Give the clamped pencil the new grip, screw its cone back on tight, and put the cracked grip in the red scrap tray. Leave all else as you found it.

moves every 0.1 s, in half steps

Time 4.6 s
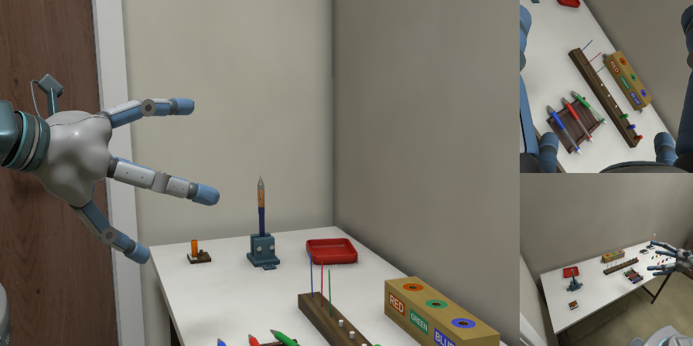C512 R466540440569538562565504424160t500407658i593500658m500593658r407500658e367486415

hold
B505500499
B518500496
B534500491
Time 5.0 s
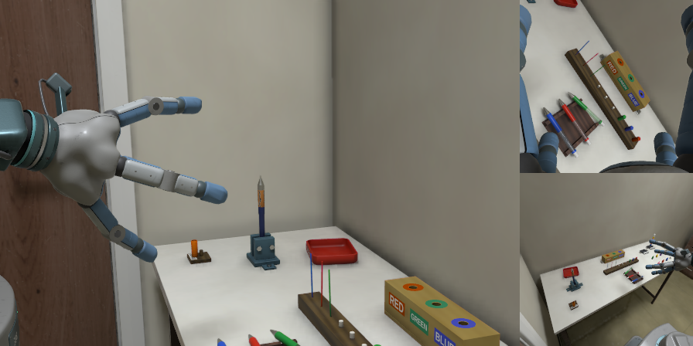C512 R471540441570538561565504424160t500407658i593500658m500593658r407500658e370486417

B544499488
B546499488
B539500491
B525500495
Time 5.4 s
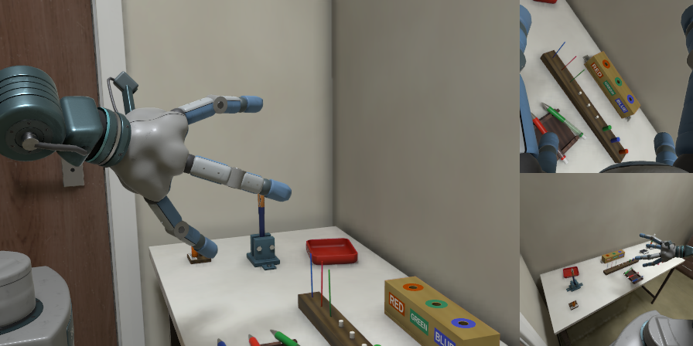C512 R489540444571538559562504422160t500407658i593500658m500593658r407500658e387486423

hold
hold
hold
hold
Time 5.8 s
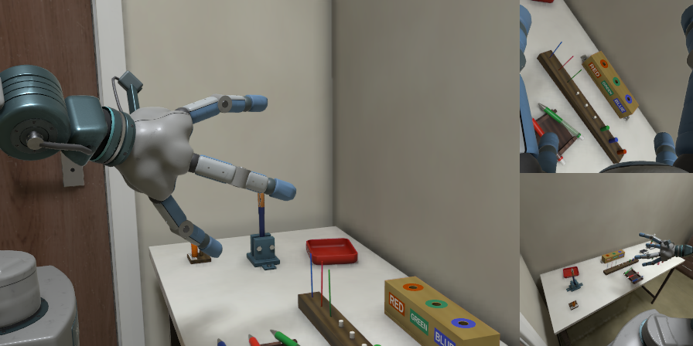C512 R489540444572538559562504422160t500407658i593500658m500593658r407500658e389486423

hold
hold
R500496500
R500486500e500486500
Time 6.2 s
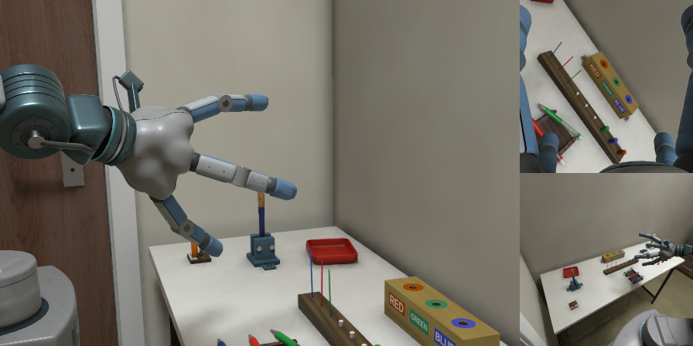C512 R489540444571538559562504422160t500407658i593500658m500593658r407500658e389486423

R500468500e500468500
R500456500e500456500
R500454500e500456500
R500458500e500458500
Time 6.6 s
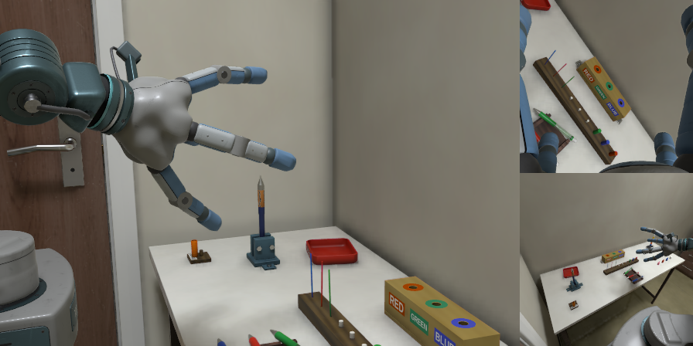C512 R489531444571538559562504422160t500407658i593500658m500593658r407500658e388478424

R500468500e502464498
Re502480498
hold
hold
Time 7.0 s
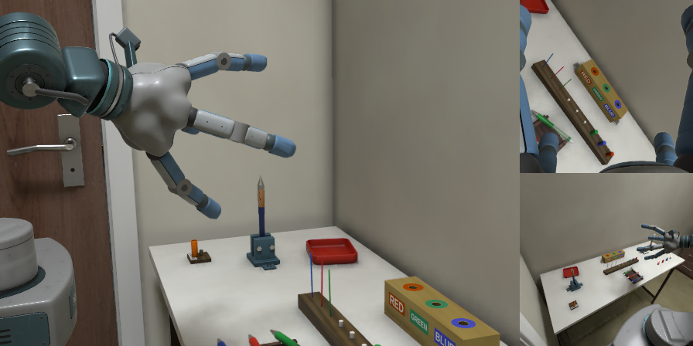C512 R489528444571538559562504422160t500407658i593500658m500593658r407500658e389473423

hold
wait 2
Ri506500497r494500497
Ri517500491r483500491
Ri519500490r481500490
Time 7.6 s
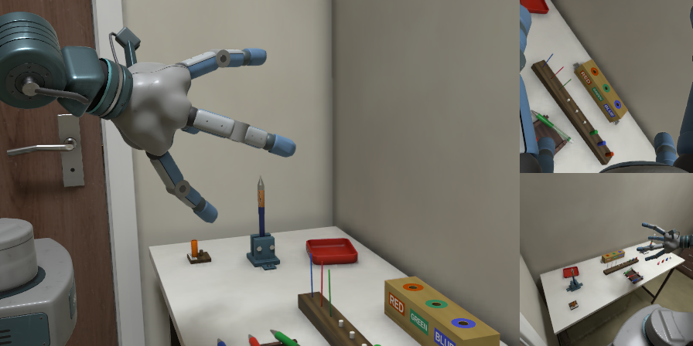C512 R489528444571538559562504422160t500407658i603500653m500593658r397500653e389473423

Ri521500487r479500487
Ri516500488r484500488
Ri511500491r489500491
hold
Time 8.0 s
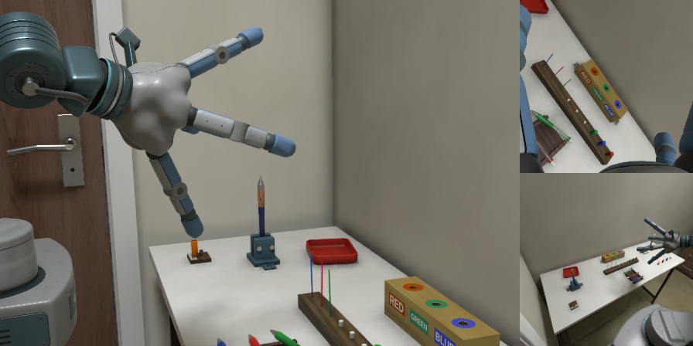C512 R489528444572538559562504422160t500407658i622500640m500593658r378500640e389473423

Ri503500497r497500497
R501500504t500507500m500493500
R503502517495498503500t500512500m500488500
R506506534489496506500t500511500m500489500
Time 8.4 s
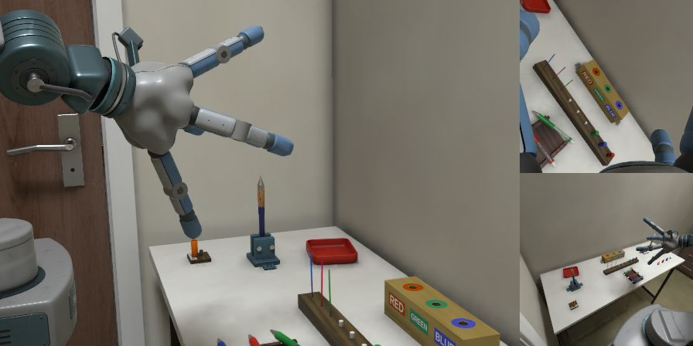C512 R489528446570540559563503422149t500416658i624500638m500584658r376500638e388473424

R511512561480492509500t500511499m500490499
R515516582474490511500t500511500m500489500
R518516593469488513500t500511500m500489500
R517516597469488513500t500512500m500489500
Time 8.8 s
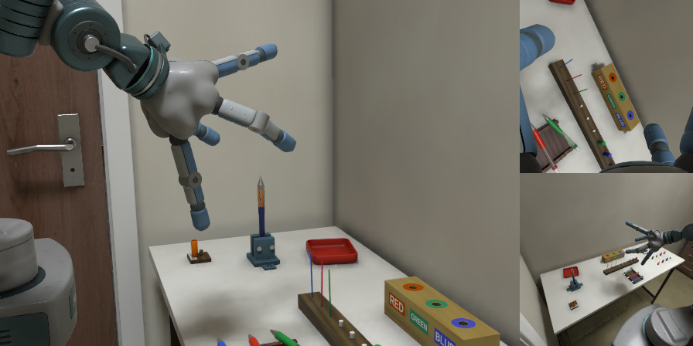C512 R492532463562557554569494428123t500430658i624500638m500572658r376500638e386474425

R516516599467488514500t500511500m500489500
R518516601467488514500t500511500m500489500
R518516603469488513500t500512500m500489500
R518518603469488513500t500512500m500489500
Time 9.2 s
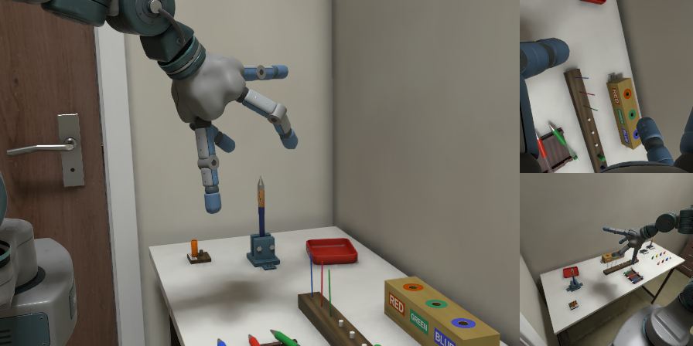C512 R495536484550574545577486437095t500445658i624500638m500559658r376500638e399474419

R517518605472490511500t500512500m500488500
R517518605474492511500t500512500m500488500
R515518596472490511500t500512500m500488500
R512518588471488513500t500513500m500487500
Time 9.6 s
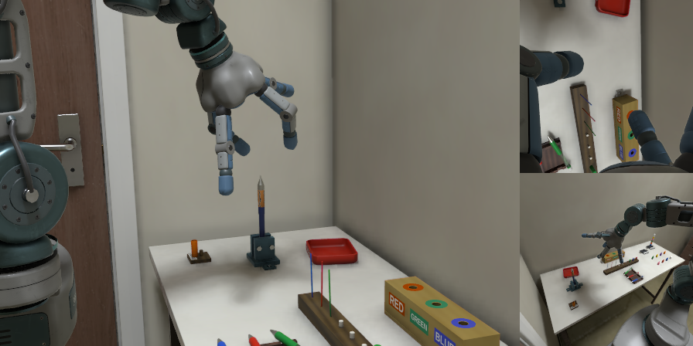C512 R498540505540586531583481447065t500461658i624500638m500545658r376500638e422473429

R507514570474484518500t500513500m500487500
R505512560476482522500t500506500m500487500
R504512566478482522500m500498499
R501518584478482522500t500511496i499500501m500485495r502500501e571526602
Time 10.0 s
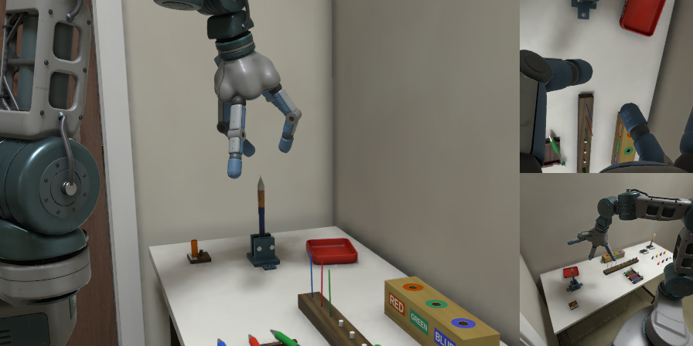C512 R499543519522596519591487461045t500470658i624500638m500533657r376500638e439474447

R499522595478482520500t500502499i500500499m500497499r500500499
R497522595480484521500t500508497i498500502m500485495r503500502
R500520589480484519500t500497502i501500499m500503502r499500499
R500518575483486517500t500505498i497500502m500492497r500500501
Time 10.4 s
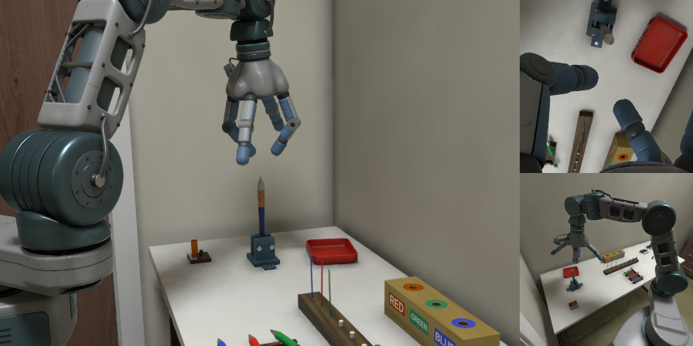C512 R498548538506600505596496474030t500475656i624500639m500524655r377500639e453482472

R498512555487488514500t500495502i501500499m500505503r499500500
R500506533492492509500r499500499
R501502514
R501500504500500500500m500503501
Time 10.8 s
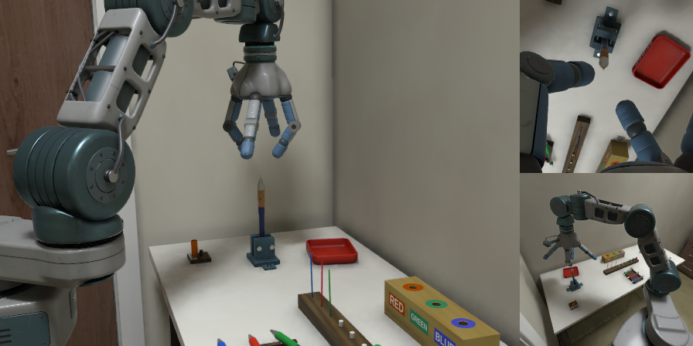C512 R498549545500600500598500479037t500472657i624500638m500527657r376500638e460486483

R500500500
hold
R500504500
R498520500
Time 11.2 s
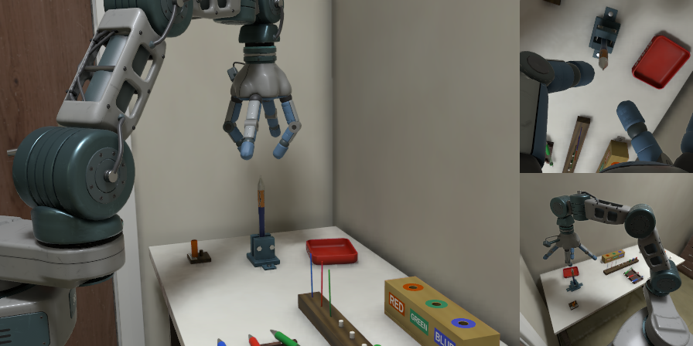C512 R498550545500600500598500478038t500471657i624500638m500528657r376500638e459486483

R496536501
R496544501
R496542501
R496538501
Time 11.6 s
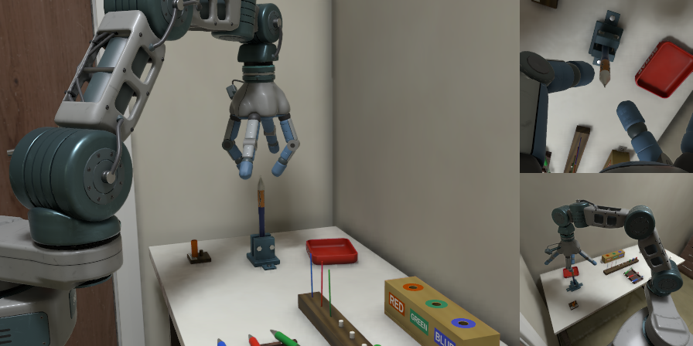C512 R497559545500600500598500479038t500471657i624500638m500529657r376500638e459487483

R496536501
R498532502
R498526502500504500500
R498514500500520500500
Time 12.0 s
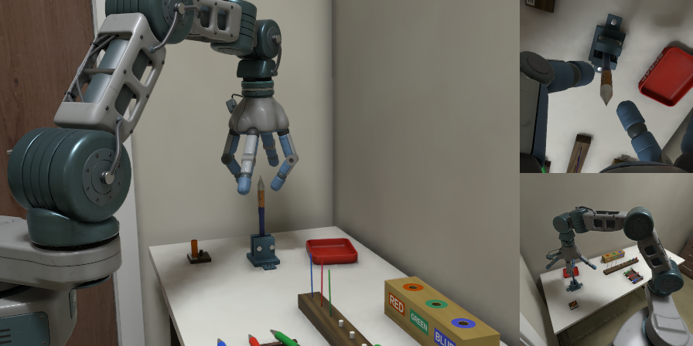C512 R496565545500600500597500476038t500471657i624500638m500529657r376500638e460488484

R500504500500542500500
R500500500500566500500
R500498500500584500500e500504500
R500498500500592500500
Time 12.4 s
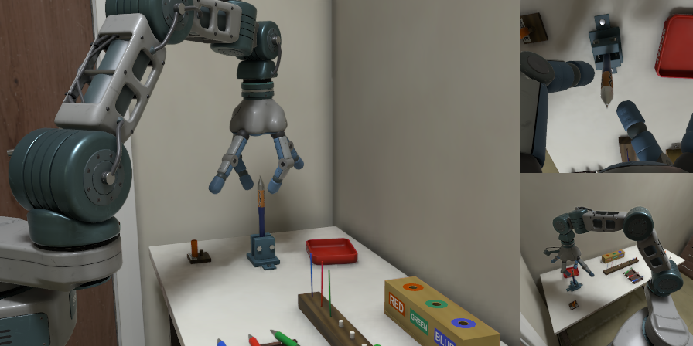C512 R496565545500600500573500431038t500471657i624500638m500529657r376500638e460489484

R500500498500592500500t500501500m500499500
R500500500500592500500t500506498i497500502m500491497r501500501
R500500500500594500500t500501500i499500500m500499500r501500500
R500500500500594500500t500507497i497500502m500489495r502500502e500504498
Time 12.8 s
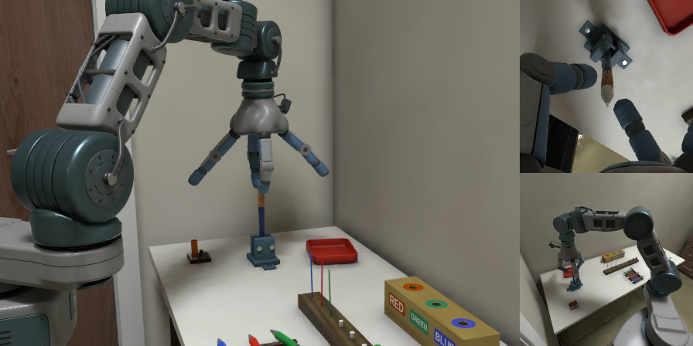C512 R496565545500600500513500401031t500475657i623500639m500524656r377500639e460488484

R500500500500588500500t500499501i502500499m500501501r499500499
R500500500500572500500t500504498i501500500m500493497r502500502
R500500500500550500500t500508497i496500503m500488495r506500505
R500500500500526500500t500498501i501500500m500505502r499500499
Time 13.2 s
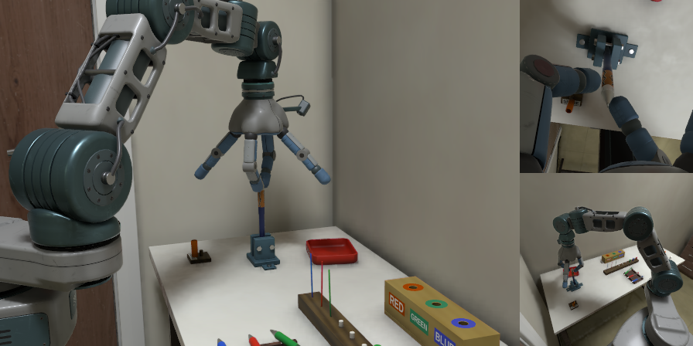C512 R496565545500600500467500406015t500481654i621500640m500515653r380500641e460489484

Rm500509504
hold
hold
R500502498t500501501m500500501
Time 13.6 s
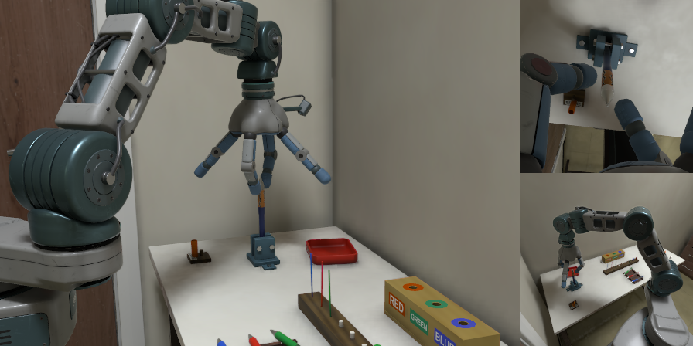C512 R496565545500600500465500406032t500475657i624500638m500525657r376500638e460488484

R500504498t500502499i499500501m500495498r501500501
Rt500504500i499500500m500496500r500500499
Rt500505500m500496500r500500499
Ri501500499m500497501r499500499
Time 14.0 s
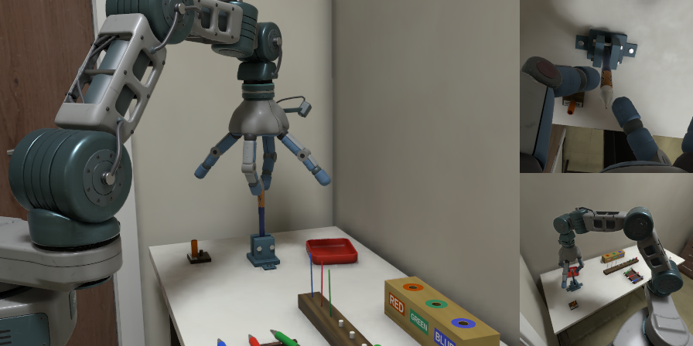C512 R496566545500600500465500406023t500479657i623500638m500521657r376500638e460489484

R500500500t500504500m500496500
Rt500505500m500496500
Rm500495500
Rt500505500m500496500
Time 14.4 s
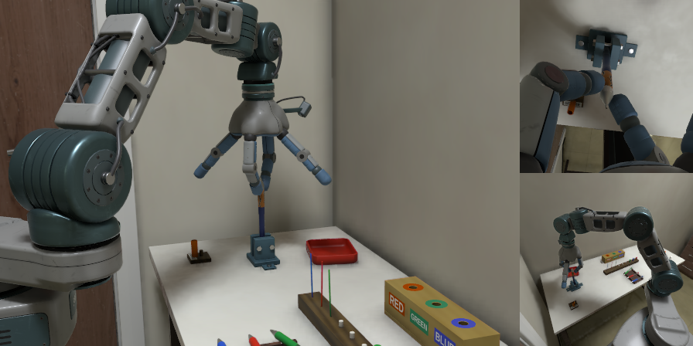C512 R496566545500600500465500406013t500485657i625500637m500516657r375500637e460489484

Rt500505500m500495500
Rt500501500m500495500
Rt500502499m500499499
Rt500506496i497500503m500492495r503500503
Rt500512494i493500506m500485491r507500506
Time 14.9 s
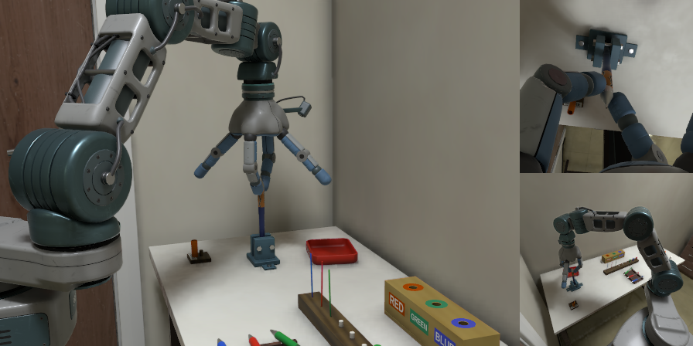C512 R496566545500600500465500406008t500487657i624500638m500514657r376500638e460489484

Rt500513493m500481489
R500500500500498500500i493500506r507500505
R500500498500480500500i493500505r507500505
R500498498500454500500i493500505r507500505
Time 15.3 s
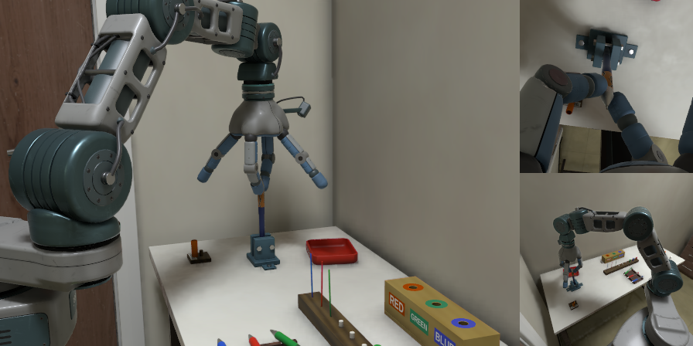C512 R496566545500600500471500404006t500488657i616500645m500513657r385500645e460489484

R500498500500426500500i493500505r507500505
R500500500500406500500i493500505r507500505
R500500500500396500500i493500505r507500504e500506500
R500498500500392500500i494500503r507500504
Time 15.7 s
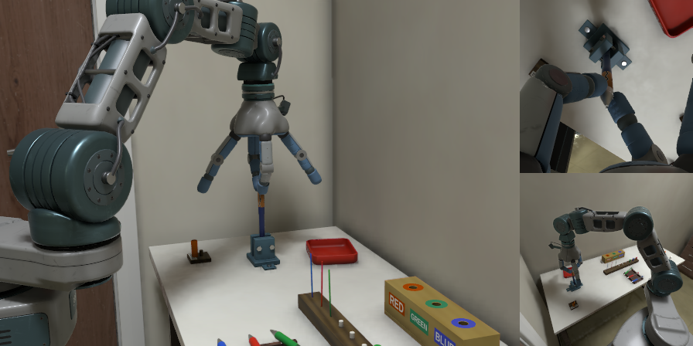C512 R496566545500600500533500406006t500488657i607500651m500513657r393500651e460489484

R500498500500392500500i498500501r508500504
R500500500500392500500i499500500r507500504
R500500500500392500500i496500502r506500503
R500498500500392500500
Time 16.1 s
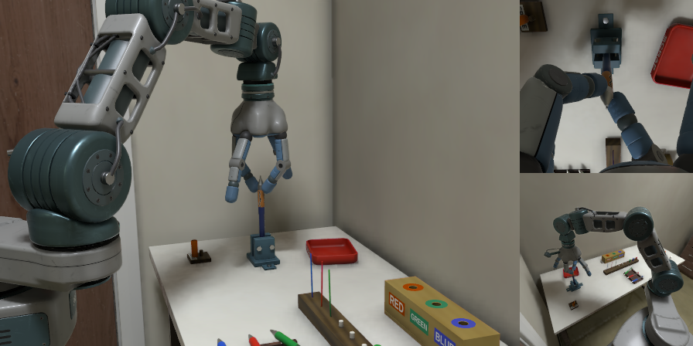C512 R496566545500600500591500458006t500488657i604500653m500513657r401500655e460489484

R500498500500392500500e500504500
R500500500500392500500i496500502
R500500500500392500500
R500500500500392500500
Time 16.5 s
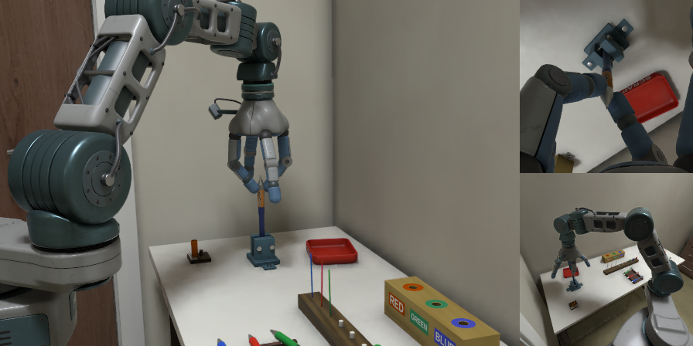C512 R496566545500600500594500535006t500488657i599500655m500513657r403500656e459489484

R500498500500394500500e502506500
R500498500500394500500
R498500500500392500500
R498500500500392500500
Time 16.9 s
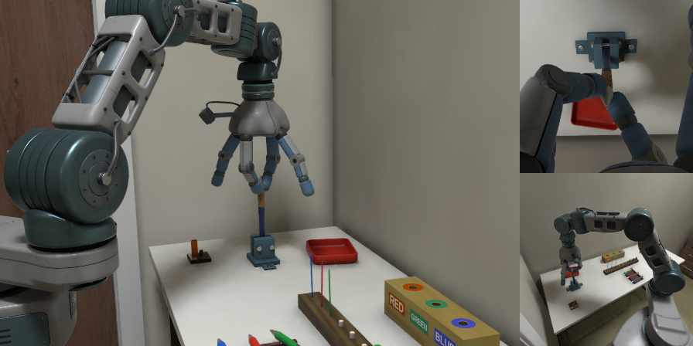C512 R496566545500600500542500591006t500488657i598500656m500513657r403500656e460489484

R498498500500392500500
R500498500500392500500
R500500500498392500500e500506502
R498500500498394500500
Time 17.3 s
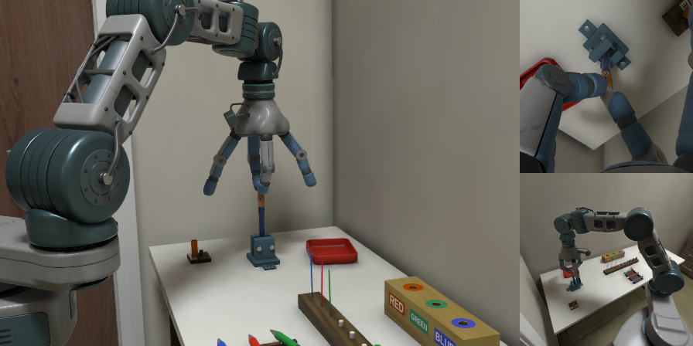C512 R496566545500600500464500593006t500488657i598500656m500513657r403500656e460489484

R498498500500394500500
R500500500500392500500
R498500500500392500500
R498498500500392500500e497504495
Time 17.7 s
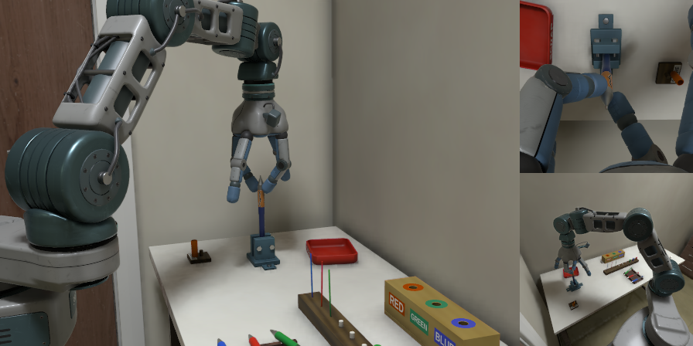C512 R496566545500600500409500541006t500488657i598500656m500513657r403500656e460489484

R498498500500392500500
R498498500500392500500
R500500500500394500500
R498500500500396500500
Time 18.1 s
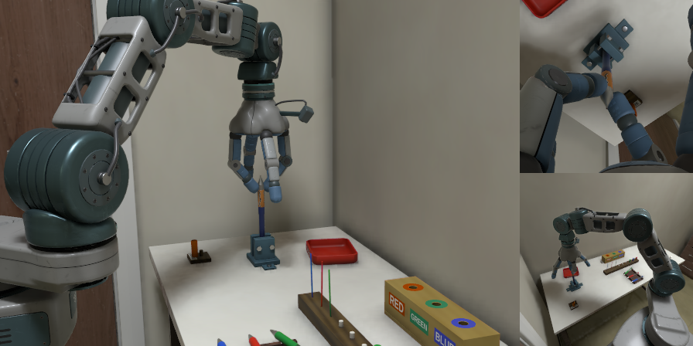C512 R496566545500600500407499464006t500488657i598500656m500512657r403500656e460490484

R498498498502414500500
R500500498500438500500
R500500498500466500500
Re499506496
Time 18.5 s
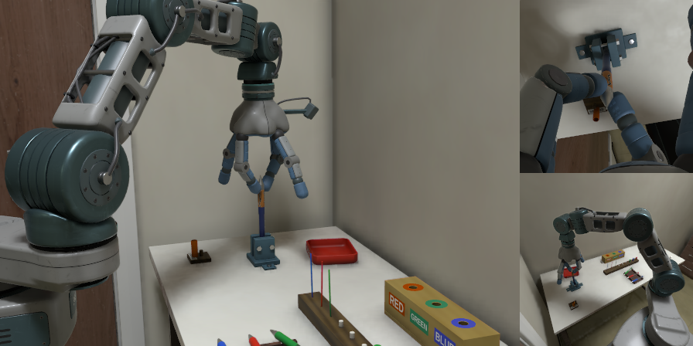C512 R496566545500600500434500425006t500488657i598500656m500512657r403500656e460489484

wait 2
Rt500509495i499500500m500487492
Rt500503499m500495498
Rt500499500i501500500m500501500
Rt500497500i501500500m500503500
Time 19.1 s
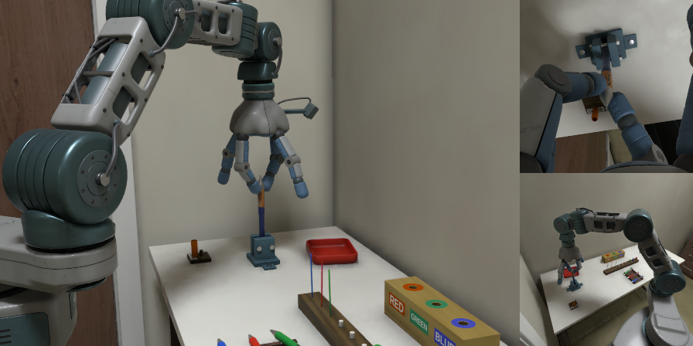C512 R496566545500600500434500425008t500486657i598500656m500513657r403500656e460490484

R500500500t500495500m500505500
Rt500493500i512500493m500508500r487500493
Ri518500488m500506500r482500489
Rt500497500i518500488r482500489
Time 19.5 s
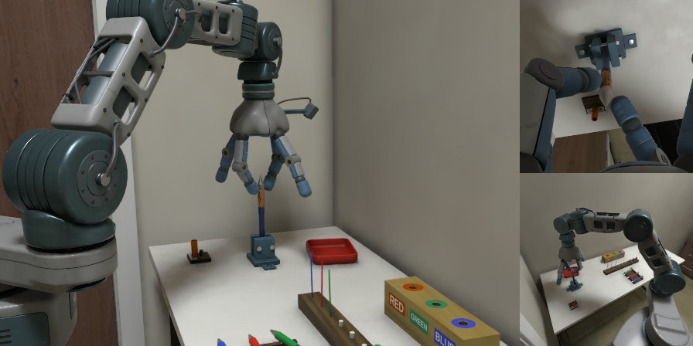C512 R496566545500600500434500425022t500479657i608500650m500520657r393500651e460490484

R500500500500504500500i514500490r485500489
R500500500500522500500i509500493m500500501
R500500500500546500500i506500495m500500501r493500494
R500498500500574500500
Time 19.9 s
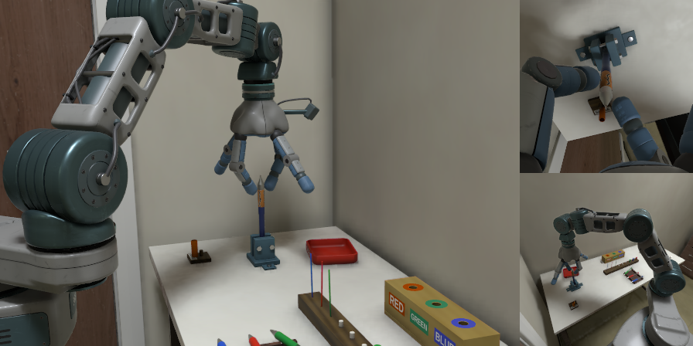C512 R496566545500600500422500437024t500478657i622500640m500521657r378500640e460490484

R500498500500594500500
R500500500500604500500i501500499e500502498
R500500500500608500500
R500500500500608500500
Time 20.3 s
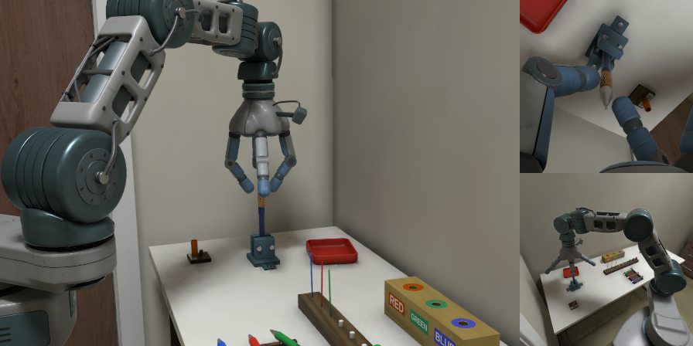C512 R496566545500600500400500505024t500478657i624500639m500521658r376500638e460490484

R498500502500606500500
R500500500500606500500e498504498
R500500498500608500500
R500500498500608500500
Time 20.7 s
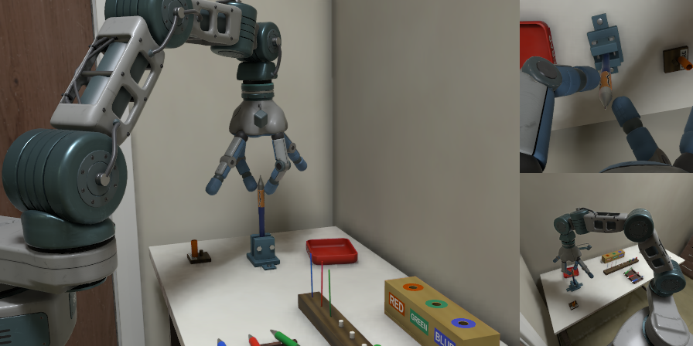C512 R496566545500600500433500574024t500478657i624500638m500521658r376500638e459490483

R500498502500608500500
R500500500500608502500
R500500500500606502500
R500500500500606500500e500504500
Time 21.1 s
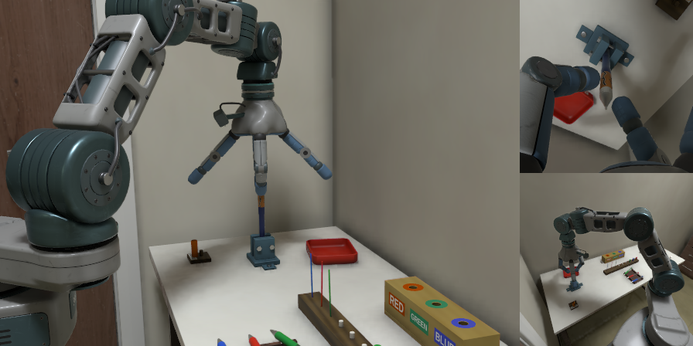C512 R496566545500600500506500600024t500478657i624500638m500521658r376500638e460489484

R500500500500608500500
R500500498500608500500
R502500500500606500500
R500500500500606500500
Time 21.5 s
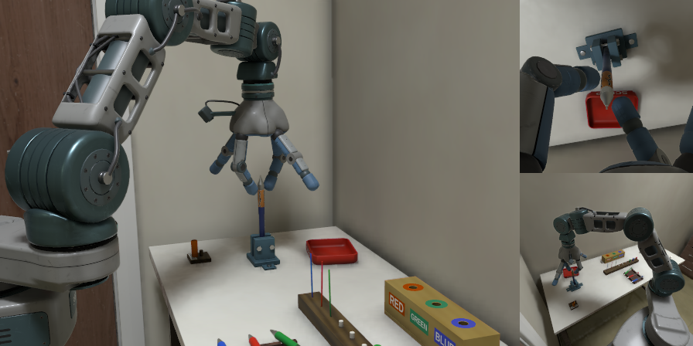C512 R496566545500600500575500566024t500478657i624500638m500521658r376500638e460489484

R498500500500608500500
R500500500500608500500e500502500
R500500500500606500500
R500500500502606500500
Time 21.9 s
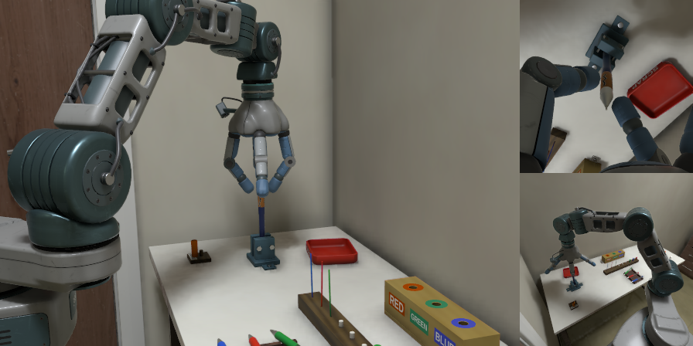C512 R496566545500600499600500494024t500478657i624500638m500521658r376500638e459489484

R500500500502608500500
R500500500500608500500e499504496
R500498500500606500500
R500500498500606500500
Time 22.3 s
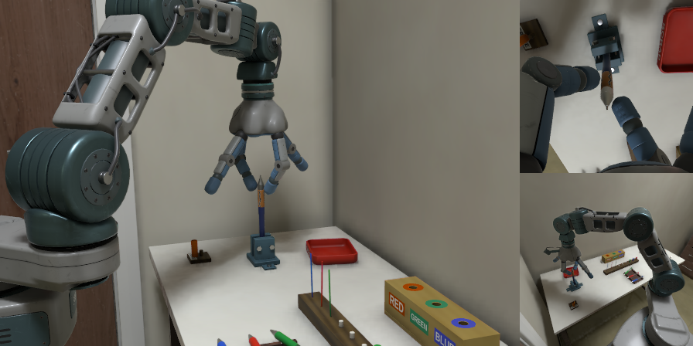C512 R496566545500600500566500425024t500478657i624500638m500521658r376500638e460489484

R500500500500608500500
R500500500500608500500
R500500500500604500500
R500500500500584500500e502504502
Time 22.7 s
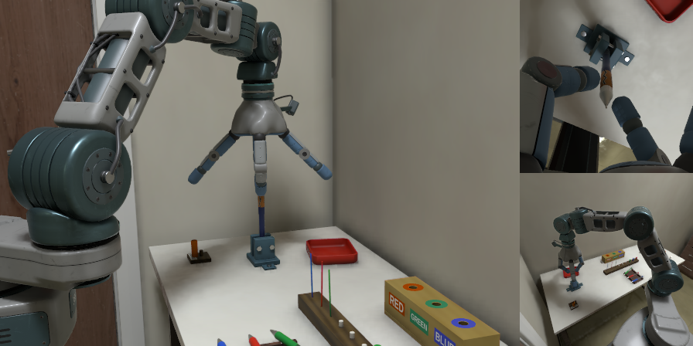C512 R496566545500600500494500400024t500478657i624500638m500521658r376500638e460488484

R500500500500562500500
R500498500500534500500
hold
R500500500
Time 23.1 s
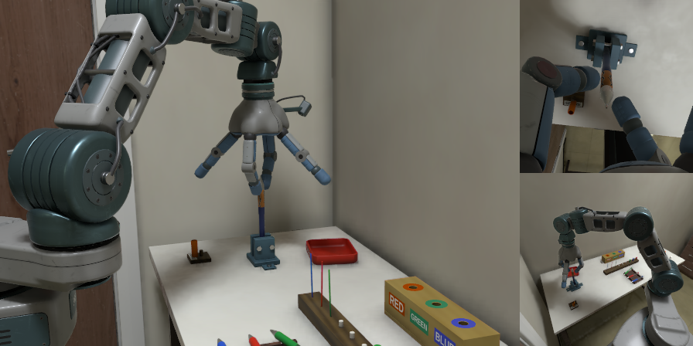C512 R496566545500600500465500406024t500478657i624500638m500521658r376500638e460489484

hold
hold
hold
Rt500505500m500494500
hold
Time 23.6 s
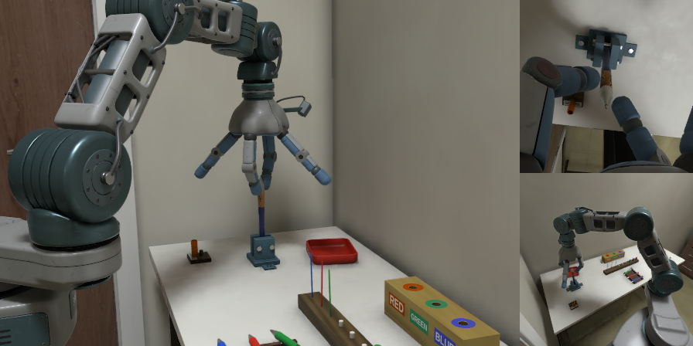C512 R496566545500600500465500406022t500480657i624500638m500520658r376500638e460489484

Rt500505500m500494500
Rt500505500m500494500
Rt500505500m500494500
Rt500505500m500494500
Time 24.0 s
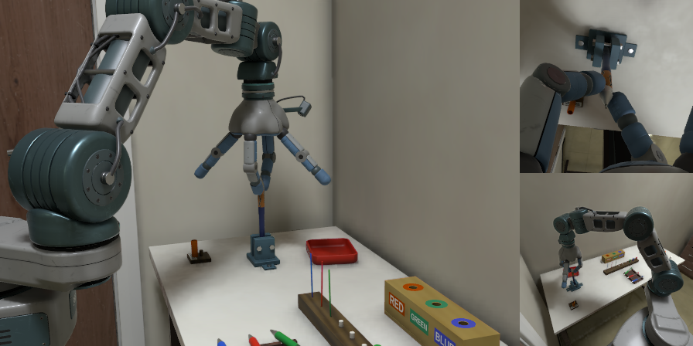C512 R496566545500600500465500406009t500485658i624500638m500514658r376500638e460489484

Rt500503498m500495497
Rt500506496i498500502m500489493r505500504
Rt500510494i494500505m500484490r507500506
Ri493500506
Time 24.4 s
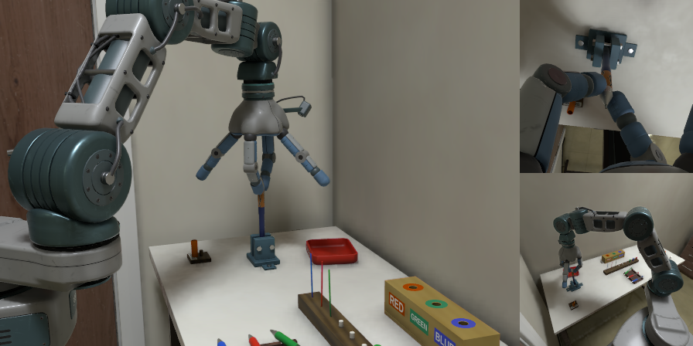C512 R496566545500600500465500406007t500487657i620500642m500512658r381500642e460489484

R500500500500488500500t500510495i493500506m500484491r507500505
R500500500500468500500i493500505r507500505
R500500500500442500500i493500505r507500505
R500498500500414500500i493500505r507500505
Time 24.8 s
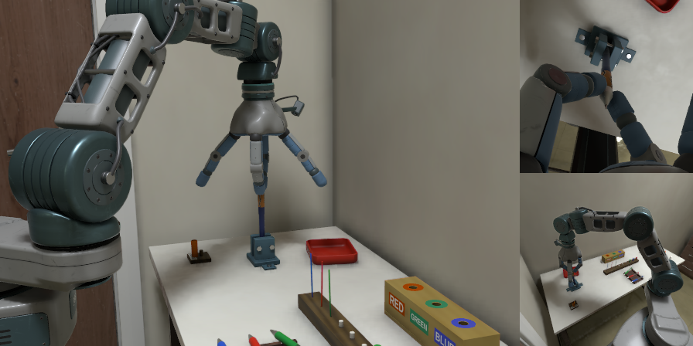C512 R496566545500600500496500400006t500487657i612500648m500512658r389500648e460488484

R500498500500398500500i493500505r507500505
R500500500500394500500i493500504r507500504e500506500
R500500500500392500500i497500502r507500504
R498498500500392500500
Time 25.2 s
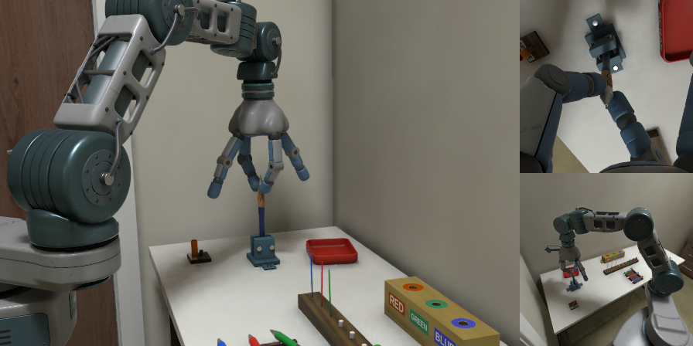C512 R496566545500600500567500426006t500487657i606500652m500512658r397500653e460489484

R500500500500392500500i497500501r505500503
R500500500500392500500i499500501
R498498500500392500500e500504500
R498498500500392502500i498500501r501500500
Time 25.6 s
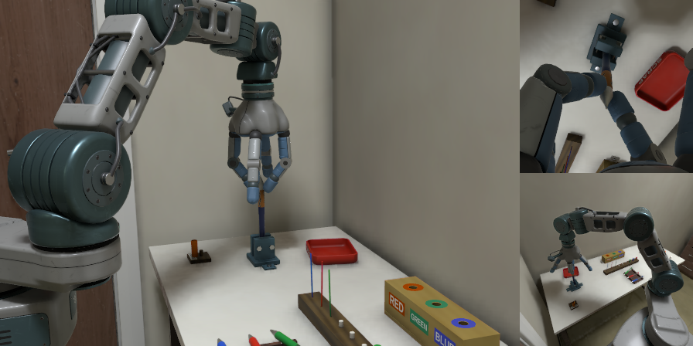C512 R496566545500600500600500496006t500487657i605500653m500512658r401500656e459489484

R498500500500392502500i502500498r500500499
R500500500500394500500
R498498500500394500500i499500500r501500500
R498498500500392500500i495500503
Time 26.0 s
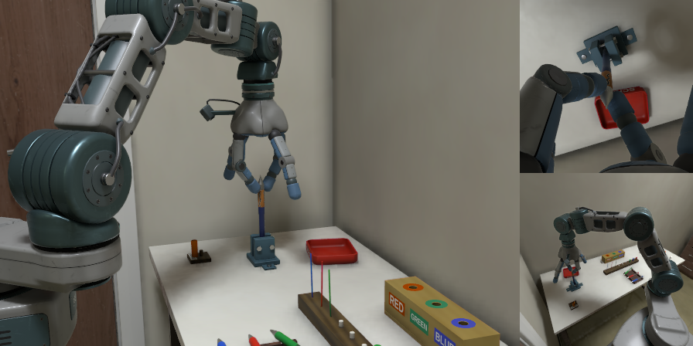C512 R496566545500600500573500568006t500487657i605500652m500513658r402500655e460489484

R498500500500392500500i494500503e500508498
R498500500500392500500
R500500500500392500500
R500500500500394500500i497500501
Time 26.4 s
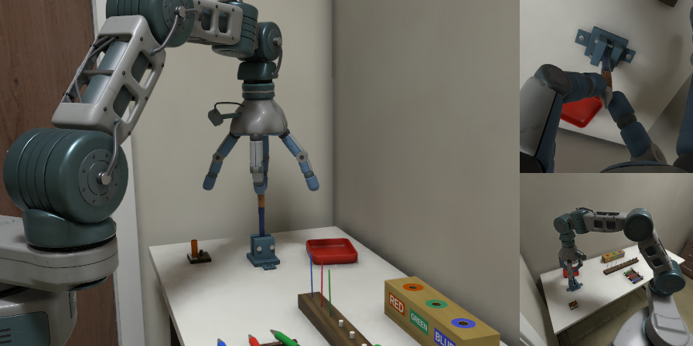C512 R496566545500600500503500600006t500487657i599500655m500512658r402500655e460490484

R498498500500394500500
R498498500500392500500
R500500500500392500500
R500500500500392498500
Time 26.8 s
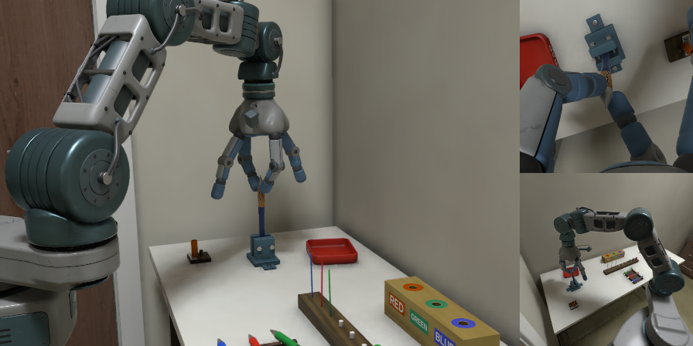C512 R496566545499600500431499573006t500487657i597500656m500512658r402500655e460489484

R500498500500392498500e498508500
R498498500500394500500
R498500500500394500500
R500500500500392500500
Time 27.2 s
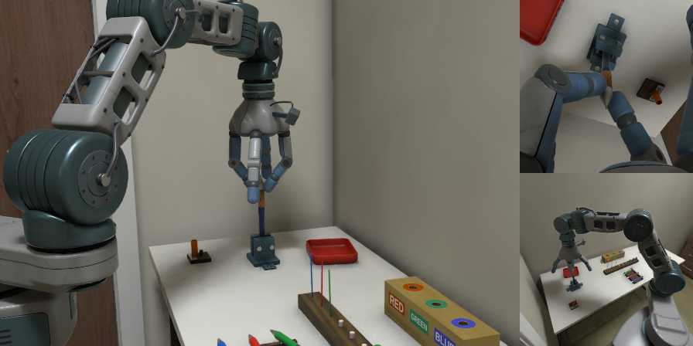C512 R496566545499600500400499503006t500487657i597500656m500512658r402500655e460490484

R500498500500392498500
R500498500500392498500
R500500500500404500500
R500500500500426500500
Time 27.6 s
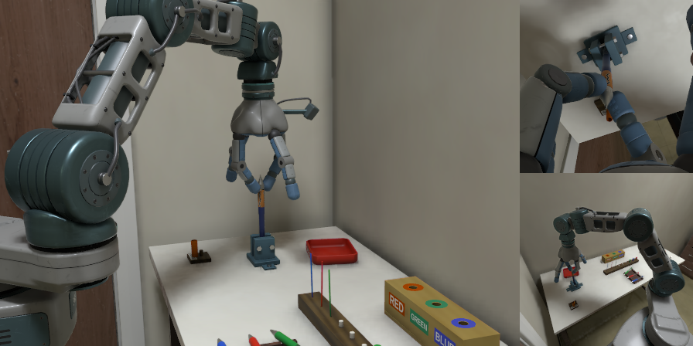C512 R496566545500600500424500436006t500487657i597500656m500512658r402500655e460490484

R500500500500454500500
R500498500500478500500
hold
hold
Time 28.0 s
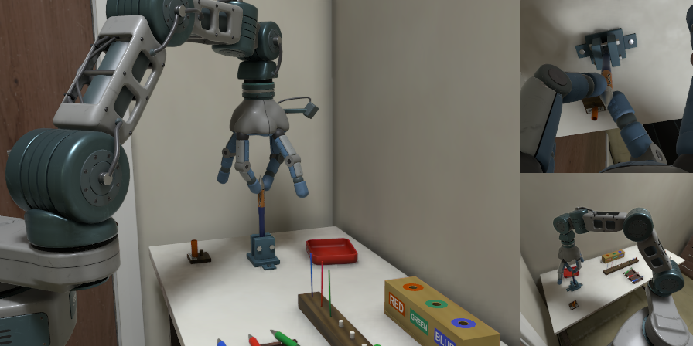C512 R496566545500600500434500425006t500487657i597500656m500512658r402500655e460489484

hold
R500500500
Rt500504498m500492496
Rt500499500m500499500
Rt500498500m500502500
Rt500496500m500504500
Rt500492500i508500496m500509499r493500496
Rt500494500i517500490r486500492
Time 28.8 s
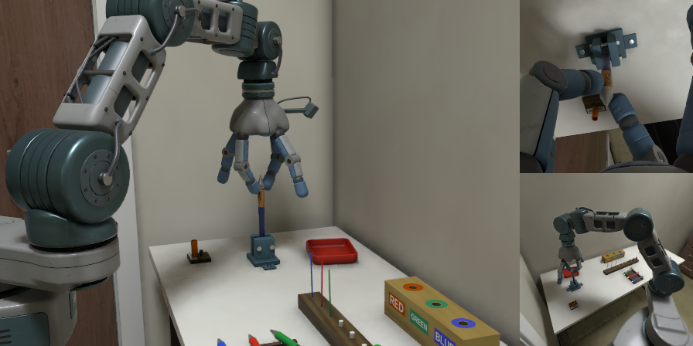C512 R496566545500600500434500425016t500482657i598500655m500517658r401500655e460489484

Ri518500489m500505500r481500488
Ri517500489r484500489
R500500500500512500500i512500491r491500493e499508496
R500500500500534500500i508500494r494500496
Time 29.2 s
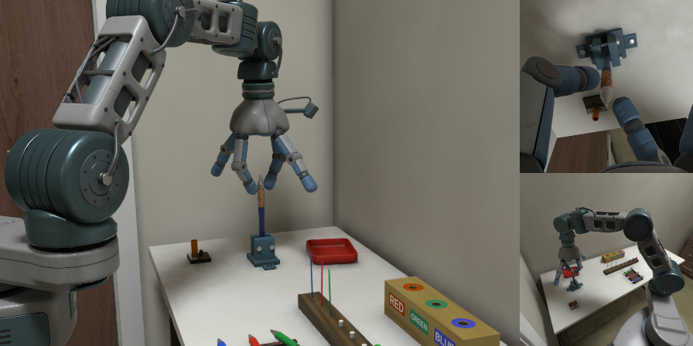C512 R496566545500600500432500427025t500478657i620500642m500522658r382500643e460490484

R500498498500560500500i504500496
R500500500500586500500r496500497
R500500500500602500500
R500500500500606500500r498500498
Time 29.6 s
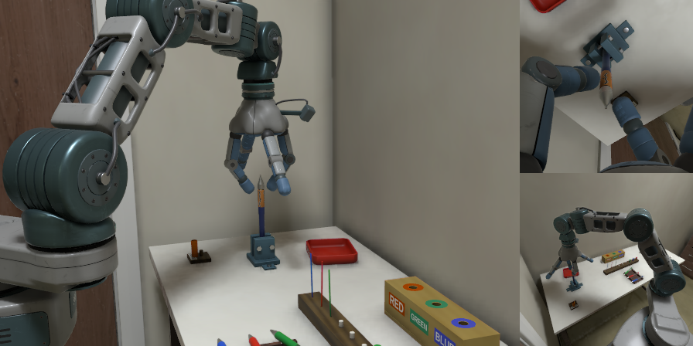C512 R496566545500600500403500476025t500478657i623500639m500522658r377500639e460490484

R500498500500608500500e500500500
R498498500500608500500
R498498500500606500500
R500500500500606500500
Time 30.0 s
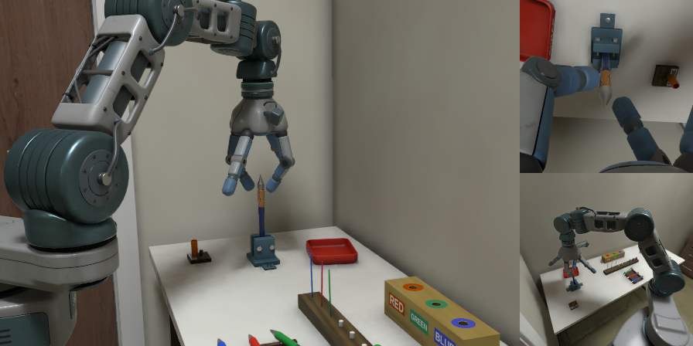C512 R496565545500600500414500552025t500478657i624500639m500522658r376500638e459489483

R502500500500608500500e502504502
R500500500500608500500
R500500500500608500500
R500500500500606500500
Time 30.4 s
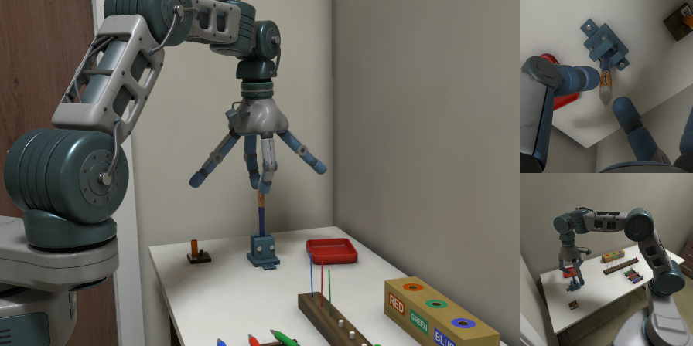C512 R496565545501600500477500597025t500478657i624500639m500522658r376500638e459489484

R500500500500606502500
R500498500502608500500e502502500
R500498500500608500500
R500498500500606500500
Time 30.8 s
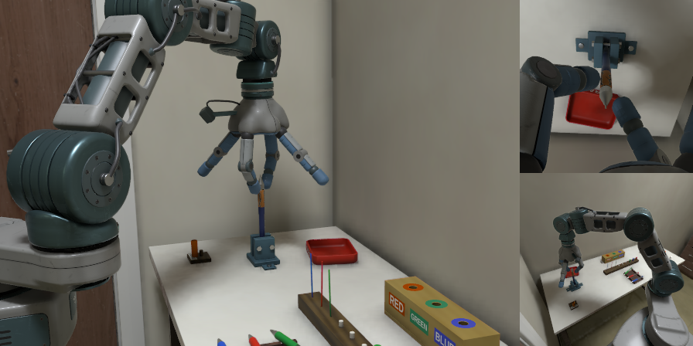C512 R496565545500600500553500585025t500478657i624500639m500522658r376500638e459489484

R500500500500606500500
R500500500502608500500e502504498
R500500500502608500500
R500500498500606500500
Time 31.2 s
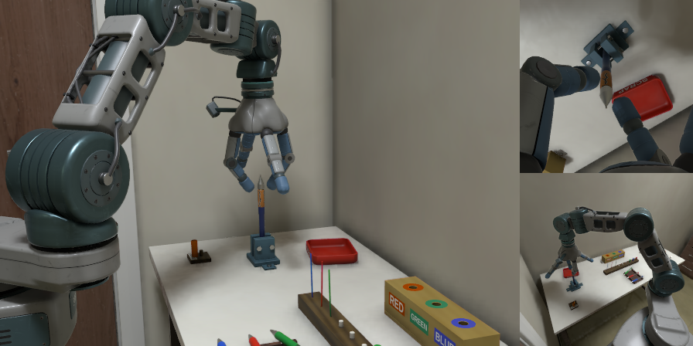C512 R496565545500600500597500522025t500478657i624500639m500522658r376500638e459489484

R500500500500606500500
R500498500500608500500
R500498498500608500500
R500500500500608500500e500502500
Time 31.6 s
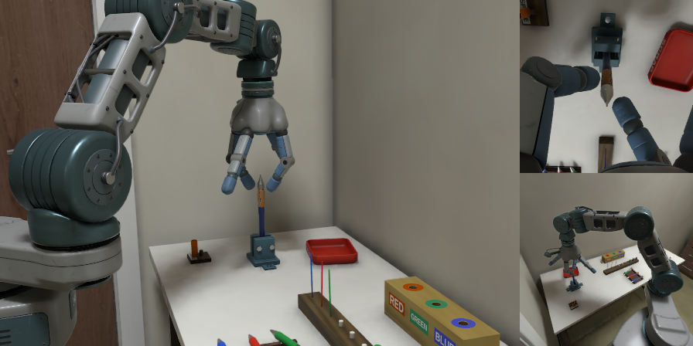C512 R496565545500600500585500447025t500478657i624500639m500522658r376500638e459488484

R500500502500606500500
R500498500500606500500
R500498500500608500500
R500500500500608500500e500500498
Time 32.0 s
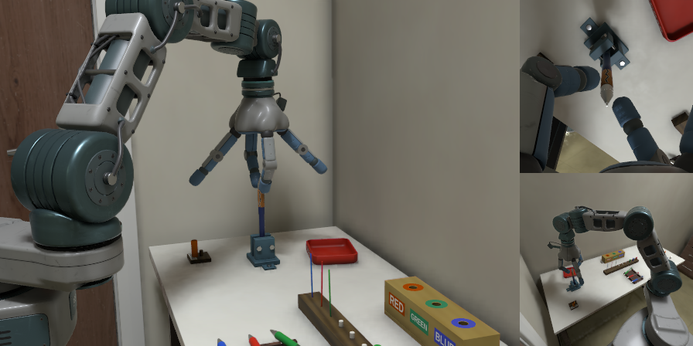C512 R496565545500600499522500402025t500478657i624500639m500522658r376500638e460488484

R500500500500596500500
R500500498500574500500
R500500500500548500500
hold
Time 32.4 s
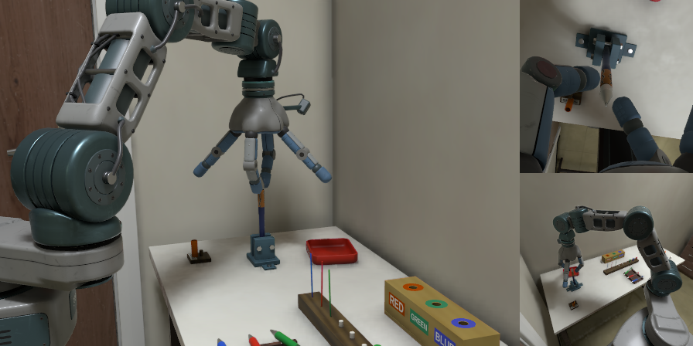C512 R496565545500600500467500406025t500478657i624500639m500522658r376500638e460488484

hold
hold
Rt500505500m500494500
hold
Rt500505500m500494499
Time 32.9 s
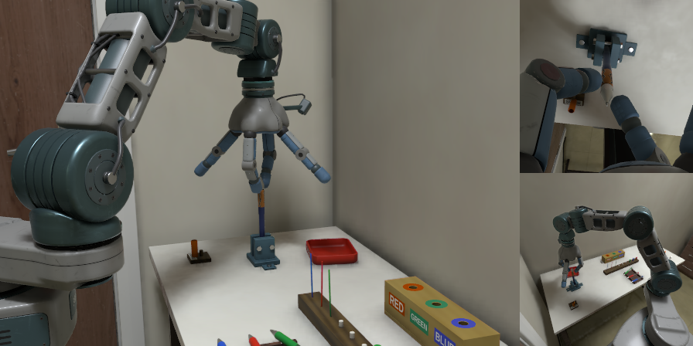C512 R496565545500600500465499406017t500482657i624500639m500518658r376500638e460488484

Rt500505500m500494499
Rt500505500m500495500
Rt500505500m500495500
Rt500502499m500497498
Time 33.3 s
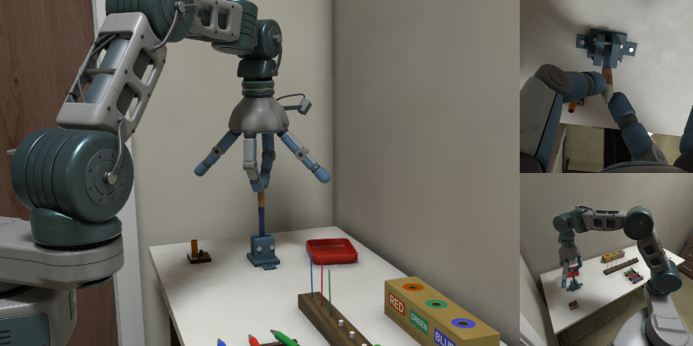C512 R496565545500600500465500406009t500486658i624500639m500514658r376500638e460488484

Rt500505496i498500502m500491494r502500502
Rt500509494i494500505m500486491r506500505
Ri493500506m500486492r507500506
R500498500500490498500i493500506r507500506
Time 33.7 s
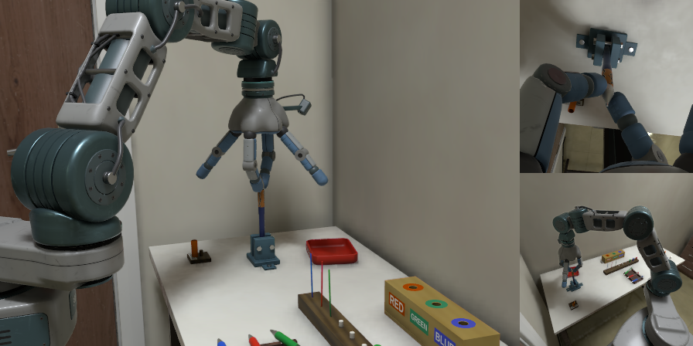C512 R496565545500600500466499406007t500487657i618500643m500513657r382500643e460488484

R500498498500468498500i493500505r507500505
R500498500500440500500i493500505r507500505e499508496
R500500500500414502500i493500505r507500505
R500498500500398500500i493500505r507500505
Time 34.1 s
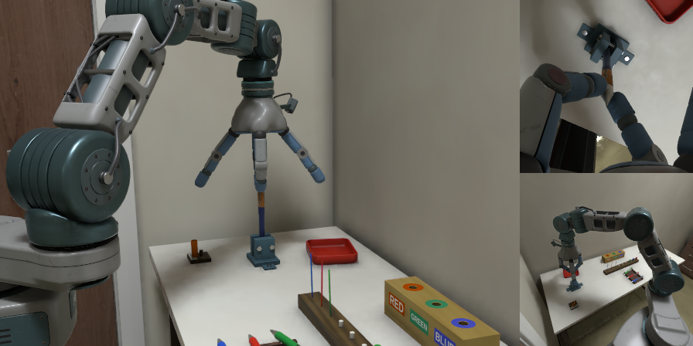C512 R496565545500600500515500401007t500487656i610500649m500513657r390500649e460489484

R500498500500394500500i493500504r507500504
R500498500500392500500i497500502r504500502
R500500500500392500500
R500498500500392500500i498500501r504500502
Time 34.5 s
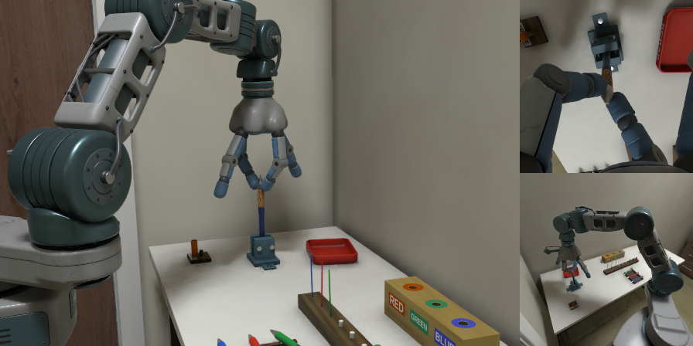C512 R496565545500600500580499441007t500487656i606500652m500513657r395500652e459488484

R500498500500392500500i499500500r505500503e500504500
R500498500500392500500
R500498500500394500500i498500501r503500501
R500500502500394500500i496500502m500486492r501500500
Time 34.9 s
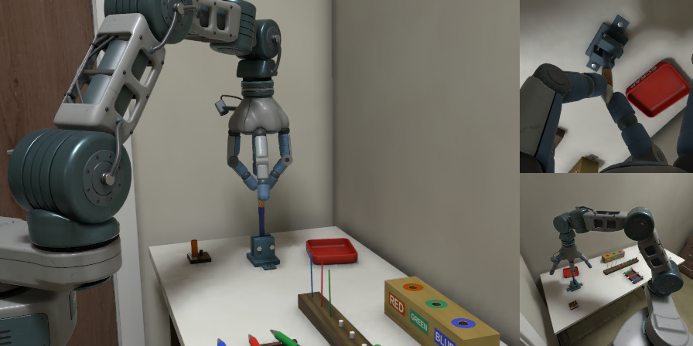C512 R496565545500600500599500515007t500487656i603500653m500513657r400500655e459488484

R498500502500392500500e502504502
R498498500500392500500i497500502r502500501
R498498500500392500500i497500501
R498498500500392500500
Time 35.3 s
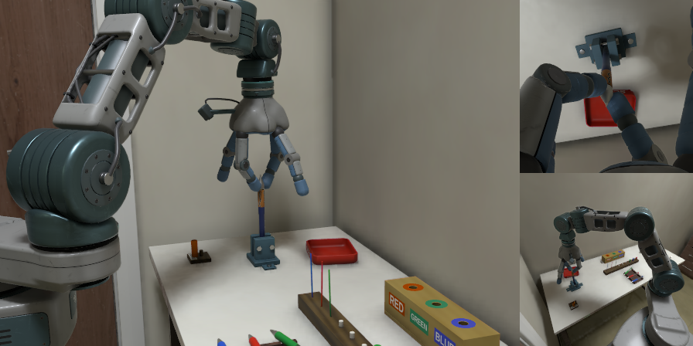C512 R496565545500600501559499581006t500487656i599500655m500513657r402500656e459489483

R498498500498392500500e500506502
R498500500498392500500i498500501
R498500500500394500500
R498498500500394500500
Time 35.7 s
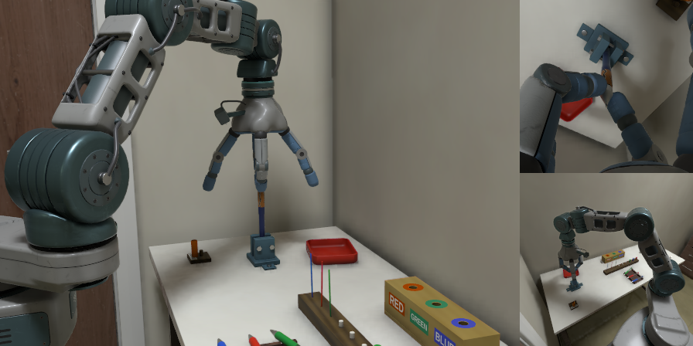C512 R496565545500600501484499599006t500487656i597500656m500513657r402500656e459489483

R498498500500392500500
R498500500498392500500
R498500500498392500500e499504504
R498498500500392500500
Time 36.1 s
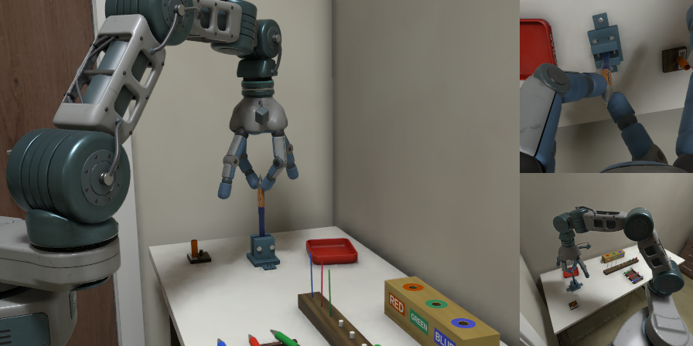C512 R496565545500600500419500558006t500487657i597500656m500512656r402500656e460489484

R500498500500392500500
R500500500500394500500
R500502500500394500500e500506498
R500500498500392500500
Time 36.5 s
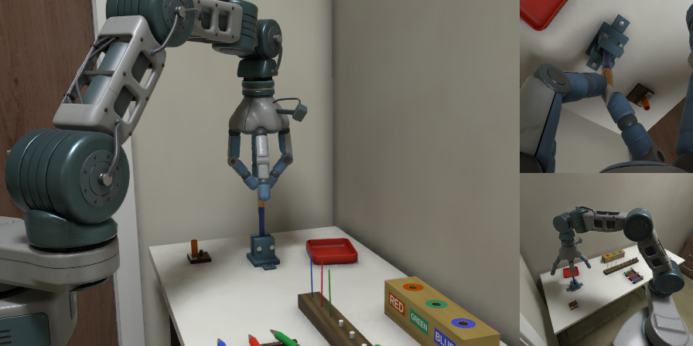C512 R496565545500600500401500483006t500487656i597500656m500512656r402500656e460490484

R498500498500392500500
R500500500500404500500
R500500500500426500500
R500496500500452500500
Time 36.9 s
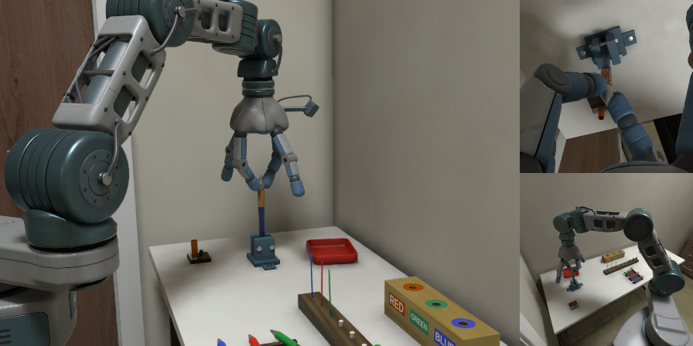C512 R496565545500600500430499428006t500487656i597500656m500512656r402500656e460489484

R500492500
R500490500
Rt500507497m500489494
Rt500504499m500493497
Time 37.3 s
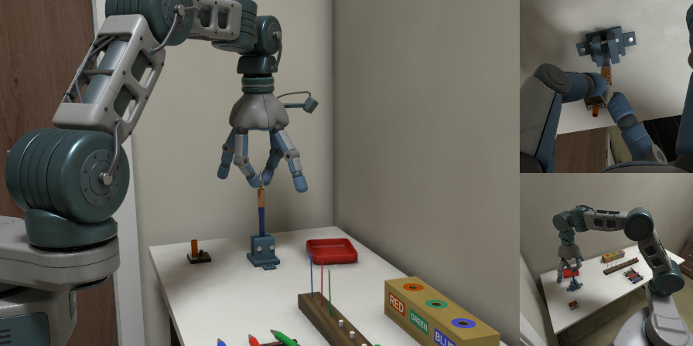C512 R496563545500600500434499425007t500487657i597500656m500512656r402500656e460489484

Rt500503499i503500498m500495498r498500499
Ri505500498r496500498
R500498500i505500497r495500497
R500492500i504500498m500494497r496500498
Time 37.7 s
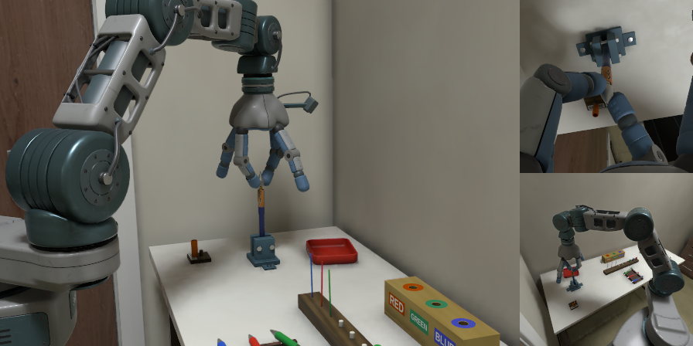C512 R496563545500600500434499425008t500486657i601500654m500513657r399500654e460489484

R500488500
R500484500
R494486487505504495500i502500499r499500499
R486492463512512490500
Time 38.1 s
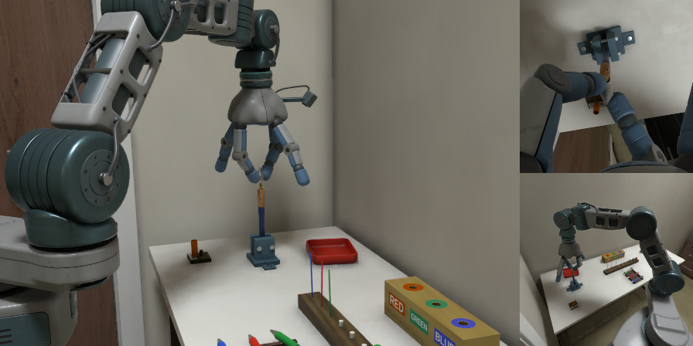C512 R496560544502600502432503427008t500486657i604500653m500513657r397500653e458488482

R476508441517520485500
R472532430519526483500t500504498m500493497
R469554425519530487500i499500501m500492496r501500501e435482411
R468564421516532493500t500506497i497500502m500491495r503500502
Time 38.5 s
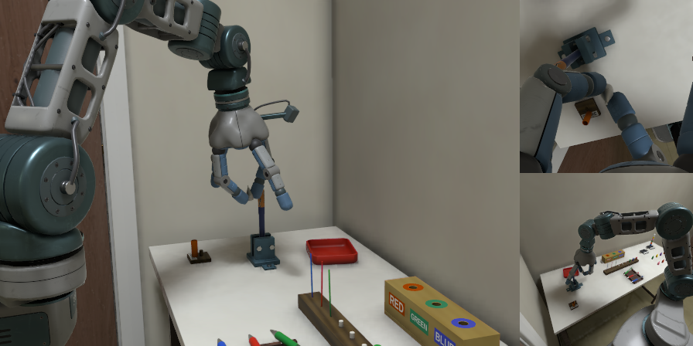C512 R490568529514598514420519443007t500487657i604500653m500513657r397500653e446482464

R468570421510532500500i496500502m500490494r504500502
R471576426502532509500t500507496m500488494r504500502
R474578432495532515500t500508495i498500501m500487493r503500502
R477576439489530518500t500509495i497500501r502500501
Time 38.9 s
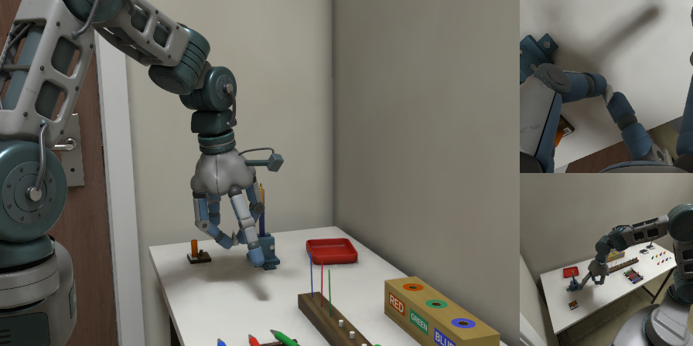C512 R484584513511599511408514464006t500487656i600500655m500513657r401500655e441481456

R482570452484528519500r502500501
R488564465484524519500t500508496m500486492
R494552479487516514500
R498538491493506507500t500506497m500488494
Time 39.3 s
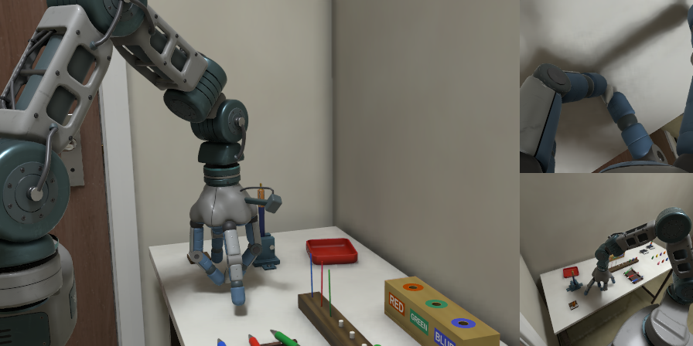C512 R481597506500600500403500477006t500487656i598500656m500513656r402500656e447486461

R500524500t500503499m500493497
R500518500i502500499m500495497r498500499
R500514500t500503499i504500498r496500498
R500510500i505500498r495500498
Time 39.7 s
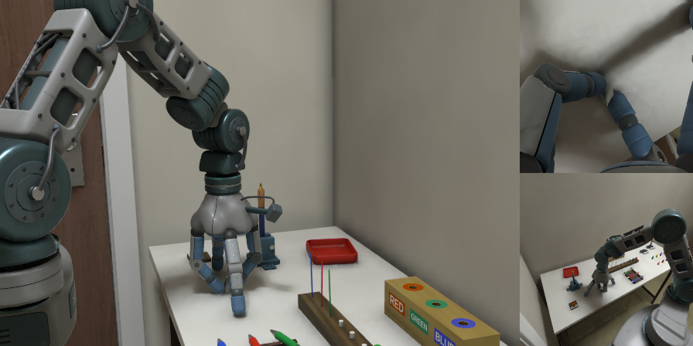C512 R481600507500600500403500477007t500487657i600500654m500513656r400500655e448487463

Rt500504498i503500499m500492496r497500498
R498510500i499500500m500490496r501500500e498512502
Rt500505498i497500501m500489495r503500501
Rt500506497i497500501m500488494r503500502
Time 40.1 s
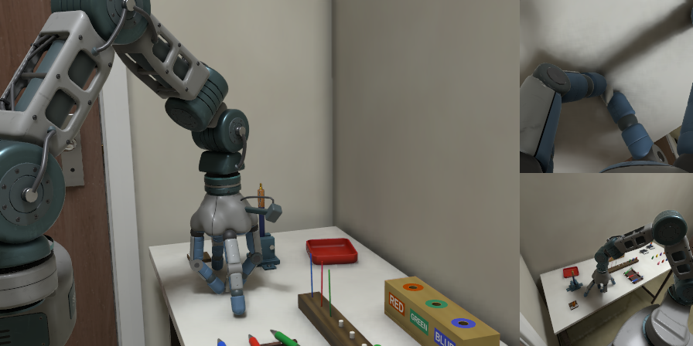C512 R481600507500600500403500477007t500487656i600500654m500513656r400500654e448488463

Rt500508496i498500501m500487493
R500508500t500504498i499500500m500493497r501500500
R500502500t500499500i501500500m500501500r499500499
R498500500t500497500m500503500
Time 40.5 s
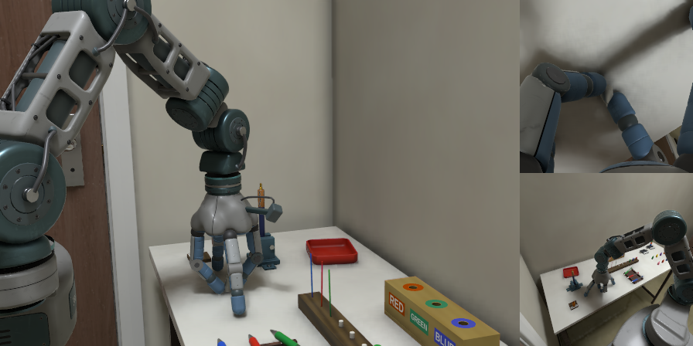C512 R481600507500600500403500477009t500486656i599500655m500514656r401500655e448488463

Rt500496500m500504500
R500492500t500493500i507500496m500507500r492500496
R500478500t500492501i515500491m500508501r484500491
R500464500t500495501i515500491m500505501r483500489
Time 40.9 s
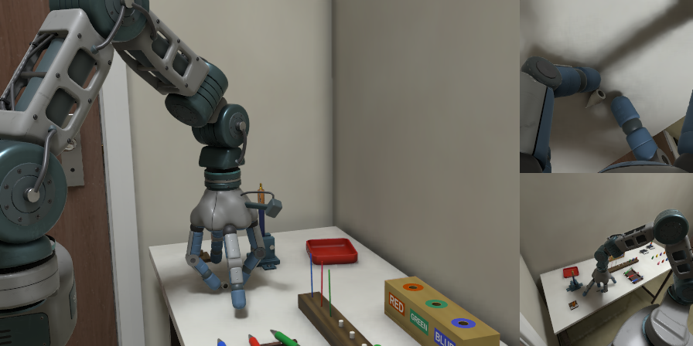C512 R481597507500600500403500477024t500478657i609500649m500521657r390500649e447487462

R500456500i514500490r486500490
R506448511504506501500i511500491r490500492
R514442533514514501500
R523438553522520500500r496500496
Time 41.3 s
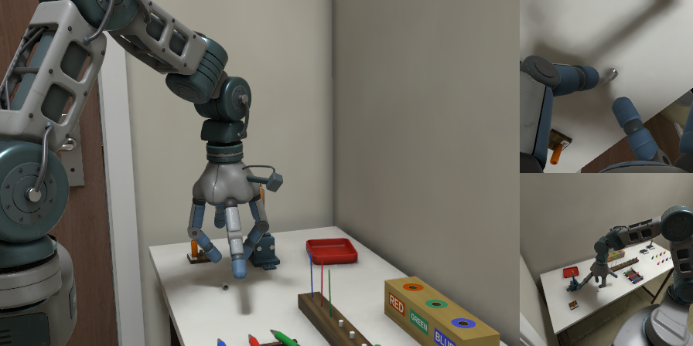C512 R483585511500600507401501484026t500477657i622500640m500522657r378500640e445484458

R527438566525522498500i502500498m500501500
R529436573527524499500
R529436574526526501500i501500499
R531436575526526501500
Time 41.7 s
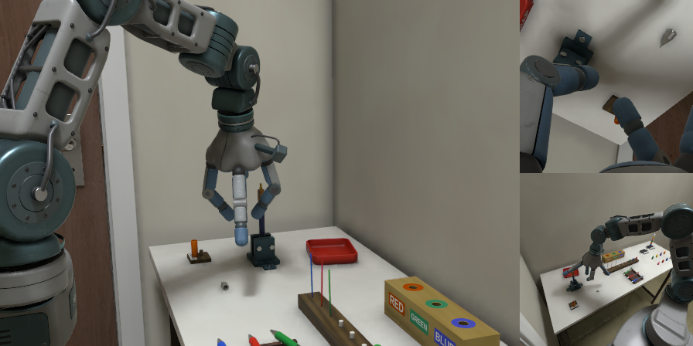C512 R489572527504597525400503502026t500477657i623500639m500523657r376500638e446482457

R531436577526524501500
R529442576526522501500
R528452570522522502500
R521478551516516501500
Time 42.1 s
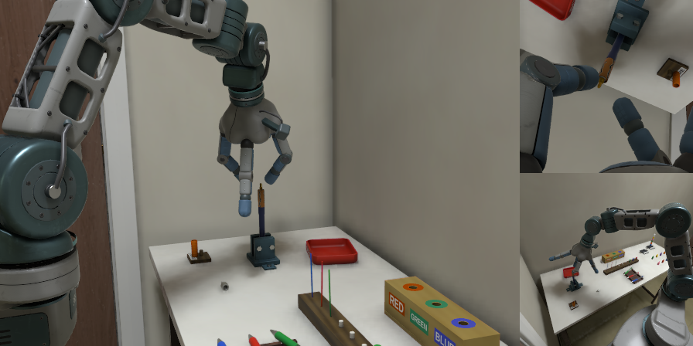C512 R495560543508592539402500519026t500477657i624500639m500523657r376500638e450483460

R510516524508508499500e506512511
R501540504e502518509
R500544500
R500536500
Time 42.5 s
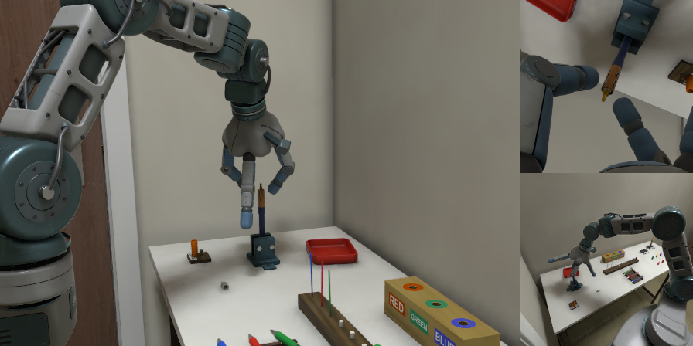C512 R496568544509591541402500521026t500477657i624500639m500523657r376500638e451485462

R500530500
R498518498
R498508498
hold
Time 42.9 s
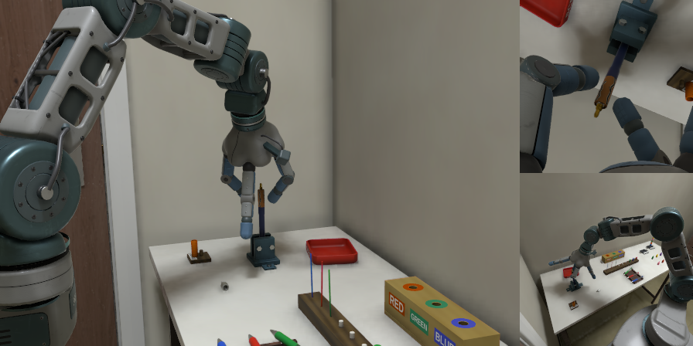C512 R496571544509591541402500521026t500477657i624500639m500523657r376500638e451486463

hold
Rt500504500m500496500
hold
Rt500504500m500496500
Rt500504500m500496500
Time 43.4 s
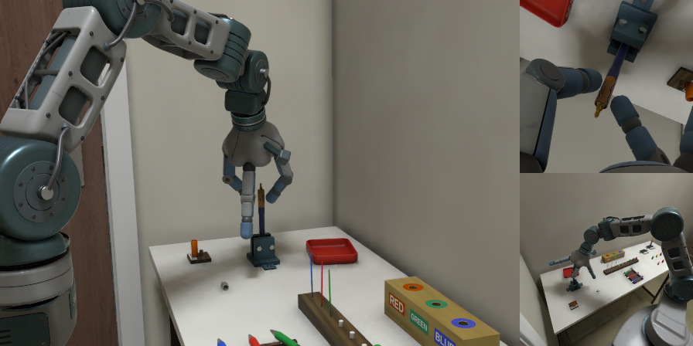C512 R496571544509591541402500521018t500482657i624500639m500519657r376500638e451486463

Rt500504500m500496500
Rt500504500m500496500
Rt500505500m500496500
Rt500501500m500496500
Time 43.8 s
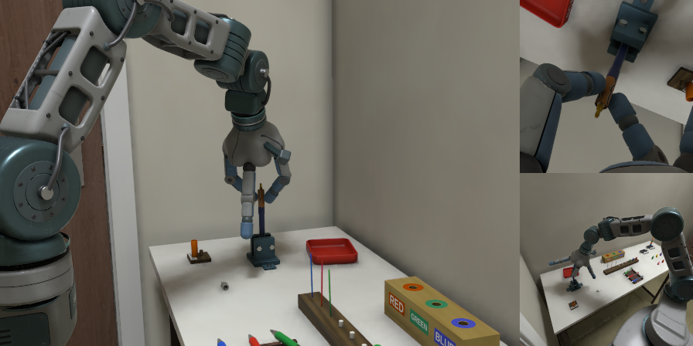C512 R496571544509591541402500521010t500486658i624500639m500514657r376500638e451486463

Rt500499500m500496500
Rt500506497m500493496
Rt500516491i497500502m500480487r503500503
Rt500524485i494500505m500469477r506500505
R500498500t500525484i493500506m500467475r507500506
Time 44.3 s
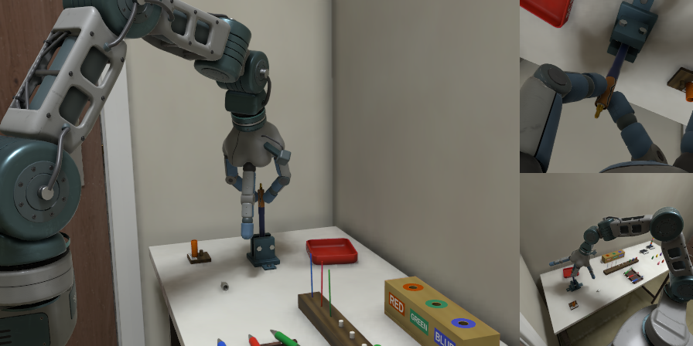C512 R496571544509591541402500521005t500488656i620500642m500512656r380500642e451486463

R500496500t500524485i493500505m500467475r507500505
R500492500t500523485i493500505r507500505
R500486500i493500505r507500505
R500482500i493500505r507500505
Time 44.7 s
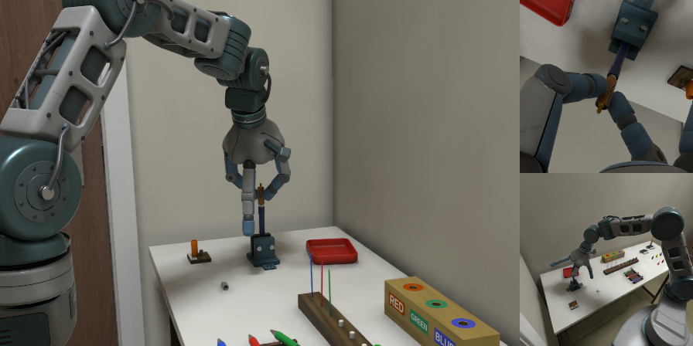C512 R496569544509591541402500521005t500488656i611500648m500512656r388500648e451486463

R500478500i493500505m500467474r507500505
R500472500i493500504r507500504
R500468500i493500504r507500504
R498466500
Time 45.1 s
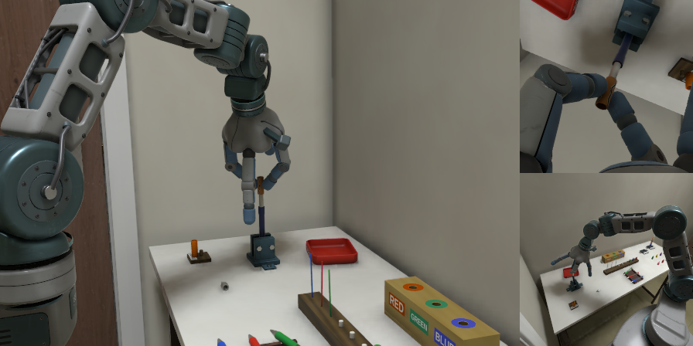C512 R496564544509591541402500521005t500488656i603500653m500512656r397500653e450485462

R500464500i495500503r505500503
R500466498
R500468500
R498474500
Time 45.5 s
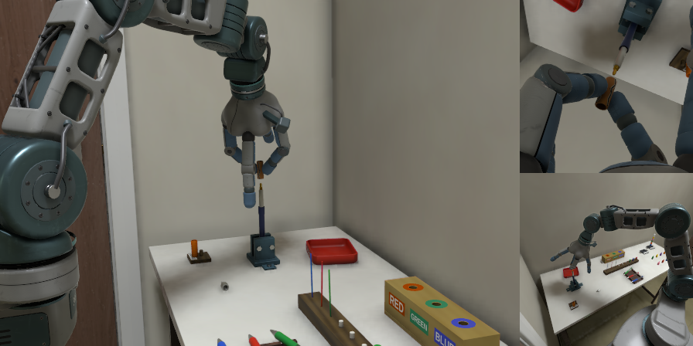C512 R496557544509591541402500521005t500488656i599500655m500512656r400500655e450483460

hold
hold
R502502500
hold
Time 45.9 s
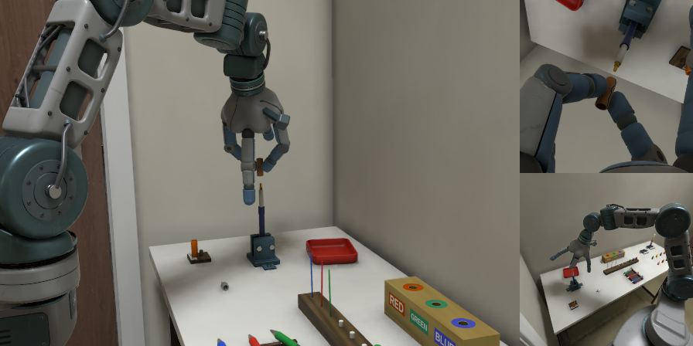C512 R496556544509591541402500521005t500488656i599500656m500512656r401500655e450483460

R508502501t500519488i500500499m500471479r500500499
R522504504496500501500t500517490m500474482
R543512508492502501500t500515492i499500500m500477485r501500500
R565524512486504501500t500514493i498500501m500479487r502500501
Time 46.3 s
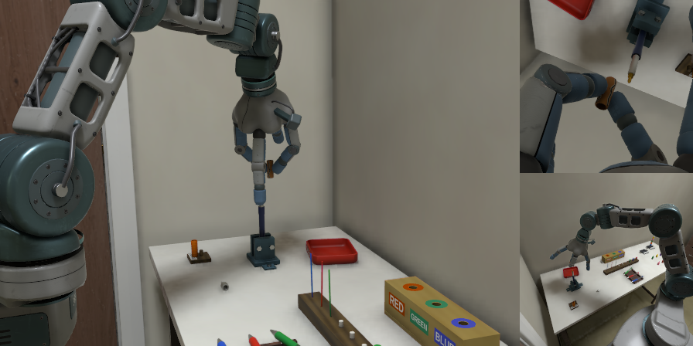C512 R502558545509592537402501522006t500488657i598500655m500512656r401500655e453484463

R579538514481504503500t500513493m500480487
R587552516477506502500t500513493m500481488
R585562516475506504500t500512494m500482489
R577568514474506507500e571564580
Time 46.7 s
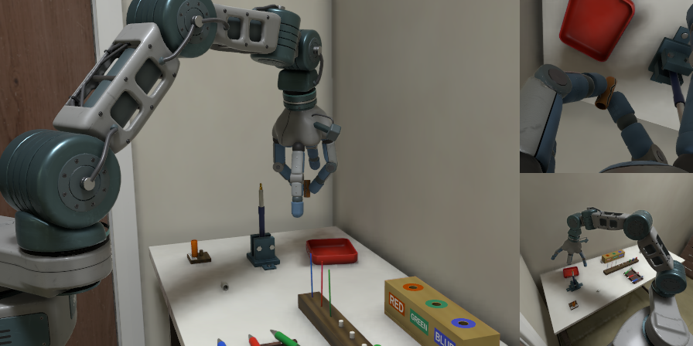C512 R520569548507598521403501525006t500487657i597500656m500512656r403500656e468493478

R565576514474506507500m500483490e562568581
R551580511472506507500t500511494e552570583
R531568508477504506500e536554570
R515552505483502505500
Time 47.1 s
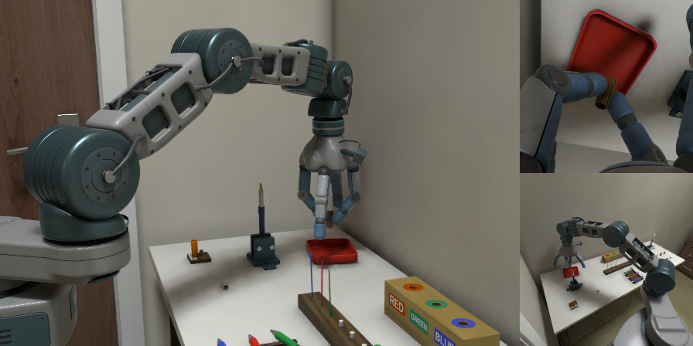C512 R529585550500600503404500528006t500487657i597500656m500512657r403500656e480507494

R506528501491502502500
R502510500
R500502500
hold
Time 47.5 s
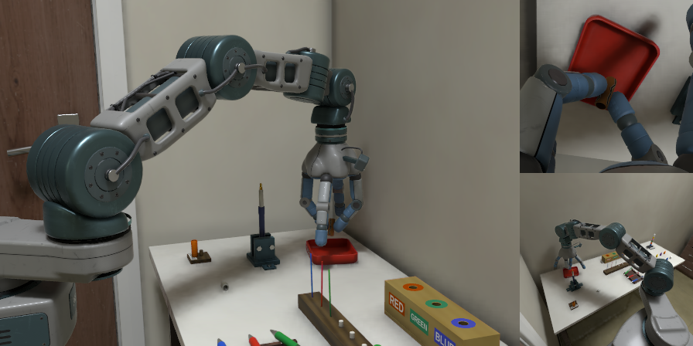C512 R530587549500600500404500529006t500487657i597500656m500512657r403500656e481510497

hold
R500516500
R500534500
R500540500
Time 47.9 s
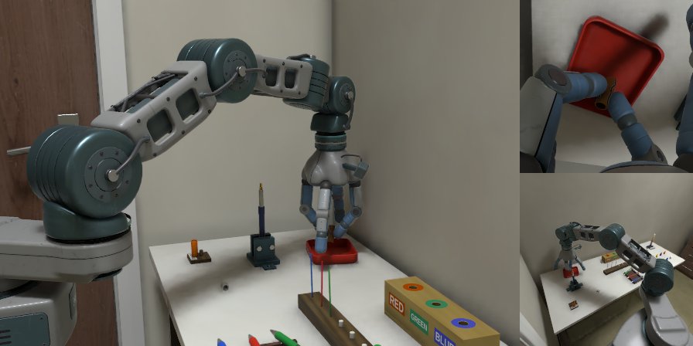C512 R530592550500600500404500529006t500487657i597500656m500512657r403500656e481511498

R500534500
R500526498
R500518498t500508496m500487493
R500510500t500503499m500496498
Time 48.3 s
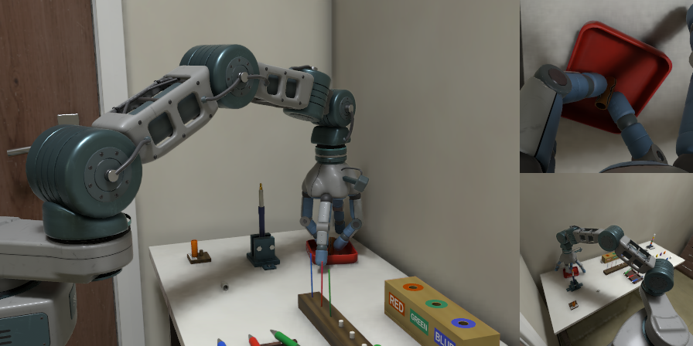C512 R530597549500600501404500529006t500487657i597500656m500513657r403500656e482513498

R500502500t500499500m500501500
Rt500497500m500503500
Rt500495500m500505500
Rt500493500i513500493m500507500r487500493
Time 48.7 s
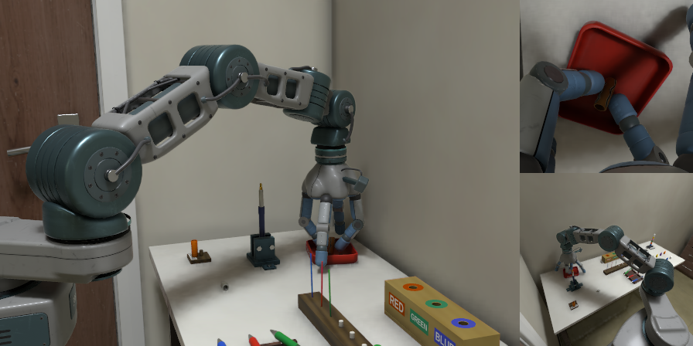C512 R530597549500600501404500529015t500483657i597500656m500517657r402500656e482513498

Ri515500492r485500492
Ri515500491m500503500r485500491
Ri514500490r486500490
Ri512500490r489500491
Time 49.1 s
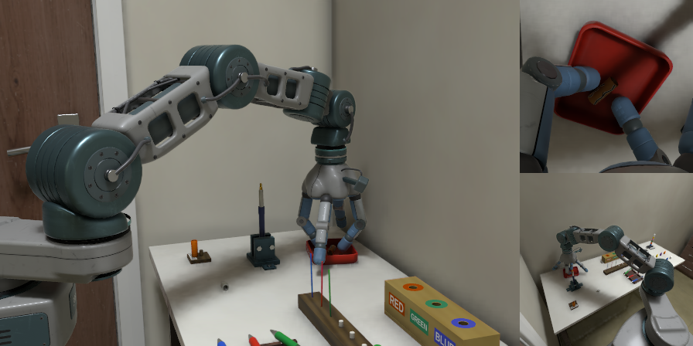C512 R530597549500600501404500529023t500479657i616500645m500521657r384500645e482513498

Ri510500492r491500492
hold
Rr497500497
R500498500
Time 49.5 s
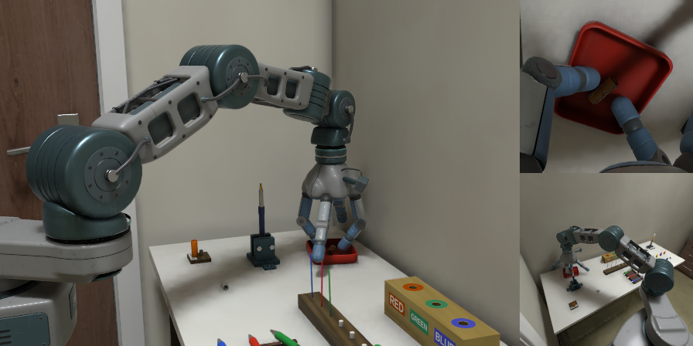C512 R530597549500600501404500529023t500479657i624500638m500521657r377500638e482513498

R500486500
R500472500
R500458500
R498448500t500497500m500504500
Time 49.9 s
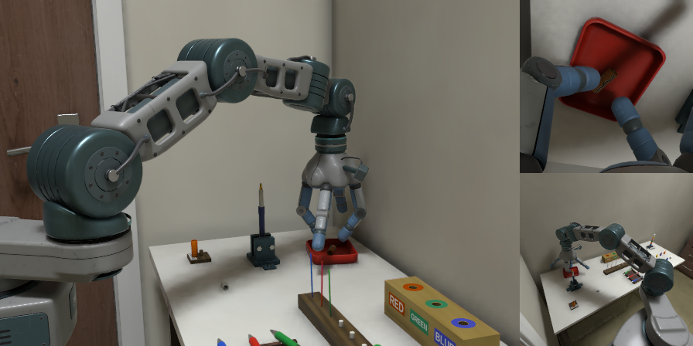C512 R530590549500600501404500529024t500478657i624500638m500521657r377500638e481511498

R494434499508498491500
R488420498517498485500e463454448
R476408496522498480500
R464408497524498480500
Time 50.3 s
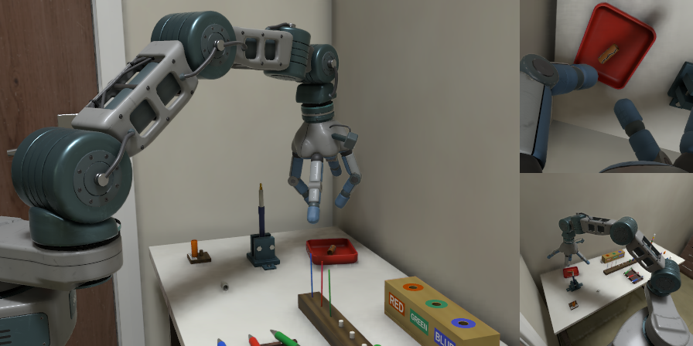C512 R527573549512598513404508528030t500476657i624500638m500525657r376500638e474501489

R443416500522498482500
R427426497517498483500
R415442497515496486500
R407460499512496490500
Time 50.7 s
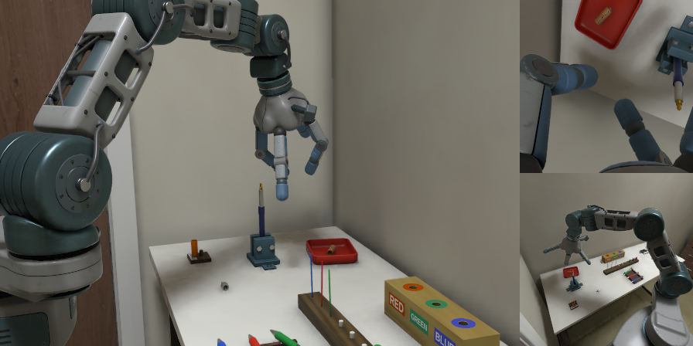C512 R511559549523594526405515528030t500476657i624500638m500525657r376500638e457489475

R403478498
R398492500500498498500
R398510500496496501500e452488485
R400522500491496506500
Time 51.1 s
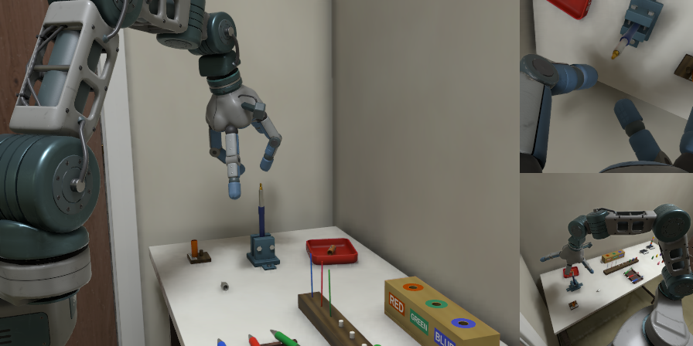C512 R490558549524593527405517526030t500476657i624500638m500525657r376500638e445483468

R404536501488498510500
R410548502483498513500
R420562502481496517500
R433572502478496520500
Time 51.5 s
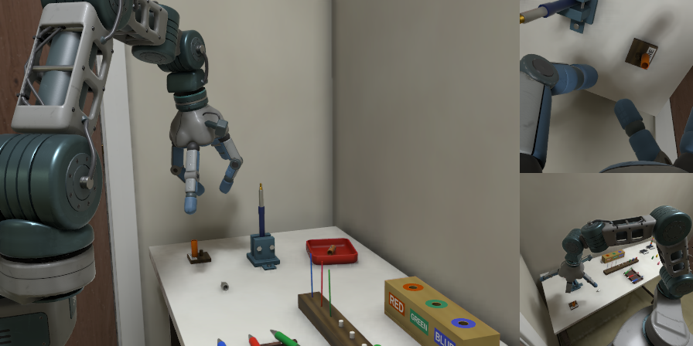C512 R471569549514598515403510523030t500476657i624500638m500525657r376500638e441484472

R453580502476498522500
R469576502478498520500e522542555
R484560501485498516500e521536542
R492538501490498510500
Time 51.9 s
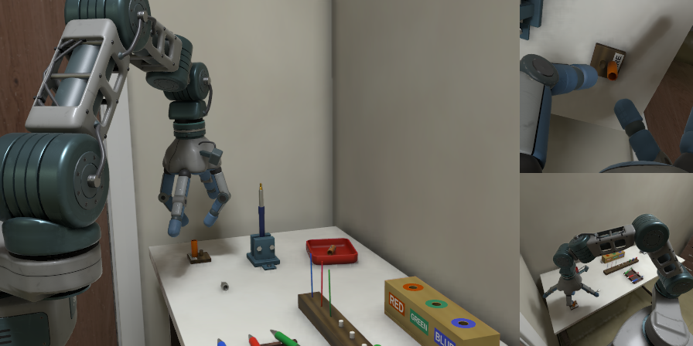C512 R465584549501600501402501521030t500476657i624500638m500525657r376500638e445491483

R498518502
hold
R500500498
hold
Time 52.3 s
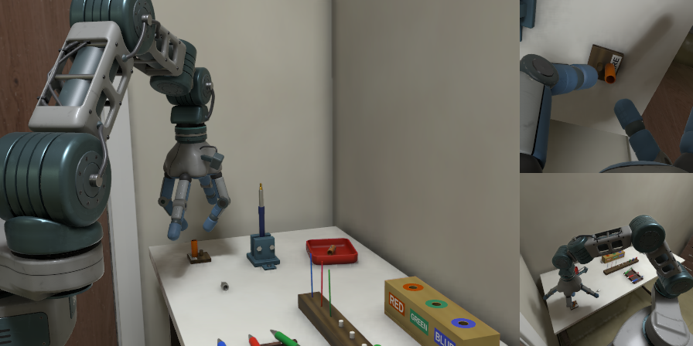C512 R464585549500600500402500520030t500476657i624500638m500525657r376500638e446492485

hold
hold
R496516497t500501499m500498499
R492534497t500505498i498500502m500493497r501500501
R492538497t500501500i500500499m500499500r499500500
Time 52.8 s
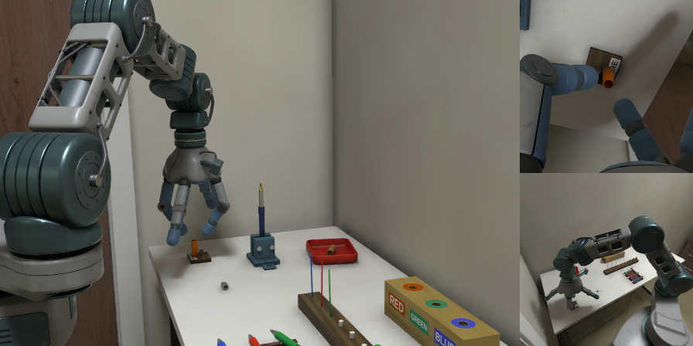C512 R464589549500600500402500520026t500477656i624500639m500523656r377500638e446493486

R498532500t500503499i499500501m500495498r501500501
R500524500t500506497i495500504m500491496r505500505
R500516500t500499501i501500499m500501502r499500500
R500508500t500499501i501500499m500501501r499500500
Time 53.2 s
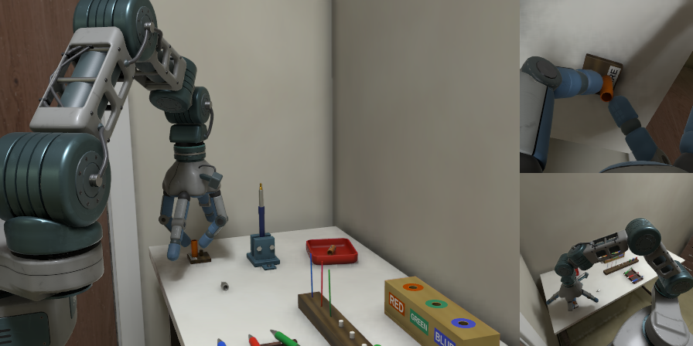C512 R463594549500600500402500520016t500481655i621500641m500517654r379500640e447494487

Rt500495502i503500497m500507503r497500498
Rt500498501m500504502
Rt500503501m500498501
Rt500503501m500497501
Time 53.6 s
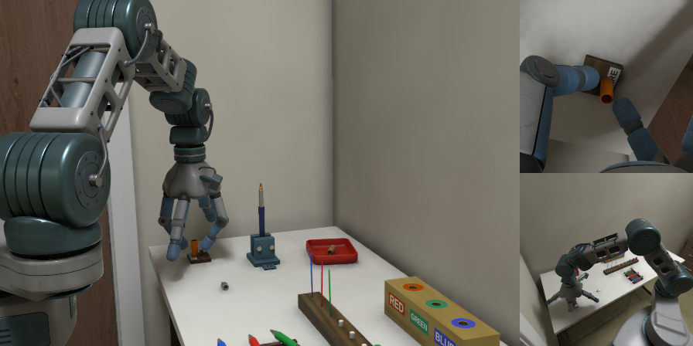C512 R463594548500600500402500520024t500478657i624500638m500522657r376500638e447495487

Rt500504500m500496500
Rt500505500m500496500
Rt500505500m500495500
Rt500505500m500495500
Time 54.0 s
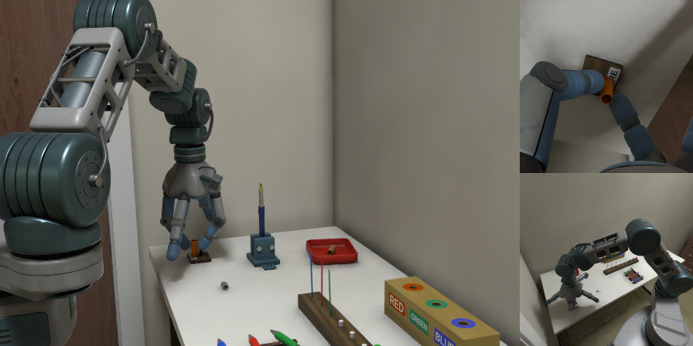C512 R463594548500600500402500520013t500484658i624500638m500516657r376500638e447495487

Rt500505500m500495500
Rt500501500m500499500
Rt500503498i499500501m500494497r501500501
Rt500507495i496500504m500488493r504500503
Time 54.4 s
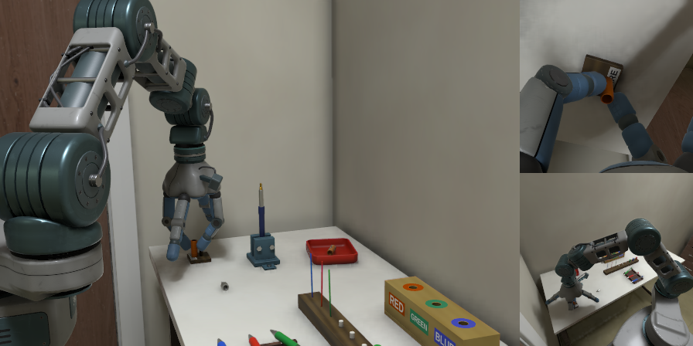C512 R463594548500600500402500520009t500487658i624500638m500514658r376500638e447495487

Rt500510494i493500506m500485491r507500506
Rt500509495r507500506
Ri493500505r507500505
Ri493500505r507500505
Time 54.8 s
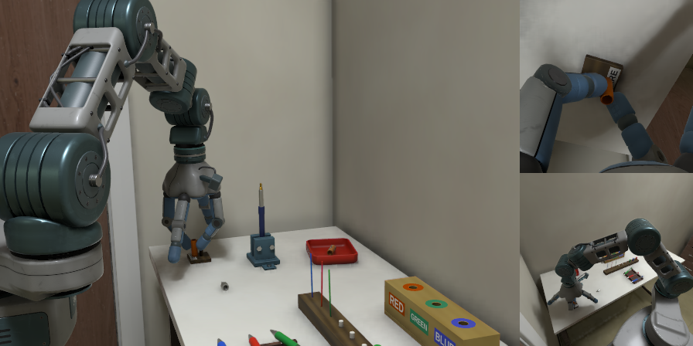C512 R463594548500600500402500520006t500488657i616500644m500513657r384500645e447495487

Ri493500505r507500505
R500498500t500510495i493500505m500483491r507500505
R500492500t500514492i493500505m500478487r507500505
R500482500i493500504m500478486r507500504
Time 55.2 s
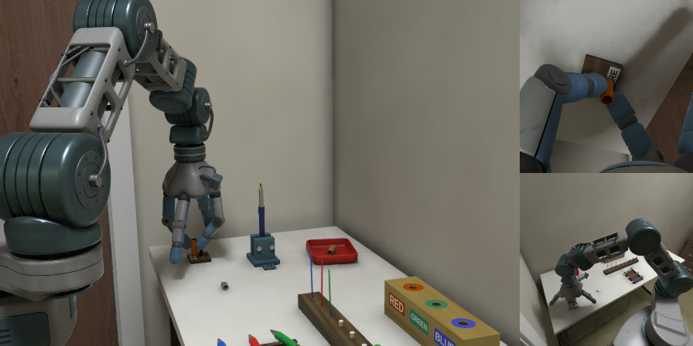C512 R463594548500600500402500520006t500488656i608500650m500513657r392500651e447494487

R500474500i493500504r504500502
R502466500m500478486
R515454497509500494500i495500503r503500501
R532444494519500487500r504500502
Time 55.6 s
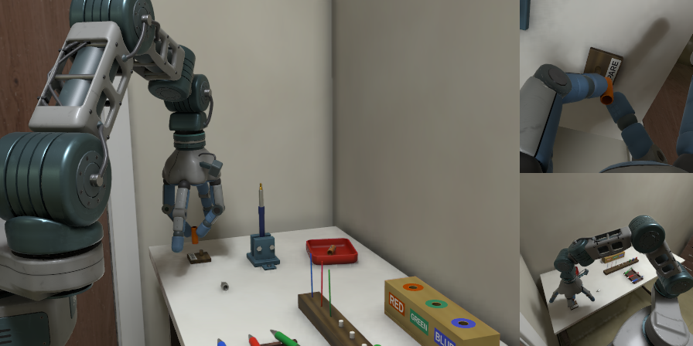C512 R465587549502600503402501520006t500488656i601500654m500513657r397500653e446491484

R545434490521500484500r505500502
R556428492519502483500
R562426493514500488500e496484457
R565426492
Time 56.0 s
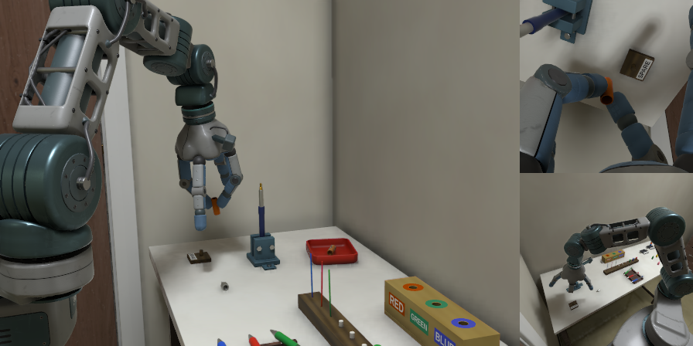C512 R476572547512598517403508521006t500488656i599500656m500513657r402500655e443485472

R567428492495500503500
R570432497486500510500
R567442498479500514500
R560458497479500514500
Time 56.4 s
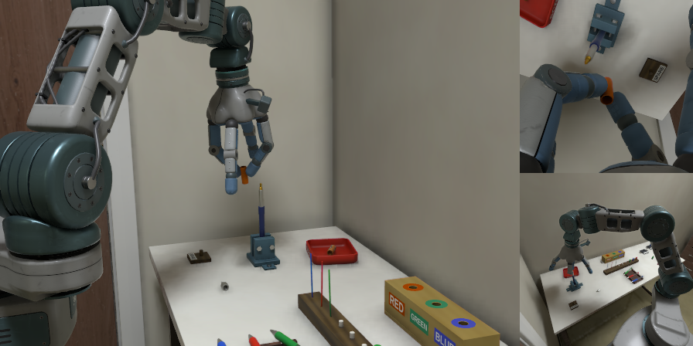C512 R490557545506599509402504520006t500488656i599500656m500513657r402500655e452486476

R543482498484500511500
R525502498488500508500
R508508499493500505500
R502504500
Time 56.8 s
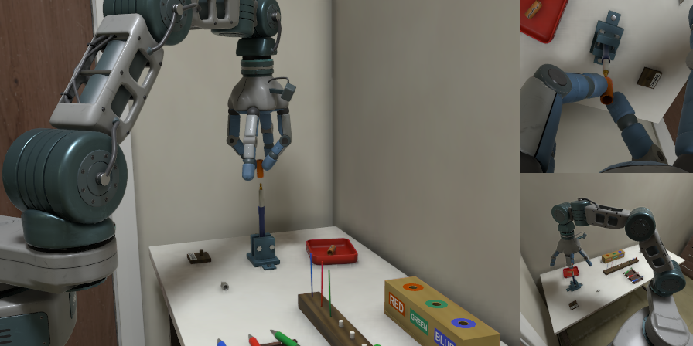C512 R496555545500600500402500520006t500488656i599500656m500513657r402500655e459489483

hold
hold
R500506500t500517491i501500499m500474483
R500510500t500517490m500473482
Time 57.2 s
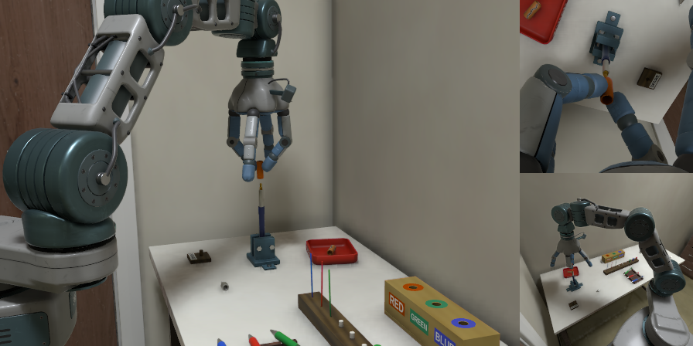C512 R496556545500600500402500520006t500488656i599500655m500513657r402500655e459489483

R502516500
R502518500i498500501
R500518500m500472481
R498518500
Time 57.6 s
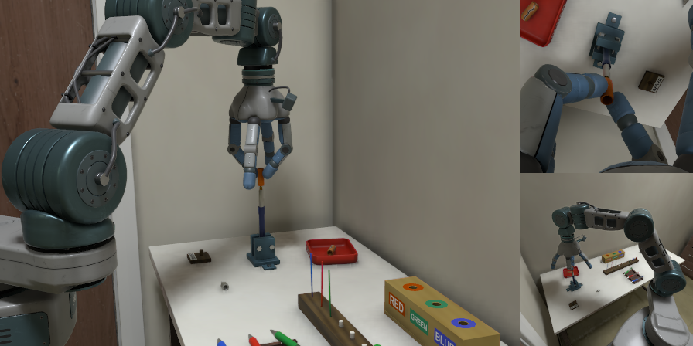C512 R496560545500600500402500520005t500488656i598500656m500513657r402500655e460490483

R500522500
R500526500
R500528500
R500530500
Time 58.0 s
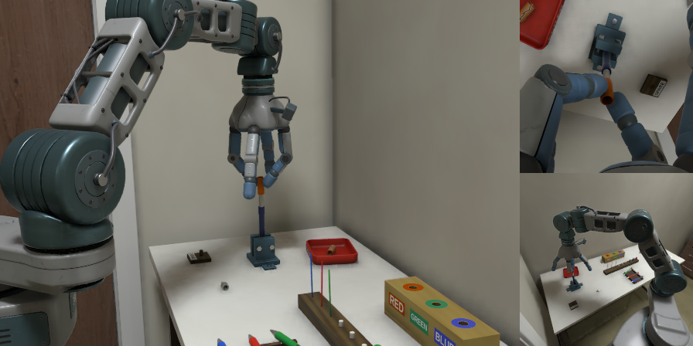C512 R496564545500600500402500520005t500488656i597500656m500513657r402500655e460491483

R500530500
R500530500
R500528500
R500526500
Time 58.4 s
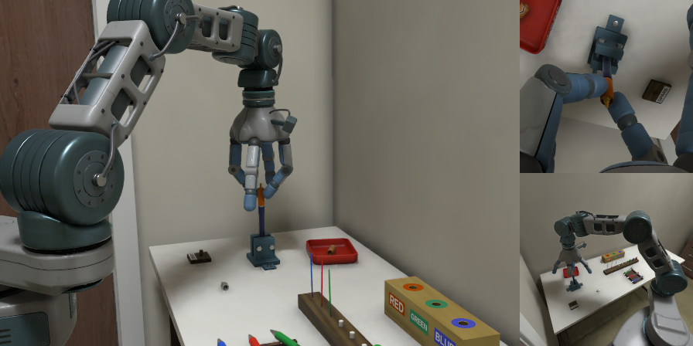C512 R496570545500600500402500520005t500488656i597500656m500513657r402500655e460492484

R500522498e500512498
R500518498
R500518500
hold
hold
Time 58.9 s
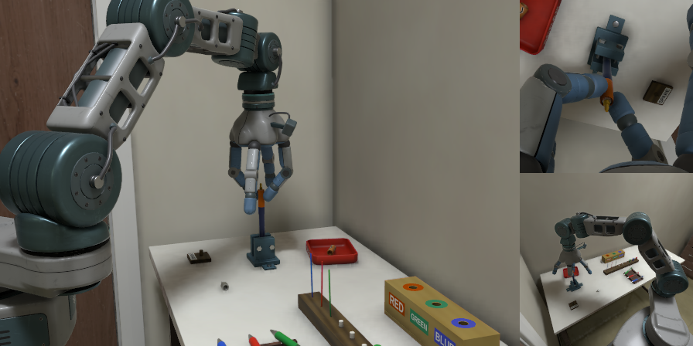C512 R496570545500600501402500520005t500488656i597500656m500512656r402500655e460493484

R500508498
R500500498t500513493m500479488
R500500500t500505498m500493497
R500500500t500499500m500501500
Rt500497500m500503500
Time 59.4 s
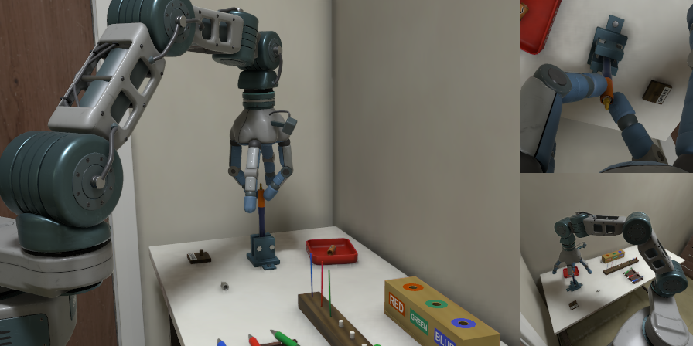C512 R496570545500600500402500520008t500487657i597500656m500514657r402500655e460493484

Rt500495499m500504499
Rt500493500i513500493m500506500r488500493
Rt500494501i515500491m500506500r485500491
Ri515500491m500504501r481500488
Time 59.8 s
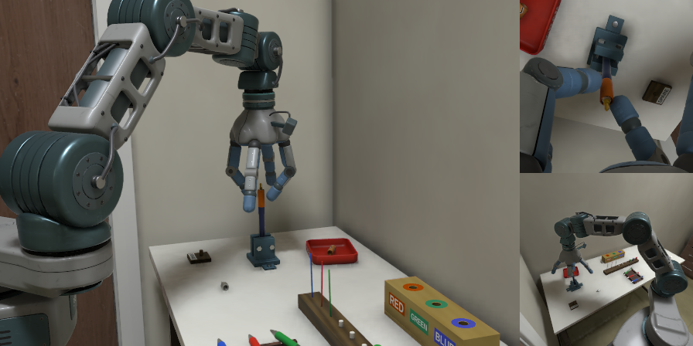C512 R496570545500600500402500520020t500480657i607500651m500519657r394500651e460493484

R500498500t500496501i513500490m500505501r486500490
R500484500i512500491r492500494
R500468500i509500492r494500496
R500452500t500499500
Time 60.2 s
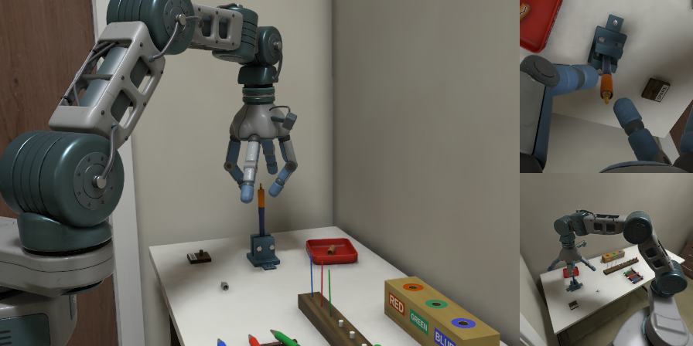C512 R496567545500600500402500520029t500476658i622500640m500524658r380500641e460492484

R497448495500500498500r496500497
R490476478508494491500i501500499
R477514457515488484500
R469540437518484481500
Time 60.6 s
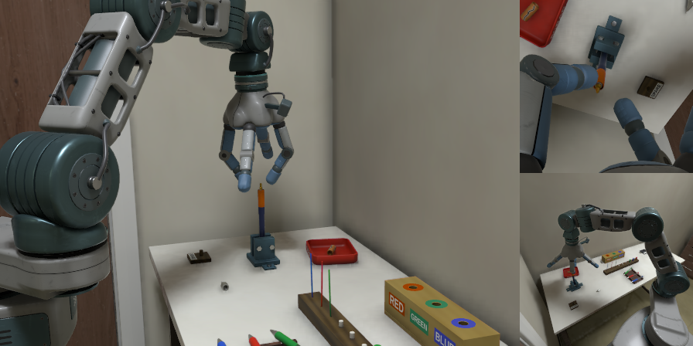C512 R494562541506600506401505516030t500476657i624500639m500524658r376500638e454487476

R464554430518480481500
R462562428511478484500
R463564426504476491500
R464566428491478502500
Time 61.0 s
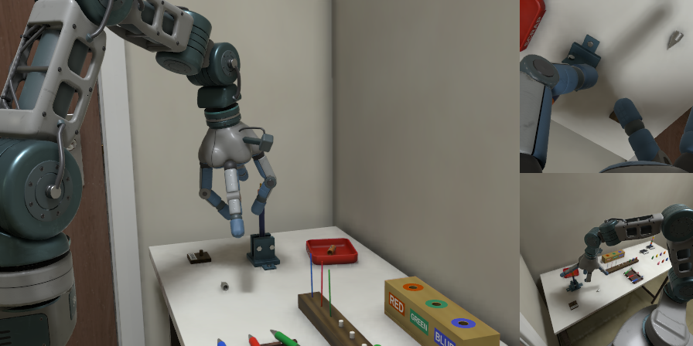C512 R487574526515598516401515501030t500476657i624500638m500524658r376500638e442482460

R468566431484478511500e494508489
R472560442481480515500
R476550451481484517500
R485536469483490515500
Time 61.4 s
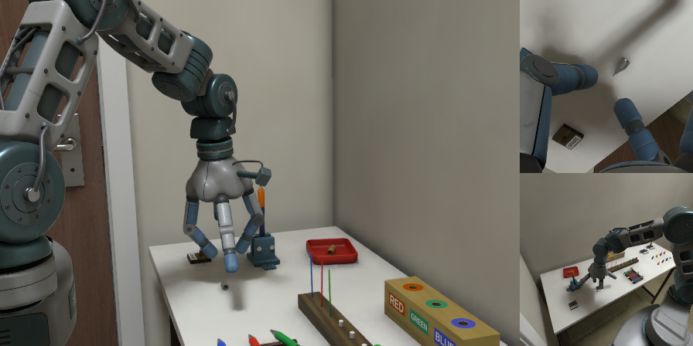C512 R480587513505600505401505486030t500476657i624500638m500524658r376500638e443484459

R493524482490494510500
R496510491495496505500
hold
hold
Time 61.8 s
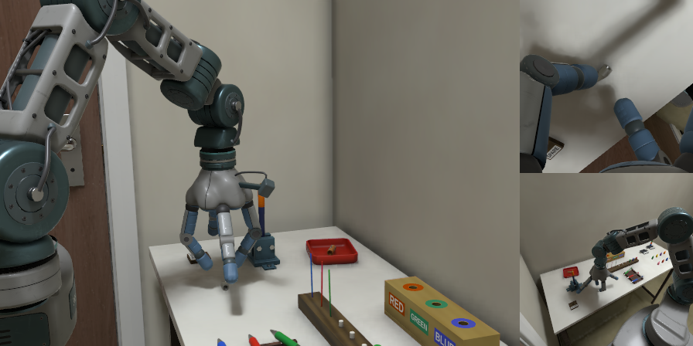C512 R479590510500600500402500482030t500476657i624500638m500524658r376500638e445485461

R502506500500496500500t500501500m500498500
R502512500500490500500t500504499i499500501m500494498r501500501
R502518500500484500500t500501500i500500499m500499500r500500499
R502520500500482500500
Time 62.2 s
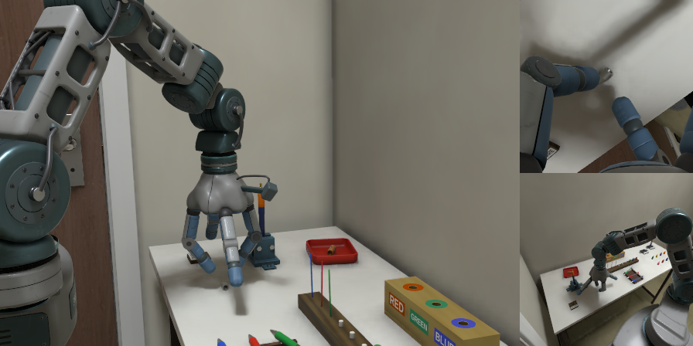C512 R479593510500600500403500475024t500478657i623500639m500521657r377500639e446486462

R502520498500486500500i501500499r499500499
R502518500500492498500m500501500
R500518500
R500520500
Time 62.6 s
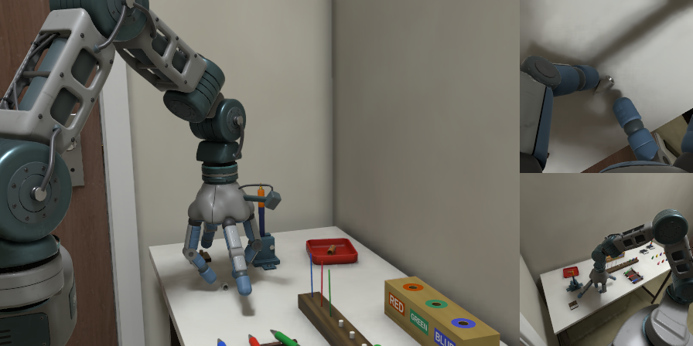C512 R480597510500600500405500469027t500477657i624500638m500523657r376500638e447487464

R500520500
R500518500
R500510500
hold
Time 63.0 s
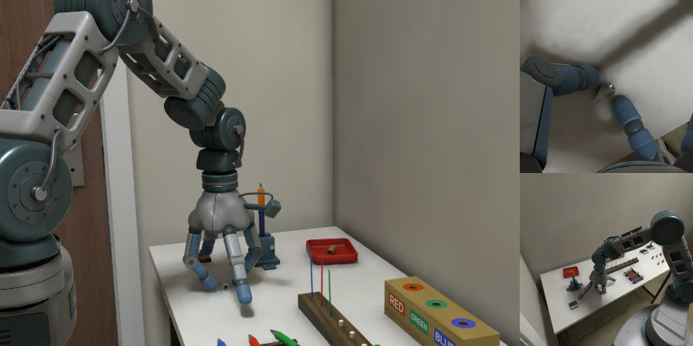C512 R480600510500600500405500469026t500477657i624500638m500523657r376500638e448488465

hold
Rt500504500m500496500
hold
Rt500505500
Rt500504500m500496500
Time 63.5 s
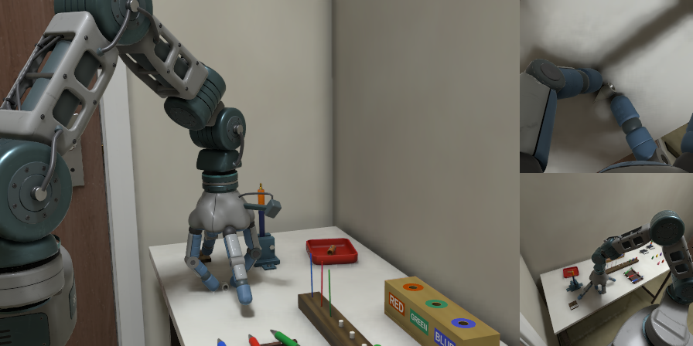C512 R480600510501600500405501469018t500482657i624500638m500519657r376500638e448488465

Rt500504500
Rt500504500m500496500
Rt500504501m500496501
Rt500504501
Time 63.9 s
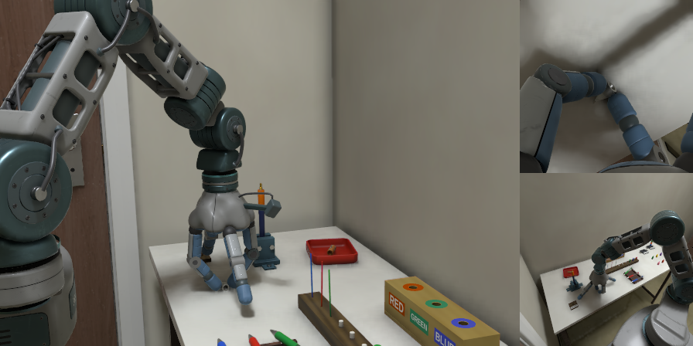C512 R480599511501600500405501469009t500487658i624500638m500515657r376500638e448488465

Rt500505500m500496500
R498506498500500502500t500502499m500498499
R498506498t500504497i496500504m500493496r504500504
Ri493500506m500492496r507500506
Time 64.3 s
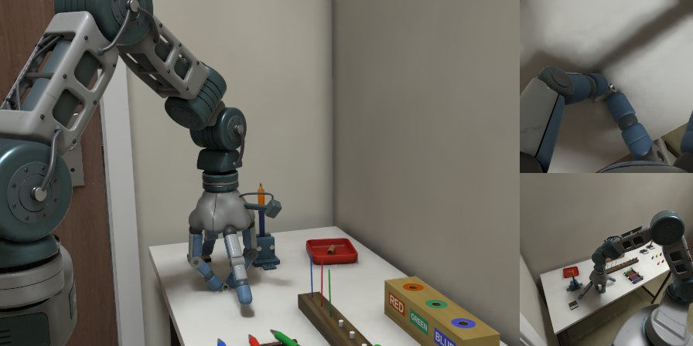C512 R480600510500600500405500469006t500489657i622500640m500513657r377500639e448488465

Rt500505497m500492496
Rt500505498i493500505r507500505
R498500500i493500505r507500505
R498492500i493500505r507500505
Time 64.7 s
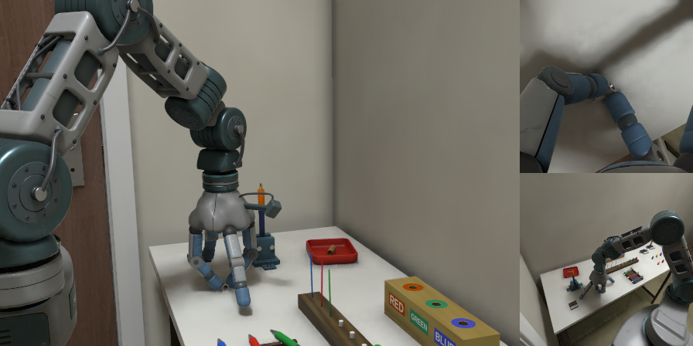C512 R480599510500600500405500469005t500489657i614500646m500513657r386500646e448488465

R500484498i493500505r507500505
R500480500i493500505r507500505
R500480500i493500504r507500504
R500480500
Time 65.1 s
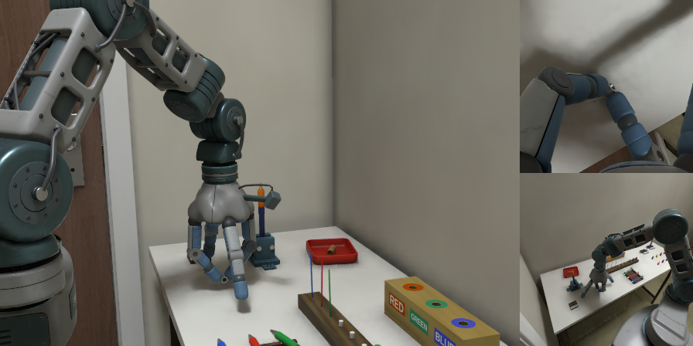C512 R480595510500600500405500469004t500489657i605500652m500513657r394500652e447487463

R500486500
Ri498500501r503500501
hold
hold
R503488505503500496500
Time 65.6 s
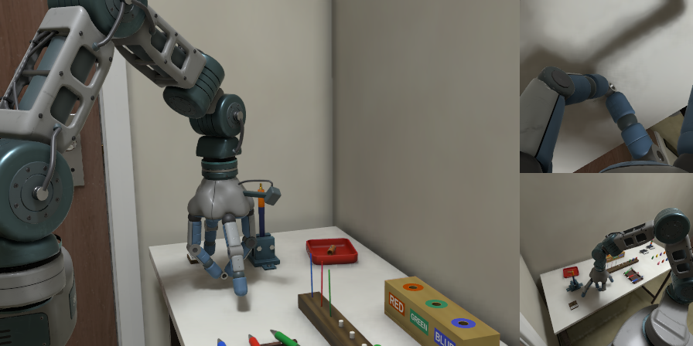C512 R480594510500600500405500469004t500489657i603500653m500513657r398500653e447486463

R508476514508500491500
R515460527513500486500
R521448540517500483500
R527436554517500483500e478490486
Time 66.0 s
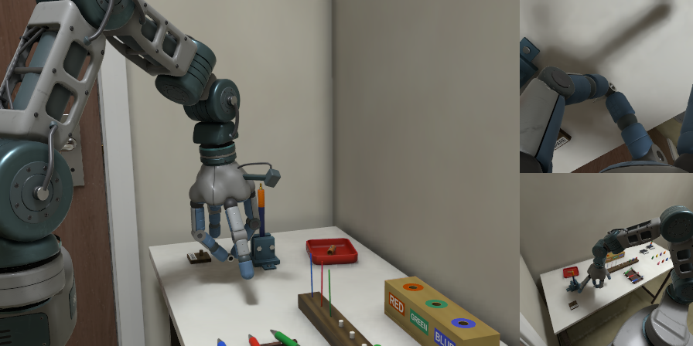C512 R483586516509599509405511469004t500489657i603500653m500513657r398500653e443483460

R532430561515500486500
R533428563
R535430563500500500500
R537430566490500508500
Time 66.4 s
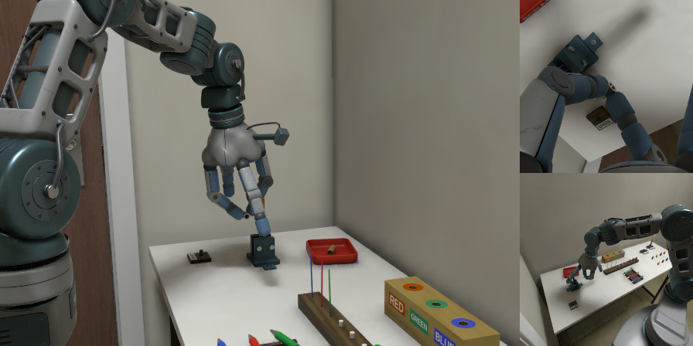C512 R490571529514598515406518470004t500489657i603500653m500513657r398500653e445483462

R536432568483500517500
R533444563480500521500
R527462550481500517500
R515488527488500510500
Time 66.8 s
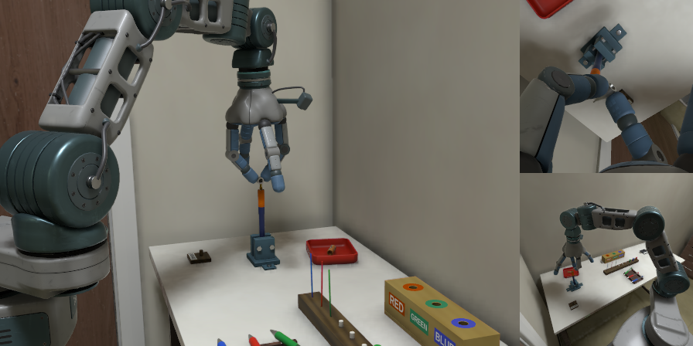C512 R497559541502600502405502469004t500489657i603500653m500513657r398500653e457488479

R506510511
R502518500
R500516498
R500514498
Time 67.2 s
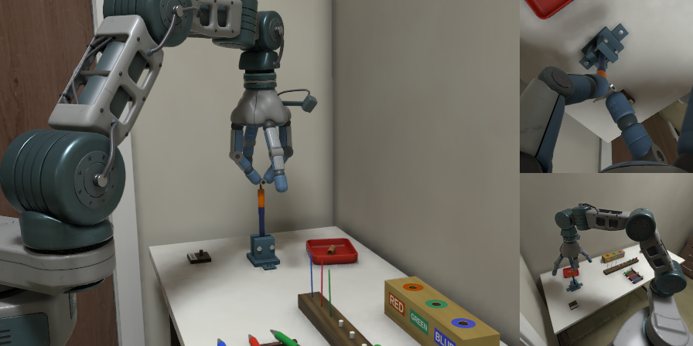C512 R497562543500600500405500469004t500489657i603500653m500513657r398500653e459489482

R501508496
R501508496
R500508498t500503498i501500499m500496498r498500499
R500508498t500502499i504500498m500496499r495500498
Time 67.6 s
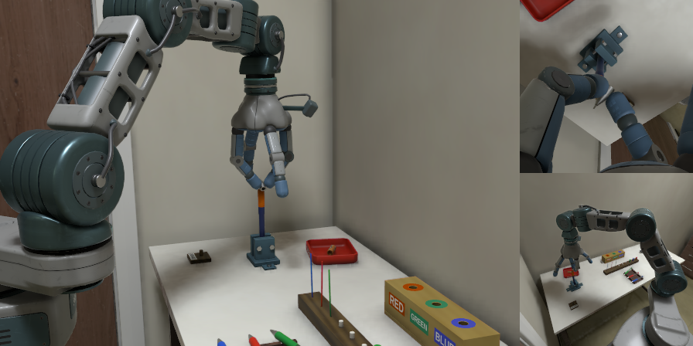C512 R498563542500600500405500469004t500489657i603500653m500513657r398500653e459490481

R500508500i506500497r493500497
R500508500i506500497m500496498r494500497
R500506500i504500497r496500497
hold
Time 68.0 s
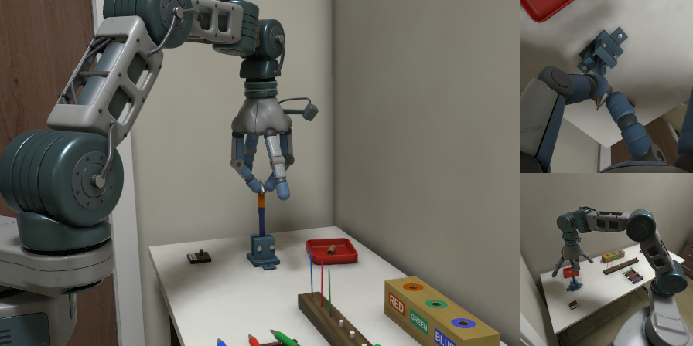C512 R498565542500600500405500469005t500489657i609500650m500513657r391500650e459490481

hold
hold
R501498496506500501500
R503494492511500504500
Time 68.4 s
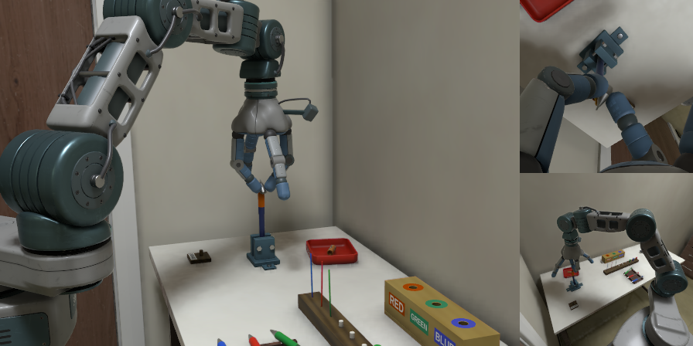C512 R498565542500600501405500469005t500489657i610500648m500513657r390500648e459490480

R504486491521500508500
R503482492529500509500
R501480494534500512500
R501480496536500513500t500503499m500495498
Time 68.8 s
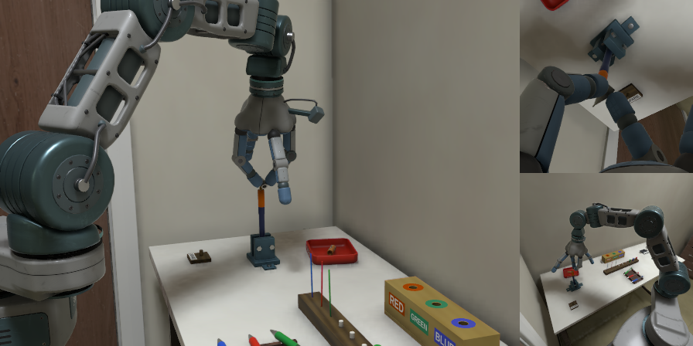C512 R498561541494598520405501469005t500489657i610500648m500513657r390500648e461487471

R500488502538500515500i499500501r501500501
R497492506536500513500t500504498i497500502m500494497r502500502
R497498506532500512500t500505498i496500503m500493497r504500503e512514468
R497502506526500511500i495500503r505500503
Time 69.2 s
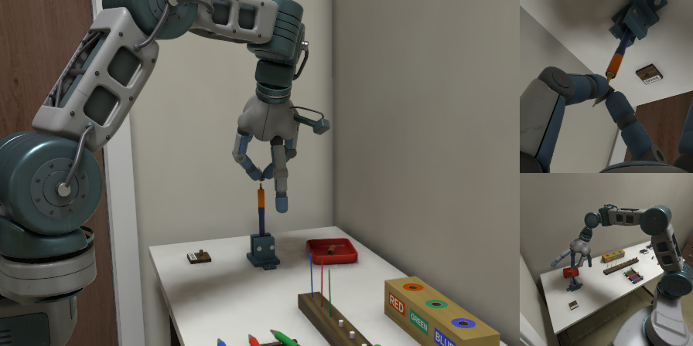C512 R497559542486589543405500469004t500490657i608500650m500512657r392500650e463488463

R499502504517500507500t500504498i495500503r505500503
Rt500503498i497500502m500494497
Rt500502499i501500500m500496498r499500500
Ri504500498r496500498
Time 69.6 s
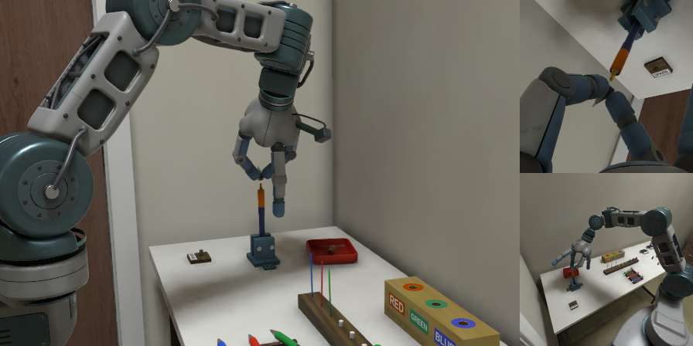C512 R497559543483585550405500469004t500490657i604500652m500512657r395500652e464489461

Ri505500497r495500497
Ri504500497r496500497
R500500500502500500500
R500502498508500501500
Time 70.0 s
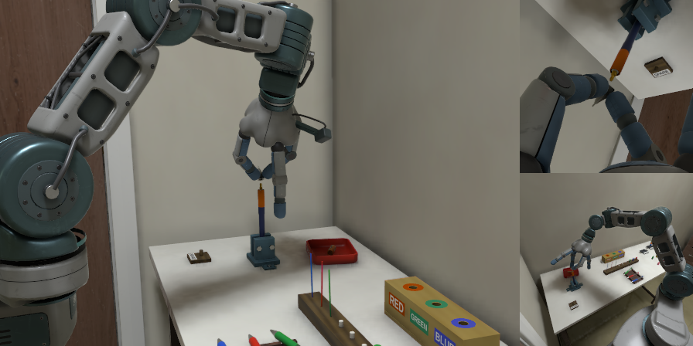C512 R497559543483585550405500469004t500489657i609500649m500512657r390500649e464489461

R500502498513500504500
R501502496519500506500i502500499r499500499
R501506496525500509500
R499506496529500509500
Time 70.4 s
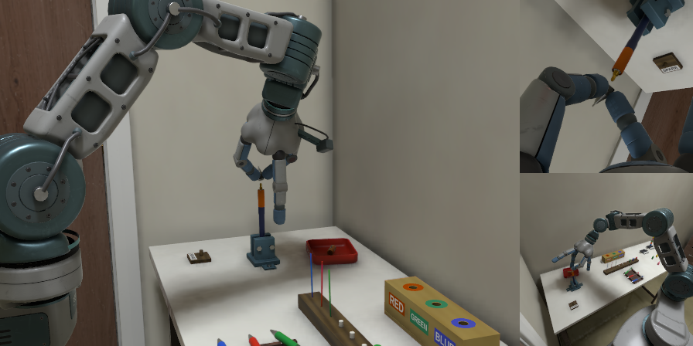C512 R497560543480577561405500469004t500489657i611500648m500512657r389500648e466490458

R501506496533500510500
R501504496532500512500
R501504496530500512500t500504498i499500501m500495498
R503504496527500509500t500503498m500496498r501500501
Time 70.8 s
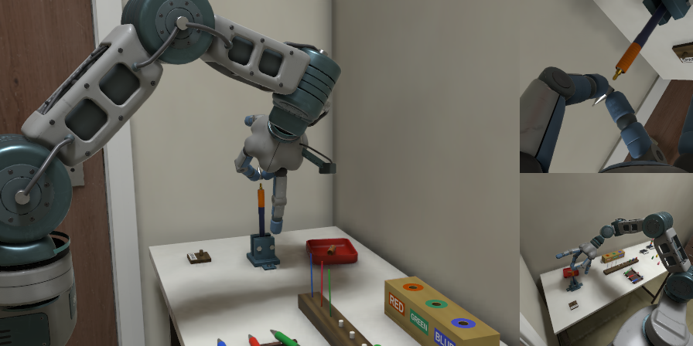C512 R497560543475560576405500469004t500489657i612500648m500512657r389500648e470495453

R500504498523500506500r500500501
R500502498517500505500t500502499i501500499
R500502500509500504500
Rr497500497
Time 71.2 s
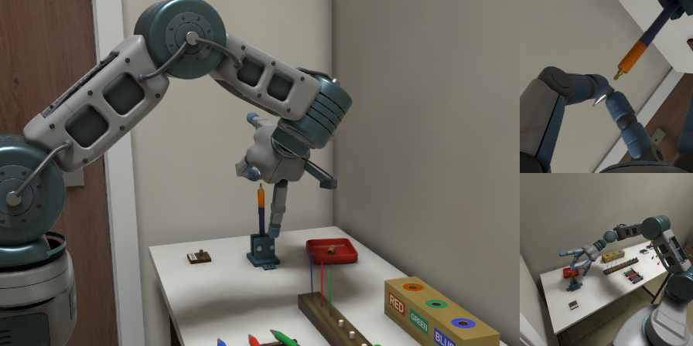C512 R497561542473548583405500469004t500489657i612500648m500512657r389500649e473499452

Rt500503499i499500500r494500496
hold
hold
R500504498
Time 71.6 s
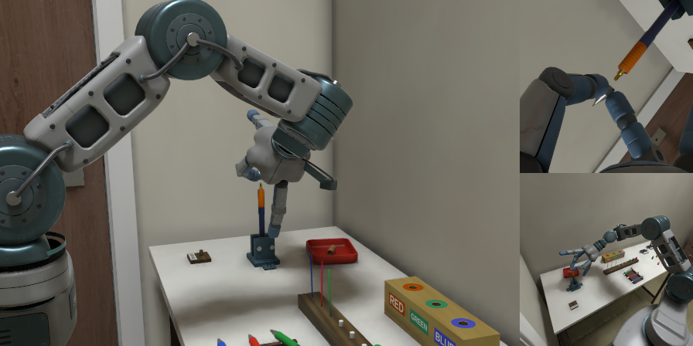C512 R497561543473548583405500469004t500489657i611500648m500512657r384500645e473499452

R500508498
R500510498
R500510500
R500510500
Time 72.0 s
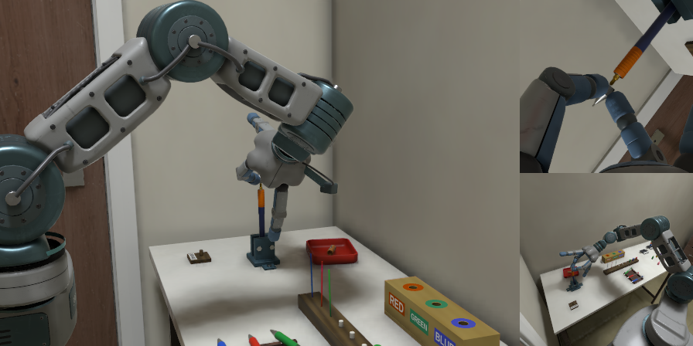C512 R497563542473548583405500469004t500489657i610500648m500512657r383500645e474500452

R500508500
R500508500
R500506500
R500504500
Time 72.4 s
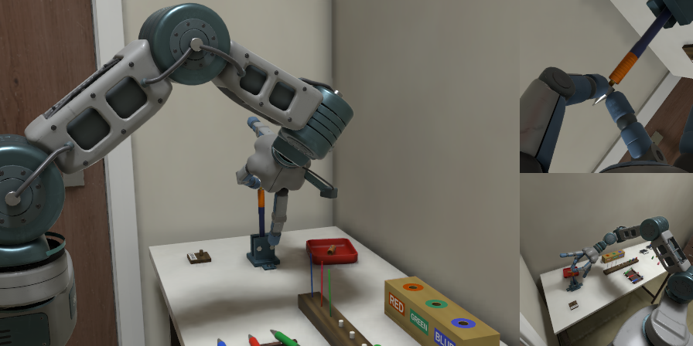C512 R497564542473548583405500469004t500489657i610500648m500512657r383500645e474501452

R500502500
hold
R498502502
hold
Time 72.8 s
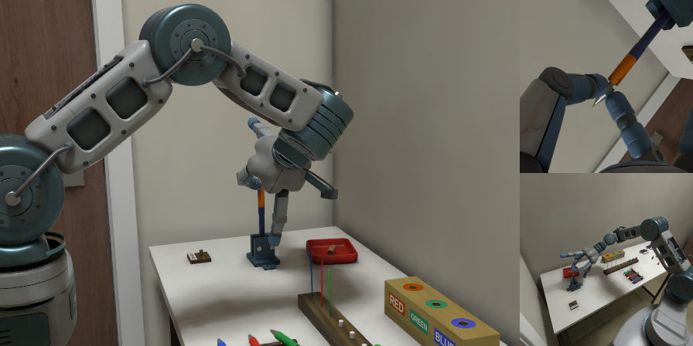C512 R497565542473548583405500469004t500489658i610500648m500512657r383500645e474501452

R498500502
Rt500502499i501500500m500497499
Rt500501500i501500500m500499500
Rt500499500i499500500m500501500
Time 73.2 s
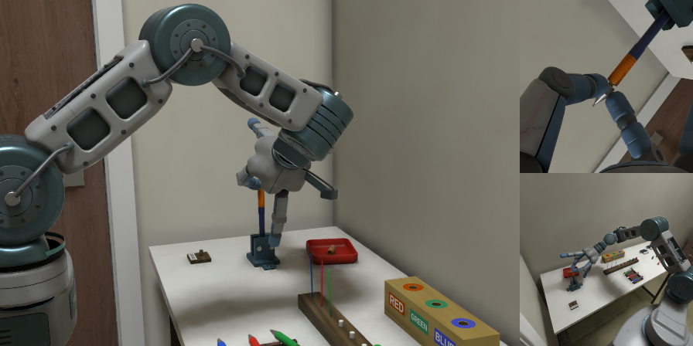C512 R497565542473548583405500469005t500489658i611500648m500512657r383500645e474501452

Rt500497500i499500500m500503500
Rt500495500m500505500
R500502502t500487499i507500495m500512500r497500497
Rt500488499i510500493m500509500r495500495
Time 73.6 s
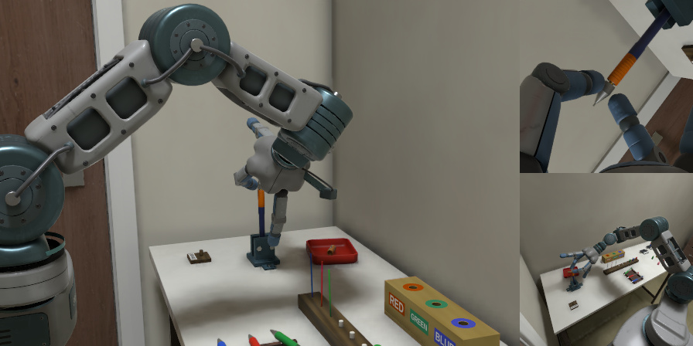C512 R497565542473548583405500469017t500482658i612500647m500518657r383500644e474501452

Rt500494500i510500492r494500495
Ri507500494
Rr497500497
R500500498t500501500i503500498
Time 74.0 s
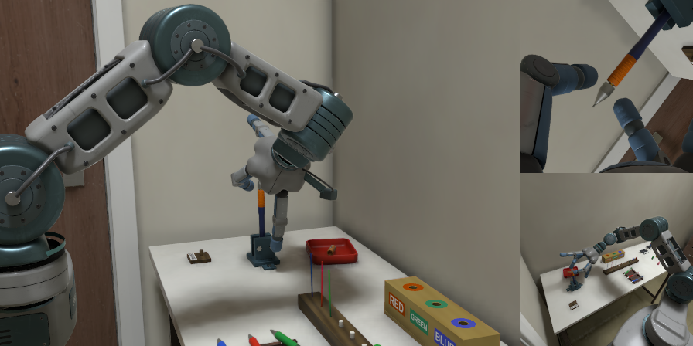C512 R497565542473548583405500469029t500476658i622500639m500524657r377500639e474501452

hold
hold
R500498500494498497500
R500496502491496494500
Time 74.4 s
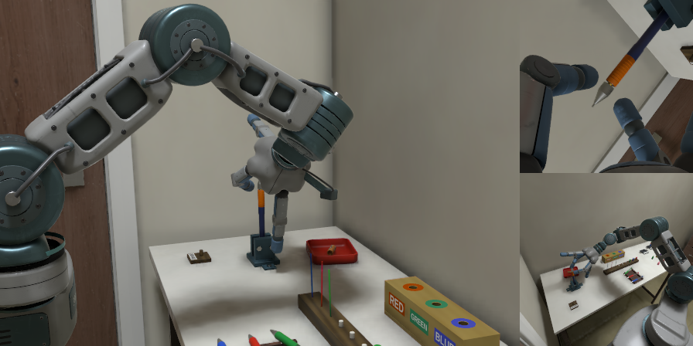C512 R497565542473550582405500468028t500476658i624500638m500524657r376500638e474500452

R499496506484492489500
R499498506476488485500
R499498506473486483500
R499498506471488482500
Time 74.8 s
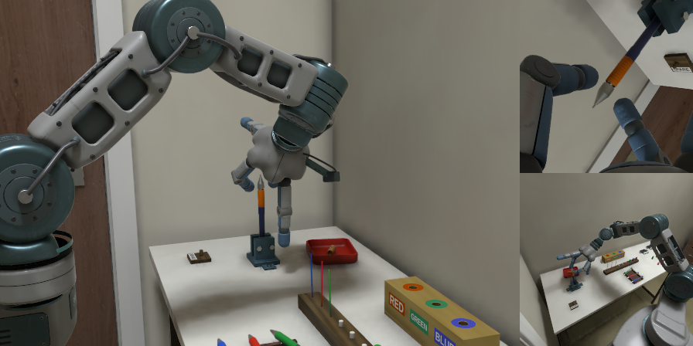C512 R497565543472564572408504461028t500476658i624500638m500524657r376500638e472497456

R497498506469488482500
R497498506469486482500
R499498506471486482500
R499498506471486482500
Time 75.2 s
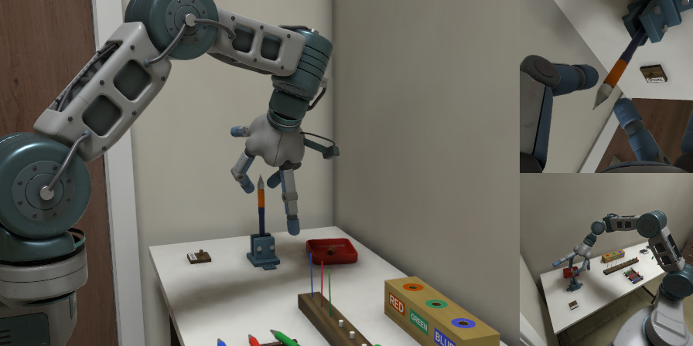C512 R497565543476581553413506451028t500476658i624500638m500524657r376500638e470493462

R497498506469486480500
R497498508469488480500
R497500508471488482500
R499500508471486482500
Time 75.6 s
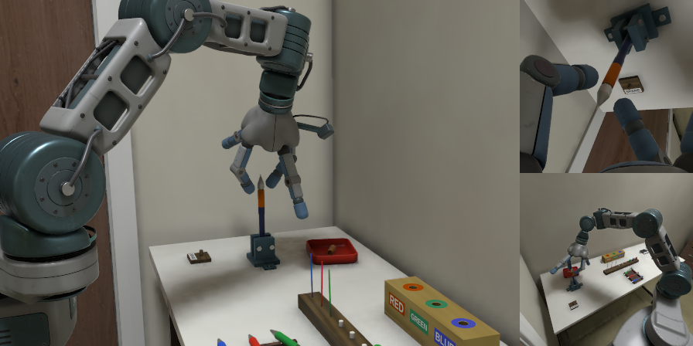C512 R496565544483593532419505442028t500476658i624500638m500524657r376500638e467491469

R499500508471486480500
R497500506469486480500
R497500506471488482500
R497500506475488483500
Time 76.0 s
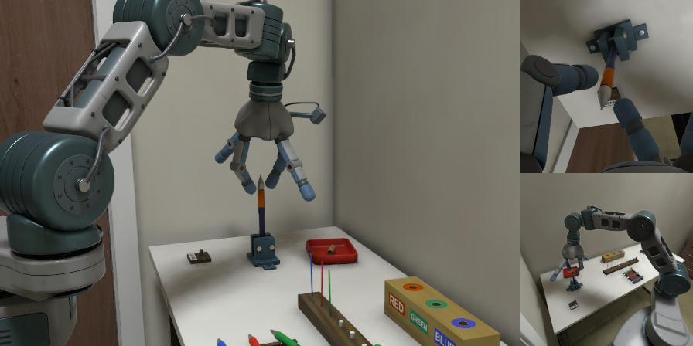C512 R497565545494599510426502433028t500476658i624500638m500524657r376500638e463493478

R497500506480492486500
R496500501487494492500e481522525
hold
hold
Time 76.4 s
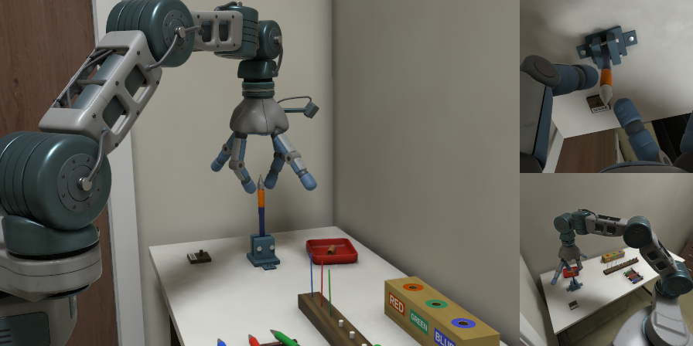C512 R496565545499600500429500430028t500476658i624500638m500524657r376500638e460497483

hold
hold
R500500502t500505500m500495500
hold
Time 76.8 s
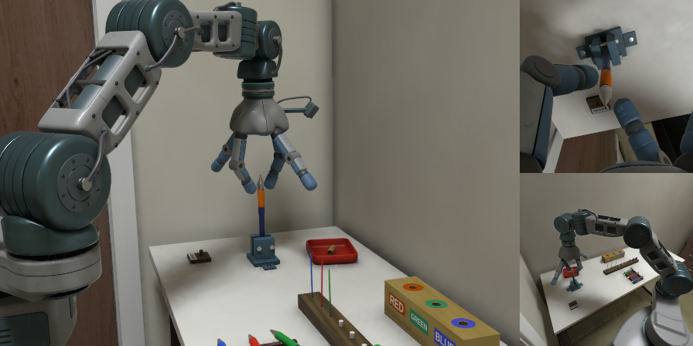C512 R496565545500600500429500430026t500478658i624500638m500523657r376500638e459497483

Rt500505500
Rt500505500m500495500
Rt500505500m500495500
Rt500506500m500495500
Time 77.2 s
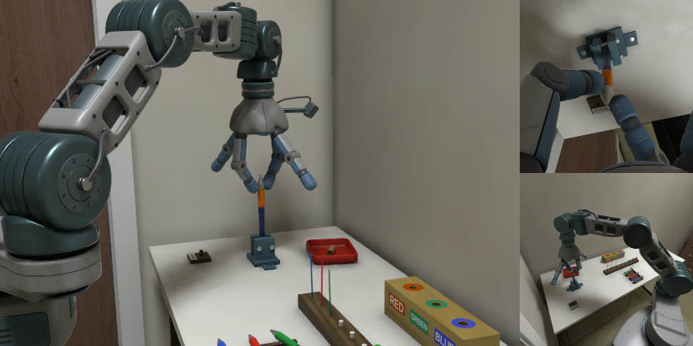C512 R496565545500600500429500430013t500484658i624500638m500517657r376500638e459497483

Rt500506500m500495500
R500500500498500500500t500500499m500495500
Rt500503498m500498499
Rt500507496i497500502m500492495r502500501
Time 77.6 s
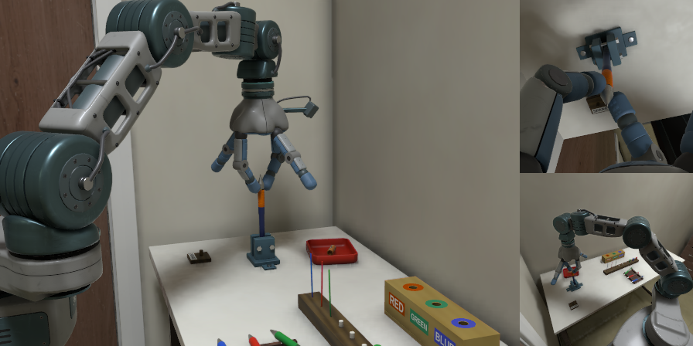C512 R496565545500600500429500430009t500486658i624500638m500514658r376500638e459497483

Rt500511495i493500506m500487492r505500505
Rt500512494m500485491r507500506
Ri493500505m500486492r507500505
R498502498i493500505r507500505
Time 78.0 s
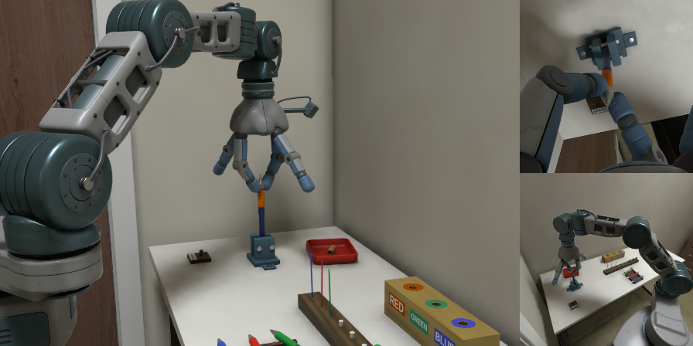C512 R496565545500600500429500430006t500488657i617500644m500513657r383500644e459497483

R498502498500512500500i493500505r507500505
R500502500500532500500i493500505r507500505
R500502500500560500500i493500505r507500505
R498502498500586500500t500510495i493500504r507500504
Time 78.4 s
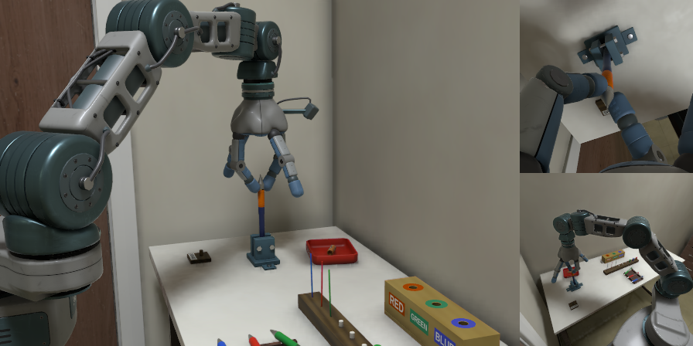C512 R496566545500600500415500448006t500488657i608500650m500513657r391500650e459496483

R498502498500600500500i493500504r507500504e498502498
R498500500500606500500i494500503r507500504
R498500500500606500500i494500503r507500504
R498502500500606502500e502504498
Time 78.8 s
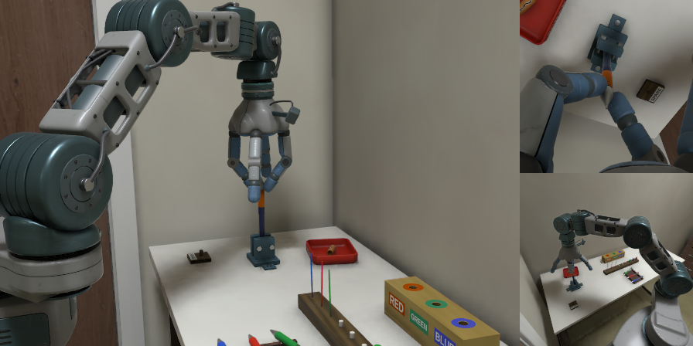C512 R496566545500600500402500521006t500488657i601500654m500513657r399500654e459496483

R498502500500606502500
R498500500500606500500
R498500500500606500500e498504500
R498500500500606500500
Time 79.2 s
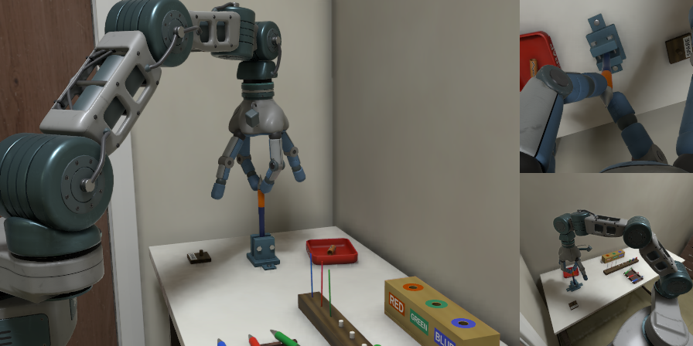C512 R496566545500600500445500584006t500488657i599500655m500513657r402500656e459497483

R498502500500606500500
R498502500500606500500
R498500500500606500500
R500500500500606502500e504508499
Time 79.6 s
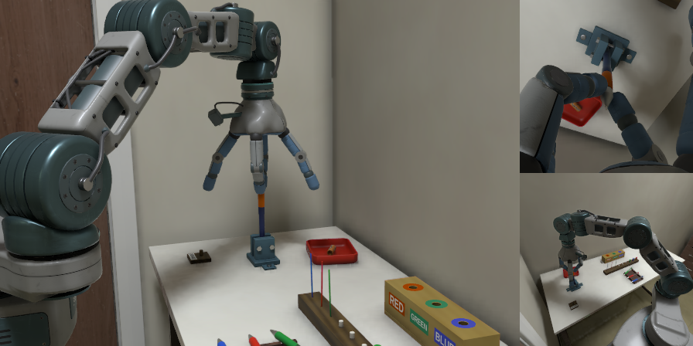C512 R496566545501600500520500598006t500488657i599500655m500513657r402500656e459496483

R500502502502606500500
R498502502500606500500
R498500502500606500500
R500500502500606500500e498504500
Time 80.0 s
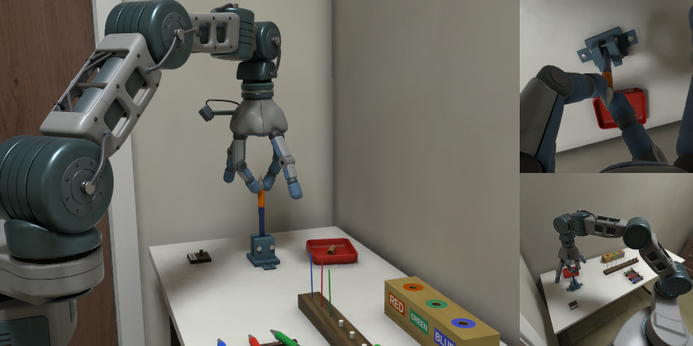C512 R496566545500600499583500556006t500488657i599500655m500513657r402500656e459497483

R500500500502606500500
R500502500502606500500
R500502502500606500500e500502500
R500500502500606500500
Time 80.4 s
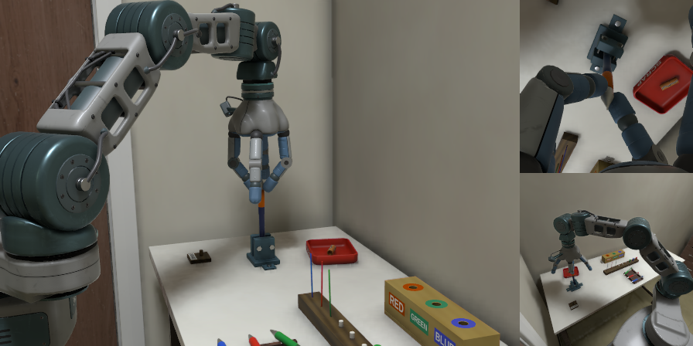C512 R496566545500600500598500481006t500488657i599500655m500513657r402500656e459498483

R500500500500606500500
R500500500500606500500e500504500
R500500500500606500500
R500500500500606500500
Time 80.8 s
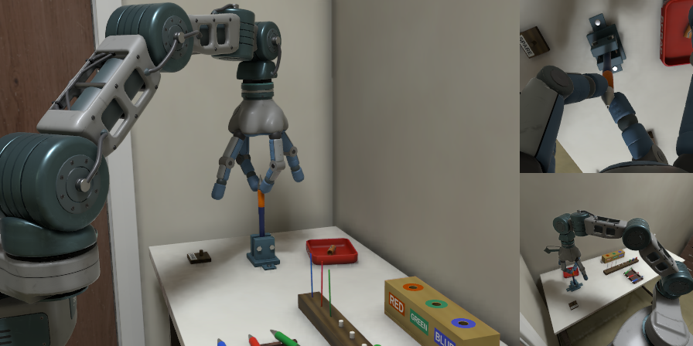C512 R496566545500600500557500418006t500488657i599500655m500514657r402500656e459498483

R500502500500606500500e500508500
R500500500500606500500
R500500498500596500500
R502502498500574500500
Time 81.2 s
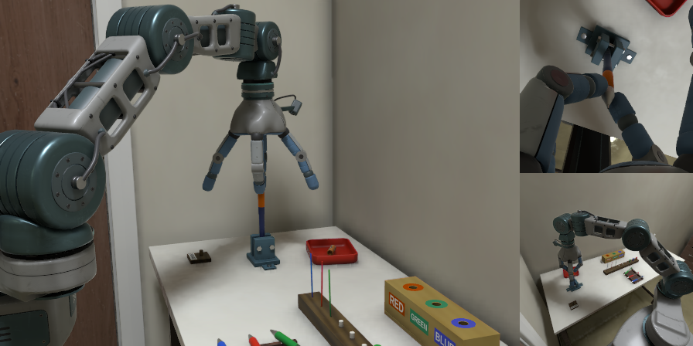C512 R496566545500600500486500401006t500488657i599500655m500513657r402500656e459499483

R500500498500548500500
hold
hold
R500500498500500500500
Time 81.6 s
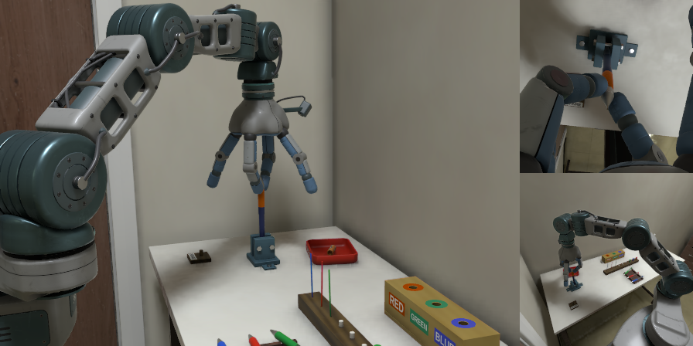C512 R496566545500600500465500406006t500488657i599500655m500513657r402500656e459498483

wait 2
Rt500505498m500492496
Rt500501500m500501500
Rt500498500m500502500
Rt500496499m500504500
Rt500492499i507500496m500507500r493500496
Rt500491499i515500491m500506500r485500491
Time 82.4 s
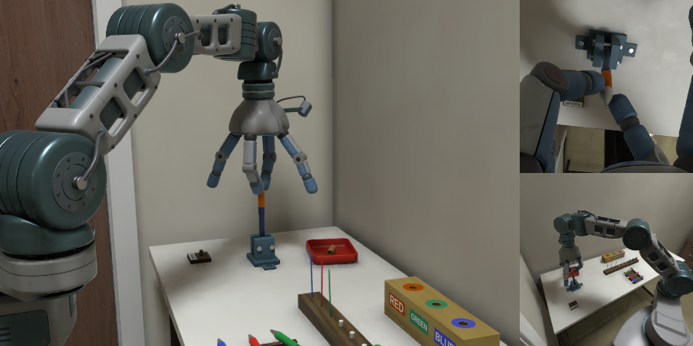C512 R496566545500600500465500406016t500483657i600500655m500518657r401500655e459498483

Rt500495500i515500491r482500488
R498500502i514500491r486500490
R500500502500488500500t500501501i511500492r488500491
R500500500500466500500i509500492
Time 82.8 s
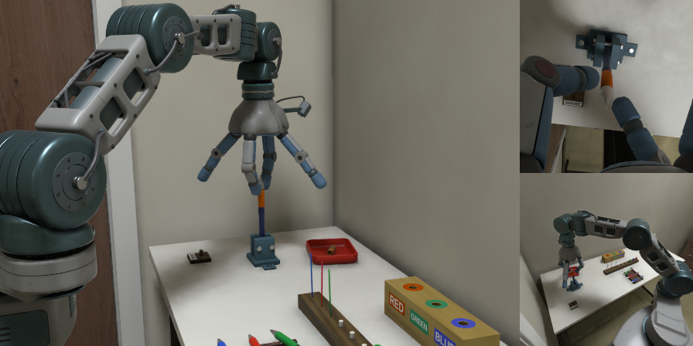C512 R496566545500600500468500405024t500478657i618500644m500521657r382500643e459498483

R500500500500440500500i506500495r494500495e500502500
R500500500500414500500
R500498500500398500500i502500498
R500498500500394500500e498500500
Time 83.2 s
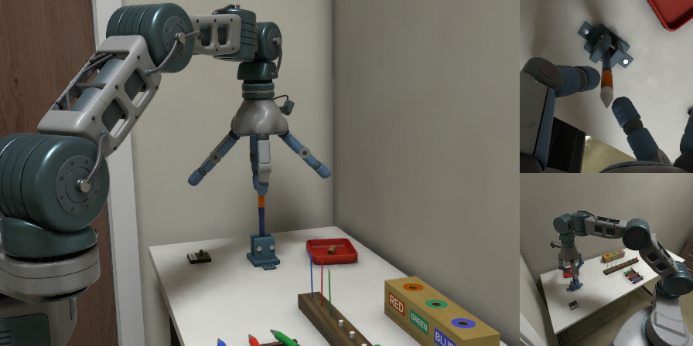C512 R496566545500600500525500403024t500479658i624500638m500521657r376500638e459498483

R500500500500394500500
R500500500500392500500
R500500500500392500500e498502500
R500500500500392500500
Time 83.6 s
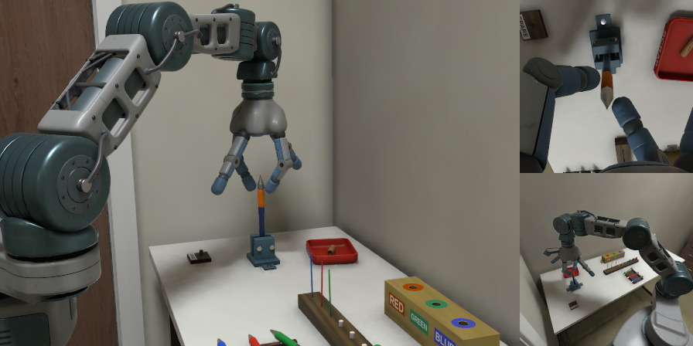C512 R496566545500600500586500449024t500479658i624500638m500521657r376500638e459498483

R500500500500392500500
R500500500500392500500
R500500500500394500500e500502500
R500498498500394500500
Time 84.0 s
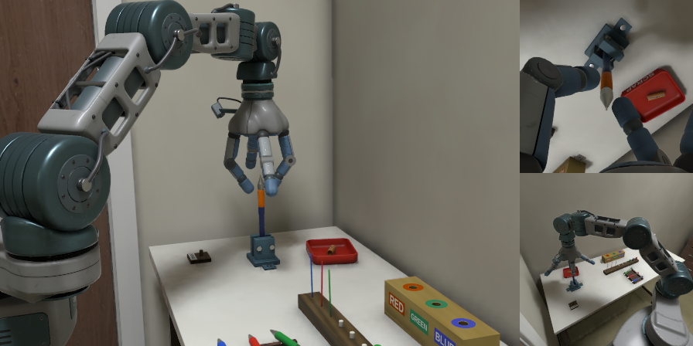C512 R496566545500600500597500525024t500479658i624500638m500521657r376500638e459498483

R500500500500394500500
R500500502500392500500
R500500500500392500500e500504500
R500498498500394500500
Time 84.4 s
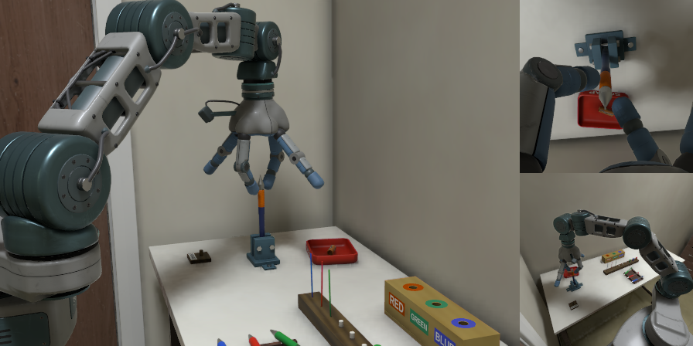C512 R496566545500600500550500587024t500479658i624500638m500521657r376500638e459497483

R500500500500394500500
R500502502500392500500
R500500500500392500500
R500498498500394498500
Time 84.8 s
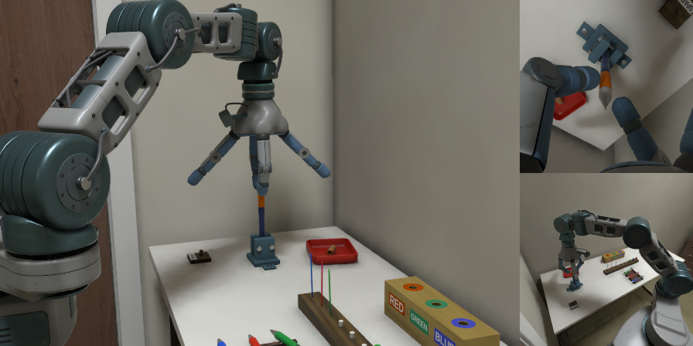C512 R496566545499600500474500597024t500479658i624500638m500521657r376500638e460497483

R500498500500394498500e498500502
R498500502500392500500
R500500500498392500500
R500500500500394500500
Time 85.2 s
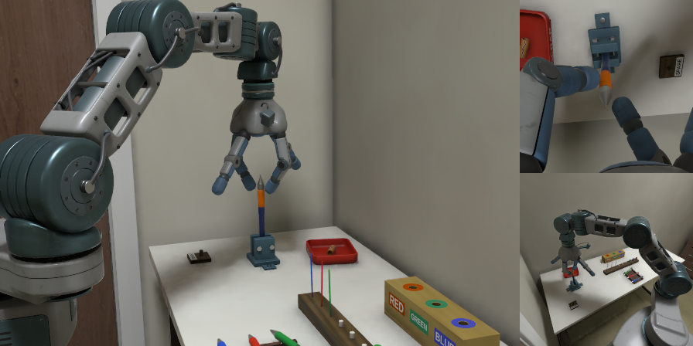C512 R496566545500600500413500550024t500479658i624500638m500521657r376500638e459497483

R500500500500394500500e498506500
R500500500500392498500
R500500500500392498500
R498500500500392500500
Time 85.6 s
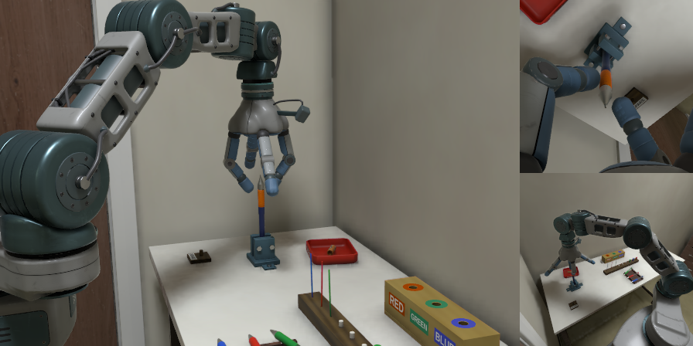C512 R496566545500600500404500473024t500479658i624500638m500521657r376500638e459497483

R502498500500406500500e500504500
R500500498500426500500
R498500500500452500500
hold
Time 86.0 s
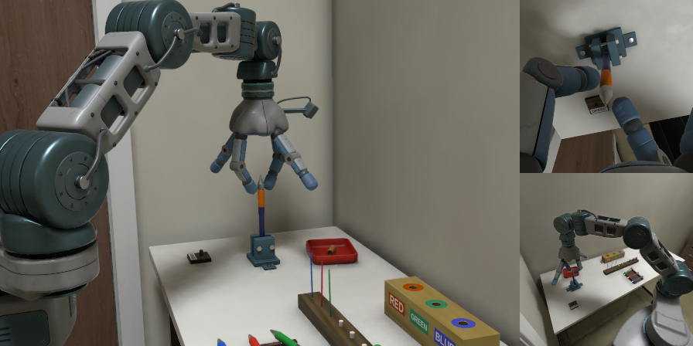C512 R496565545500600500432500426024t500479658i624500638m500521657r376500638e459497483

R500500500500496500500
hold
hold
Rt500506500m500496501
hold
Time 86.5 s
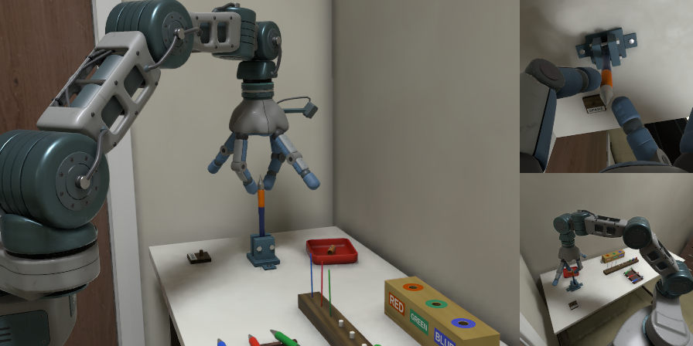C512 R496566545500600500434500425019t500482658i624500638m500520658r376500638e459497483

Rt500506499m500496500
Rt500506500m500494500
Rt500505500m500494500
Rt500500499m500495500
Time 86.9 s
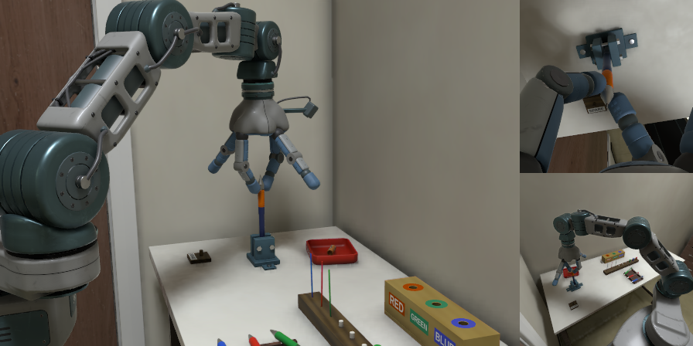C512 R496565545500600500434500425009t500486659i624500638m500514658r376500638e459497483

Rt500499499
Rt500507497i499500501m500494496r501500500
Rt500512496i496500504m500489494r504500503
Rt500514494i493500506m500485491r507500506
R500500500500512500500i493500506r507500505
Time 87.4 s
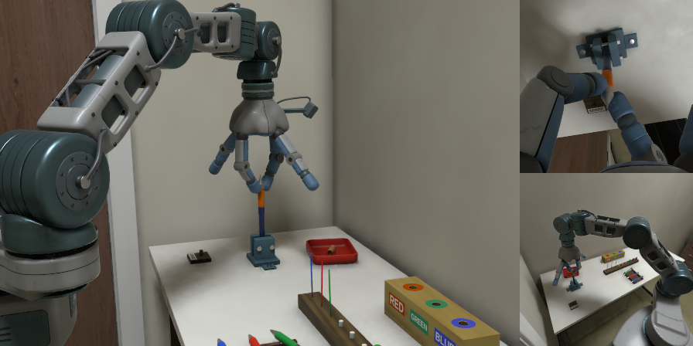C512 R496566545500600500434500425006t500487658i621500641m500513657r380500641e459497483

R500500498500532500500t500511494i493500505r507500505
R500500498500560500500i493500505r507500505
R500500500500586500500i493500505r507500505
R498500500500602500500i493500505r507500505e500506502
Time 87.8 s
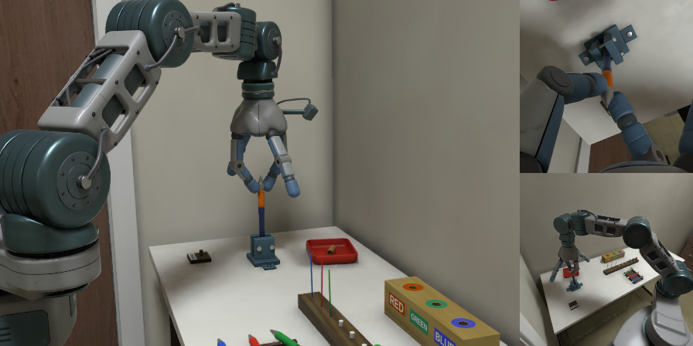C512 R496566545500600500409500458006t500488658i612500647m500513657r388500647e459496483

R498500500500606500500i493500505r507500504
R498498498500608500500i493500504r507500504
R498500500500608500500r507500504
R498500500500606500500
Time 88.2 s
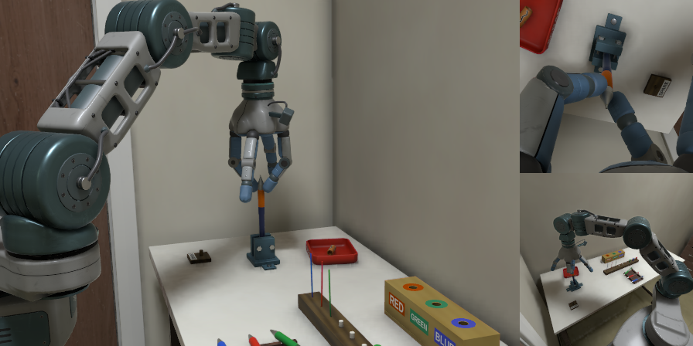C512 R496566545500600500406500534006t500488658i604500653m500513657r396500652e459497483

R498500500500606502500i496500502r505500503
R498500500500608502500i495500502r505500503e502504498
R498500500500608500500
R498498500500606500500i496500502r502500501
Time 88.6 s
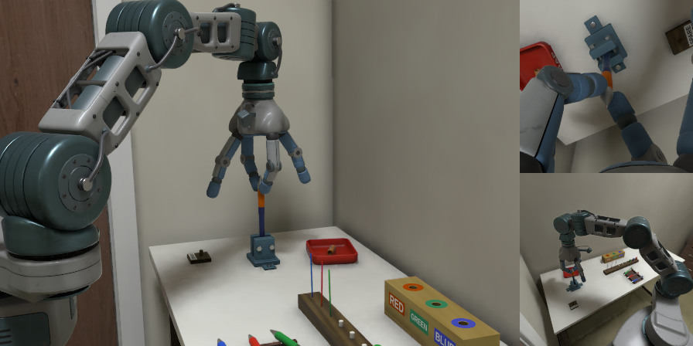C512 R496566545500600500458500591006t500488658i599500655m500513657r402500656e459497483

R498500500500606500500e498508500
R498500500500608500500
R498498500500608500500
R498500502500606500500
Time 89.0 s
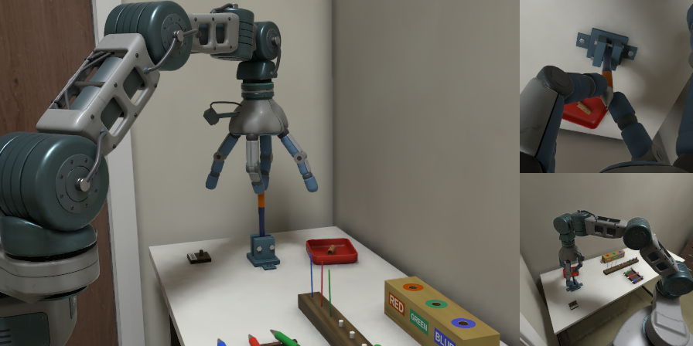C512 R496566545500600500535500594006t500488657i597500656m500513657r403500656e459498483

R500500502502606500500
R500500502502608500500
R500500500500608500500e502502502
R500498502500608500500
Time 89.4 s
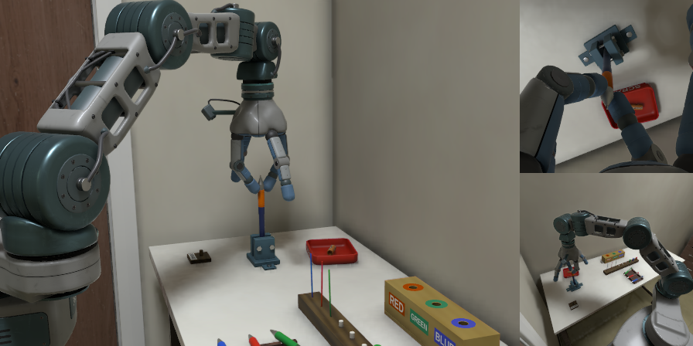C512 R496566545500600500591500542006t500488657i597500656m500513657r403500656e459497483

R500498502500608500500
R500500500502608500500e502506498
R500500500502606500500
R500500500500606500500
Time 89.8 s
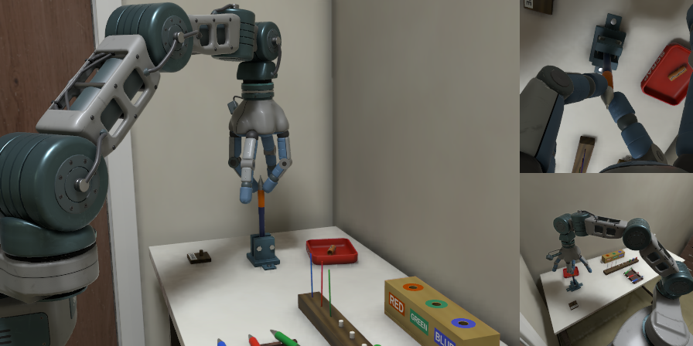C512 R496566545500600500594500465006t500488657i597500656m500513657r403500656e459498483

R500500500500608500500e500506502
R500500500500608500500
R500500500500608500500
R500500500500608500500
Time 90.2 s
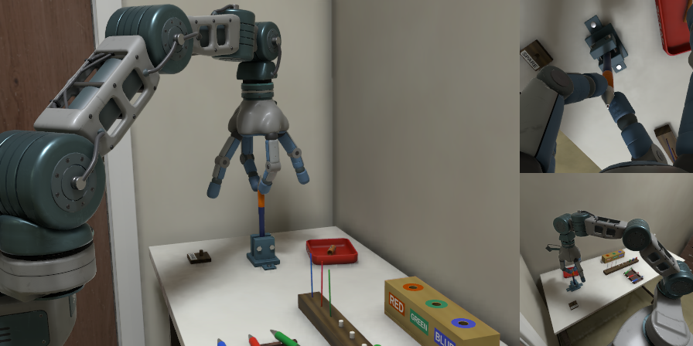C512 R496566545500600500541500409006t500488657i597500656m500513657r403500656e459499483

R500498498500608500500
R500498498500596500500e501502496
R500500498500574500500
R500500498500548500500
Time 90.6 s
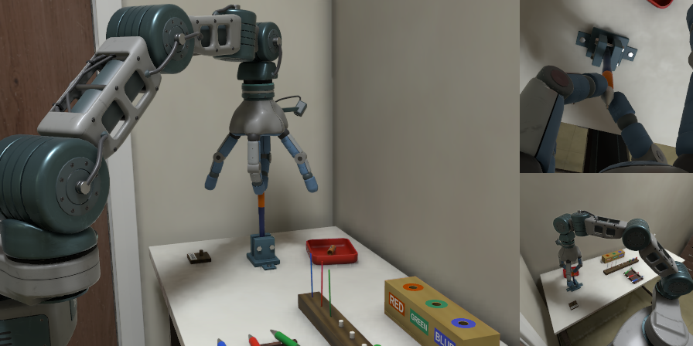C512 R496566545500600500474500403006t500488657i597500656m500513657r403500656e459499483

R500498498500522500500
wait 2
Rt500508496m500488493
Rt500503499m500496498
Rt500499500m500501500
R500500500t500497500m500503500
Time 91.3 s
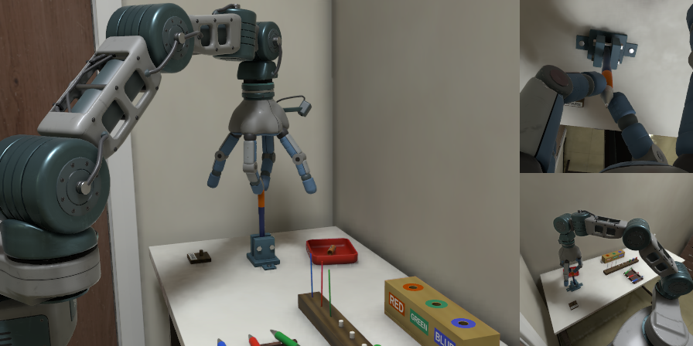C512 R496566545500600500465500406009t500486658i597500656m500514658r403500656e459498483

Rt500496499m500505500
Rt500492499i513500493m500508500r487500493
Ri515500491m500506500r483500490
Rt500496500i515500491m500503500r480500487
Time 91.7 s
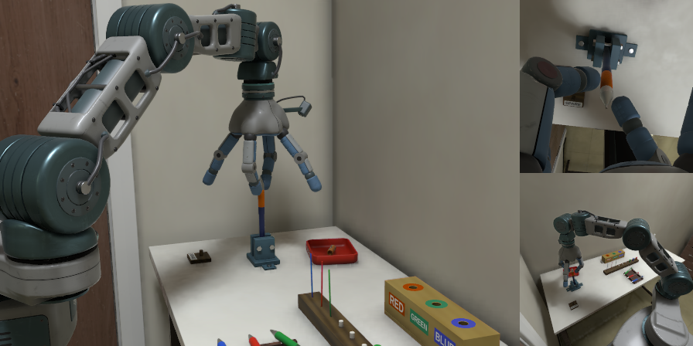C512 R496566545500600500465500406024t500478657i609500650m500521657r390500649e459498483

R500500500500496500500i514500490r486500490
R500500500500478500500i512500491r490500492
R500500500500454500500i509500492r494500495
R500500500500426500500e498506500
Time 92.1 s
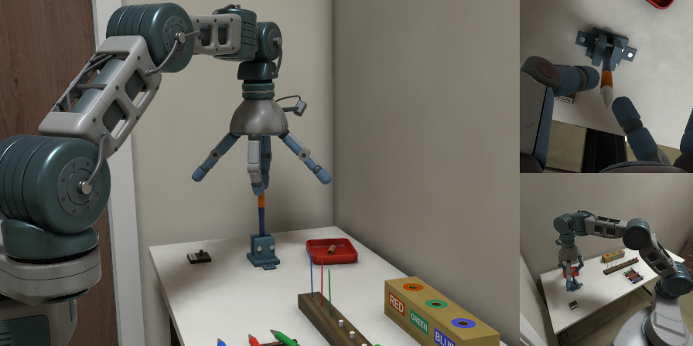C512 R496566545500600500488500401025t500478657i622500640m500521657r378500640e459498483

R498500500500406500500i503500497r498500498
R498500500500396500500t500501500r499500499
R500500500500392500500
R502500500500392500500
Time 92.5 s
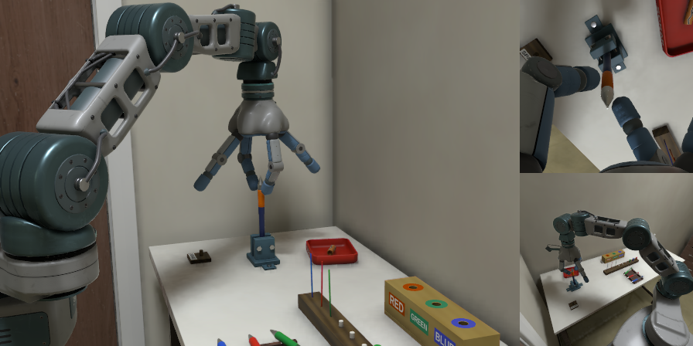C512 R496566545500600500560500420024t500479657i624500638m500521657r376500638e459498483

R500498500500392500500e500504502
R500500500500392500500
R500500500500394500500
R500500500500394500500
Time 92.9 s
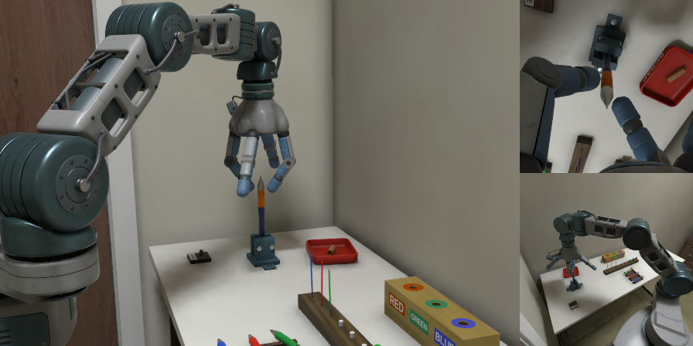C512 R496566545500600500599500486024t500479657i624500638m500521657r376500638e459498483

R500500500500392500500e500498500
R500500500500392500500
R500498498500394500500
R500500500500394500500e500504500
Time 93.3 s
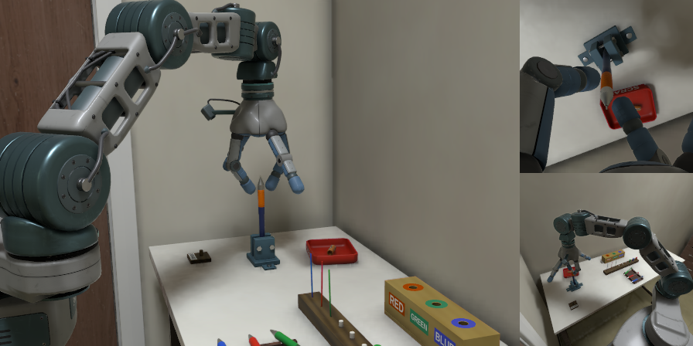C512 R496566545500600500580500560024t500479657i624500638m500521657r376500638e459497483

R500500500500392500500
R500500500500392500500
R500500500500392500500
R500500500500394500500
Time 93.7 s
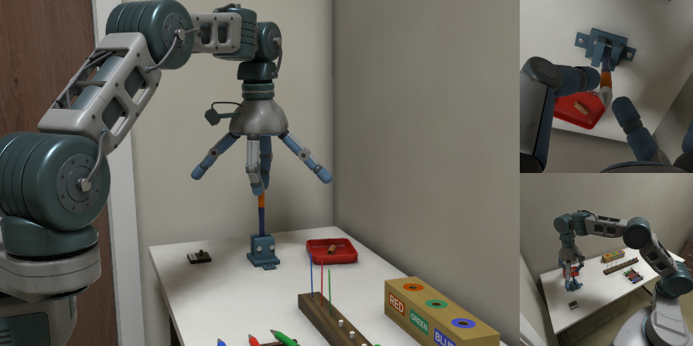C512 R496566545500600500513500599024t500479657i624500638m500521657r376500638e459497483

R500498500500394500500
R500500500500392498500e498502502
R500500500500392498500
R500500500500394500500
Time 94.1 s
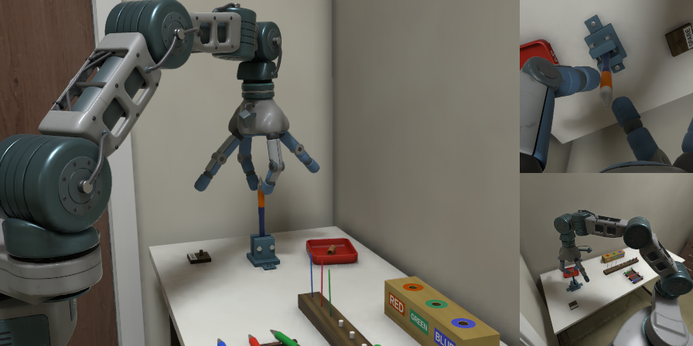C512 R496566545500600501439500579024t500479657i624500638m500521657r376500638e459497483

R500500500500394500500
R500500500500392500500e500504500
R500498500500392498500
R500500500500394498500
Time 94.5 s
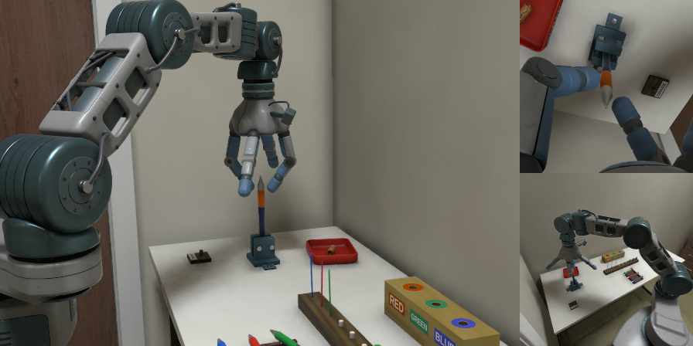C512 R496566545500600501401500512024t500479657i624500638m500521657r376500638e459497483

R500500500498394500500
R500500500500392500500e500502500
R500500500500396500500
R500500498500414500500
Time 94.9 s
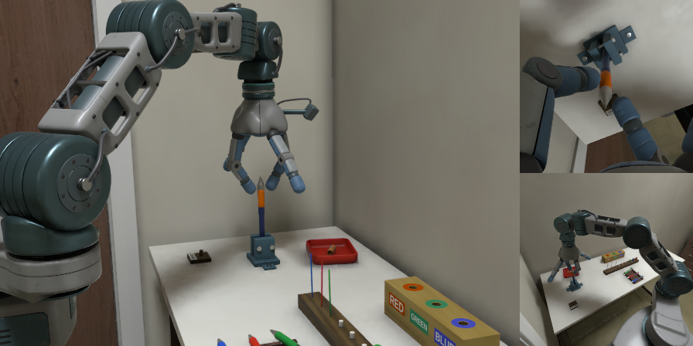C512 R496566545500600500420500440024t500479657i624500638m500521657r376500638e459497483

R500500502500438500500
R500500502500466500500
hold
hold
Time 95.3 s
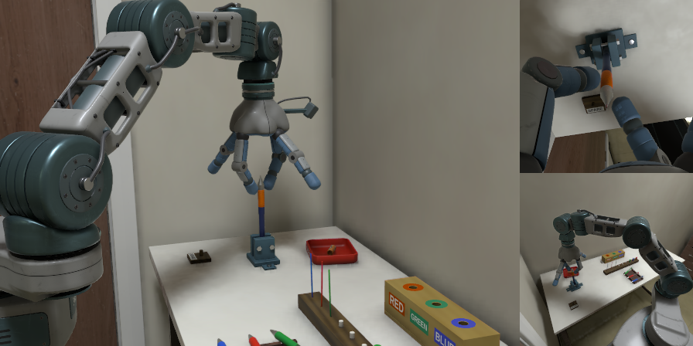C512 R496566545500600500434500424024t500479657i624500638m500521657r376500638e460497483

hold
Rt500505500m500495500
hold
Rt500505500m500495500
Rt500505500m500495500
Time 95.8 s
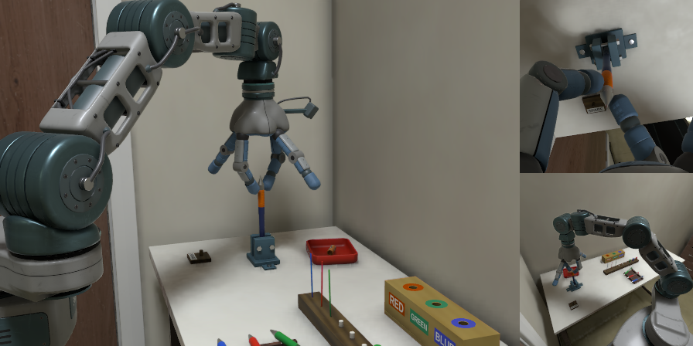C512 R496566545500600500434500425014t500484657i624500638m500517657r376500638e460497483

Rt500505500m500495500
Rt500505500m500495500
Rt500502499m500497499
Rt500506496i498500502m500490494r503500503
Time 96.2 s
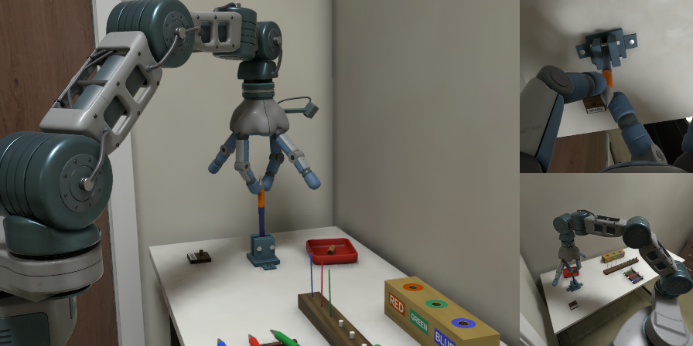C512 R496566545500600500434500425009t500487658i624500638m500514658r376500638e460497483

Rt500511493i495500504m500483489r507500506
Rt500512493i493500506m500481489
R500498498500512500500t500512493i493500505r507500505
R500498498500532500500i493500505r507500505
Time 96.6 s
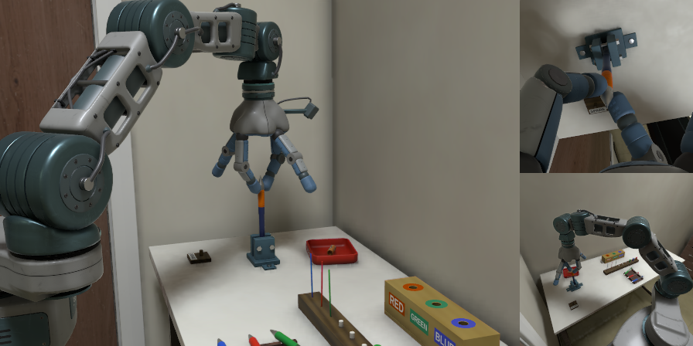C512 R496566545500600500429500429006t500488657i617500644m500513657r384500645e460497483

R500498500500560500500i493500505r507500505e498506498
R500498500500586500500i493500505r507500505
R498498500500602500500t500511494i494500504r507500505
R498500500500606500500i493500504r507500504
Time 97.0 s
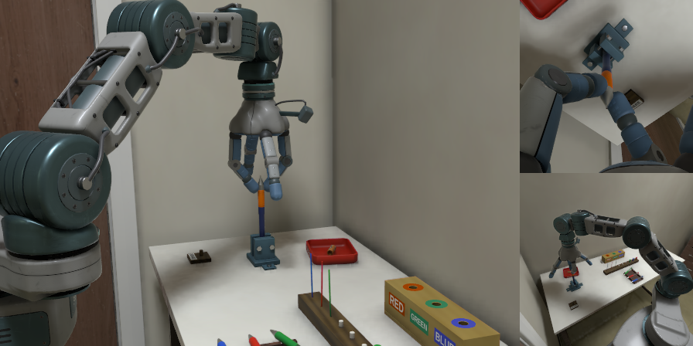C512 R496566545500600500401500485006t500488657i609500649m500513657r393500651e460497483

R498498500500608500500i494500504r506500504e498502498
R500498500500608500500
R500498500500608500500i495500503r504500502
R500498500500608500500i494500503r501500500e498500498
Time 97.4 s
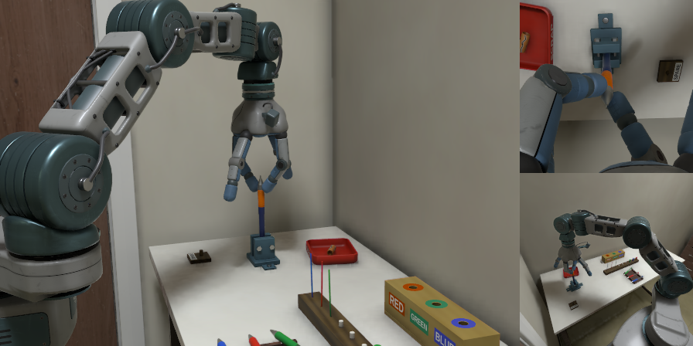C512 R496566545500600500420500560006t500488657i603500653m500513657r398500654e459497483

R498500500500606500500i494500503
R498498500500606500500i495500503r502500501
R500498500500608500500e500502502
R500498500500608500500
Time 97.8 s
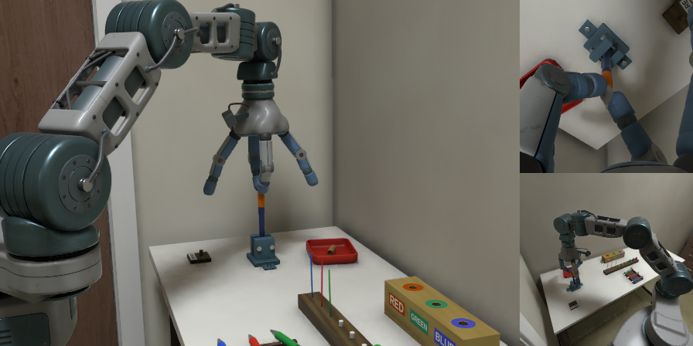C512 R496566545500600500486500599006t500488657i598500656m500512657r400500655e459497483

R498500500500608500500
R500500500500608500500e500506502
R500498500500608500500
R500498500502606500500
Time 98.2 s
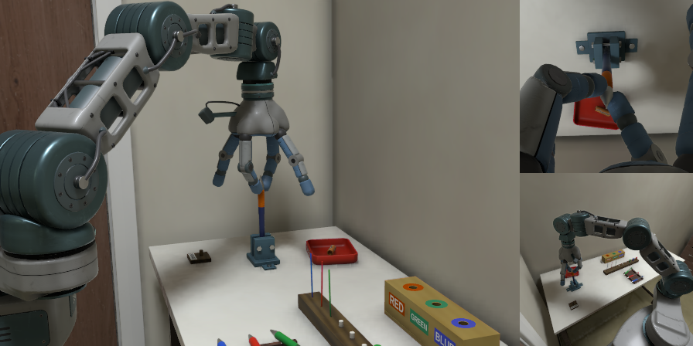C512 R496566545501600500561500579006t500488657i597500656m500513657r401500655e459498483

R500500500502606500500
R500498500500608500500
R500498500500608502500
R500500500500608500500e500508500
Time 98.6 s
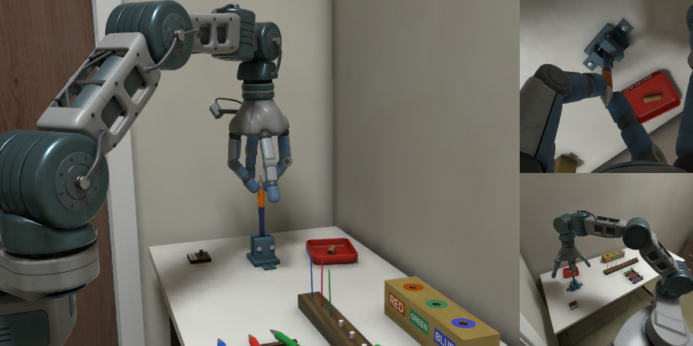C512 R496566545500600500599500513006t500487657i597500656m500512657r401500655e459497483

R500498500500608500500
R500498500500608500500
R500500500502606500500
R500498500502608500500
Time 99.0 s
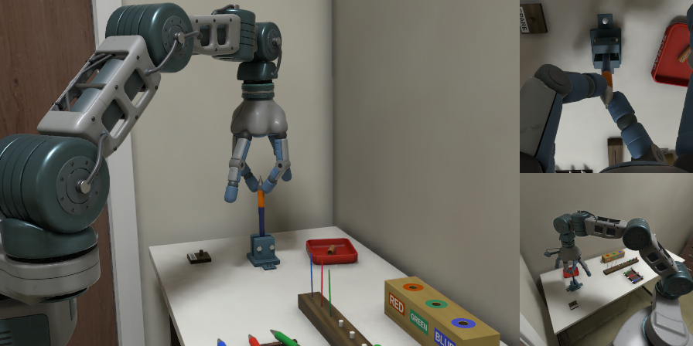C512 R496566545500600500579500439006t500488657i597500656m500513657r401500655e459498483

R500498500500608500500e500502500
R500500500500608500500
R500500500500608500500
R500500500500608500500e500508502
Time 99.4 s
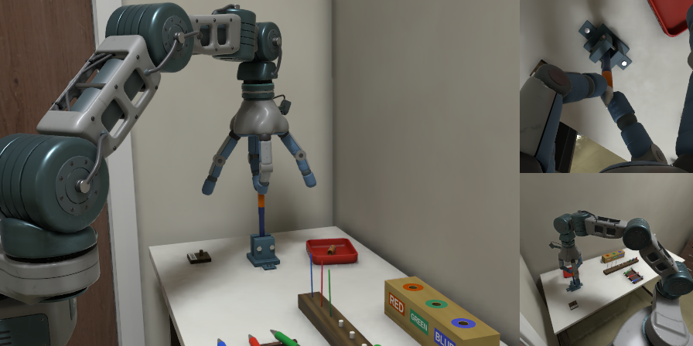C512 R496566545500600500513500401006t500488657i597500656m500513657r401500655e459498483

R500500500500596500500
R500498500500576500500
R500500500500548500500
R500500500500522500500
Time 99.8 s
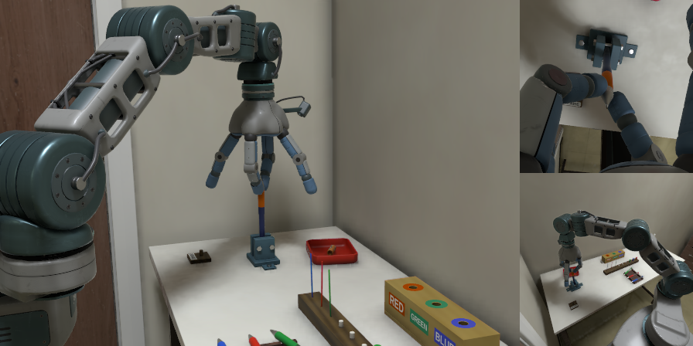C512 R496566545500600500466500406006t500488657i597500656m500513657r401500655e459499483

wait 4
Rt500506498m500490495
Rt500499500m500499500
Rt500498500m500502500
Rt500496499m500504499
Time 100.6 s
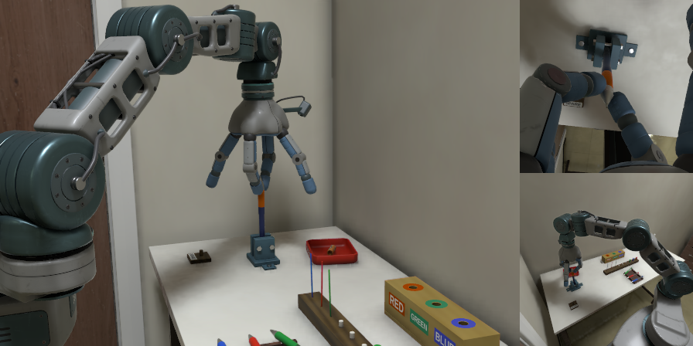C512 R496566545500600500465500406009t500486657i597500656m500514658r401500655e459499483

Rt500493499i508500496m500508499r493500496
Rt500493500i515500491r486500491
Rt500496501i515500491r482500488
Ri514500490r486500490
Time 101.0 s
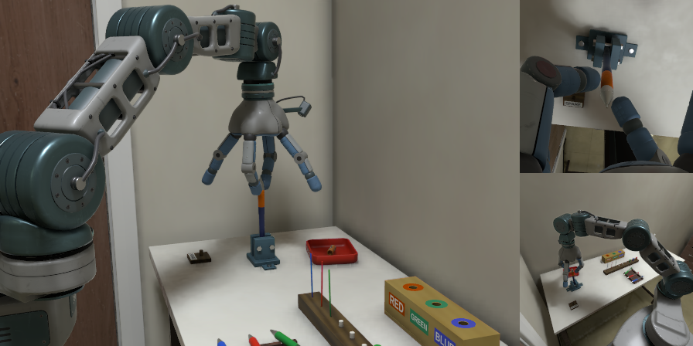C512 R496566545500600500465500406024t500479657i609500649m500521657r389500648e459499483

R500500500500488500500i512500491m500500501r489500492
R500500500500466500500i510500493r493500494
R500500500500438500500i506500495r495500496
R500500498500412500500i504500497e500504500
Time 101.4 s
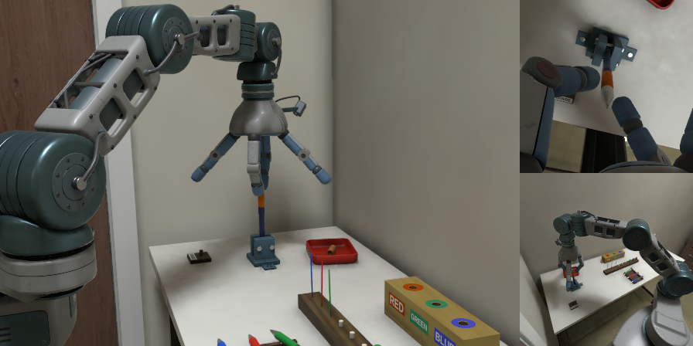C512 R496566545500600500489500401024t500478657i622500640m500522658r377500639e459499483

R500498498500396500500i502500498
R500498500500390500500r499500499
R500500502500400500500
R500500500500422500500
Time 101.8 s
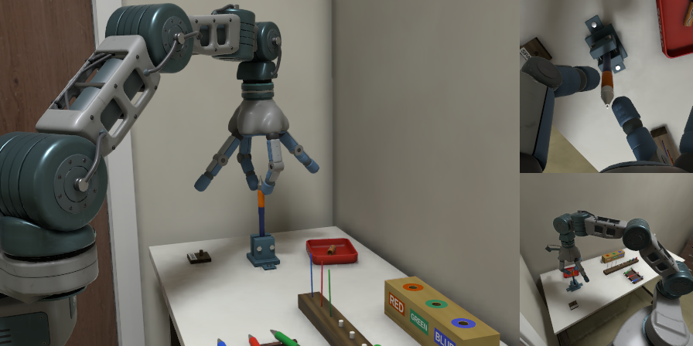C512 R496566545500600500560500420024t500478657i624500639m500521658r376500638e459498483

R500500498500452500500
R500500500500478500500e500504500
hold
hold
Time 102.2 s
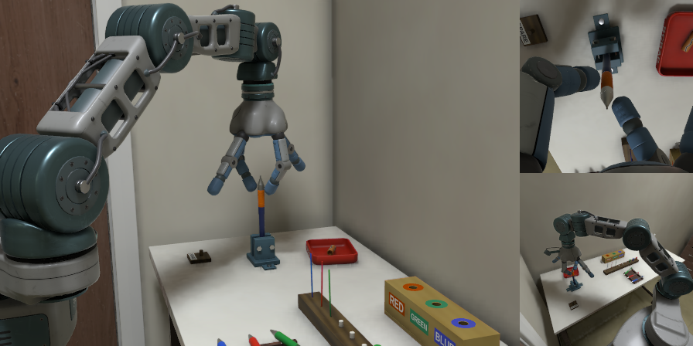C512 R496566545500600500576500436024t500478657i624500639m500521658r376500638e459499483

hold
Rt500505500m500494499
hold
Rt500505500m500494500
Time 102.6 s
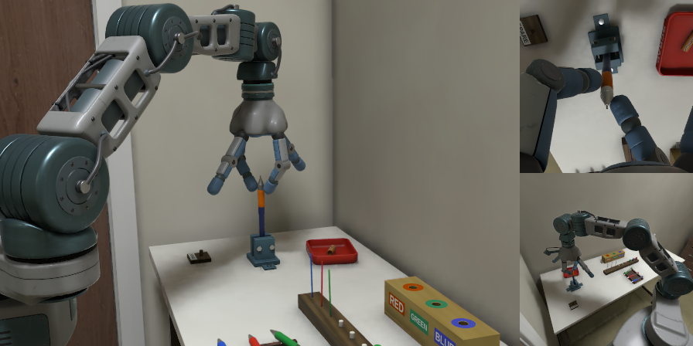C512 R496566545500600500576500435016t500482657i624500639m500517657r376500638e459498483

Rt500505500m500496500
Rt500505500m500496500
Rt500505500m500495500
Rt500502499m500496498
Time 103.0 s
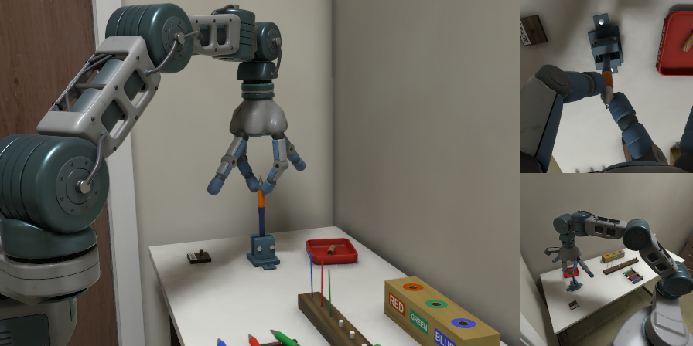C512 R496566545500600500576500435008t500487658i624500639m500514658r376500638e459498483

Rt500506496i498500502m500490494r502500502
Rt500510494i495500505m500483490r506500505
Rt500511493i493500506m500482489r507500506
Rt500511494i493500506r507500506
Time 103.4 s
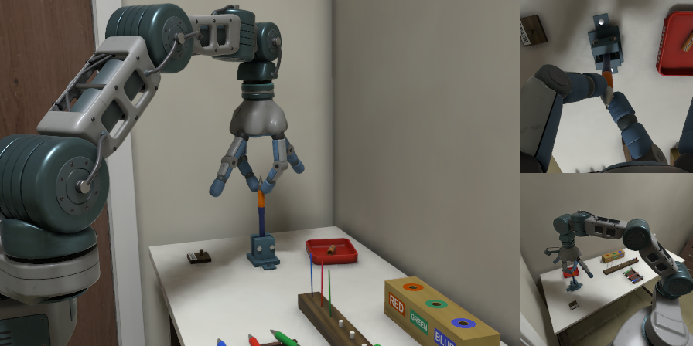C512 R496566545500600500576500435006t500488657i618500643m500513657r382500643e459498483

Ri493500506r507500505
R500498500500512500500i493500505r507500505
R500498500500534500500r507500505
R500498500500562500500i496500503r507500505
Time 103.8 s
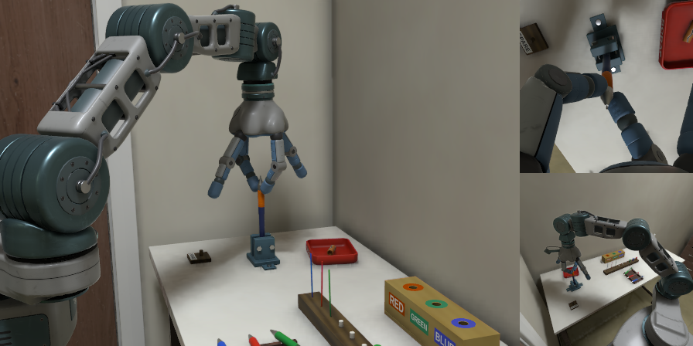C512 R496566545500600500564500423006t500488657i611500649m500513657r390500649e459498483

R500498500500588500500i494500504r507500505e500504500
R500498500500606500500
R500500500500612500500i498500501r501500500
R500500498500600500500r496500498e499504496
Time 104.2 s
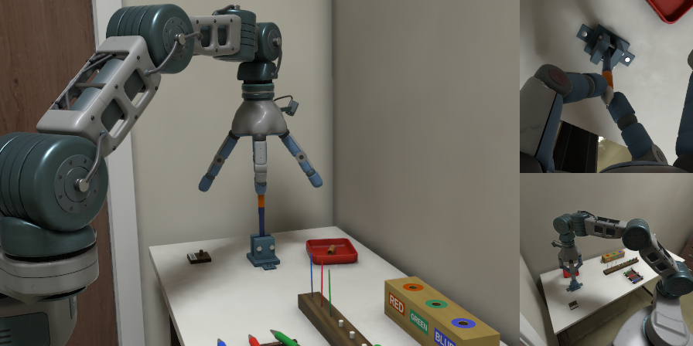C512 R496566545500600500495500400006t500488657i606500652m500513657r395500653e459499483

R500498498500578500500i499500500r497500498
R502498498500550500500i497500502r501500500
R502500498500522500500i496500502r501500500
Ri496500502r502500501
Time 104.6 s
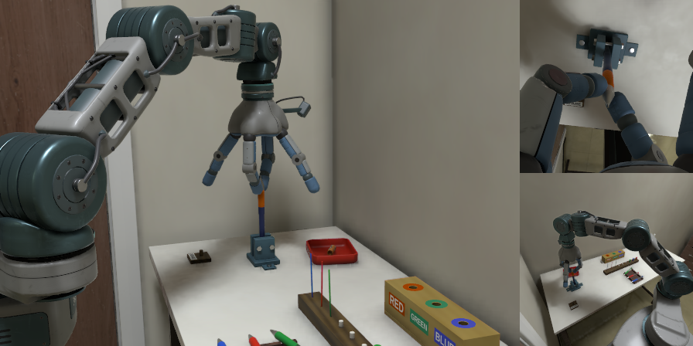C512 R496566545500600500465500406006t500488657i603500653m500513657r394500652e459499483

Ri498500501r505500502
Ri497500501r506500503
Rt500505497i499500500m500491495r501500501
Rt500499500i501500500m500499500r496500498
Rt500498500m500502500
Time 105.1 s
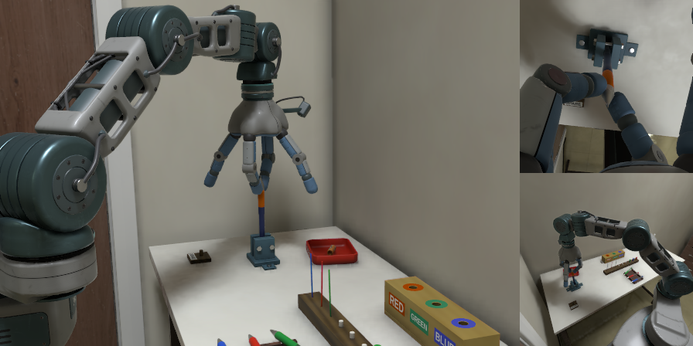C512 R496566545500600500465500406008t500486657i601500654m500513657r397500653e459499483

R502498498t500496500m500504500
Rt500492500i506500496m500509500r494500496
R500500500t500491500i513500491m500509500r488500492
Rt500494500i514500490m500506500r486500490
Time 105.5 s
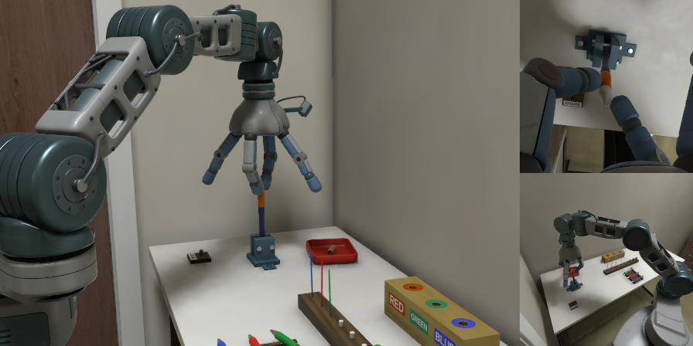C512 R496566545500600500465500406023t500479657i608500651m500521657r389500649e459499483

Ri513500491r489500491
R500492500i510500492r493500494
R500476500i507500494r496500496
R500458500r497500497
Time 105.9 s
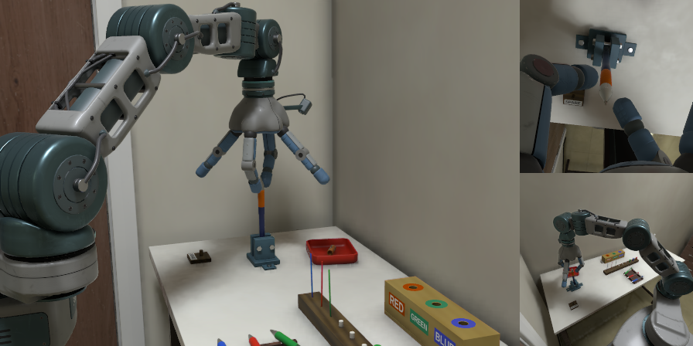C512 R496564545500600500465500406028t500476657i622500640m500523657r378500640e459498483

R500446500i502500498
R496442497505500495500e486466489
R493446493512500488500i501500499
R483454483517496483500
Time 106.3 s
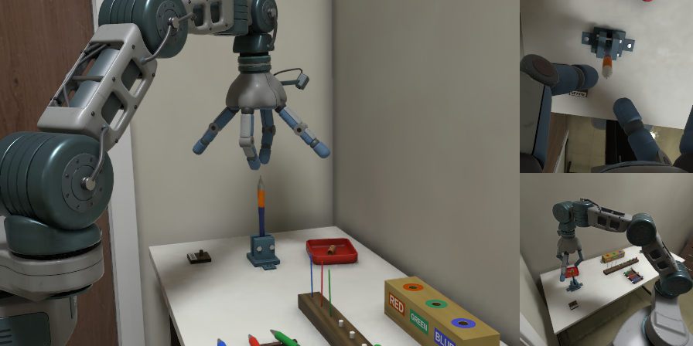C512 R496552545504600504465505406028t500476657i624500639m500523657r376500638e456492480

R475462471518490479500
R466468463518484477500
R459472456518482477500
R460476454518484479500
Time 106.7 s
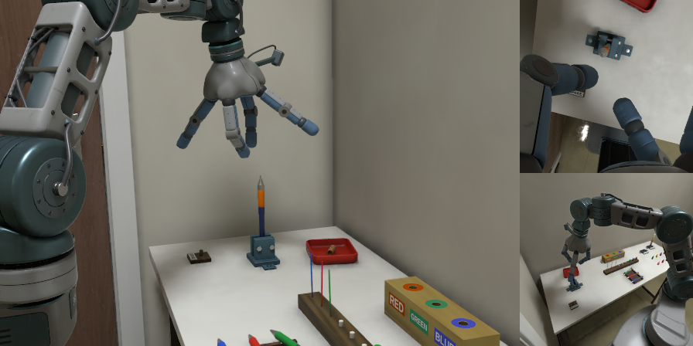C512 R490545538518596519477523405028t500476657i624500638m500523657r376500638e442483463

R461480458516484481500
R467484468513486484500
R478488478508492489500
R490494486505496495500
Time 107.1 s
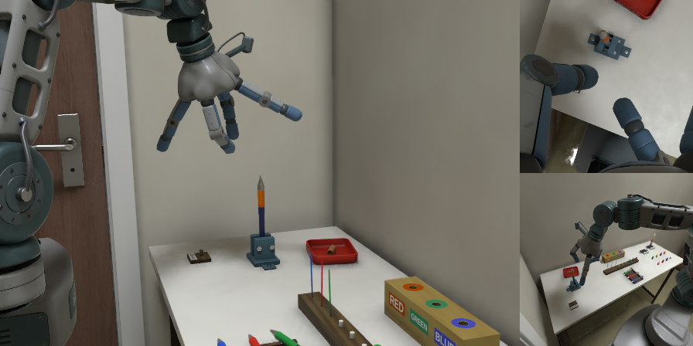C512 R483541531528591531489535407028t500476657i624500638m500523657r376500638e430477449

hold
hold
R500500500
hold
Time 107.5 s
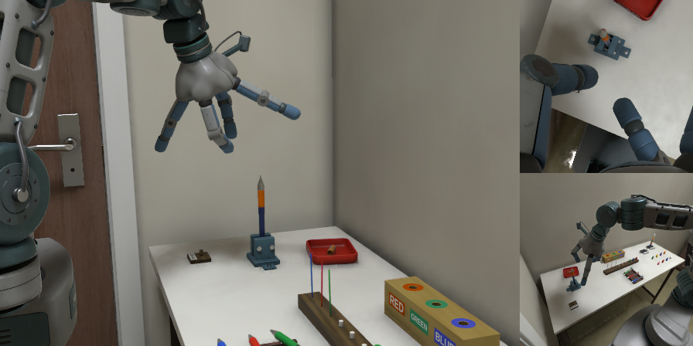C512 R483541530528591532490535407028t500476657i624500638m500523657r376500638e429477447

hold
hold
hold
hold
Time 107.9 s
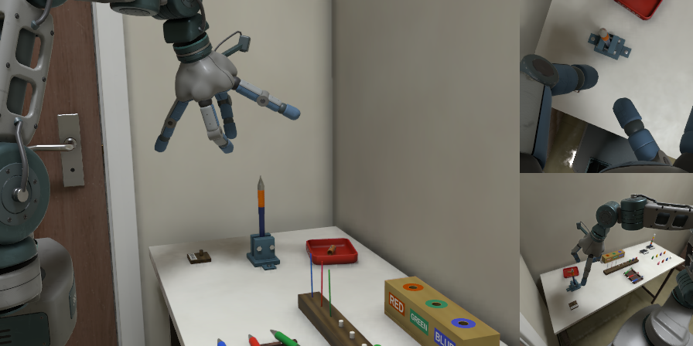C512 R483541530528591531490535407028t500476657i624500638m500523657r376500638e429477447

hold
hold
hold
hold
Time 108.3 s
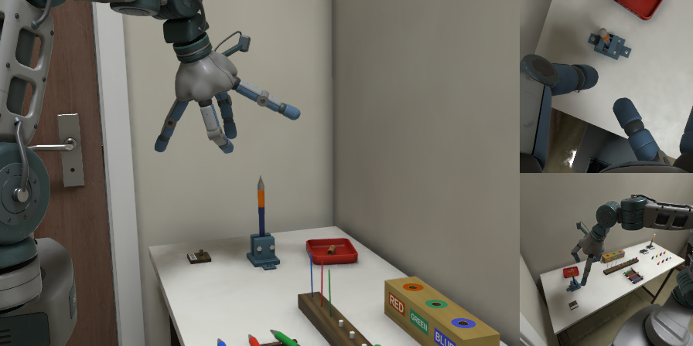C512 R483541530528591531490535407028t500476657i624500638m500523657r376500638e429477447

done
